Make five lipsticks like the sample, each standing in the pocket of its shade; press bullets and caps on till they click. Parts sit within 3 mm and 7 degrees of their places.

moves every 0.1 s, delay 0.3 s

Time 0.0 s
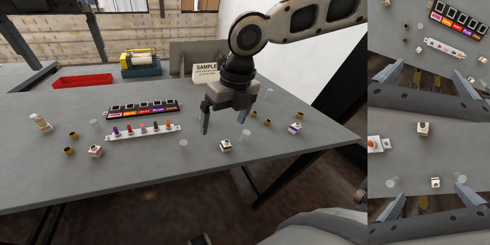C542 R529566319500600500593500535110e594488296 L445525323500600500593500536110e417483258 E479542

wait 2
L497502498
L493504495499501499500
L488507492498501498500e485507496
L484510489497501497500e479511494
L480513486497502497500e474514491
L476514482498502497500e471516488
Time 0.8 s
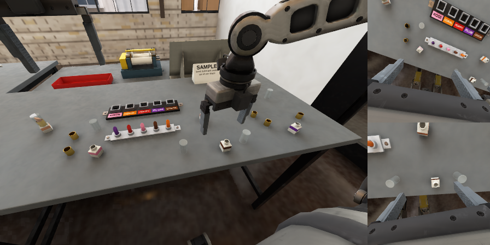C542 R529566319500600500594500535110e594488296 L442527321502600499594499535110e413484256 E479542

L473516479498502497500e468519484
L472518476498502497500e467522481
L471520473498503497500e466526477
L470521470499502497500e467528473
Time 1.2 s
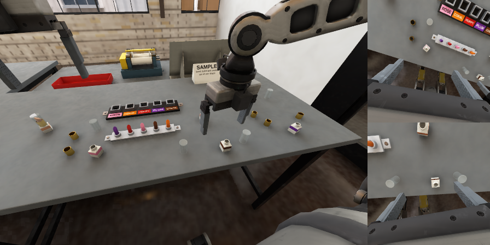C542 R529566319500600500594500535110e594489296 L432533314506600495595496532110e401491251 E479542

L469521467499502497500e469529469
L470521465500501498500e472530465
L471522464501500500500e476530463
L473521464502500501500e480530461
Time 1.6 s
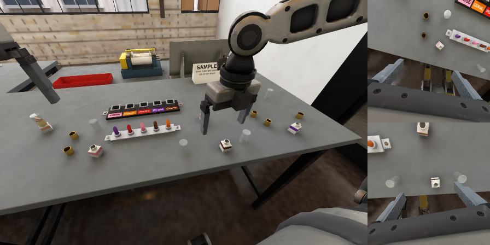C542 R529566319500600500594500535110e594489296 L419542301510599494595492529110e386503239 E479542

L475520463502499501500e485527460
L478518464501498502500e489525460
L480517465501498503500e493523461
L483515467501498504500e496522464
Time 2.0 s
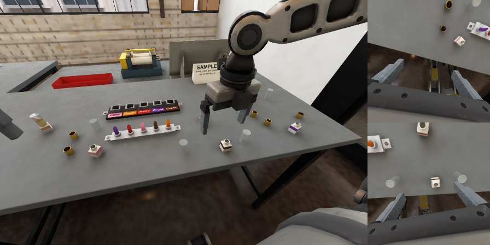C542 R529566319500600500594500535110e594489296 L407551285510599497595491529110e377516222 E479542

L486513470501497504500
L488511473501497504500
L491508477500498503500
L493506482500499503500
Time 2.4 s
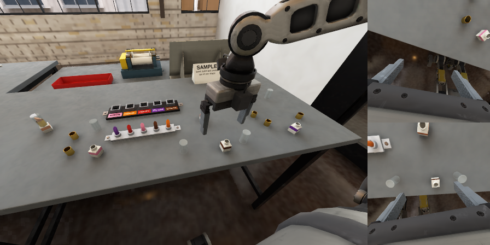C542 R529566319500600500594500535110e594489296 L400558271505600499594496533110e375525206 E479542

L495505488500499502500
L498503493500499501500
hold
hold
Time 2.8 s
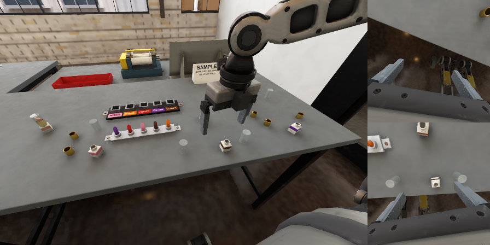C542 R529566319500600500594500535110e594489296 L396561263500600500594500535110e376528197 E479542

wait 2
R502499501
R504498502501501500500
R507497503501502500500
R509496504501503499500e505498493
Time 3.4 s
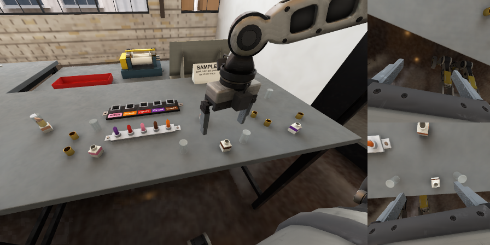C542 R529566319500600500593500535110e594489296 L396561262500600500593500536110e377529196 E479542

R512495506502504499500e506497491
R514494507503504499500e509498489
R517493507503505499500e511500487
R520493507502506499500e512501486 L500500500
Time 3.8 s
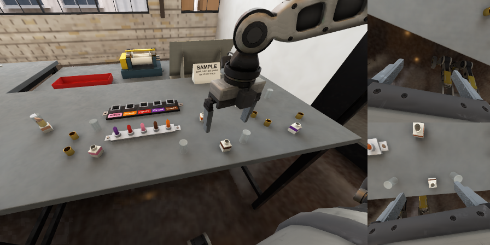C542 R532565320500600501594499533110e596489294 L396561262500600500593500535110e376529196 E479542

R522492506502506500500e514502484
R523492506502506500500e515503483
R524492505502507500500e515505482
R524493504502507500500e516507482
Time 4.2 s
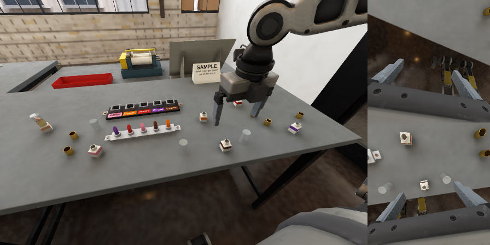C542 R541561323502600505597497524110e603489287 L396561262500600500593500536110e377528197 E479542

R525494502502507501500e517509481
R525495501501507502500e517511481
R524496500501507502500
R522498499500506502500
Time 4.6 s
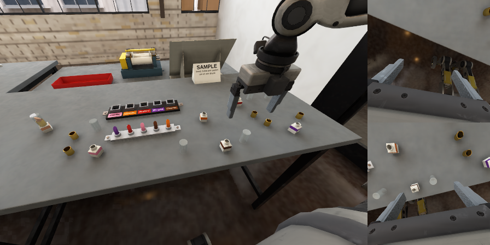C542 R551558325501600508599498515110e610492279 L396561262500600500593500535110e377528197 E479542

R520500497500505502500
R518502496499505503500e514519487
R515504496499504504500e513522489
R512505496498502504500e512524492
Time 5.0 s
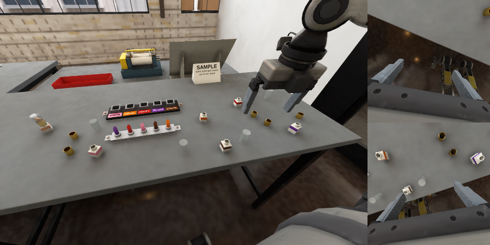C542 R560557325498600509600501506110e615498273 L396561262500600500593500535110e377529197 E479542

R509506496498501504500e510525495
R506506496498500504500e509525497
R503507497498499503500e507525501
R501507497498497503500e504525505
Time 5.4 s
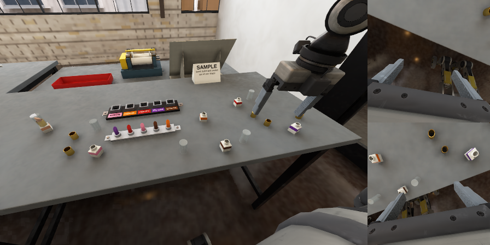C542 R567558323492599507600508500110e622510268 L396561262500600500593500536110e376529197 E479542

R498507498497496503500e503523507
R496506498498496502500e502521508
R495506499498495501500e500519511
R493504500498494501500e499517513
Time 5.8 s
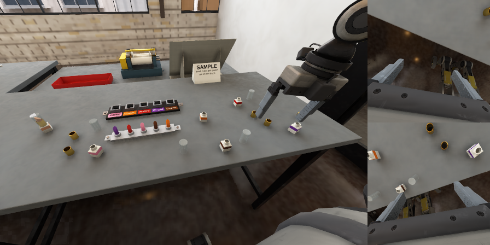C542 R568561322486599504599513503110e625520269 L396561262500600500593500535110e377529197 E479542

R493504501499494500500e498515514
R493502501500493499500e497512514
R493501501500493498500e496508514
R493500501499493498500e496506514
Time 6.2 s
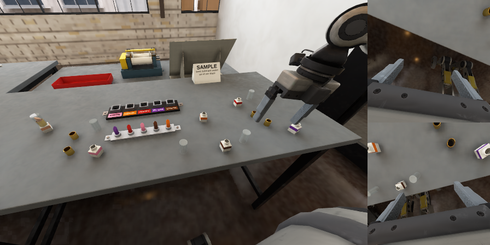C542 R566564322484599500598516510110e624528274 L396561262500600500593500535110e376528197 E479542

R493499501500493498500e496504514
R494499502500494497500
R495498502501494496500
R497497502501495496500
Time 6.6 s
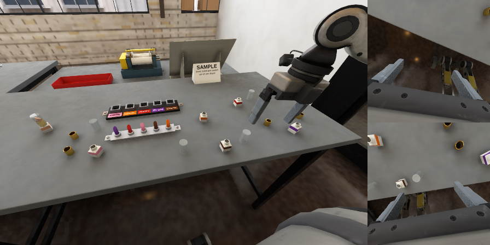C542 R563564322487599498597513520110e622530280 L396561262500600500593500535110e377528197 E479542

R497496502501495497500
R497497502501496497500e495499509
R498497502501496496500e495498508
R499497502501497496500
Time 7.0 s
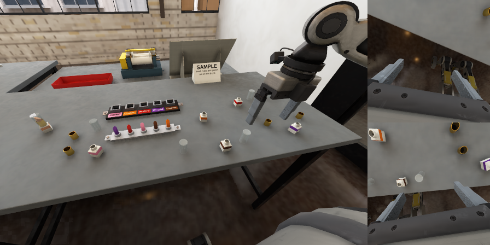C542 R561563323493600498596508528110e620531285 L396561262500600500593500536110e376529197 E479542

R499497502501498497500
R500498501501498498500
R500498501
R500499500500499499500
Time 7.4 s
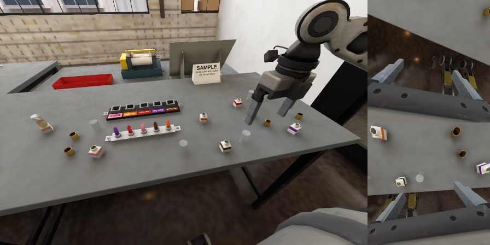C542 R560562324498600499594502534110e618532288 L396562262500600500593500535110e377529196 E479542

hold
R500500500
hold
hold
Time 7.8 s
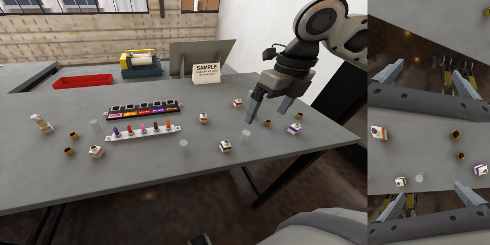C542 R560562324500600500594500535110e618532289 L396562262500600500593500535110e377529196 E479542

B503500498
B512500488
B527499474
B543498461
R500501502 L500501503 B553498452
B556498448
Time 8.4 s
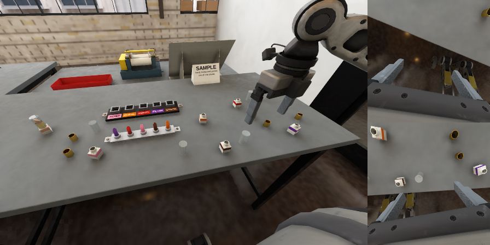C542 R560561324500600500594500535110e618532290 L396561262500600500593500536110e376529197 E479542

B553498451
B545498458
B531499470
B515499485
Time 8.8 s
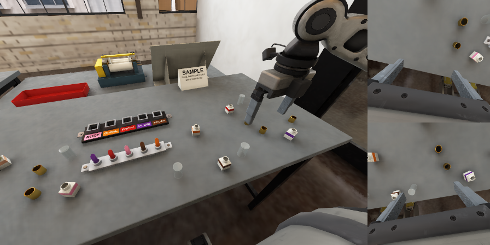C542 R560562324500600500594500535110e618532290 L396562262500600500593500535110e375529201 E479542

R500499498 L500499497
hold
hold
hold
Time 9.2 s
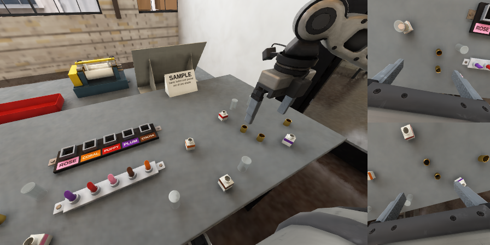C542 R560562324500600500594500535110e618532289 L396562262500600499593500535110e377529196 E479542

hold
hold
E512508
E537523
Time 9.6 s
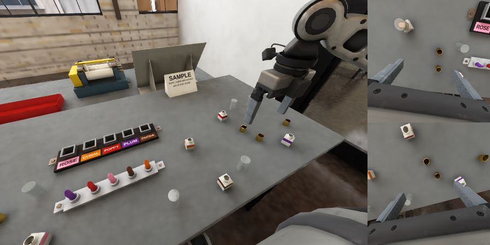C542 R560562324500600500594500535110e618532289 L396562262500600500593500535110e377529196 E479542

E565541
E579549
E569543
hold
hold
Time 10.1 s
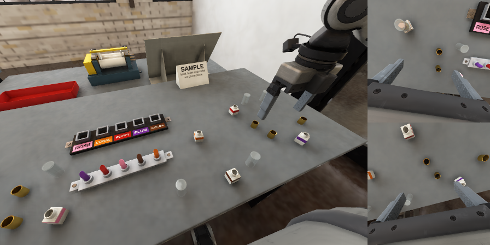C548 R575560314500600500598500519110e626530270 L403560280500600500598500519110e373527219 E489548

hold
hold
hold
hold
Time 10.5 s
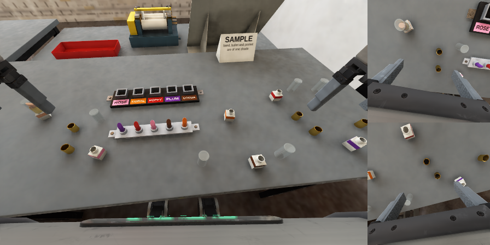C555 R589557301500600500600500500110e631528248 L414557300500600500600500501110e373525245 E500555

hold
R508503497500497500500 L506502497499502500500
R517507493500493500460 L515505493497504500460
R530514487500488500460 L528509487494506501460
R540519484500483500460 L537512483492508501460
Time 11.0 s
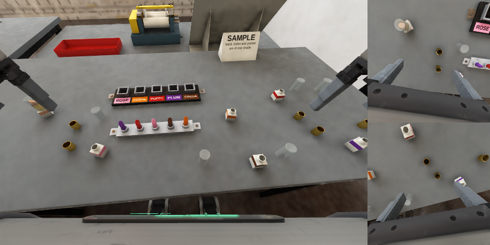C555 R591558300500600500600500502110e632527246 L415558300500600499600500499110e373524246 E500555

R546522482500481500474 L543514480491510501467
R544523482500481500500 L544515480491511501500
R532521487501486500500 L543517481491511501500
R518517493501492499500 L539519482491509501500e519493540
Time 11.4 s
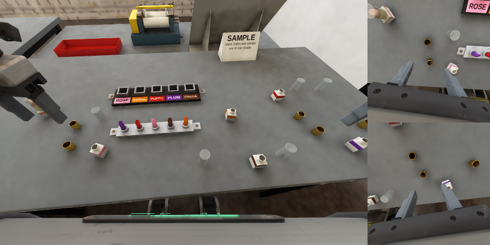C555 R606565294500600500597500524044e632524228 L430562293498599489599501488044e375522256 E500555

R508509497500497499500 L528517487494506501500
L516513493497504500500
R500500500 L506507497
L501503499
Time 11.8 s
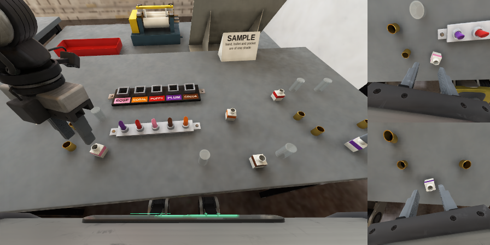C555 R616573290500600500593500538044e630522219 L446570286493597478597501474044e382520272 E500555

hold
hold
R500503500500499500500
R500508500
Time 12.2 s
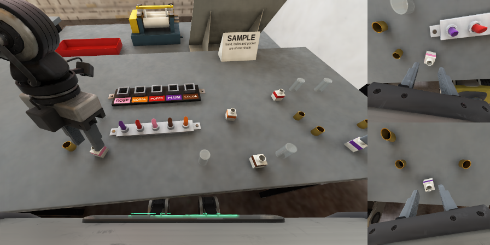C555 R616573290500600500593500537044e630522219 L448572285493597477596500473044e383520274 E500555

R501515500
R501519500
R500516500
R500511500
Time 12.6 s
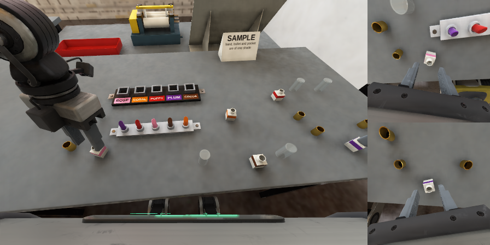C555 R616575290500600500592500538044e630521219 L448572285494597477596500473044e383521274 E500555

R500505500
hold
hold
R500500500500500500460
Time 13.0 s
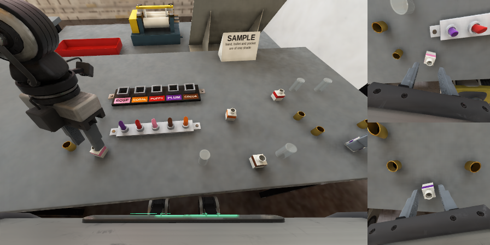C555 R616581290500600500592500538044e630521219 L448572285494597477596500473044e383520274 E500555

R500500500500500500460
R500500500500500500465
hold
hold
hold
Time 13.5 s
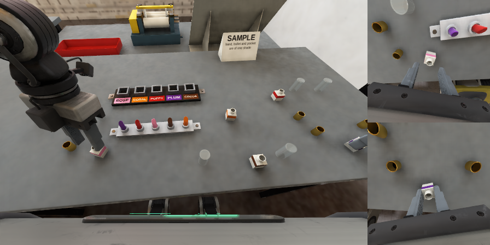C555 R616581290500600500592500538024e630521219 L448572285494597477596500473044e383520274 E500555

R499492500e500503501
R497483501e501506500 L500501500499500500500
R487474506500501500500
R476470511500502500500
R464476516500502500500
R455486520500503500500
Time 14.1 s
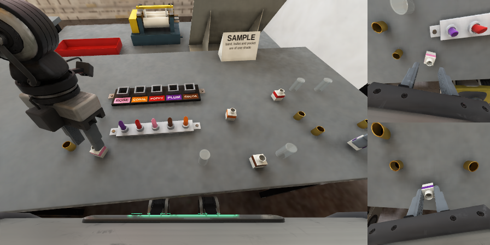C555 R615576290500600500593500538024e630523221 L448572285494597476596500473044e383521274 E500555

R451495521499504501500
R451499521500503501500
R451500521500503500500
R451501522500504500500
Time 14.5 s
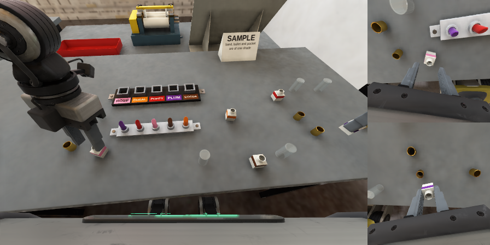C555 R598568298501600500594499534024e632527238 L448572285494597476596500473044e383521274 E500555

R451500522500504501500
R451500522500503501500
R451500522501503500500
R451501521501504500500e470497548
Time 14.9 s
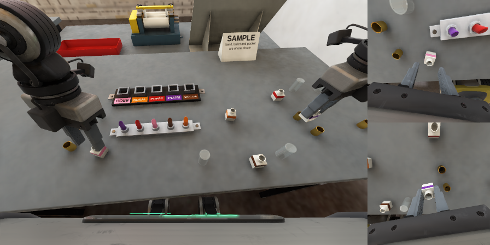C555 R577568307500600500596500529024e627532262 L448572285494597476596500473044e383521274 E500555

R451500521500504500500e468489544
R451500522500503501500e466484540 L500500500
R451500522501503501500e464488536
R452500521501503501500e461495534
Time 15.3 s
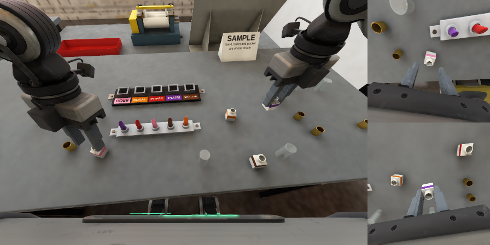C555 R556568316501600500597499524024e614531284 L448572285493597476596500473044e383521274 E500555

R451500521500503501500e457498530
R451500522500504500500e456497527
R451500522501504500500e454495523
R452500521501503500500
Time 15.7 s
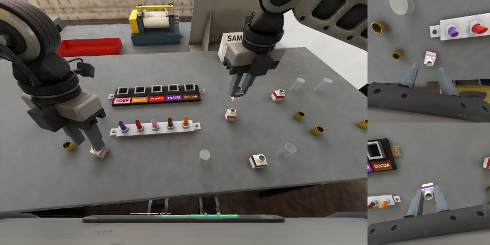C555 R535568325500600500598500519024e597528299 L448572285493597476596500473044e383521274 E500555

R452500521501503501500
R451501522501503501500
R453506522501503501500
R458510519500503500500
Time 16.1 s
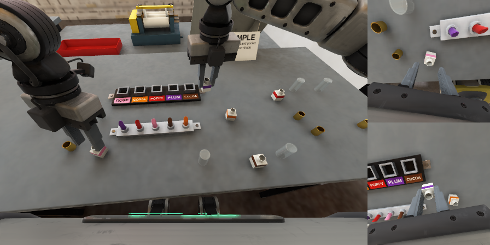C555 R516567333501600500599499514024e581526306 L448572285493597476596500473044e383521274 E500555

R472513513
R486514507501501501500
R496509503
hold
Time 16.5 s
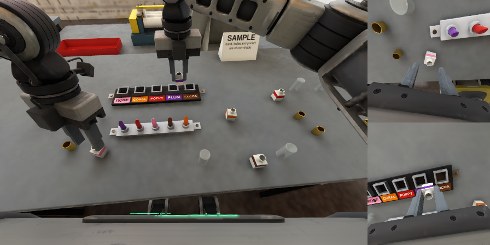C555 R494570343501600499600499509024e556527310 L448572285494597476596500473044e383521274 E500555

R500500501
hold
hold
R501503499 L500504500
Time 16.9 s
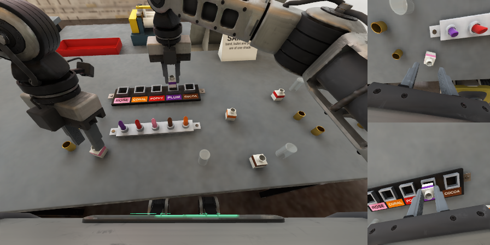C555 R492573344500600500600500509024e556528310 L448572285494597476596500473044e383521274 E500555

R501505499 L501508500
R501507500 L501514501
R500509500 L500518500
R500510500 L500516500
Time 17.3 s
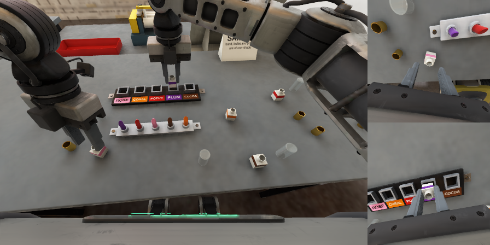C555 R493574344500600500600500509024e556529310 L448573285494597476596500473044e383521274 E500555

R500509500 L500511500
R500505500
L500501500
hold
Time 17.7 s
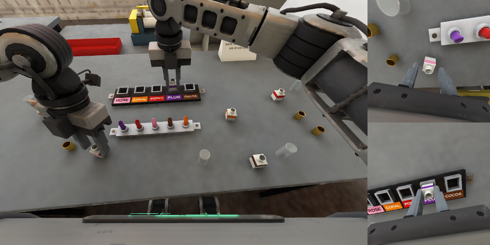C555 R493578344500600500600500509024e556531310 L448580285494597476596500473044e383524274 E500555

hold
R500501500500500500513 L500500500500501500460
L500500500500501500460
L500500500500500500465
hold
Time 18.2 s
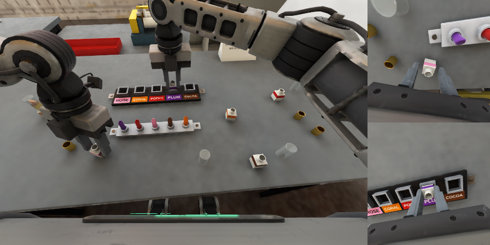C555 R493579344500600500600500509032e556531310 L448581285493597476596500472035e383524275 E500555

R500495500 L500495501
R500486500 L500487502
R506478494499500500500e506486500 L500478509501498500500e500496501
R515473482497500499500 L501469521500496501500e504484506
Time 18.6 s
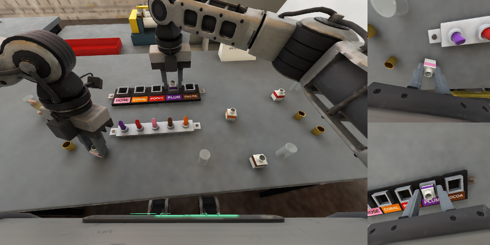C555 R493578344500600500600500509037e556531310 L448580285494597476596500472024e383524274 E500555

R525478470495500499507 L501470535500493501500
R533490461494500500500e540494496 L502479546500491500500
R536498457493499500500e545495493 L502490552500490500500
R537500455492499499500e544498490 L501495555500490500500
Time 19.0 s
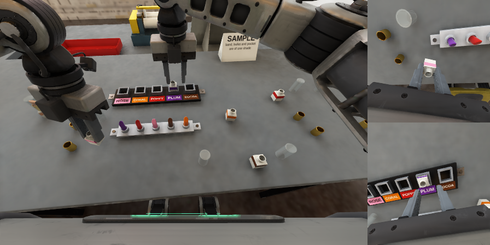C555 R498569337501600497600500509044e563526310 L448569294494597477598500478024e385519277 E500555

R537501454492500499500 L501498556501490500500
R537502454492500499500e541498485 L501500555501489501500
R537501455492500499500e541493482 L502503554501489501500
R538501455492500499500e538496480 L502512551501490500500
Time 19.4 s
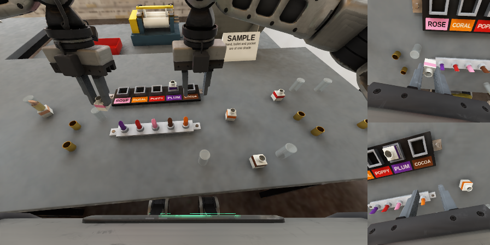C555 R514567318501599487600500509044e582525306 L449565317499597475600499493024e393517286 E500555

R537501454492499499500 L501519539501493500500
R537501454492499499500 L500521522501496501500
R536501454492500499500 L500516508
R536502456492500499500 L499508502
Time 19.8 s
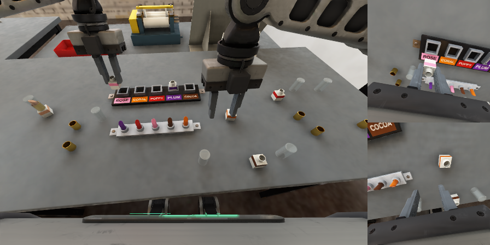C555 R530568299502597477599500510044e599524297 L449569337502597475600500507024e403519295 E500555

R530505464494500499500
R519510476496499499500
R509510488497499499500
R503506496
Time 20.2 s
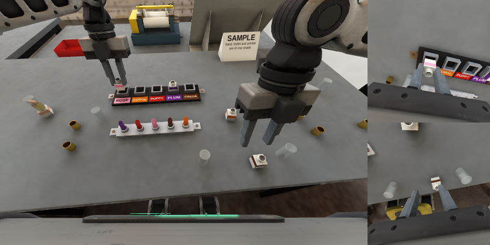C555 R545569281503595468599500510044e613526285 L449573340502597476600500509024e404521296 E500555

hold
hold
hold
R501503500 L501503500
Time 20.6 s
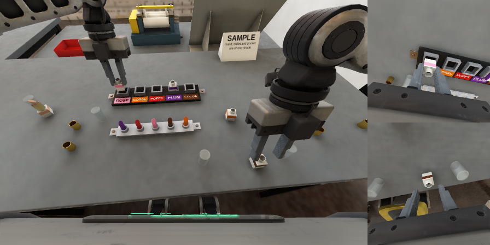C555 R547572278504594466599500511044e615528283 L449573340502597476600501509024e404521296 E500555

R501508500 L501505500500499499500
R501514500 L501507500
R501518501 L500508500
R501516500 L500509500
R500511500 L500509500
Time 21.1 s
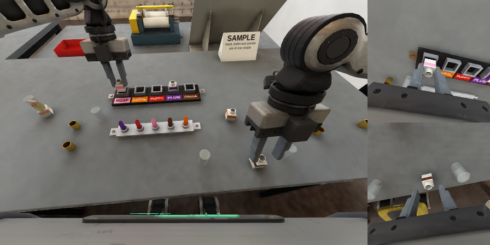C555 R547575278504594466599500511044e616530282 L449575340503597476600500509024e404522296 E500555

L500506500
hold
R500500500
hold
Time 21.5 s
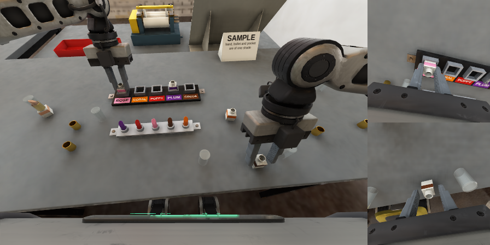C555 R547580278504594466599500511044e616532282 L449578340503597476600500509024e404523296 E500555

R500500500500500500460 L500501500500500500513
R500500500500500500460
R500500500500500500476
hold
R500499500 L500499500
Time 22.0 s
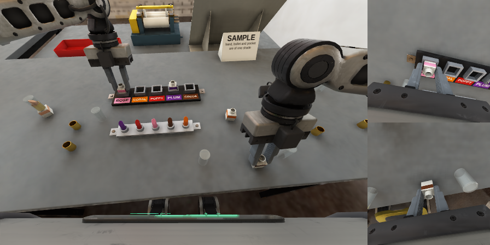C555 R547580278504594466599500511024e616532282 L449579340503597476600500509037e404523296 E500555

R499492501 L500494499
R498484504 L501487496501500500500
R493474513 L504481485503500501500
R486469523 L507479473505500501492
R479475534 L509483464507501501500e480489482
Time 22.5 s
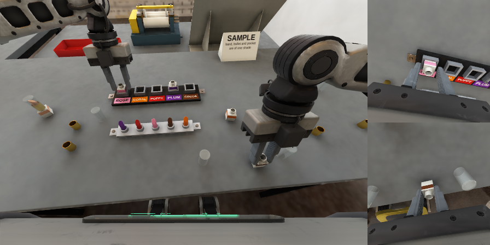C555 R547578278504594466599500511024e616531282 L450577339503597476600500509037e404523296 E500555

R474487541500501500500 L510489458508501500500e481489481
R472496545 L512494455508500500500
R472499546e468488523 L512497454507500500500
R472501546e468485520 L511500456507500501500
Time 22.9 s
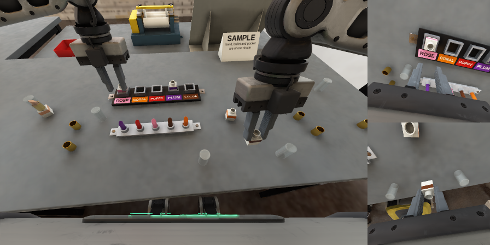C555 R540567290504594466599500511024e609527289 L453569327501599485600500508029e398519291 E500555

R472501547e465490519 L510503460506500501500
R472501547e462496518 L507505472505500500500
R472501547501501500500e459494516 L504507485
R472502547e456490513 L502505493
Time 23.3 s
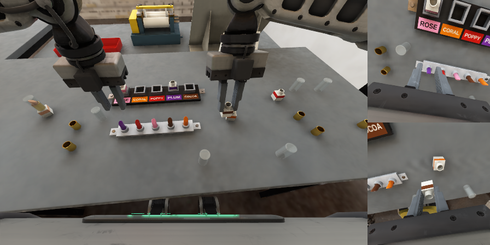C555 R528567309504594465599500510024e595523300 L458568308500600497600501508029e391517284 E500555

R473503547e452493511 L501502498
R474506544e449500509
R476510540e448506506
R484515528e461508503
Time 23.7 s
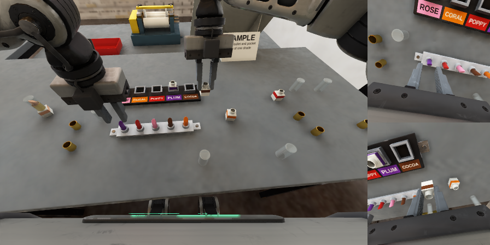C555 R515567332503594465600500509024e571519308 L459570302500600500600500509029e390517282 E500555

R492516516
R497511507
hold
hold
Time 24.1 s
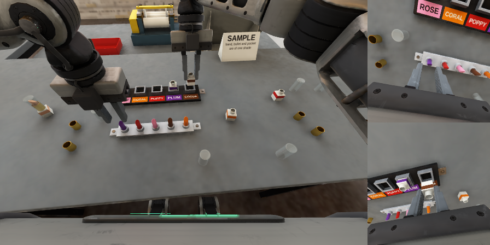C555 R507572344503594466600500509024e554522310 L459570302500600500600500508029e390517282 E500555

R501500500500501500500
hold
hold
R501503499 L500504500
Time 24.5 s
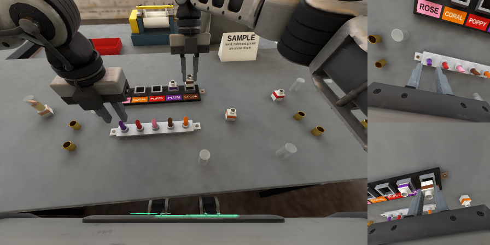C555 R507573344503594466600500509024e554522310 L459570302500600500600500508029e390517282 E500555

R501506499500499500500 L501509501
R501508500 L501514501
R500508500 L501518500
R500509500 L501516500
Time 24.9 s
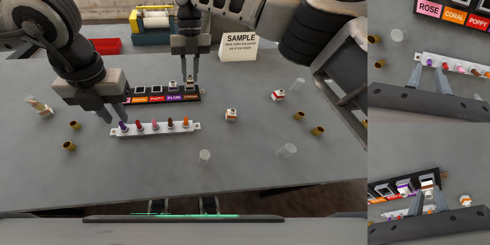C555 R507574344503594466600500509024e554523310 L459572302500600500600500509029e390518283 E500555

R500509500 L500511500
R500506500 L500505500
hold
hold
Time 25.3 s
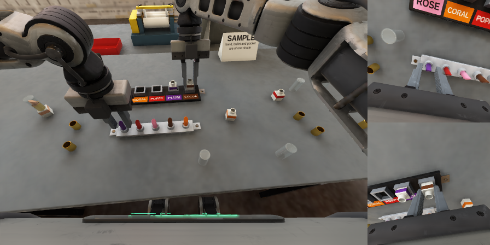C555 R507577344503594466600500509024e555525310 L460578302500600500600500508029e390520283 E500555

hold
R500501500500500500513 L500500500500500500471
hold
hold
hold
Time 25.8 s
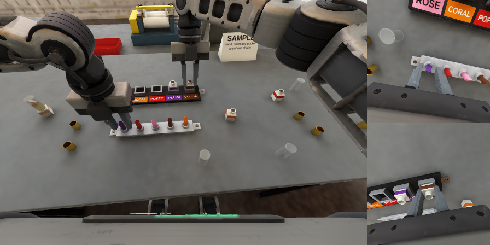C555 R507578344503594466600500509024e554525310 L460579302500600500600500508029e390521283 E500555

R500496500 L500496500
R501488500 L500488500
R506476499501500500500 L503478504
R515465498502500501500 L507468510
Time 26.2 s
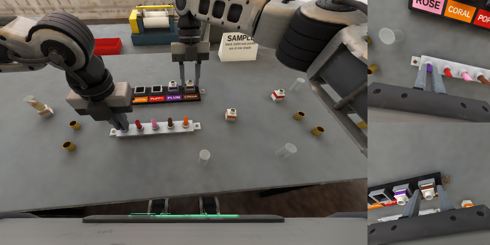C555 R507578344503594466600500509037e555525310 L460578302500600500600500508011e390520283 E500555

R528467497503500501507e534479496 L516469520
R542478496505501500500 L526481532
R550491495506501500500 L532492540e536491529
R553500495507500501500 L534497543501500500500e538492527
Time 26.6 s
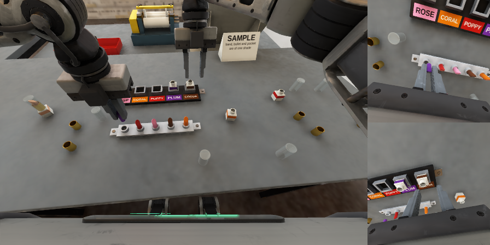C555 R512567344502595468600501509037e559521310 L462568305500600500600500508011e392517284 E500555

R553505494507500501500 L534499543
R553506494506500500500 L534500543
R553506495506500500500 L533501542
R553506494506500500500e543501472 L532503541
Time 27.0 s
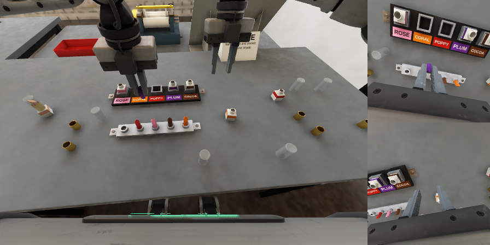C555 R536564341501598479600500508044e587516303 L477564324500600499600500509011e410512298 E500555

R553506494507500501500 L527506534
R553506494507500501500 L517509523
R552507494506501500500 L508508512
R550509495506501500500 L502505504
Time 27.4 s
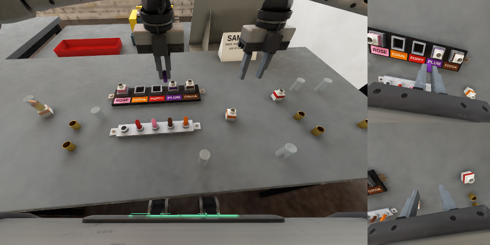C555 R556566339501599488600500508044e602517294 L489565339500600499600500509011e424513305 E500555

R540511496505500500500 L500502501
R526512497503500500500
R513509499502500500500
hold
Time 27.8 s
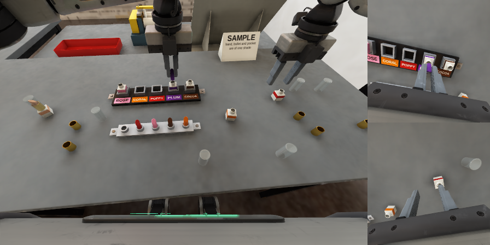C555 R580571336500600498600500508044e619522277 L493567344500600500600500508011e431515307 E500555

hold
hold
R500500500
hold
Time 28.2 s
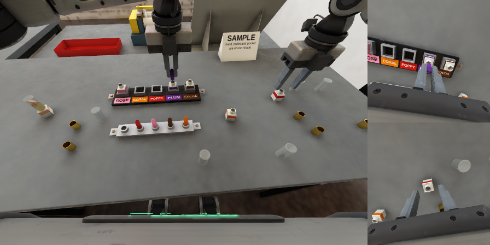C555 R583573336500600500600500508044e621523275 L493567344500600500600500509011e431515307 E500555

L500502500
L500505500
L500507499
L500508500
L500510500
L500511500
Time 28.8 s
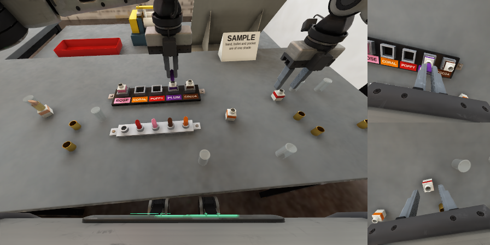C555 R583573336500600500600500508044e621523275 L493569344500600500600500509011e431516307 E500555

L500510500
L500512500
hold
L500510500
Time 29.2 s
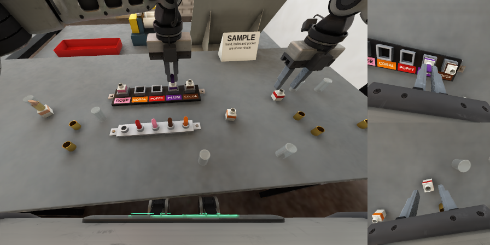C555 R583573336500600500600500508044e621523275 L493572344500600501600500509011e430517307 E500555

L500503500
L500495500
L500494500
L500495500
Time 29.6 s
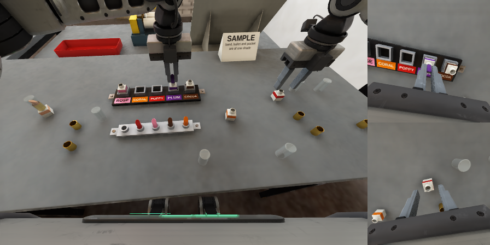C555 R583573336500600500600500508044e621523275 L493572344500600501600500509011e430517307 E500555

hold
hold
L500503500
L500506500500500500514
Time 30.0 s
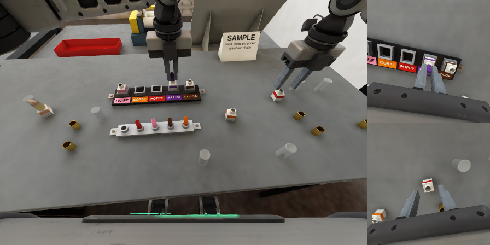C555 R583573336500600500600500508044e621523275 L493570344500600500600500509011e430517307 E500555

hold
hold
hold
L500499500
L500492500
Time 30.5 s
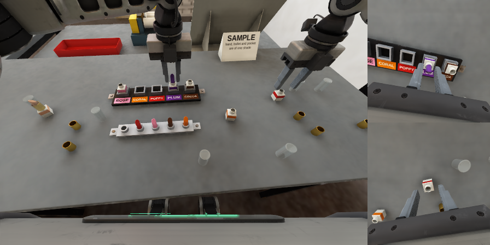C555 R583573336500600500600500508044e621523275 L493572344500600500600500509025e430517307 E500555

L499483497
L497472488
L494467478500500500504
L490478464
L486495454e472492489
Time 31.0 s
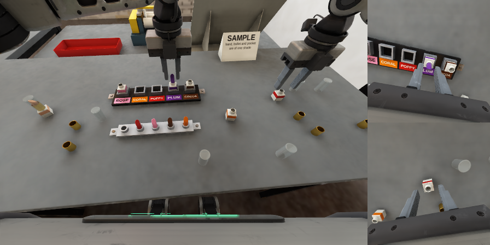C555 R583573336500600500600500508044e621523275 L492567342500600500600500509025e429514306 E500555

L485508450e471497488
L485514449
L486518451
L488519456
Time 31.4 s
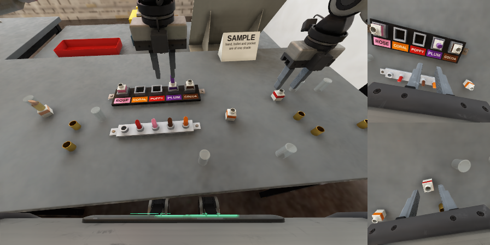C555 R583573336500600500600500508044e621523275 L488560329500600501600500508029e421510303 E500555

L491518468
L495515482
L498509492
hold
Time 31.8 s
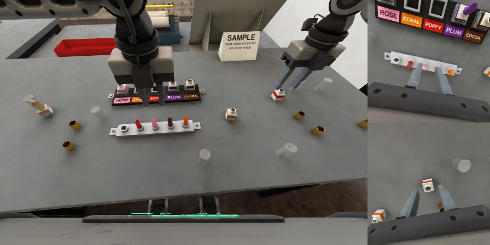C555 R583573336500600500600500508044e621523275 L482567307500600501600500508029e410513298 E500555

hold
hold
L501504500
L501509500
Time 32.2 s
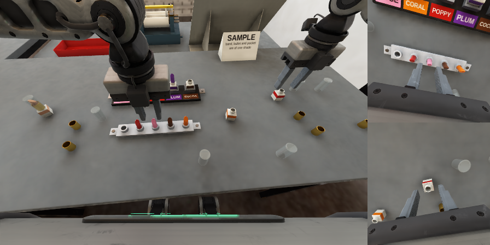C555 R583573336500600500600500508044e621523275 L481570304500600500600500509029e409514298 E500555

L501515500
L501518500
L501516500
L500511500
hold
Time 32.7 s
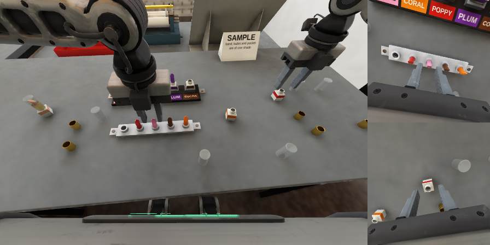C555 R583573336500600500600500508044e621523275 L482575304500600500600500508029e410517299 E500555

hold
L500500500
L500500500500500500471
hold
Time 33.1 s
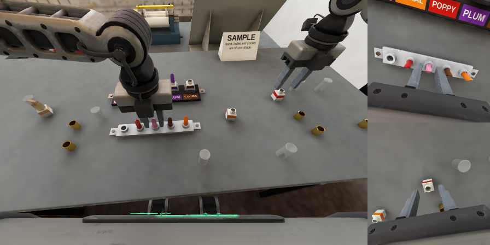C555 R583573336500600500600500508044e621523275 L482579304500600500600500509029e410518299 E500555

hold
hold
hold
hold
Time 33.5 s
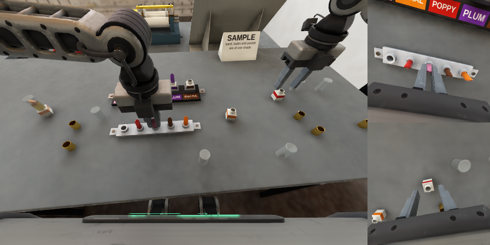C555 R583573336500600500600500508044e621523275 L482579304500600500600500509011e410518299 E500555

L500493500e500493499
L499484501
L496473505
L491468510
L481474522
L472486532
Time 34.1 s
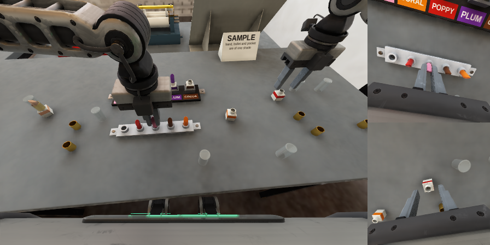C555 R583573336500600500600500508044e621523275 L481574304500600500600500508011e409515298 E500555

L467494537
L466497538
L466499539e488503491
L467500538e491502493
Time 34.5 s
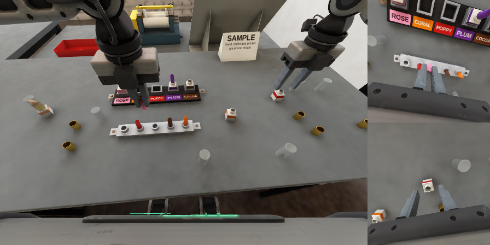C555 R583573336500600500600500508044e621523275 L472565314500600500600500509011e402514293 E500555

L468501537e495502496
L470504533
L479507524
L488508514
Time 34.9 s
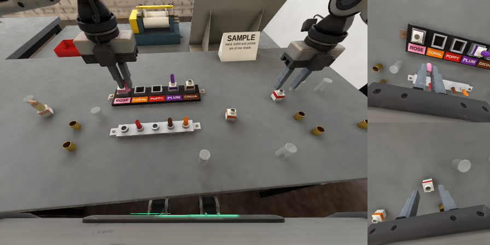C555 R583573336500600500600500508044e621523275 L457564331500600500600500508011e398515290 E500555

L495506506
L499502501
hold
hold
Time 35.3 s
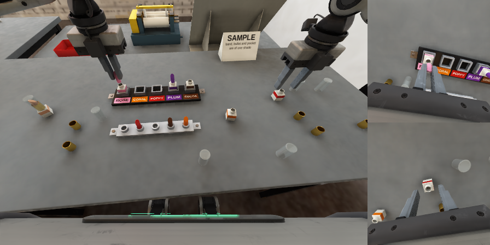C555 R583573336500600500600500508044e621523275 L450567340500600500600500508011e398517290 E500555

hold
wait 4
R500503499 L501502499
R499506499 L501505499
R499509499 L500507499
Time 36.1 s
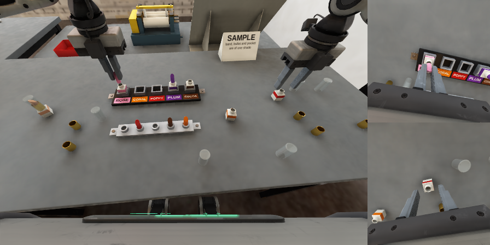C555 R583573336500600500600500508044e621523275 L449567340500600500600500509011e397517290 E500555

R499511500 L500508500
R500513500 L500510500
R500513500 L500511500
R500510499e500500500 L500510500
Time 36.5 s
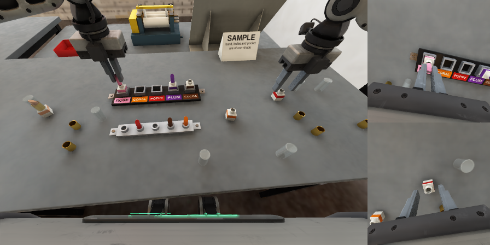C555 R583576336500600500600500508044e621524275 L450570340500600500600500509011e397518290 E500555

R500508500e500499500 L500512500
hold
L500510500
L500503500
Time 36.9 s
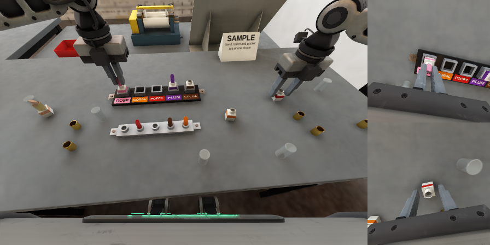C555 R583581336500600500600500508044e621525275 L450572340500600501600500509011e397519291 E500555

L500495500
L500494500
hold
hold
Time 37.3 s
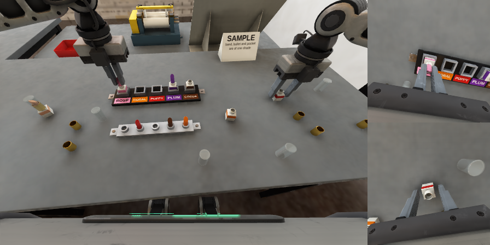C555 R583581336500600500600500508044e621525274 L450572340500600500600500509011e397519290 E500555

L500499500
hold
hold
L500503500
R500501500500500500460 L500506500500500500514
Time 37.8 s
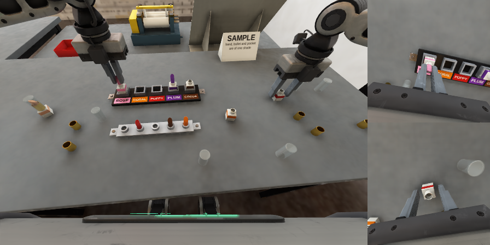C555 R583581336500600500600500508044e621525274 L450570340500600500600500508011e397519290 E500555

R500501500500500500460
R500500500500500500471
hold
R500499500 L500499500
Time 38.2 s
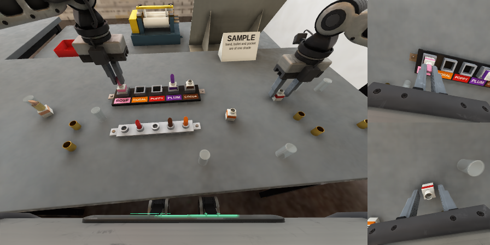C555 R583581336500600500600500508024e621525274 L450572340500600500600500508025e397519290 E500555

R499492500 L500491499
R496482500 L499482497
R486471500 L494471487499500500500
R473465502 L488467475498500500514
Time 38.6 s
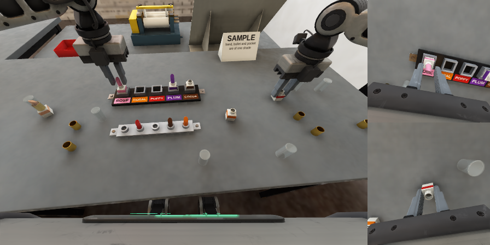C555 R583581336500600500600500508024e621525274 L450571339500600500600500508025e397519290 E500555

R460471503 L482479462497500499500
R451481503e477487527 L478498452496500499500
R446488503e473488528 L477510449495500500500e471507464
R445491503e470490529 L477514448495500500500e474508461
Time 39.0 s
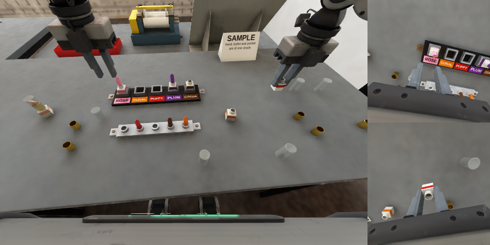C555 R572568337500600500600500508024e617521280 L445559329500600498600500508039e391515284 E500555

R445493504e467491528 L478516448495500500500
R445493504 L477517449495500500500
R445493504 L478521451495500500500
R446493503 L481524456496500499500
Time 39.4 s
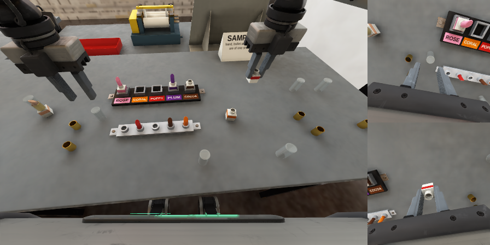C555 R549563338500600500600500508024e604516292 L435564307501600492600500509039e379519267 E500555

R446493503500499500500 L487523470497500499500
R445493504e454492517 L493518484498500500500
R445493504e452492514 L497511494
R446493504e452493510
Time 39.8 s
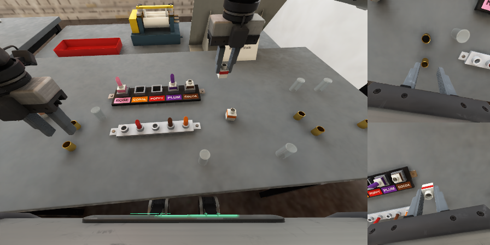C555 R528560339500600500600500508024e591514300 L428572291502599488600500509039e374525252 E500555

R446493504
R446495504
R446502503 L500500500
R450513503
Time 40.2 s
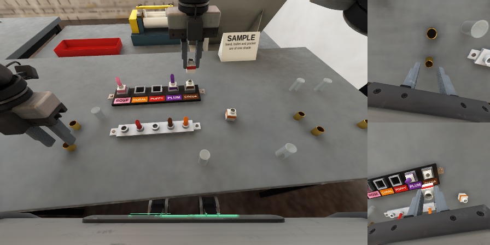C555 R504557341500600499600500508024e570511307 L427576288501599486600500509039e373526247 E500555

R463529503
R477540502e481519499
R490536502e492516501
R497524501e499510501
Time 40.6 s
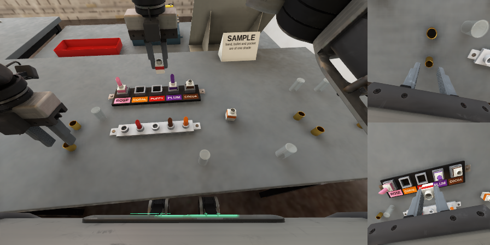C555 R481562342501600499600499508024e543514307 L427576288501599486600500509039e373526247 E500555

R500512500e502506501
R501504500
hold
hold
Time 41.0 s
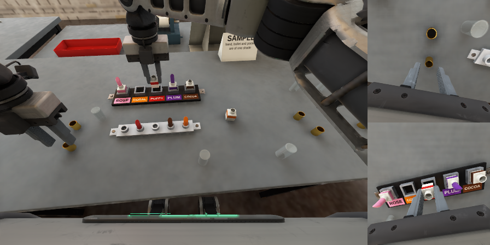C555 R478574342500600500600500508024e541519307 L427576288501599486600500509039e373526247 E500555

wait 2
R500503500 L500505500
R501505500 L500509500
R501508500 L500511500
R500508500 L500511500
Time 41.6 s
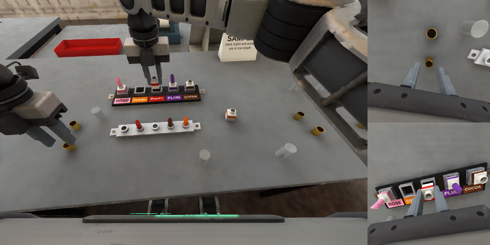C555 R478574342500600500600500508024e541520308 L427577288501599486600500509039e373527247 E500555

R500509500 L500511500
R500509500 L500510500
L500506500
hold
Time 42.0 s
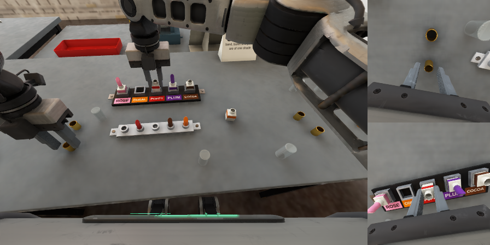C555 R478577342500600500600500508024e541521308 L427581288501599486600500509039e373527247 E500555

R500501500
hold
R500501500500500500513 L500500500500500500461
hold
hold
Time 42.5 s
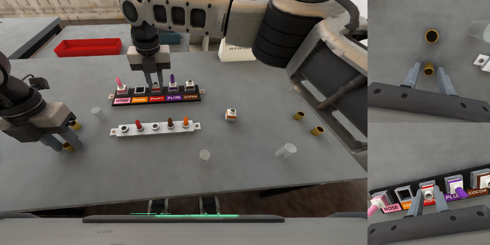C555 R478579342500600500600500508024e542522308 L427583288501599486600500509039e373528247 E500555

hold
R500499500
R500493499
R502487495 L500498500
R506481485 L501492501
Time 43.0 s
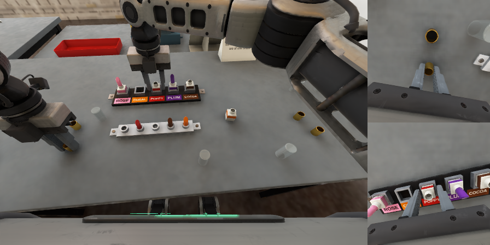C555 R478579342500600500600500508037e542522308 L427583288501599486600500509019e373528247 E500555

R510479473500500500492 L502483504
R513482464e528484501 L506472513
R515489458e529486500 L510465523
R517494455e528489499 L516469534
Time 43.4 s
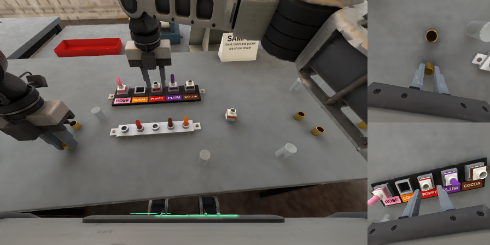C555 R481572336500600500600500508031e547518309 L427580289501599486600500509019e373527248 E500555

R517496455 L520478543e517484546
R516499457 L522485548e522484547
R514502460 L522489549e525487544
R510506471 L522491549e527491541
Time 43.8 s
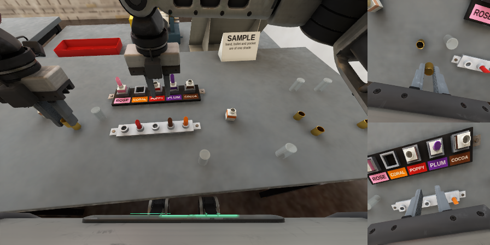C555 R487568317500600501600500508029e559513308 L433567303501599486600500509019e378521264 E500555

R506507484 L522492549e530492539
R502505493 L521494549e532491535
L520496546e532494531
L515501533
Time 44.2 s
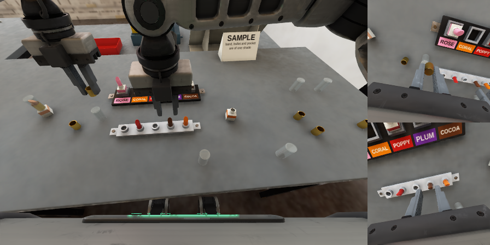C555 R492570306500600501600500508029e564512308 L442562321501599485600500509019e387517278 E500555

R500500500 L509506520
L503506509
L500503503
hold
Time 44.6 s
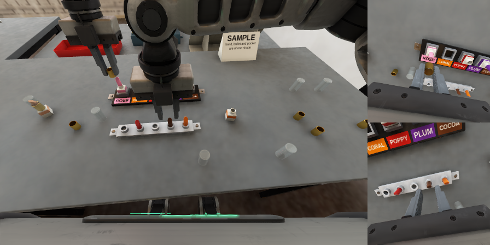C555 R492570304500600500600500508029e564512308 L449562337501599486600500509019e400515292 E500555

hold
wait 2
R500503500 L499503500
R501506501 L499506500
R501510501 L499513500
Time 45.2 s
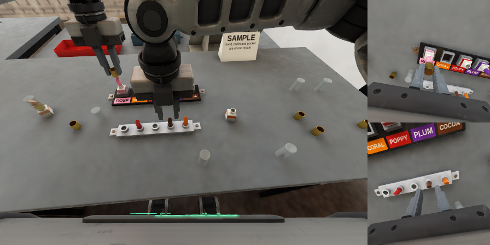C555 R492570304500600500600500508029e564512308 L450563339501599486600500509019e401516293 E500555

R500512500 L500518500
R500513500 L500516500
R500512500 L500512500
R500510500 L500509500
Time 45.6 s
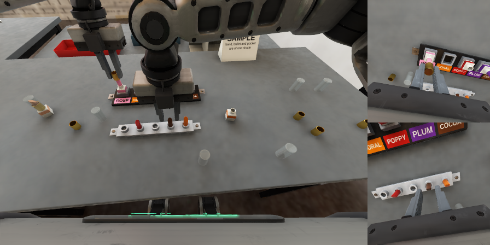C555 R492574305500600500600500508029e564514308 L449567339501599486600500509019e401517293 E500555

R500507500 L500509500
R500504500 L500508500
L500508500
hold
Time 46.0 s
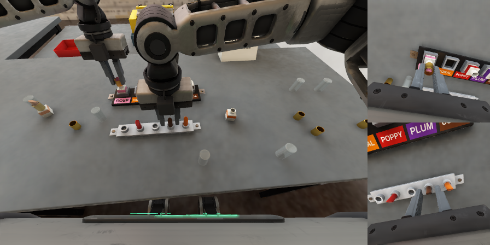C555 R492579305500600500600500508029e564517309 L449572339501599486600500509019e400520293 E500555

hold
L500501500
hold
R500500500500500500471 L500501500500500500513
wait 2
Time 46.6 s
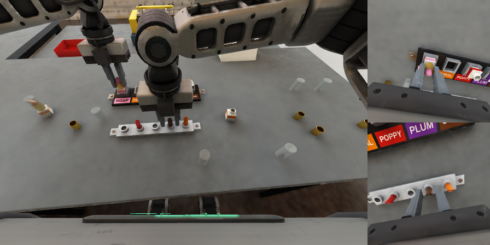C555 R492579305500600500600500508029e564517309 L449574339501599486600500509019e400521293 E500555

hold
R500499500 L500499500
R500492500 L500494500
R501483502 L500485500
R503472509 L500473499
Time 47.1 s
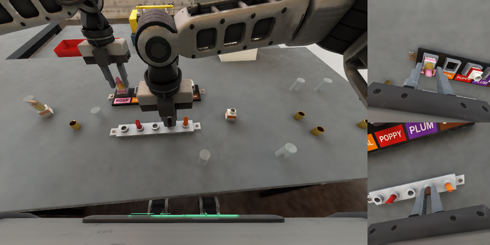C555 R492579305500600500600500508011e564517309 L449575339501599486600500509032e400521293 E500555

R507466518 L499465497
R512474533 L494472484502500500500
R517487545 L488486470505500501512
R519496551 L483501462506500501500e468500468
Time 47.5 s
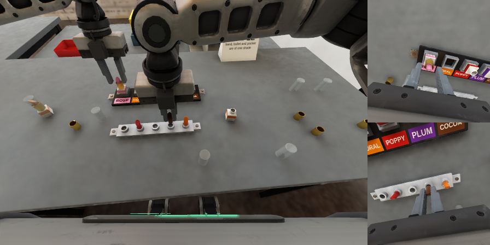C555 R493570307500600500600500508011e566512308 L449566339501599486600500509032e400517293 E500555

R519499552 L483512459506500500500e468504464
R519502550 L484517460505500500500
R517504547 L486518465505500500500
R513507535e497503501 L491517476
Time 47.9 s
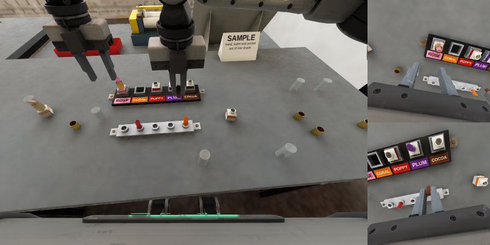C555 R499565324500600499600500508011e570513307 L445561328500600493600500509044e392516284 E500555

R507509520 L495514488501500500500
R503506509 L498508496
hold
hold
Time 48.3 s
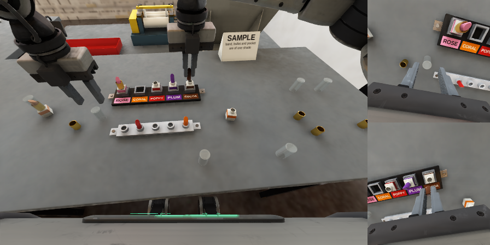C555 R507566343500600499600500508011e570515308 L439568314500600500600500509044e382520271 E500555

hold
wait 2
R499499499
hold
hold
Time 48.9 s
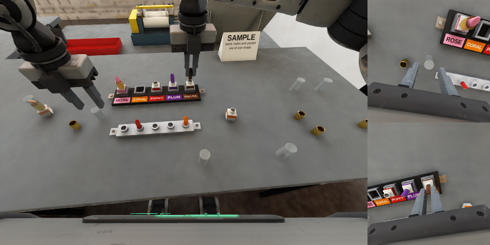C555 R507567345500600500600500508011e569516308 L439570313500600500600500509044e381520270 E500555

hold
R500503500 L500504500
R500505500 L501508500
R500507500 L500512500
R500508500 L500514500
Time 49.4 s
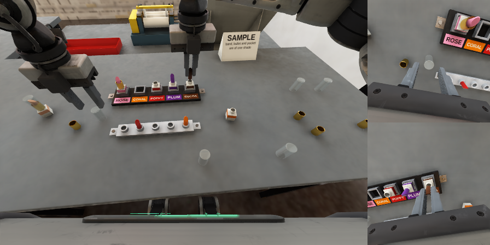C555 R507567345500600500600500508011e569516308 L439571313500600500600500508044e381521270 E500555

R500510500 L500514500
R500511500 L500514500
R500511500 L500512500
R500512500 L500509500
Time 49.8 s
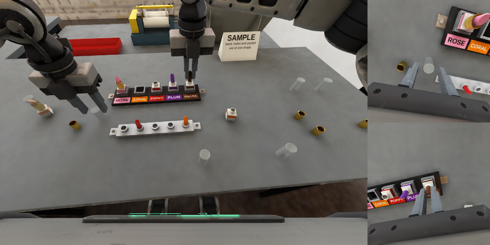C555 R507571345500600500600500508011e569517308 L439576313500600500600500508044e381523270 E500555

R501512500 L500505501
R501510500
R500503500
R500495500
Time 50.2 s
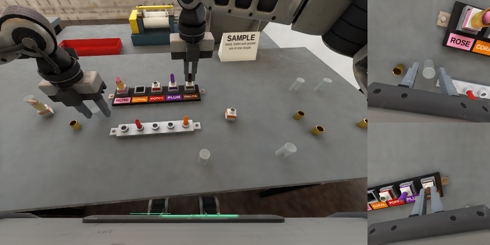C555 R507572345500600501600500508011e569518309 L439580313500600500600500508044e381524270 E500555

R500494500 L500500501
R500495500
hold
hold
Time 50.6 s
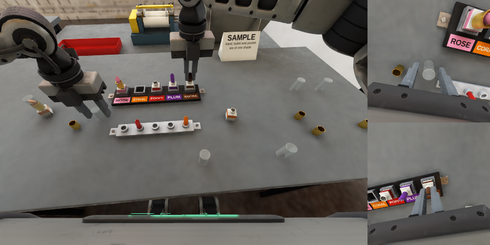C555 R507570345500600500600500508011e569517308 L439580313500600500600500509044e381524270 E500555

R500503500
R500506500500499500514 L500500500500500500460
L500500500500500500460
L500500500500500500471
hold
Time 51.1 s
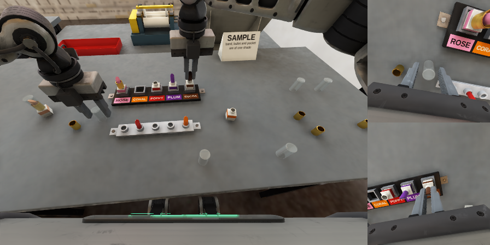C555 R507571345500600500600500509011e569518308 L439580313500600500600500509043e381524270 E500555

R500499500 L500499500
R500493500 L500492500
R500483500 L501482502
R502469499e500482497 L503469508
R506461497500500500514e504478495 L506459515
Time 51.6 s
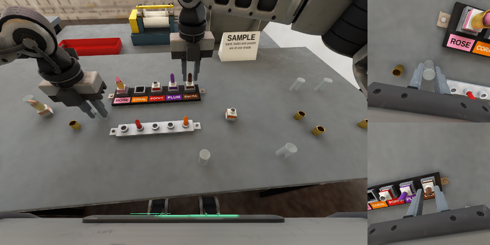C555 R507571345500600500600500509025e569518308 L439580313500600500600500509023e381523270 E500555

R522471492e520485493 L511461527
R538488487e538494489 L516470538
R548500484 L519481545
R549506482 L518489545500500501500e530489531
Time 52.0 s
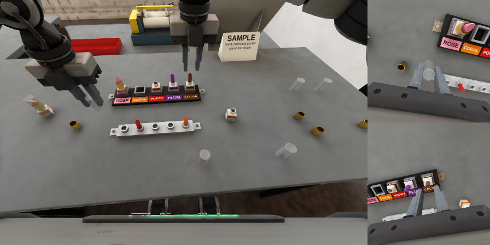C555 R508560344500600500600500509037e570512307 L440568316501600500600499509023e383520273 E500555

R548510482 L513499534
R549511482 L508505521
R549510482 L503506509
R548509482
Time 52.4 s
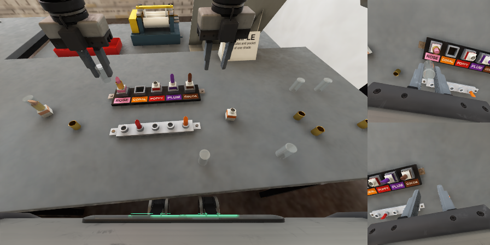C555 R527558338500600501600500509039e589511301 L447558334500600499600500509023e394514286 E500555

R548509482e537507467
R549509482e535508464
R549509482e532509462
R549510483
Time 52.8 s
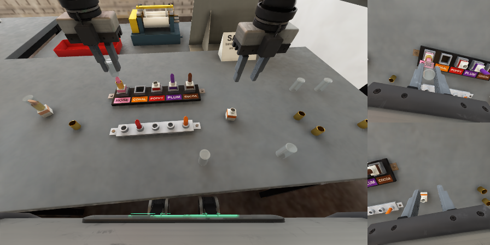C555 R550562329500600501600500509039e611517286 L449560339500600500600500509023e398514290 E500555

R548510483
R548510482
R545513483
R540516486
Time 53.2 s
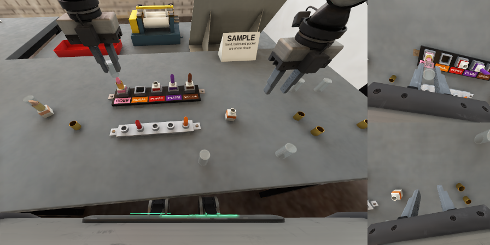C555 R572567321500600500600500509039e624522269 L449560339500600500600500509023e398514290 E500555

R525518491
R511516496
R503510499
hold
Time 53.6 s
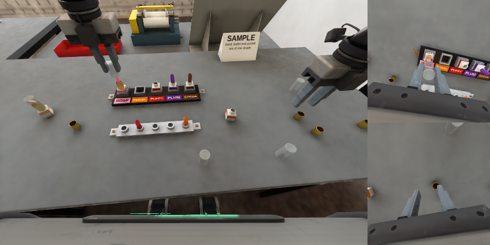C555 R590573315500600500600500509039e630526254 L449560339500600500600500509023e398514290 E500555

hold
R500500500
R500501500
R499505500 L501502500
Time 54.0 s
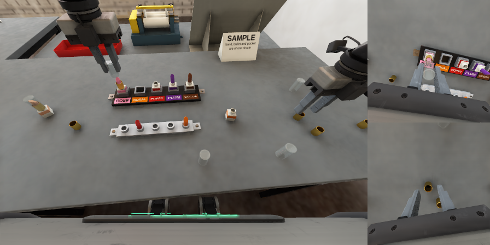C555 R591577314500600500600500509039e630526253 L449560339500600500600500509023e398514290 E500555

R499509499 L501506500
R499510499 L500511500
R500510500 L500514500
R500511500 L500514500
R500510500 L500512500
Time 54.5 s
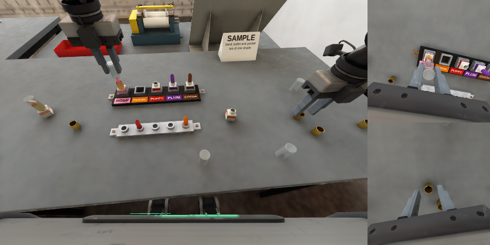C555 R591580314500600500600500509039e630527253 L450562339500600500600500508023e398515290 E500555

R500506500 L500513500
L500518499
L500524499
L500516500
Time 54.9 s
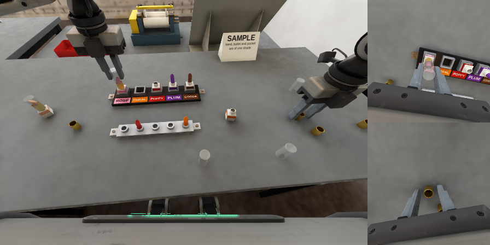C555 R591583314500600500600500509039e630528254 L449567340499600501600500509023e397517290 E500555

L500511499
L500510499499500500500
L500503499
L500495499
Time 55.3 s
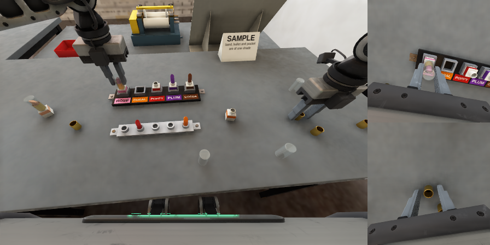C555 R591584314500600500600500509039e630528254 L449572340500600501600500509024e397519290 E500555

L500494499
L501495499
L501498499
hold
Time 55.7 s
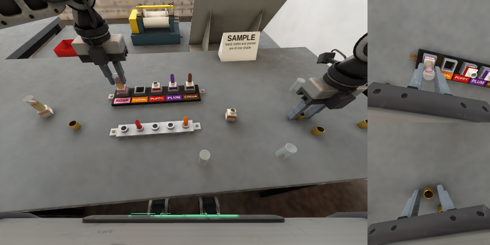C555 R591583314500600500600500509039e630528253 L449570339500600500600500509023e397519290 E500555

hold
L500502499
R500500500500500500461 L500505499499500500513
hold
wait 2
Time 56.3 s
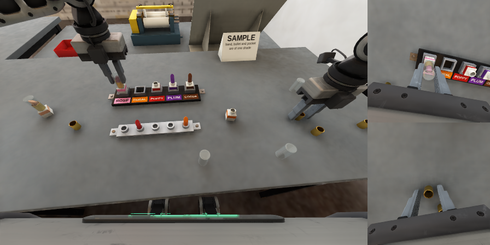C555 R591583314500600500600500509036e630528253 L450571339500600501600500509026e397519290 E500555

R500499500 L500499500
R499493500 L500492500
R496484501 L501483499
R488473505 L505473492
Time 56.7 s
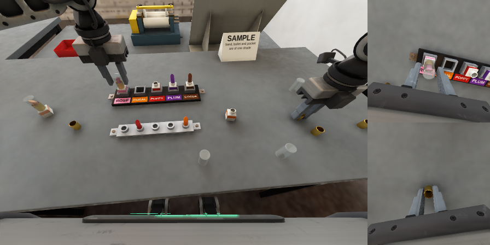C555 R591583314500600500600500509019e630528253 L449571339500600500600500509036e397519290 E500555

R477466509e492488523 L510471482500500500493
R465471513e488486533 L517486469e497491495
R456481516e483487539 L522505459e496495495
R451489517e479490542 L525515455
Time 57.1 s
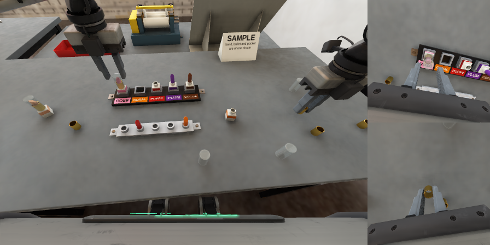C555 R585573316500600500600500509019e628525258 L452561335500600500600500509029e397515289 E500555

R450492518e475490542 L525516455
R450494518e471491541 L525516455
R450495518e468489538 L524515458
R450495518 L518512468
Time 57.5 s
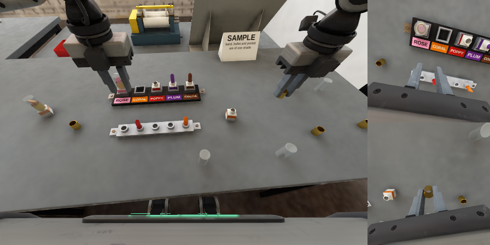C555 R568567322500600500600500509019e622521272 L461564320500600500600500509029e396514288 E500555

R451494519 L512508479
R450494518 L506504490
R450494518 L502501497
R450494518
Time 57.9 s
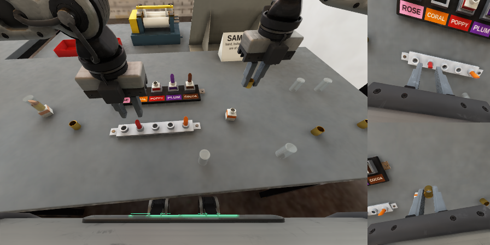C555 R544564331500600500600500509019e604515292 L470570303500600500600500509029e399514291 E500555

R451494518
R452496518e453494517
R455499517e454495513
R467503512
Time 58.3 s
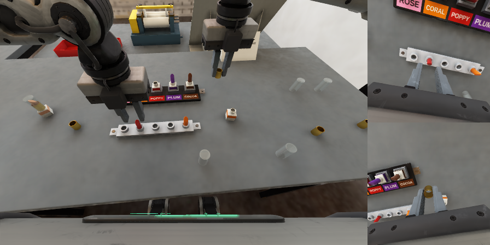C555 R522561339500600499600500509019e584514303 L470570302500600500600500509029e399515291 E500555

R481507507
R493506504
hold
hold
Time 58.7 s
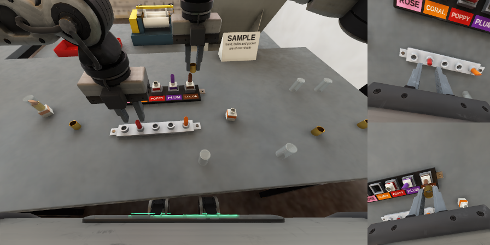C555 R507562344500600500600500509019e569513307 L470570302500600500600500509029e399515291 E500555

hold
R500502500 L500503500
R500505500 L501506501
R500512500 L501510501
R500518500 L501512500
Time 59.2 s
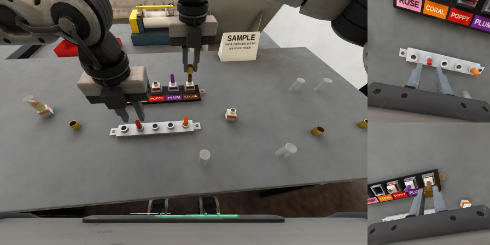C555 R507563344500600500600500509019e569514308 L470570302500600500600500509029e399515291 E500555

R500518500 L500513500
R500513500 L500512500
R501509500 L500510500
R501508500 L500508500
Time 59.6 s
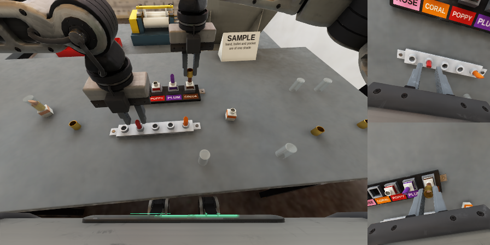C555 R507569344500600500600500509019e569517308 L471575303500600500600500509029e399517292 E500555

R500508501
R500508500
R500505500
hold
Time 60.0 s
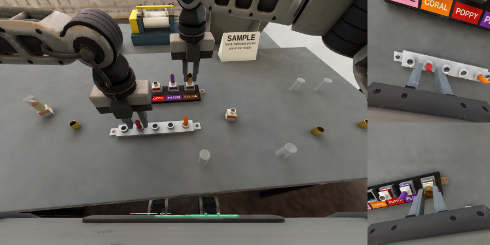C555 R507573344500600500600500509019e570519308 L471579303500600500600500509029e399519292 E500555

hold
R500501500500501500513 L500500500500500500471
hold
R500501500500500500500
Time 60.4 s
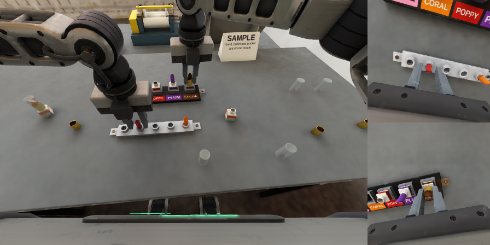C555 R507574344500600500600500509019e570520309 L471579303500600500600500509029e399519292 E500555

hold
R500498500
R500492500
R500482500
R501468498e500482497
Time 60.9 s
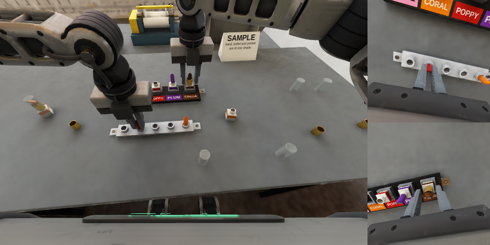C555 R507575344500600500600500509032e570520308 L471579303500600500600500509011e399519292 E500555

R506459494499500500512e504477495
R518469481498500500500
R530486469496500499500
R536499462495500499500
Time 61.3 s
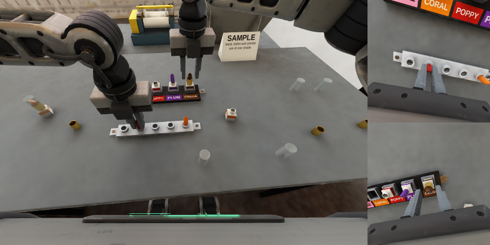C555 R507564344500600500600500509034e570513307 L471579303500600500600500509011e399519292 E500555

R537504461495500500500 L500499500
R538506460495500500500 L500493500
R538507460495500499500e541504479 L501484502
R538507459495500499500e539503476 L501473508
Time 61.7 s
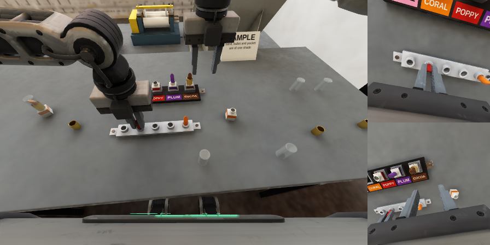C555 R520559330500600495600500509044e587512302 L471579303500600500600500509011e399519292 E500555

R537507460495500499500 L503467516
R537507460494500499500 L506474530
R538507460494500500500 L509486544
R538506460495500500500 L510495551
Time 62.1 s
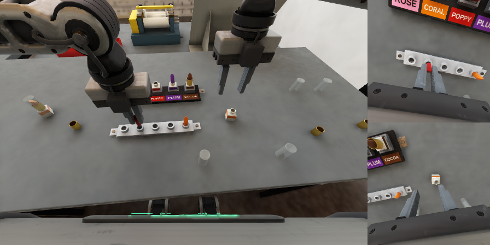C555 R536562313501599489600500509044e605515292 L471570305500600500600500509011e400514292 E500555

R538507460495500499500 L511498552e524499515
R536508461495500499500 L510501550e525499514
R533509464495500499500 L509504546
R524511474496500500500 L507507534
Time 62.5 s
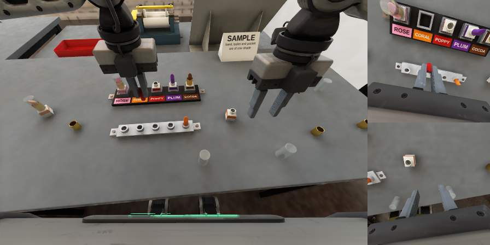C555 R552564296501598482600500509044e619519276 L475565324500600499600500509011e409514298 E500555

R513512486 L504509520
R505509495 L501507509
R501503499499500499500
R500500500
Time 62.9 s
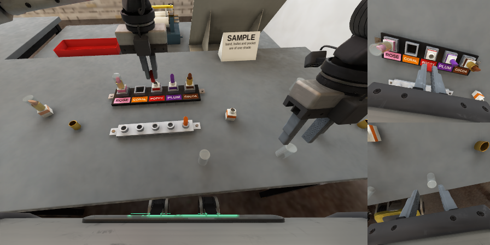C555 R564568284501597477600501508044e627523262 L478566340500600499600500509011e418515303 E500555

hold
R500501500 L500501500
R500504500 L500503500
R501507501 L500505500
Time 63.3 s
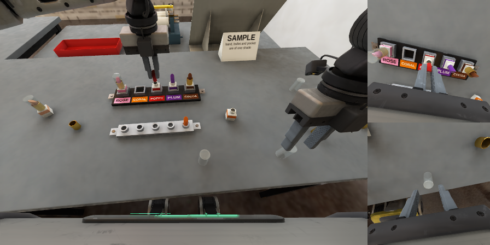C555 R565570283502597476600500509044e627524262 L478567342500600500600500509011e418515303 E500555

R501511501 L500507500
R500513500 L500508500
R500515500 L500509500
R500515500 L500510500
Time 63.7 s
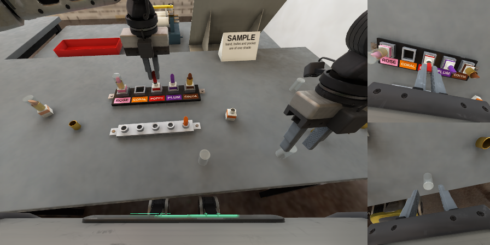C555 R565572283502597476600500509044e627524262 L478569342500600500600500509011e418516303 E500555

R500512500 L500510500
R500508500 L500512500
R499505501
L500510500
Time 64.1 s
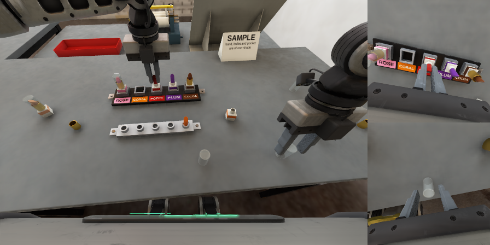C555 R565578283502597476600500509044e627526262 L478572342500600500600500509011e418517303 E500555

L500503500
L500495500
L500494499
L500495499
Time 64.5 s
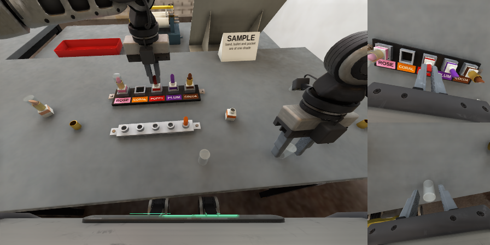C555 R565580283502597476600500509044e627527262 L478572342500600500600500509011e418518303 E500555

hold
hold
L500503500
R501500500500500500460 L500505500500500500514
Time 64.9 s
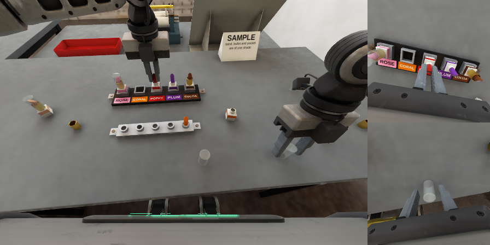C555 R565580283502597476600500509044e627527262 L478570342500600500600500509011e418517303 E500555

R500500500500500500460 L500504500
R500500500500500500460
R500500500500500500490 L500501500
R500499500500500500490 L500500500
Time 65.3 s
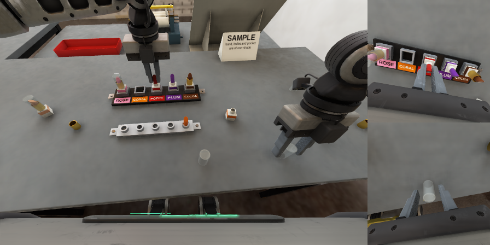C555 R565580283502597476600500509024e627527261 L478572342500600500600500509025e418517303 E500555

R499492501500500500490 L500494500
R497482503 L499486499
R489471511e493487517 L497476493500502500500
R480465521e485481531 L493471484500504500519
R471472530e476481542 L486479472500508500500
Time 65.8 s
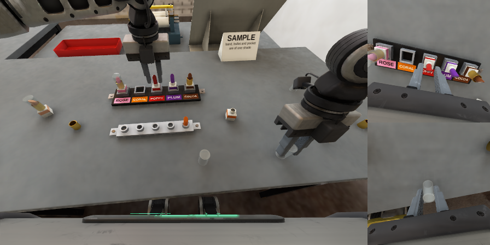C555 R565577283502597476600500509023e627526262 L478570342500600500600500509025e418516303 E500555

R465482537 L482490462500511500500
R461489540 L481497460500511500500
R460493540 L482499462499510500500
R460494541 L486499471499508500500
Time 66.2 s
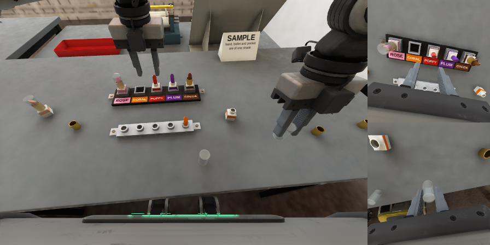C555 R555565293502597476600500509023e617518279 L474561333500600500600500500044e409513298 E500555

R461494541 L491500482499505500500
R461494542 L496500492
R461494542e455493524
R461494541e452493521 Le501496499
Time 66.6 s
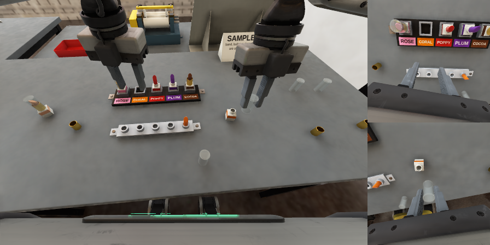C555 R538561311503597475600500509023e600516296 L467560319500600501599500487044e400513292 E500555

R461494541e449495518 L500500500500501500500
R462497541
R465500538 L500501500500500500500
R474504529
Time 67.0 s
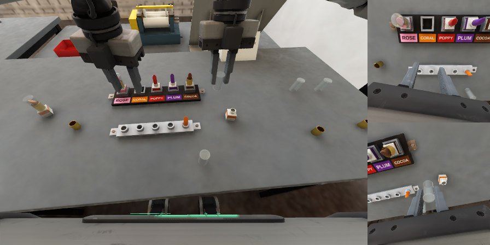C555 R521558328502597475600500509023e578513305 L467560317500600500599500486044e400512291 E500555

R484507518
R494507509
hold
hold
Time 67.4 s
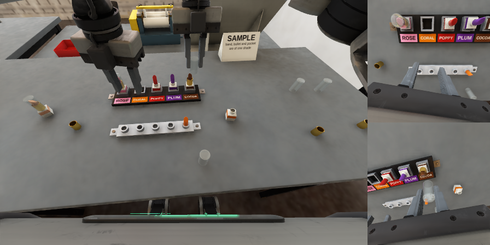C555 R508558342502597475600500509023e560514308 L467560317500600500599500485044e400512291 E500555

hold
hold
hold
R500502500
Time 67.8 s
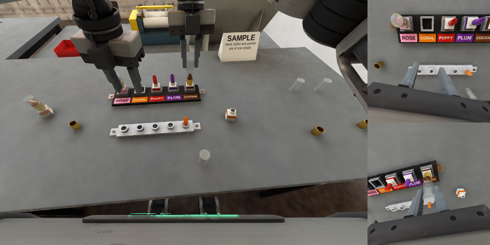C555 R507560344502597476600500509023e559514309 L467560317500600500599500485044e400512291 E500555

R500505500
R500511500
R500515500
R500514500
R501511500
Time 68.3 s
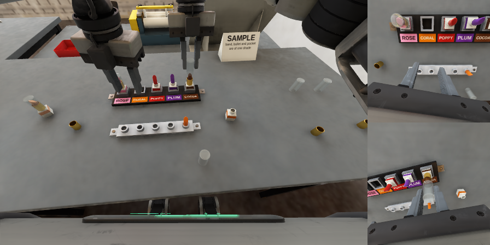C555 R507562343502597476600500509023e559516309 L467560317500600500599500485044e400512291 E500555

R500513500
R500517500
R500517500
R500515500e501503500
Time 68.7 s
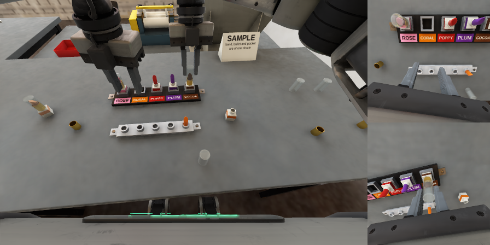C555 R507567344502597476600500509023e560518309 L467560317500600500599500485044e400512291 E500555

R500512500e501502500
R500510500
R500503500
R500496500
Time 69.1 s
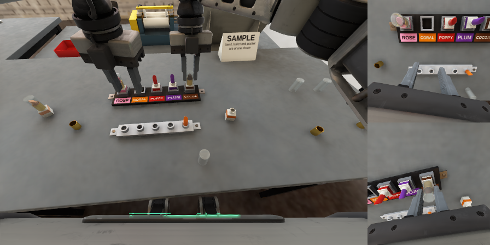C555 R507571344502597477600500509023e560520310 L467560318500600500599500486044e400512292 E500555

R500494500
hold
hold
hold
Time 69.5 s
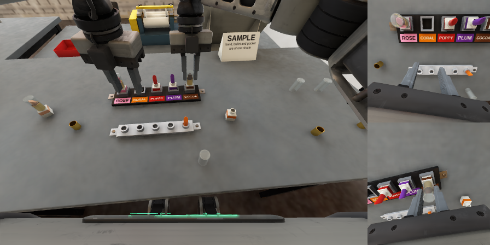C555 R507570344502597476600500509023e560519309 L467560317500600500599500486044e400512291 E500555

R500503500
R500505499500500500513
R500505500
R500502500
hold
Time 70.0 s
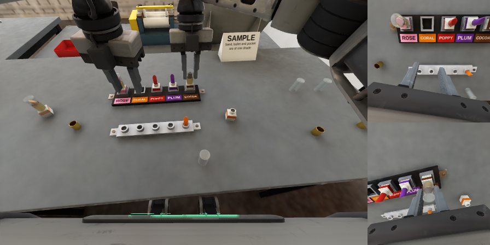C555 R507570344502597476600500509029e560520309 L467560317500600500599500486044e400512291 E500555

R500498500
R500491500
R500481500
R503467499
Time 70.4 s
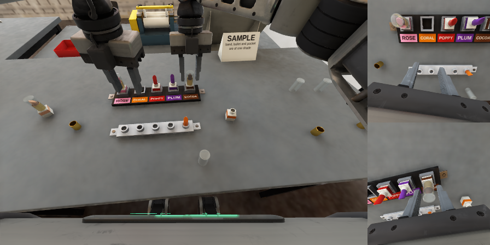C555 R507571343502597476600500509036e561520309 L467560317500600500599500485044e400512291 E500555

R510459497500500500503
R527470492501500500500e528483494
R544489487502500500500e549490491
R553502485503500501500
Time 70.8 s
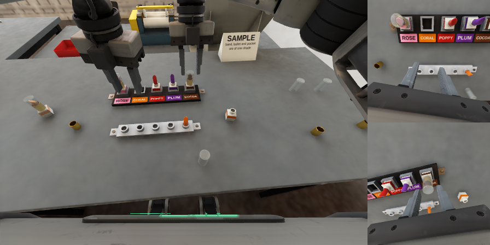C555 R508561343502597476600500509036e562514308 L467560317500600500599500485044e400512291 E500555

R554506485503500501500
R554507485502500500500
R554508484502500500500
R554508484502500500500e547505472
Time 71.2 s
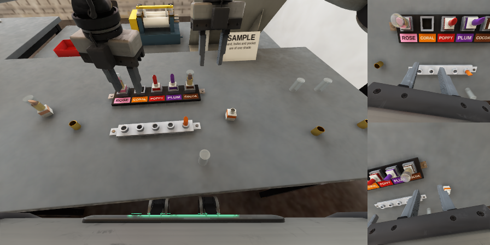C555 R527556338501598480600501509039e585512303 L467560317500600500599500485044e400512291 E500555

R554508484502500500500e544505468 L502500499
R554507484502500500500e540506466 L507501499
R554507485503500500500 L516502499
R554507485503500499500 L530504499
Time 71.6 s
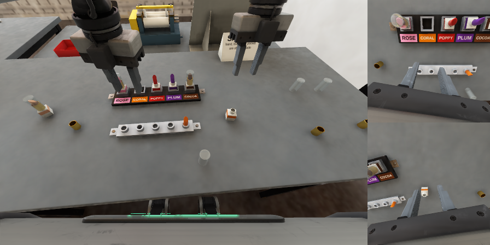C555 R550559331501599484600501509039e606515291 L467560317500600500599500486044e400512291 E500555

R553508485502500499500 L542506499
R553507485502500500500 L549506498
R554507484503500500500 L551507497
R554507484503500500500 L551507497e546497517
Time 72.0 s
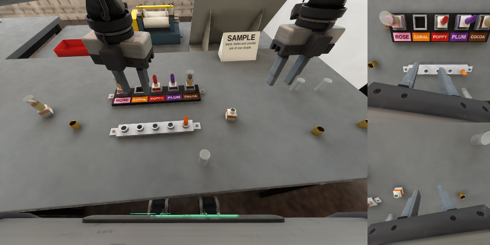C555 R573562324501599489600500509039e621519275 L476561317500600500599500485044e410511298 E500555

R553507485502500500500 L551507498e548497514
R553507485502500500500 L551506498
R554507485503500500500 L551507497
R554507485503500500500 L551507498
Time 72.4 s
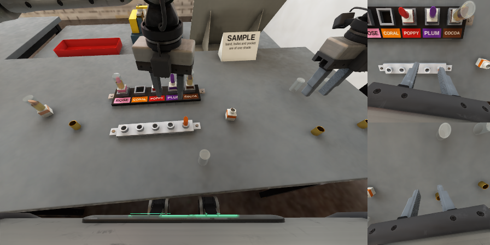C555 R594565319500600492600500509039e628523261 L496564316500600500599500486044e425511304 E500555

R553507485503500500500 L551508498
R550510485503500499500 L549510498
R545514486502500499500 L545511498
R530517491501500500500 L532511499
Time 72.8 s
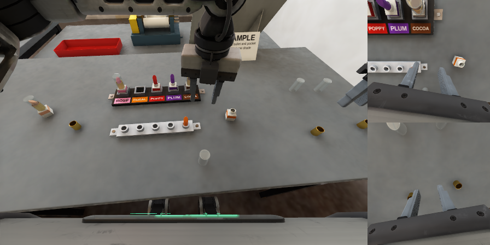C555 R617568312500600496600501509039e632527245 L518567315500600500599500486044e446512308 E500555

R514517497501500500500 L517511500
R503511500 L506507500
hold
R500500500
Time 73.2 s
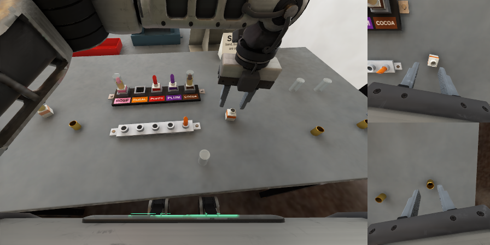C555 R636575306499600500600501509039e632529235 L537572314500600500599500486044e466516306 E500555

hold
L500500501
hold
L500502500
L501505500500499500500
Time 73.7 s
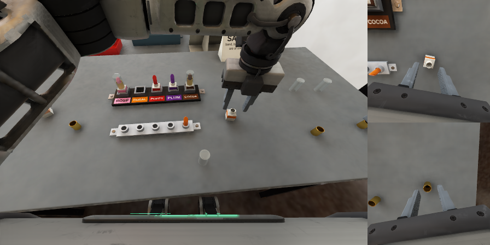C555 R636577306500600500600500509039e632529235 L538573314500600500599500485044e466516306 E500555

L501511500
L500517500500499500500
L500518500
L500513501
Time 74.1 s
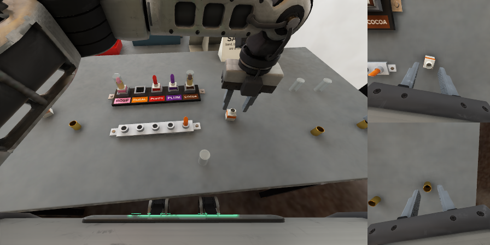C555 R636577306500600500600500509039e632529235 L538574314500600500599500486044e467516306 E500555

L500507500
L500503500
hold
hold
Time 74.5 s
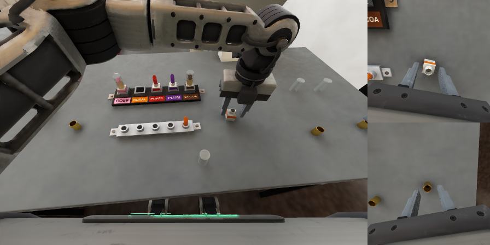C555 R636577306500600500600500509039e632529235 L538581314500600500599500487044e467520306 E500555

L500500500500500500460
L500500500500500500460
L500500500500500500468
hold
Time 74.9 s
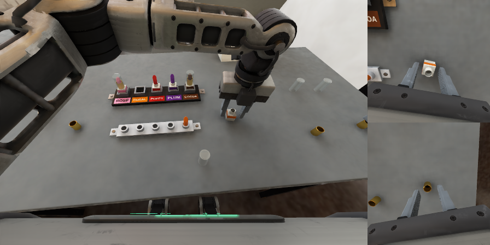C555 R636577306500600500600500509039e632529235 L538581314500600500599500487032e467520306 E500555

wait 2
L499492500
L496482501
L487471504500499500500
L477465508500498500500
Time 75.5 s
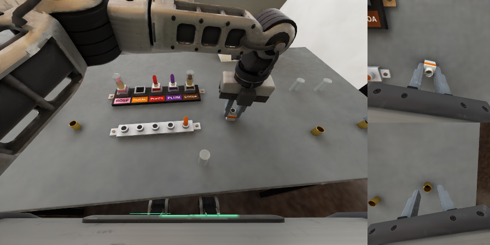C555 R636577306500600500600500509039e632529235 L538581314500600500599500487024e467520306 E500555

L464469513500497500500
L456478516500496500500
L451486518499496501500e457491501
L450489518499496501500e456492498
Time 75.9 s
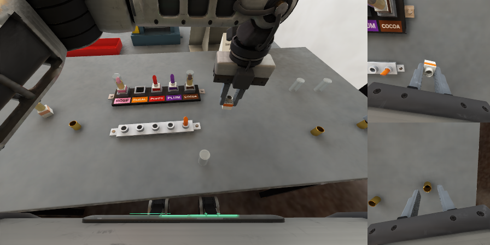C555 R636577306500600500600500509039e632529235 L528567318500600501599500490024e457513307 E500555

L450491518500495500500
L449491518500495500500
L449491518500496501500
L450490518500496501500
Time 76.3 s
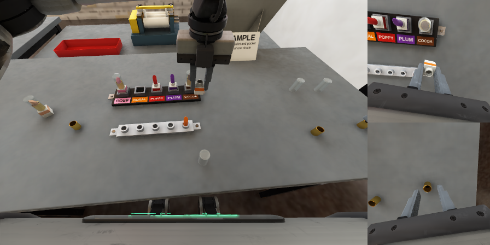C555 R636577306500600500600500509039e632529235 L507562325501600500600499496024e437510307 E500555

L450491518500496500500
L449493517500496500500
L451501517500496501500
L454511517500496501500
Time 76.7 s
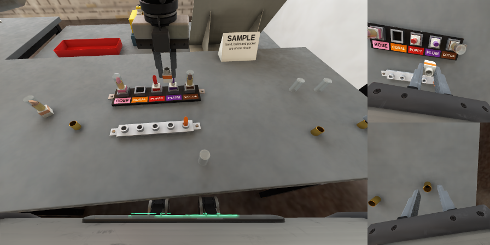C555 R636577306500600500600500509039e632529235 L485558333500600500600500502024e420510302 E500555

L466527513500497500500
L479539508500498500500e485515494
L490536503
L497523501
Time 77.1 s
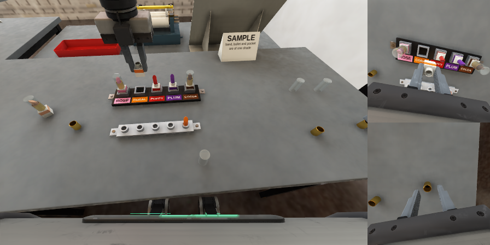C555 R636577306500600500600500509039e632529235 L466563340501600500600499508024e408515298 E500555

L500511500
hold
hold
hold
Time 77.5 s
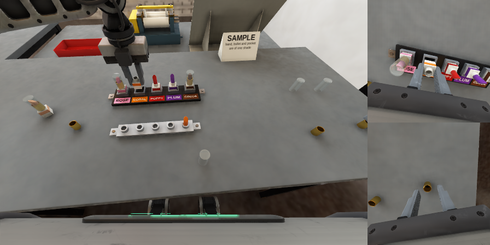C555 R636576306500600500600500509039e632529235 L464574341500600500600500509024e406518297 E500555

L501502500
L501505500
L501508500
L501509500
L500509500
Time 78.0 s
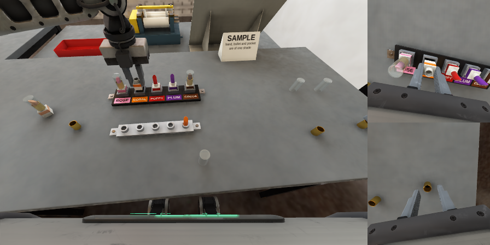C555 R636576306500600500600500509039e632529235 L464575341500600500600500509024e406519297 E500555

L500509500
hold
L500502500
hold
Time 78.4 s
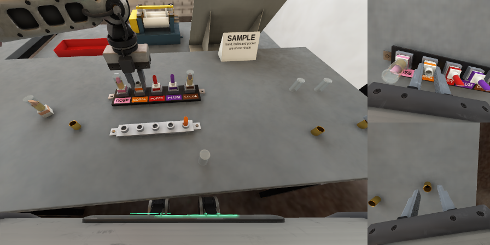C555 R636576306500600500600500509039e632529235 L464579341500600500600500509024e406521298 E500555

hold
L500501500500500500513
hold
hold
hold
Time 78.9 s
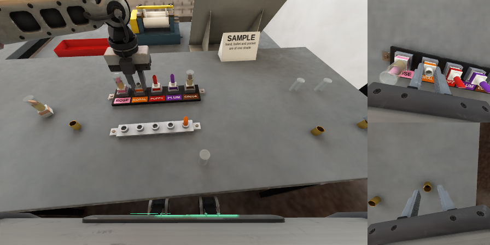C555 R636576306500600500600500509039e632529235 L464579341500600500600500509037e406521298 E500555

L500495500
L500486500
L502473499
L504460496
L514462487500500500492
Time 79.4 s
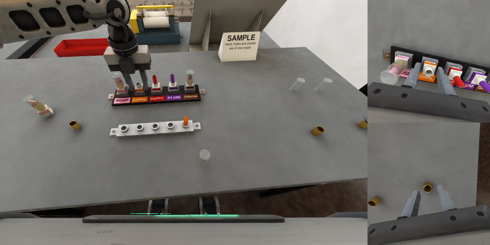C555 R636576306500600500600500509039e632529235 L464577341500600500600500509037e406520297 E500555

L529479474
L539496465
L542504462e519493509
L541506462
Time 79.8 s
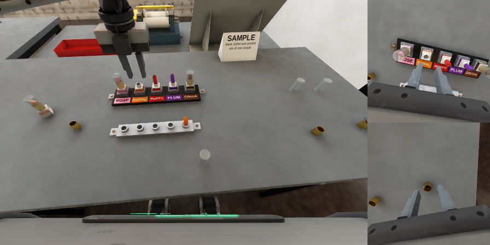C555 R636576306500600500600500509039e632529235 L471563335500600501600500509029e409514298 E500555

L542506461
L542506462
L540507463
L532509470
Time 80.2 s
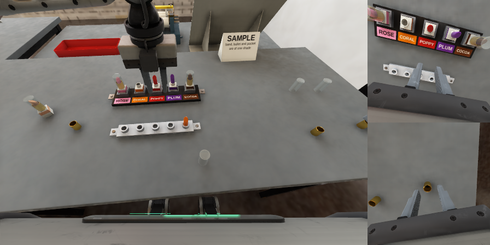C555 R636577306500600500600500509039e632529235 L489565318500600501600500509029e419511302 E500555

L521512481
L510511491
L503506497
hold
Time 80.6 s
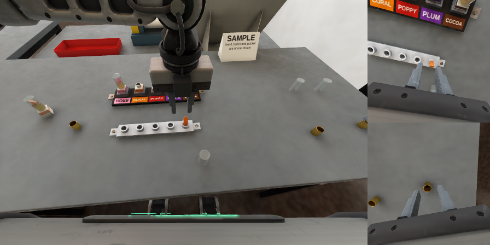C555 R636577306500600500600500509039e632529235 L502568306500600501600500509029e429511305 E500555

hold
hold
hold
L501504501
L501508502
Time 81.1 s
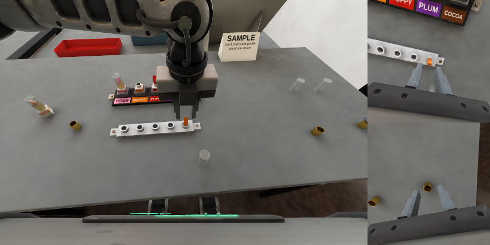C555 R636577306500600500600500509039e632529235 L503571305500600500600500509029e431512306 E500555

L501514501
L500518501
L500516500e501505501
L500511500
hold
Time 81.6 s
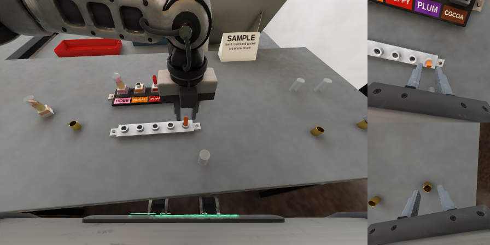C555 R636577306500600500600500509039e632529235 L504575305500600500600500509029e432515307 E500555

hold
L500500500
L500500500500500500471
hold
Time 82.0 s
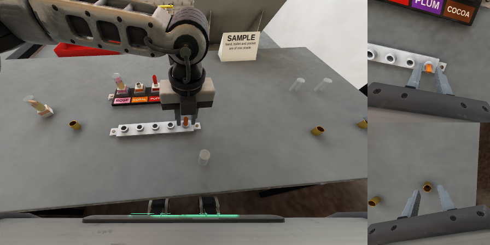C555 R636576306500600500600500509039e632529235 L503579306500600500600500509029e432516307 E500555

hold
hold
hold
hold
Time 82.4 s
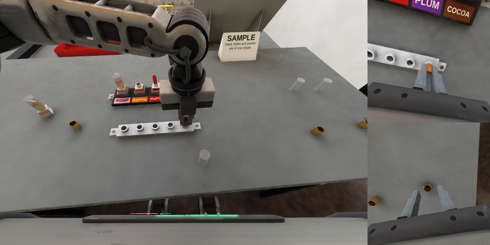C555 R636576306500600500600500509039e632529235 L503579306500600500600500509011e432516307 E500555

L500492500
L499483501
L494472506
L487467512
L475474522
L465487531
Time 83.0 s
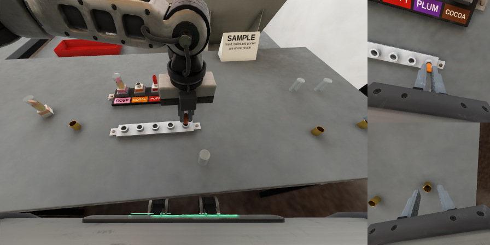C555 R636577306500600500600500509039e632529235 L502572307500600500600500508011e430513306 E500555

L460496536
L460499536
L460499536
L460499536e480502490
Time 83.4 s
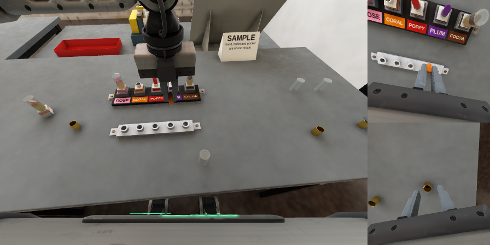C555 R636576306500600500600500509039e632529235 L489565319501600500600500509011e419512302 E500555

L461501535e483502491
L464503532
L474507523
L485509513
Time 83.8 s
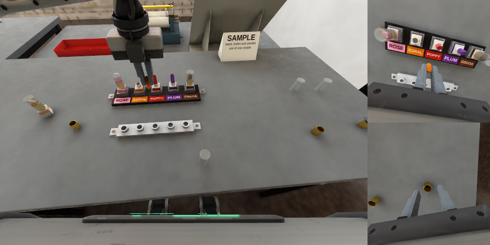C555 R636576306500600500600500509039e632528235 L474564332500600500600500509011e411513299 E500555

L494506506
hold
hold
hold
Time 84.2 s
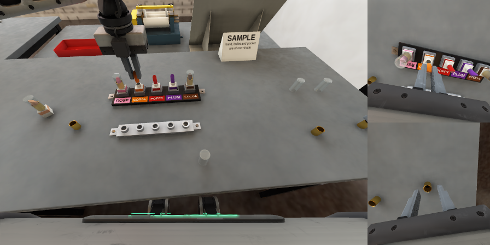C555 R636576306500600500600500509039e632529235 L464567341500600500600500509011e407516297 E500555

R499504500 L501502500
R498509500 L501505500
R498511499 L500507500
R498511499 L500508500
R499511500 L500510500
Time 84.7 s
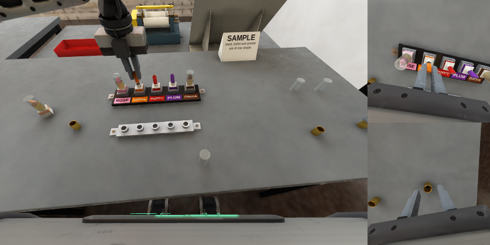C555 R636578307500600500600500509039e632529235 L464568341500600500600500509011e407516297 E500555

R499510500 L500511500
R500506500 L500510500
L500511500
L500512500
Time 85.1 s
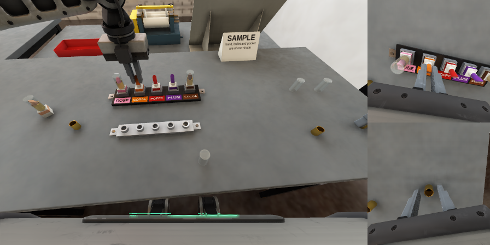C555 R635583306500600500600500509039e632529234 L464572341500600500600500509011e407518297 E500555

L500510500
L500502500
L500495500
L500494500
L500495500
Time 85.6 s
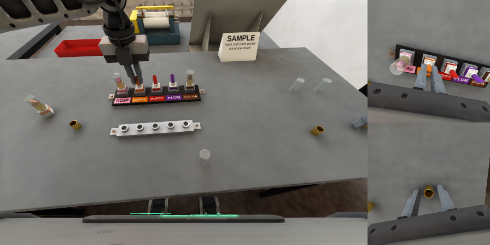C555 R635583306500600500600500509039e632529234 L464572341500600501600500509011e407518298 E500555

hold
hold
L500502500
R500500500500500500460 L500505500500500500514
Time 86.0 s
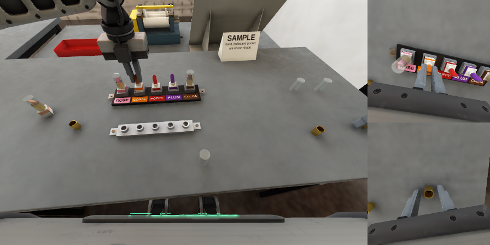C555 R635583306500600500600500509039e632529234 L464570341500600500600500509011e407518297 E500555

L500505500
hold
hold
hold
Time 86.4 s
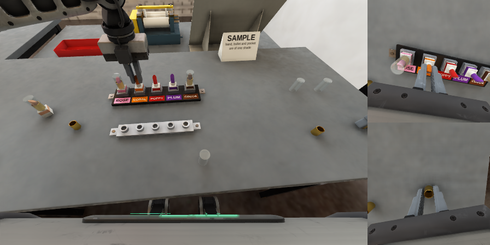C555 R635583306500600500600500509019e632529234 L464572341500600500600500509011e407518297 E500555

hold
R500499500 L500499500
R499493500 L500493500
R496484501 L499484499
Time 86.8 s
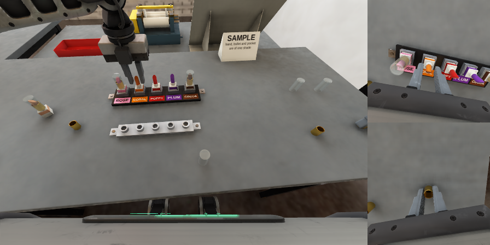C555 R635583306500600500600500509019e632529234 L464572341500600500600500509025e407518297 E500555

R487473504 L495473495
R475467507 L488468490500500500514
R462472509 L477480480e477491481
R454482512 L467496471e467499473
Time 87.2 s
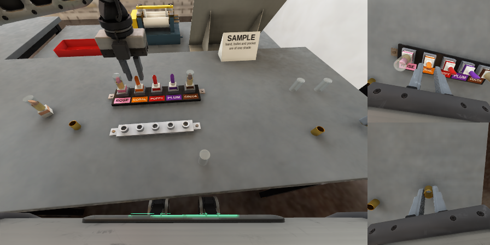C555 R633577307500600500600500509019e632528235 L463565340500600500600500509025e406516296 E500555

R449490513 L461506467e463505467
R448494514 L461509467
R448496514 L461509466
R448496514 L461509466
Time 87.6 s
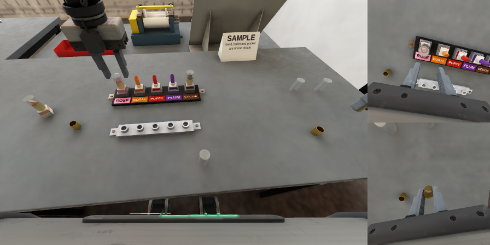C555 R614568312500600500600500509019e632527243 L450561329500600501600500509039e393514286 E500555

R448496513e490488533 L461509467
R448495513e488486535 L463510468
R449494514e484487538 L468517471
R448496514e482490538 L474524477
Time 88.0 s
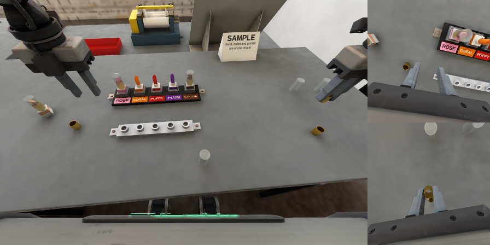C555 R591566318500600500600500509019e629524257 L434565315500600501600500509039e380520267 E500555

R448496514e478491539 L485525488
R448496513e474491539 L495519496
R448496514e470489538 L500510499
R448495514 L500503500
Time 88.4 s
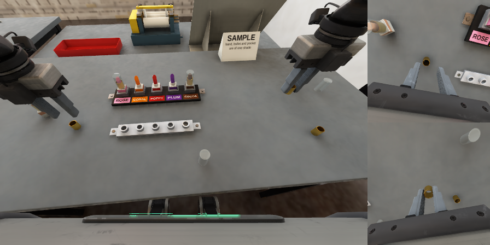C555 R569564324500600500600500509019e621519274 L423574305500600500600500509039e374525252 E500555

R448495513
R449496514
R449496514
R448495514
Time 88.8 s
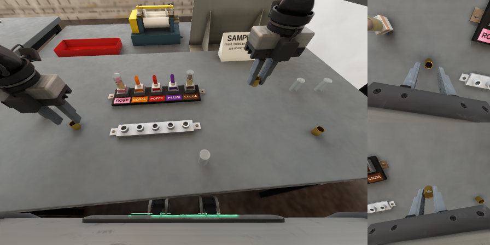C555 R546562329500600500600500509019e606515290 L423576305500600500600500509039e374525252 E500555

R448495513e454493523
R448496513e452492519
R448496514
R448496514
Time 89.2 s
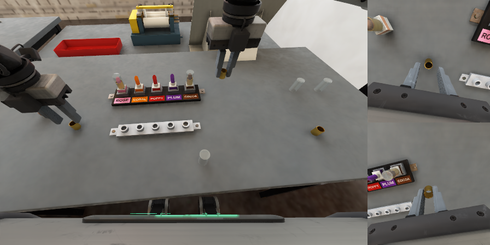C555 R524560335500600500600500509019e587513302 L423576305500600500600500509039e374525252 E500555

R450500513
R455505512
R469511509
R484513505
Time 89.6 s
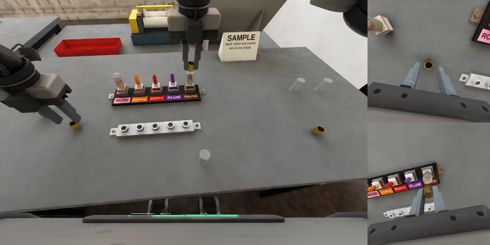C555 R502559341500600499600500509019e565511308 L423576305500600500600500509039e374525252 E500555

R495509502
hold
hold
hold
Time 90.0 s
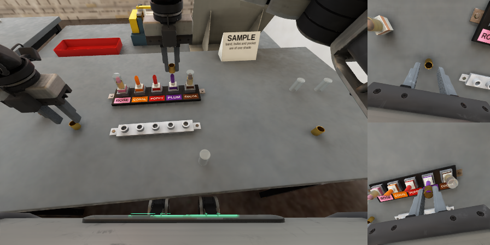C555 R493563343500600500600500509019e556514308 L423576305500600500600500509039e374525252 E500555

hold
R500502500 L500505500
R500506500 L500509500
R500513500e501504501 L500511500
R500518500e501505501 L500511500
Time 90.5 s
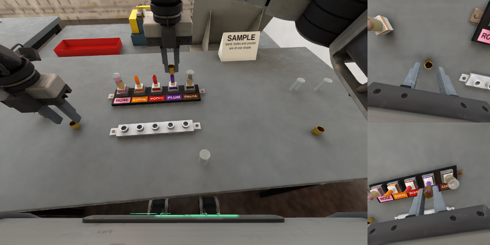C555 R493563343500600500600500509019e556514309 L423576305500600500600500509039e374525252 E500555

R500517500 L500511500
R500513500 L500510500
R501509500 L500506500
R500508500
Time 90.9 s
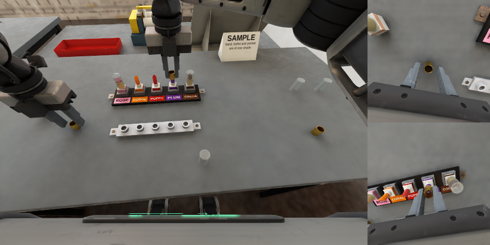C555 R493570343500600500600500509019e556516309 L423582305500600500600500509039e374526252 E500555

R500508500
R500508500
hold
hold
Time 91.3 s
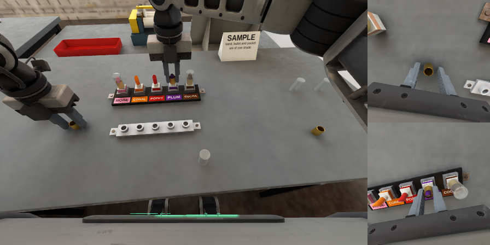C555 R493573343500600500600500509019e556518309 L423583305500600500600500509039e374527252 E500555

hold
R500502500500500500513 L500500500500500500461
hold
hold
hold
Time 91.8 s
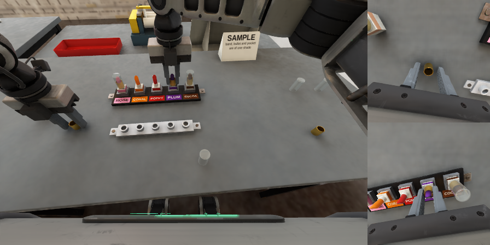C555 R493574343500600500600500509019e557519309 L423583305500600500600500509027e374527252 E500555

hold
hold
R500495500 L500496500
R500487500 L500489500
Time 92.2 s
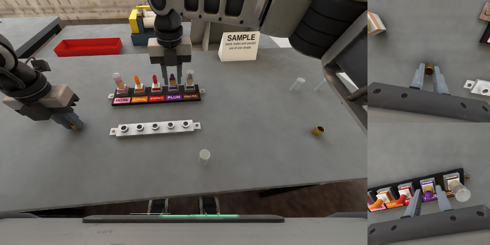C555 R493575343500600500600500509032e557519309 L423583305500600500600500509019e374527252 E500555

R502474500 L501477501
R505460500 L502464502
R517461501500500500512 L508458507
R536478501e531487496 L518459515e509482528
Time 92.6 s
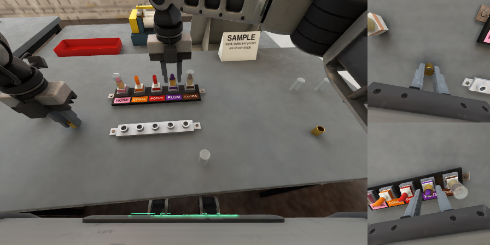C555 R493569343500600500600500509032e557517309 L423578305500600500600500509019e374526252 E500555

R551494502e545495495 L527468523
R556502503e548502493 L534481529
R555505502e546504490 L538492532
R555506502e544504487 L539498534
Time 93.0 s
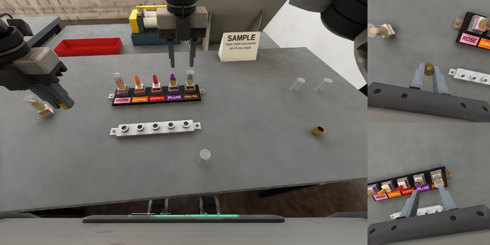C555 R507559344500600501600500509044e569511307 L430561311500600500600500509019e378519263 E500555

R556505502e542506485 L540500534
R556505501e539505483 L540500534
R555505501 L538502533
R555504502 L537504532
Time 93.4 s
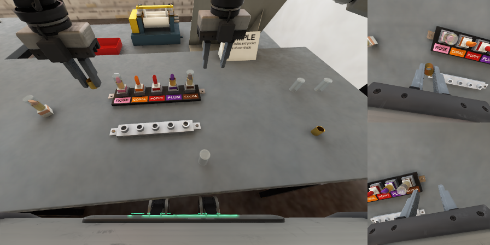C555 R528560345499600501600501509044e584513303 L444559324500600499600500509019e386515277 E500555

R555505502 L530506527
R555505502 L519509517
R554505502e525504478 L509508508
R554504502e521502480 L503504503
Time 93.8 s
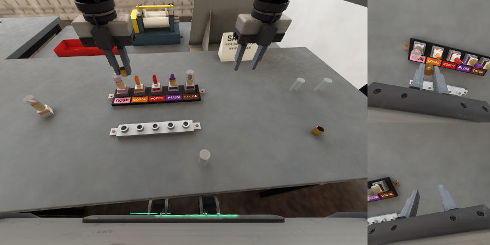C555 R555563346499600500600501509044e604516293 L462560339500600499600500509019e405513295 E500555

R555504502
R556505502
R555506502
R553506502
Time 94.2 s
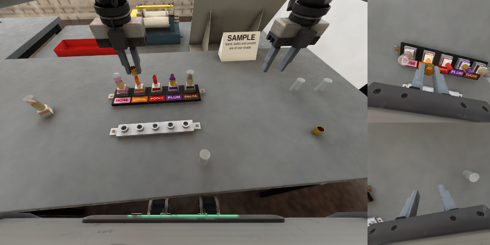C555 R578565346499600500600501509044e613519284 L464563341500600500600500509019e407514297 E500555

R542509501
R526512501
R513510501
R504505500
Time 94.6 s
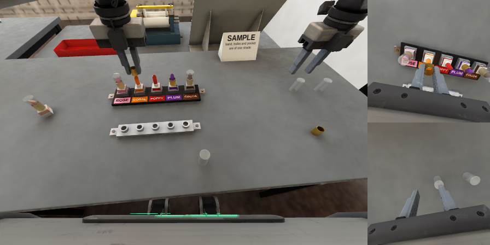C555 R600568347499600500600501509044e618521278 L464563341500600500600500509019e407514297 E500555

hold
hold
hold
R499503499 L500502500
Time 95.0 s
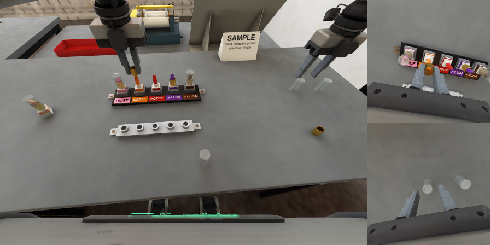C555 R603570347500600500600500509044e619523277 L464563341500600500600500509019e407514297 E500555

R498507499 L500506500
R498511499e501500498 L500513500
R498514499 L500518500
R499515499 L500517500
R500515499 L500513500
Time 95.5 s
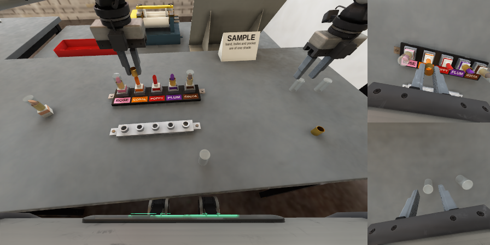C555 R603572347500600500600500509044e619523277 L464564341500600500600500509019e407515297 E500555

R500512499 L500510500
R500509500 L500508500
R500505500 L500507500
L500509499
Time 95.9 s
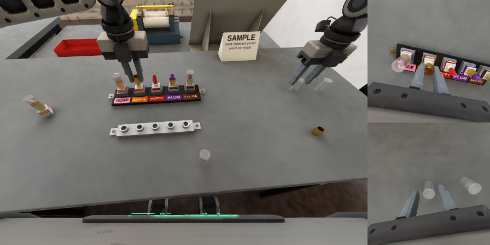C555 R603579346500600500600500509044e620525276 L464571341500600500600500509019e407518297 E500555

hold
hold
hold
R500500500500500500460 L500501500500500500513
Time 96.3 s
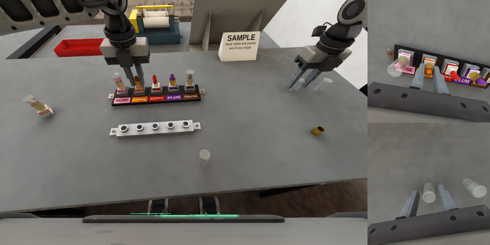C555 R602580346500600500600500509044e620525276 L464574341500600500600500509019e406519297 E500555

R500500500500500500460
R500500500500500500471
hold
R500499500 L500498500
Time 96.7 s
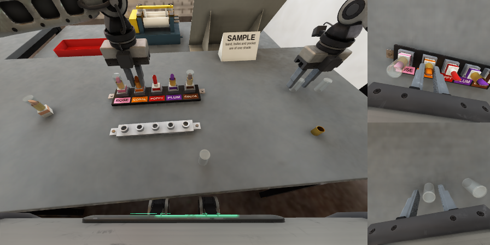C555 R602580346500600500600500509024e620525276 L464574341500600500600500509032e406519297 E500555

R499492500 L500492500
R497483500 L500484500
R487473500 L501470499
R475467500 L504461496500499500500
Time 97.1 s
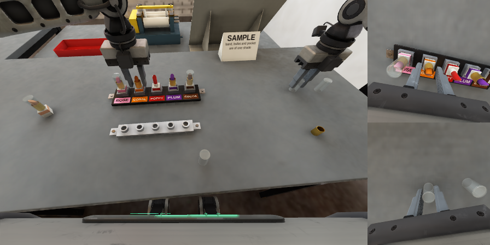C555 R603580346500600500600500509024e620525276 L464574341500600500600500509032e406519297 E500555

R462471499 L514469483500498500500e505481499
R454480499 L524484470500496500512
R449488499e486490516 L530496463500495500500
R447493498 L532503461499495500500
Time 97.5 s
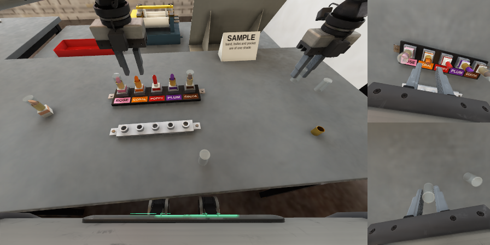C555 R592567346500600500600500509024e618521279 L467560337500600500599500510032e408512297 E500555

R447494498 L533507460499495500500
R448494499 L532507459500495500500
R448494499 L532506460500495500500
R447494499e473492521 L532506460499495500500
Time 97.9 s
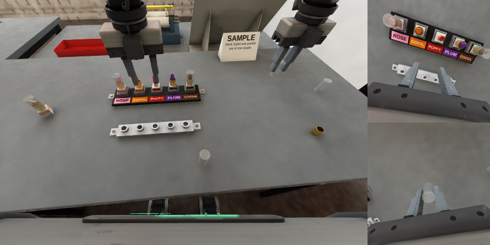C555 R570563346500600500600500509024e611518287 L480560321500600500598500517044e412510299 E500555

R447494499500500500500e470490520 L533506460499495499500e528491508
R447494499e467491520 L532506460500495499500
R448495498 L532506460500495500500
R448494498 L532507460499496500500
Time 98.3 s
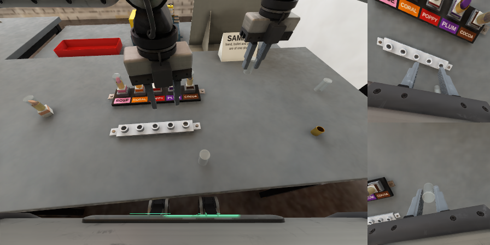C555 R547560345500600500600500509024e599514296 L494563303500600500597500525044e422507302 E500555

R448494499 L531508462500496499500
R447494499 L528509465500496499500
R447494499e458493510 L519511476500497500500
R447495499e455493508 L510512488499498500500
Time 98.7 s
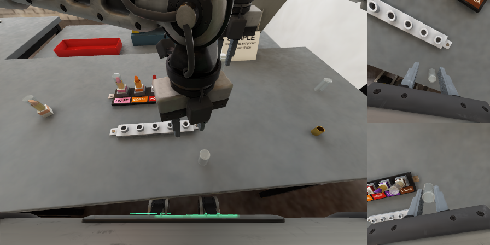C555 R524558344500600500600500509024e583512304 L508566286500600500595500531044e439504305 E500555

R449499499e455497506 L504508496
R453505498e457502504
R468510499e473505501 L500500500
R484512500
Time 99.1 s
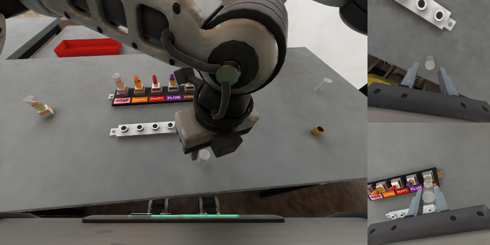C555 R502556344500600500600500509024e563510307 L514570279500600500594500534044e448504306 E500555

R495508501
R499503500
hold
hold
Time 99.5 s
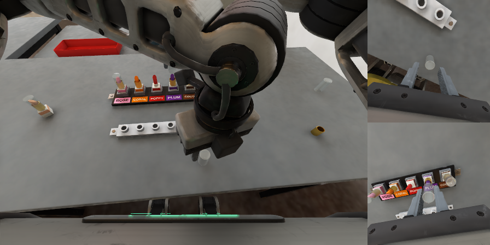C555 R493560344500600500600500509024e555512308 L514570279500600500594500534044e447504306 E500555

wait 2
R500502500 L501503500
R500505500 L502507501
R500511500 L501512501
R500515500 L501514501
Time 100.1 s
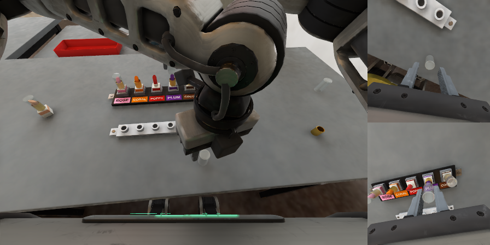C555 R493560343500600500600500509024e555512308 L514570279500600500594500534044e448505306 E500555

R500514500 L500515500
R500511500 L500514500
R500513500 L500512499
R500517500 L500509500
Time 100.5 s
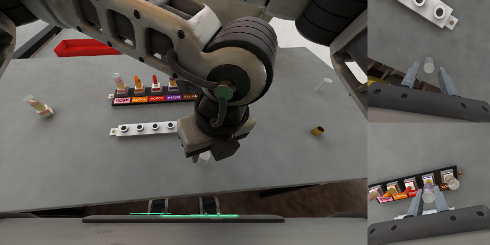C555 R493565343500600500600500509024e556515309 L514575280500600499594500534044e449508307 E500555

R501518500
R500515500 L500501500
R500512500
R500511500 L500501501
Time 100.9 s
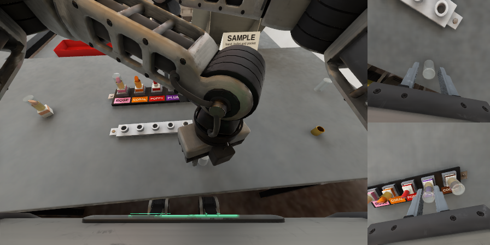C555 R493571343500600500600500509024e556518309 L514580280500600499594500534044e449509307 E500555

R500503500
R500496500
R500495500
R500495500
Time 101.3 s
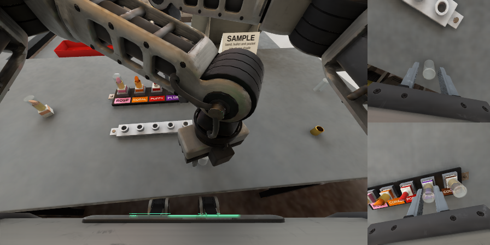C555 R493572344500600501600500509024e556518310 L514580280500600500594500534044e449510308 E500555

hold
hold
R500503500e499497500
R500505500500500500513 L500500500501500500460
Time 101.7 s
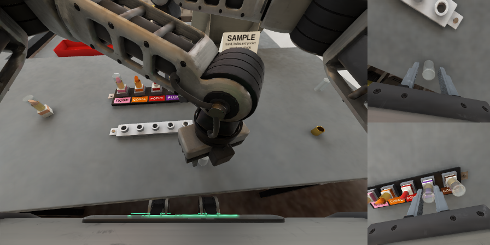C555 R493570343500600500600500509024e556518309 L514580280500600500594500534044e450510307 E500555

R499504500 L500500500501500500460
L500500500500500500471
hold
R500499500
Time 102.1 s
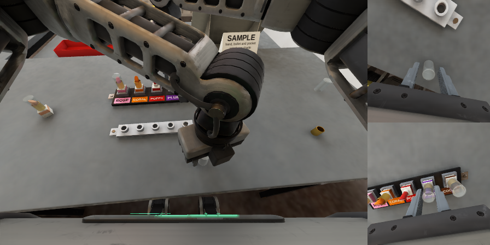C555 R493571343500600500600500509037e556517309 L514580280500600500594500534024e450509307 E500555

R500492500
R501483500
R502469499
R507460498500500500503
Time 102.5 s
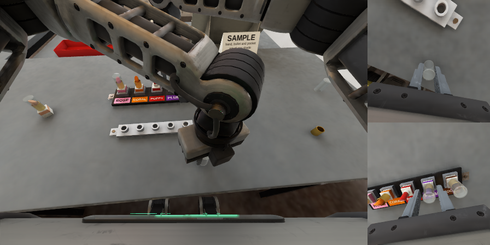C555 R493571343500600500600500509037e556517309 L514580280500600500594500534024e450509307 E500555

R523469492
R539486487e543491495
R548498485e552496492
R550504483
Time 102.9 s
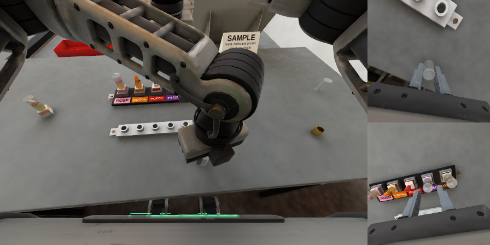C555 R494560343500600500600500509040e557512308 L514580280500600500594500534024e450509307 E500555

R551507483
R551507483 L500499500
R550507483 L500492501
R550508483e546505475 L498483503
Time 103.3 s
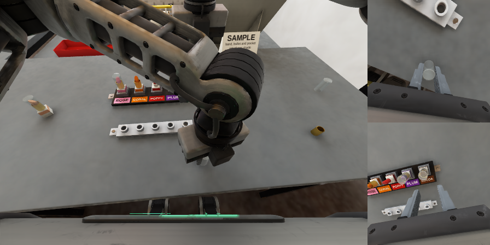C555 R515557336500600501600500509040e583511303 L514580280500600500594500534024e450509307 E500555

R551508483 L491473510
R550507482 L484467519
R550507482 L475471530
R549507482 L470480537
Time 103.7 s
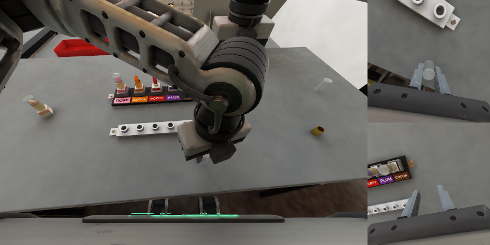C555 R537560329500600501600500509040e603513293 L513575281500600500594500534024e446506306 E500555

R548508480 L467488540e459500492
R547509477 L466492541
R547509475 L466493542
R546509475 L466493542
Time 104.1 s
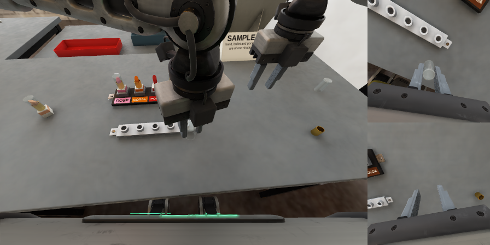C555 R556562322500600500600500509040e615517281 L504565292500600500594500534024e433505305 E500555

R546509475 L466493542
R545510476 L466493542
R543514477 L465494542
R538517480 L466494541
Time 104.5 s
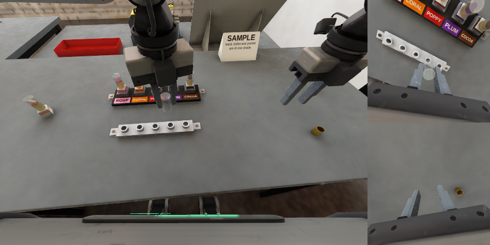C555 R576566312500600500600500509040e627523261 L490561310500600500594500534024e418507301 E500555

R524518487 L467495540e490500494
R510516494 L469498538
R503510498 L477503529
L487507517
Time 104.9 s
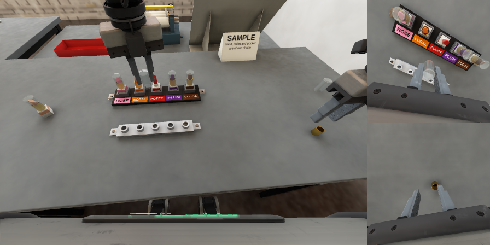C555 R596573301500600500600500509040e632528239 L473558330500600500594500534024e409510297 E500555

L495505507
hold
hold
hold
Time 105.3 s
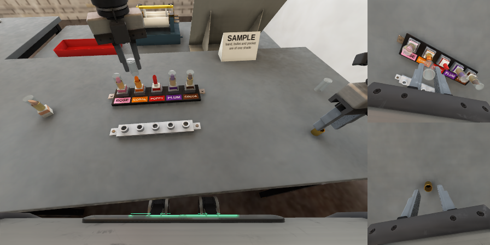C555 R597577300500600500600500509040e632528237 L464560341500600500594500534024e408511296 E500555

R500505501 L500502500
R499509501 L500505500
R499511500 L500511500
R499511500 L500515500
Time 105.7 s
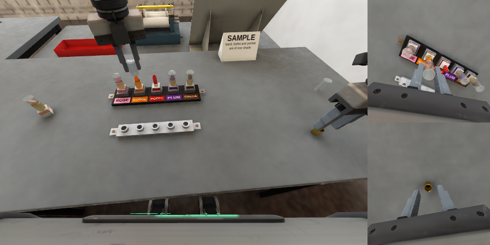C555 R597577300500600500600500509040e632528237 L464560341500600500594500534024e408511296 E500555

R500511500 L500514500
R500510500 L500512500
R500506500 L500513499
L500516499
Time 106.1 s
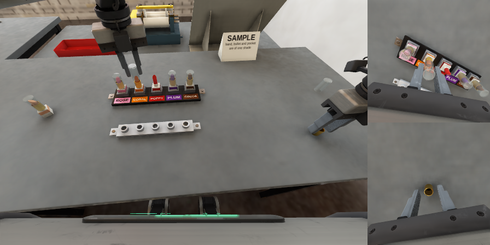C555 R597582300500600500600500509040e632529238 L464565341500600500594500534024e407514297 E500555

R500500500 L500517500
L500515500
L500511500
L500510500
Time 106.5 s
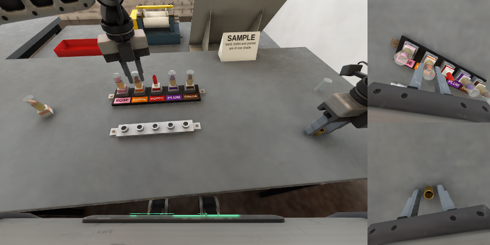C555 R597584300500600500600500509040e632529237 L464571341500600500594500534024e407516297 E500555

L500502499
L500495499
L500494499
hold
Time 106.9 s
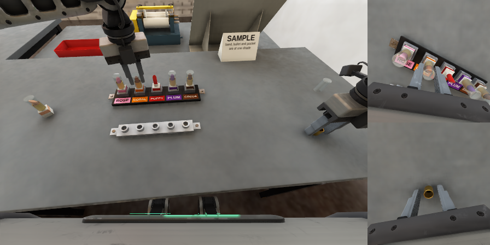C555 R597584301500600500600500509040e632529238 L464571341500600501594500534024e407517297 E500555

L501498500
hold
hold
hold
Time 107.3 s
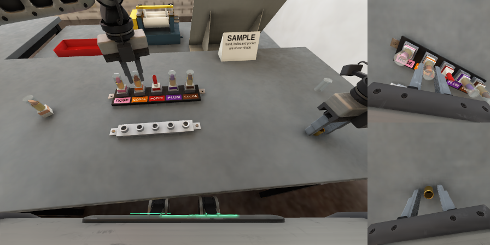C555 R597583300500600500600500509040e632529237 L464570341500600500594500534024e407516297 E500555

L500502499
R500500500500500500460 L500505499500500499513
L500505499
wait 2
R500499500 L500499500
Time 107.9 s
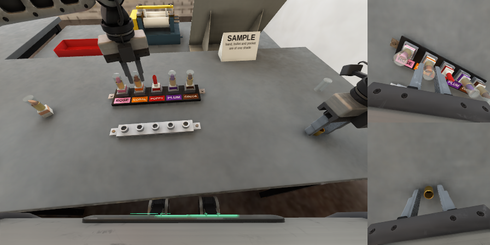C555 R597583300500600500600500509019e632529237 L464571341500600500594500534037e406517297 E500555

R499492500 L500493500
R497483501 L499484500
R487473505 L495471497
R475467509 L489463493
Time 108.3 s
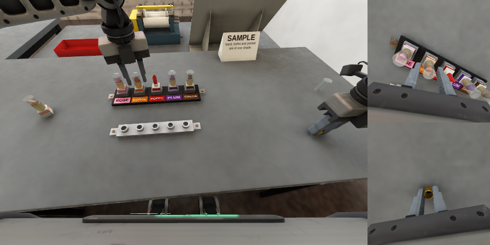C555 R597583300500600500600500509019e632529237 L464571340500600500594500534037e406516297 E500555

R462472513 L477469483e481485482
R454482516e490487547 L466481474
R450489517e486485550 L460488470
R449493518e481484550 L459490470
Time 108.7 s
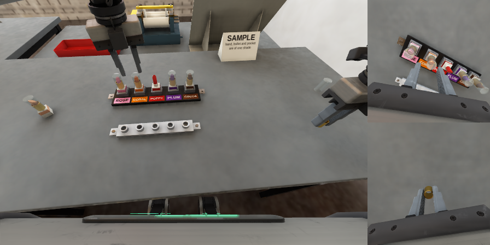C555 R589571303500600500600500509019e631526248 L461558338501600501594499534037e402511292 E500555

R449495518 L460490470499500501500
R449495519 L463491472
R449495518 L472493479
R449495518 L482496487
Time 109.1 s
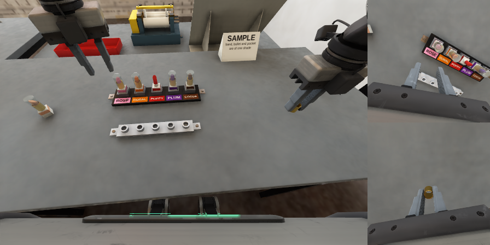C555 R571567310501600500600499509019e626521265 L446553327501600501594499534037e391511282 E500555

R449495518 L491498494
R449495518
R449494518e456491532
R449494518e455489527
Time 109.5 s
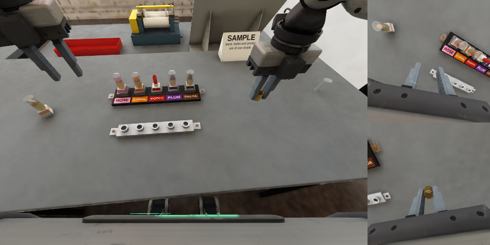C555 R546564319501600500600499509019e608516289 L433550318500600500594500534037e382513270 E500555

R449495518
R449495519
R449495519
R449494518
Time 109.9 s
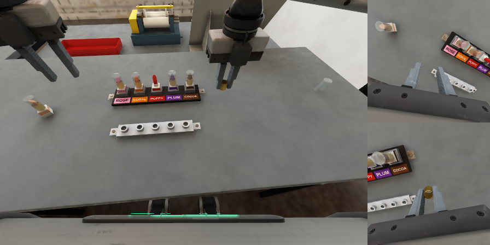C555 R524562326501600499600499509019e588512302 L433550317500600500594500534037e382513270 E500555

R449495518
R449496519e444497504
R451500518e444499500
R455504517e447503496
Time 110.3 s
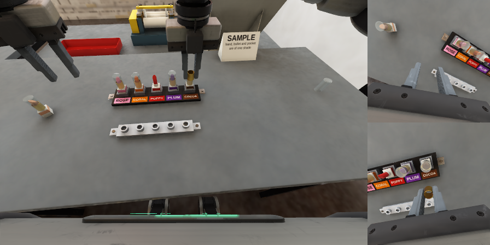C555 R501560334500600499600500509019e564511308 L433550317500600500594500534037e382513270 E500555

R469510512
R484512507
R495508504
R500503502
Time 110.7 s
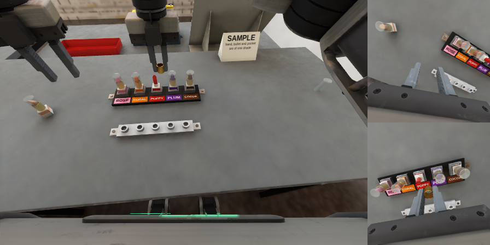C555 R483560340500600499600500509019e546512307 L433550317500600500594500534037e382513270 E500555

hold
hold
hold
hold
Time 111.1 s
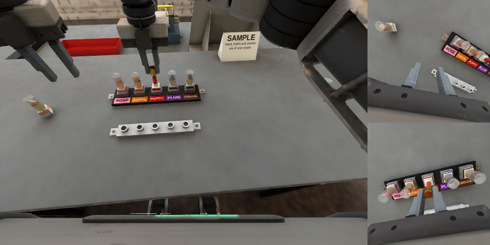C555 R478563342500600500600500509019e541514307 L433550317500600500594500534037e382513270 E500555

R500502500
R500506500
R500513500
R500518500
R500517500
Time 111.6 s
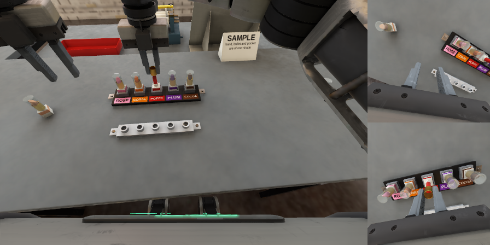C555 R478564342500600500600500509019e541514307 L433550317500600500594500534037e382513270 E500555

R500512500
R500509500
R500508500
R500508500
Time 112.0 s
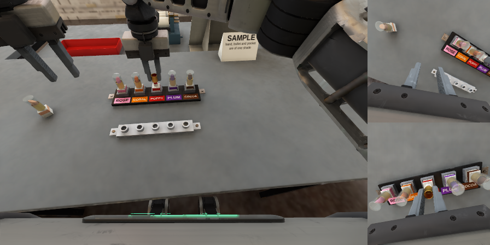C555 R478571342500600500600500509019e542518307 L433550317500600500594500534037e382513270 E500555

R500508500
R500505500
hold
hold
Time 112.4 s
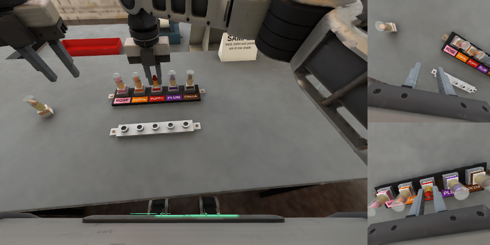C555 R478575342500600500600500509019e542520308 L433550317500600500594500534037e382513270 E500555

R500502500500500500513
hold
hold
hold
R500495500
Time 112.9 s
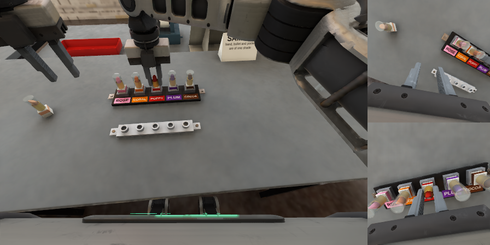C555 R478575342500600500600500509032e542520308 L433550317500600500594500534037e382513270 E500555

R500487500
R502474500
R505460500e501477497
R518461501500500500512
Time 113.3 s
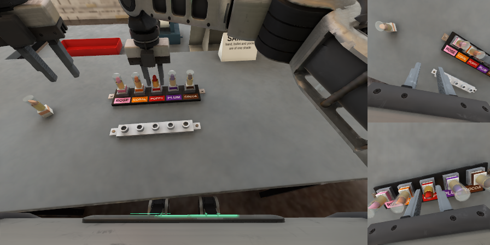C555 R478573342500600500600500509032e542519308 L433550317500600500594500534037e382513270 E500555

R537477501
R551493502
R556501502
R555504501e552501497
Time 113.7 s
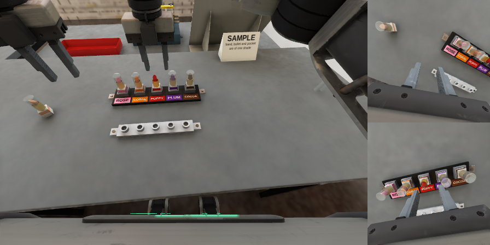C555 R487559342500600501600500509044e550511308 L433550317500600500594500534037e382513270 E500555

R555504501e550500493
R556504502e547502490
R556504502e544504488
R556503502e543505485
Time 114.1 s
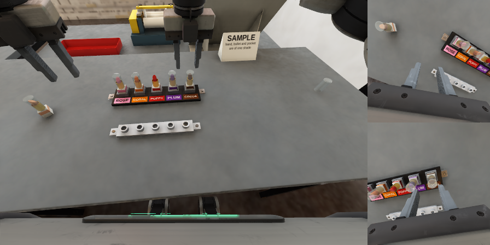C555 R511560343500600501600500509044e573512307 L433550317500600500594500534037e382513270 E500555

R555503501e540505483
R555504501e537505481
R555504502e535505479
R556504502e532506479
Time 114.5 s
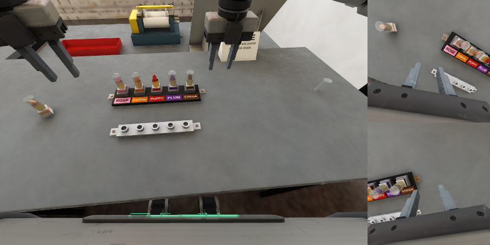C555 R535561344500600501600500509044e592514300 L433550317500600500594500534037e382513270 E500555

R556504501e529505478
R555504501
R555503502
R555503502
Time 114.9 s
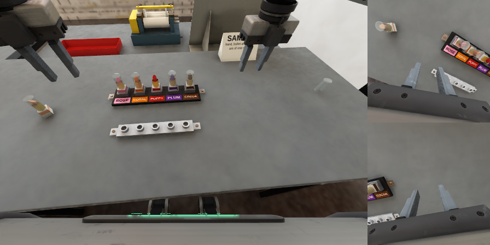C555 R559563345500600500600500509044e606516291 L433550317500600500594500534037e382513270 E500555

R556503502
R555503502
R555504502e512501484
R555504502
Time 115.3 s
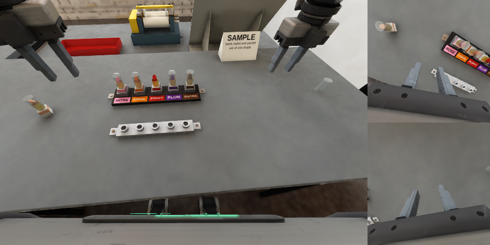C555 R580564345500600500600500509044e614518284 L433549317500600500594500534037e382513270 E500555

R555503502
R555504501
R554505501
R543508501
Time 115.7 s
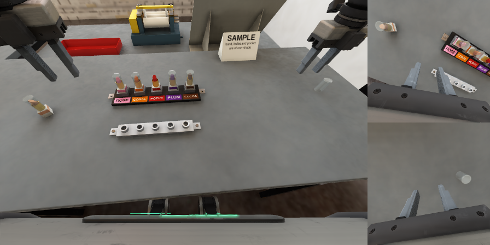C555 R604565346500600500600500509044e619520277 L433550317500600500594500534037e382513270 E500555

R527512501
R513510501
R504505501
hold
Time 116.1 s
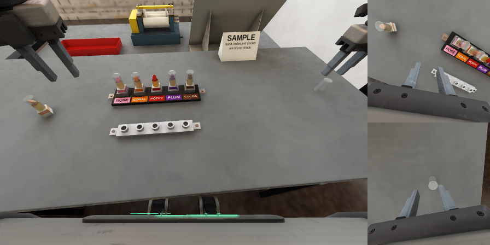C555 R625569346499600500600501509044e621522275 L433550317500600500594500534037e382513270 E500555

hold
hold
R499504499
R498510499
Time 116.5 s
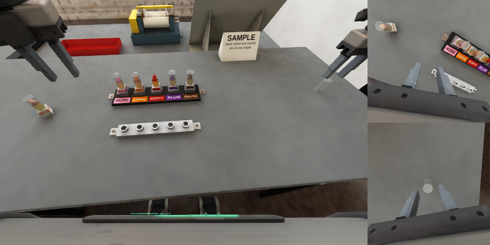C555 R626570347500600500600500509044e621523275 L433550317500600500594500534037e382513270 E500555

R499517499
R500521500e501504498
R500519500e500501501
R500512500e500501501
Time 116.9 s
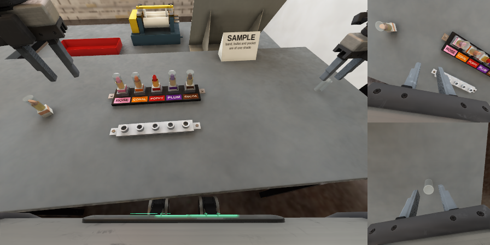C555 R626574346500600500600500509044e621524274 L433550317500600500594500534037e382513270 E500555

R500505500e501504500
R500502500e500501501
hold
R500500500500500500460
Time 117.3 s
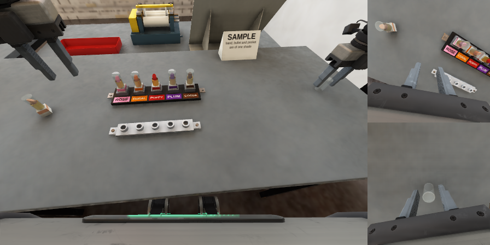C555 R626580346500600500600500509044e621525274 L433549317500600500594500534037e382513270 E500555

R500499500500500500460
R500500499500500500471
hold
R500500500
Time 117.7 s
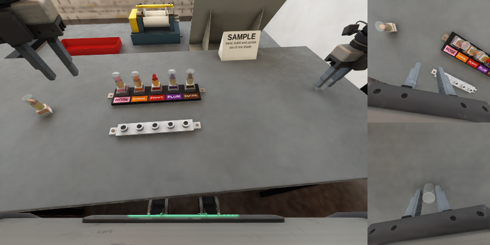C555 R626580346500600500600500509023e621524274 L433549317500600500594500534037e382513270 E500555

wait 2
R499492500
R496482500
R486471500
R474466500
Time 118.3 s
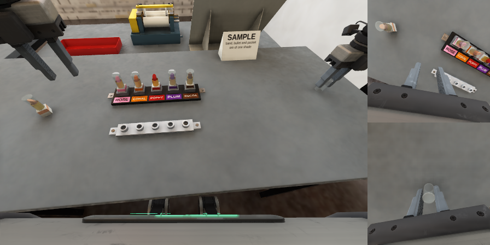C555 R626579346500600500600500509023e621524274 L433549317500600500594500534037e382513270 E500555

R461472499
R451482498
R447489498
R446493499e492494512
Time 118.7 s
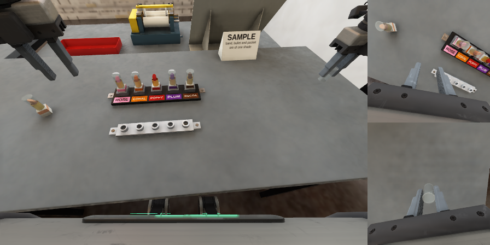C555 R615566346500600501600500509024e621520275 L433549317500600500594500534037e382513270 E500555

R446494499e490494514
R445495498e488495516
R445495498e485494518
R446494499e482493520
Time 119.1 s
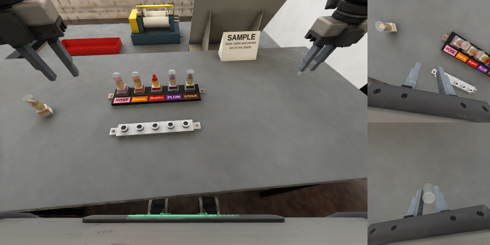C555 R592563346501600500600499509024e617519279 L433550317500600500594500534037e382513270 E500555

R446494499e480493520
R446494498e478492520
R446494498
R446494499
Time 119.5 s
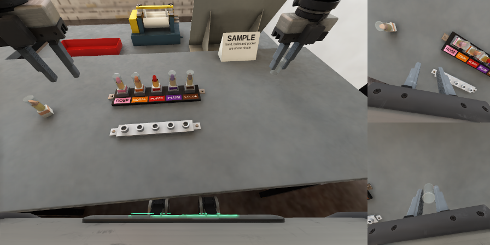C555 R568561345500600500600500509024e610516287 L433550317500600500594500534037e382513270 E500555

R446495499
R446495498
R446494498
R446494499e461491517
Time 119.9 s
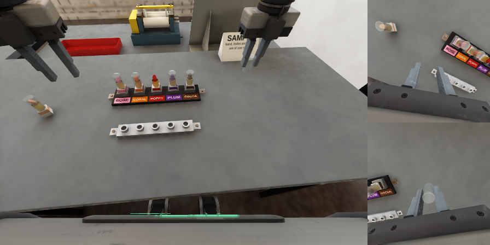C555 R545558344500600500600500509024e598513296 L433550317500600500594500534037e382513270 E500555

R446494499e458491515
R446494499e457493512
R446495498e454495510
R446494499e452495507
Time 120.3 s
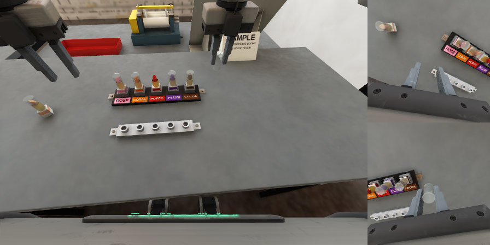C555 R521556343500600500600500509024e581510304 L433550317500600500594500534037e382513270 E500555

R446494499e449496504
R446497498e448499501
R449505498e451503498
R455513499e456506496
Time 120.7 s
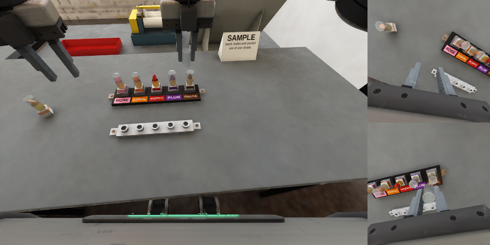C555 R498553343500600500600500509024e560508307 L433550317500600500594500534037e382513270 E500555

R471517500
R487517500
R497511500
hold
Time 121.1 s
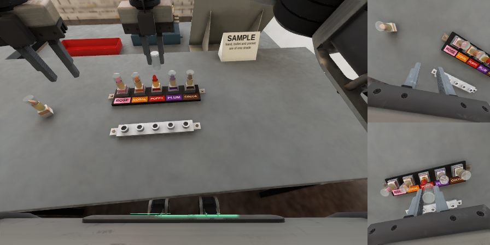C555 R480556342500600500600500509023e544509306 L433550317500600500594500534037e382513270 E500555

R500500500
hold
hold
R500502500
R500505500
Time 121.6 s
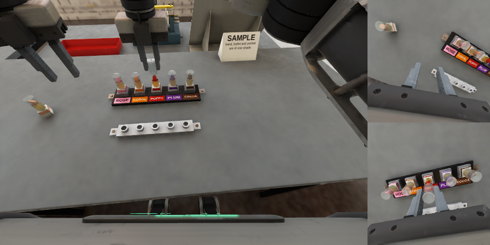C555 R478560342500600500600500509023e541512306 L433550317500600500594500534037e382513270 E500555

R500511500
R500515500
R500514501
R500511501
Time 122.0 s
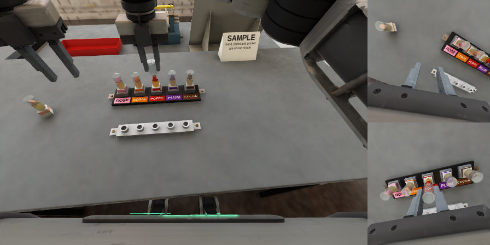C555 R478563342500600500600500509023e541513307 L433550317500600500594500534037e382513270 E500555

R500513500
R500516500
R500517500
R500515500
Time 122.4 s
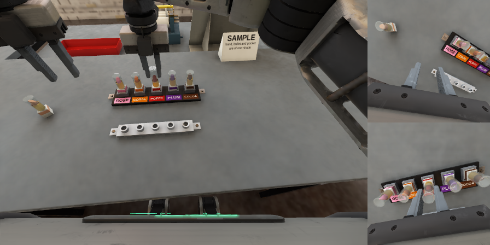C555 R478568342500600500600500509023e541516307 L433550317500600500594500534037e382513270 E500555

R500512500
R500510500
R500503500
R500496500
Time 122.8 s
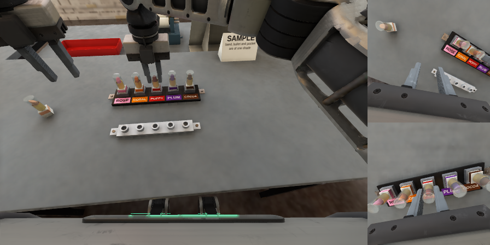C555 R478572343500600501600500509023e542519308 L433550318500600500594500534037e382514270 E500555

R500494500
hold
hold
hold
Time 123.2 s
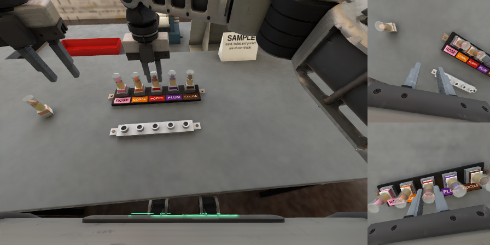C555 R478570342500600500600500509023e542518307 L433550317500600500594500534037e382513270 E500555

R500503500
R500505500500500500513
R500504500
hold
hold
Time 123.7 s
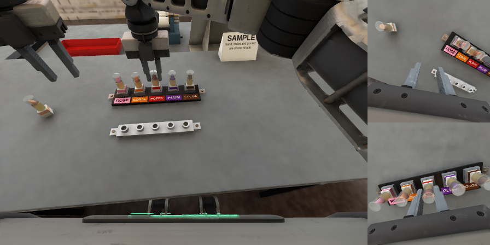C555 R478571342500600500600500509023e542518308 L433550317500600500594500534037e382513270 E500555

R501499500
R500492500
R500482500
R502468499e499482497
R508459499e504476496
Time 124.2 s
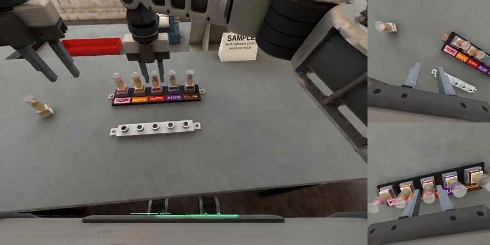C555 R479571342500600500600500509036e542518307 L433550317500600500594500534037e382513270 E500555

R525466499e523480500
R542480498e543488503
R552490498e553493502
R554495497
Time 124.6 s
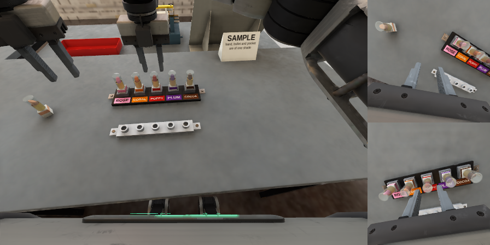C555 R481557342500600500600500509036e546510307 L433550317500600500594500534037e382513270 E500555

R554497497
R554498497
R554498497
R554498497e546501485
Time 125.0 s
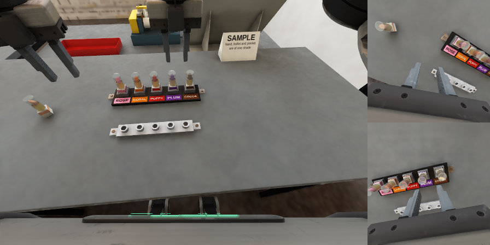C555 R503553341500600501600500509036e569508306 L433550317500600500594500534037e382513270 E500555

R555498497e544500482
R555498497e540502481
R554498497e538504479
R553497498
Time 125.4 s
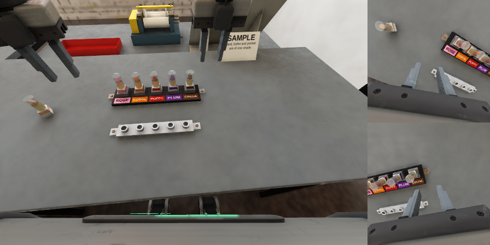C555 R526552340500600501600500509036e589509300 L433550317500600500594500534037e382513270 E500555

R552497498
R549497497
R538498498
R524499499
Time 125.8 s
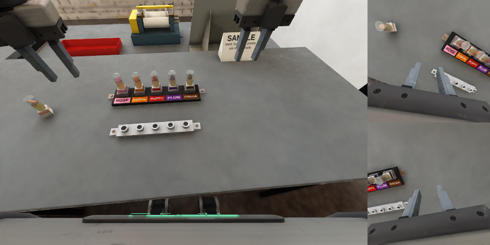C555 R550551339500600500600500509036e605511291 L433550317500600500594500534037e382513270 E500555

R511500500
hold
hold
R500500500
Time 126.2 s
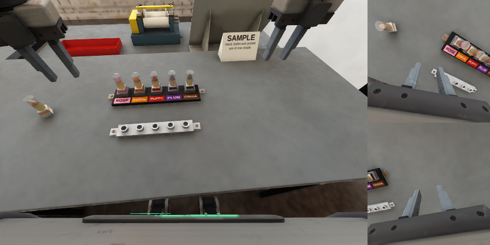C555 R564550338500600500600500509036e611513285 L433550317500600500594500534037e382513270 E500555

hold
hold
hold
hold
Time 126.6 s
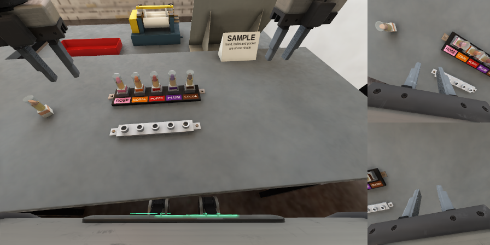C555 R564550338500600500600500509036e611513285 L433550317500600500594500534037e382513270 E500555

hold
hold
hold
hold
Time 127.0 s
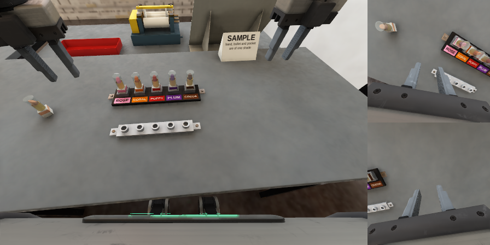C555 R564550338500600500600500509036e611513285 L433550317500600500594500534037e382513270 E500555

done
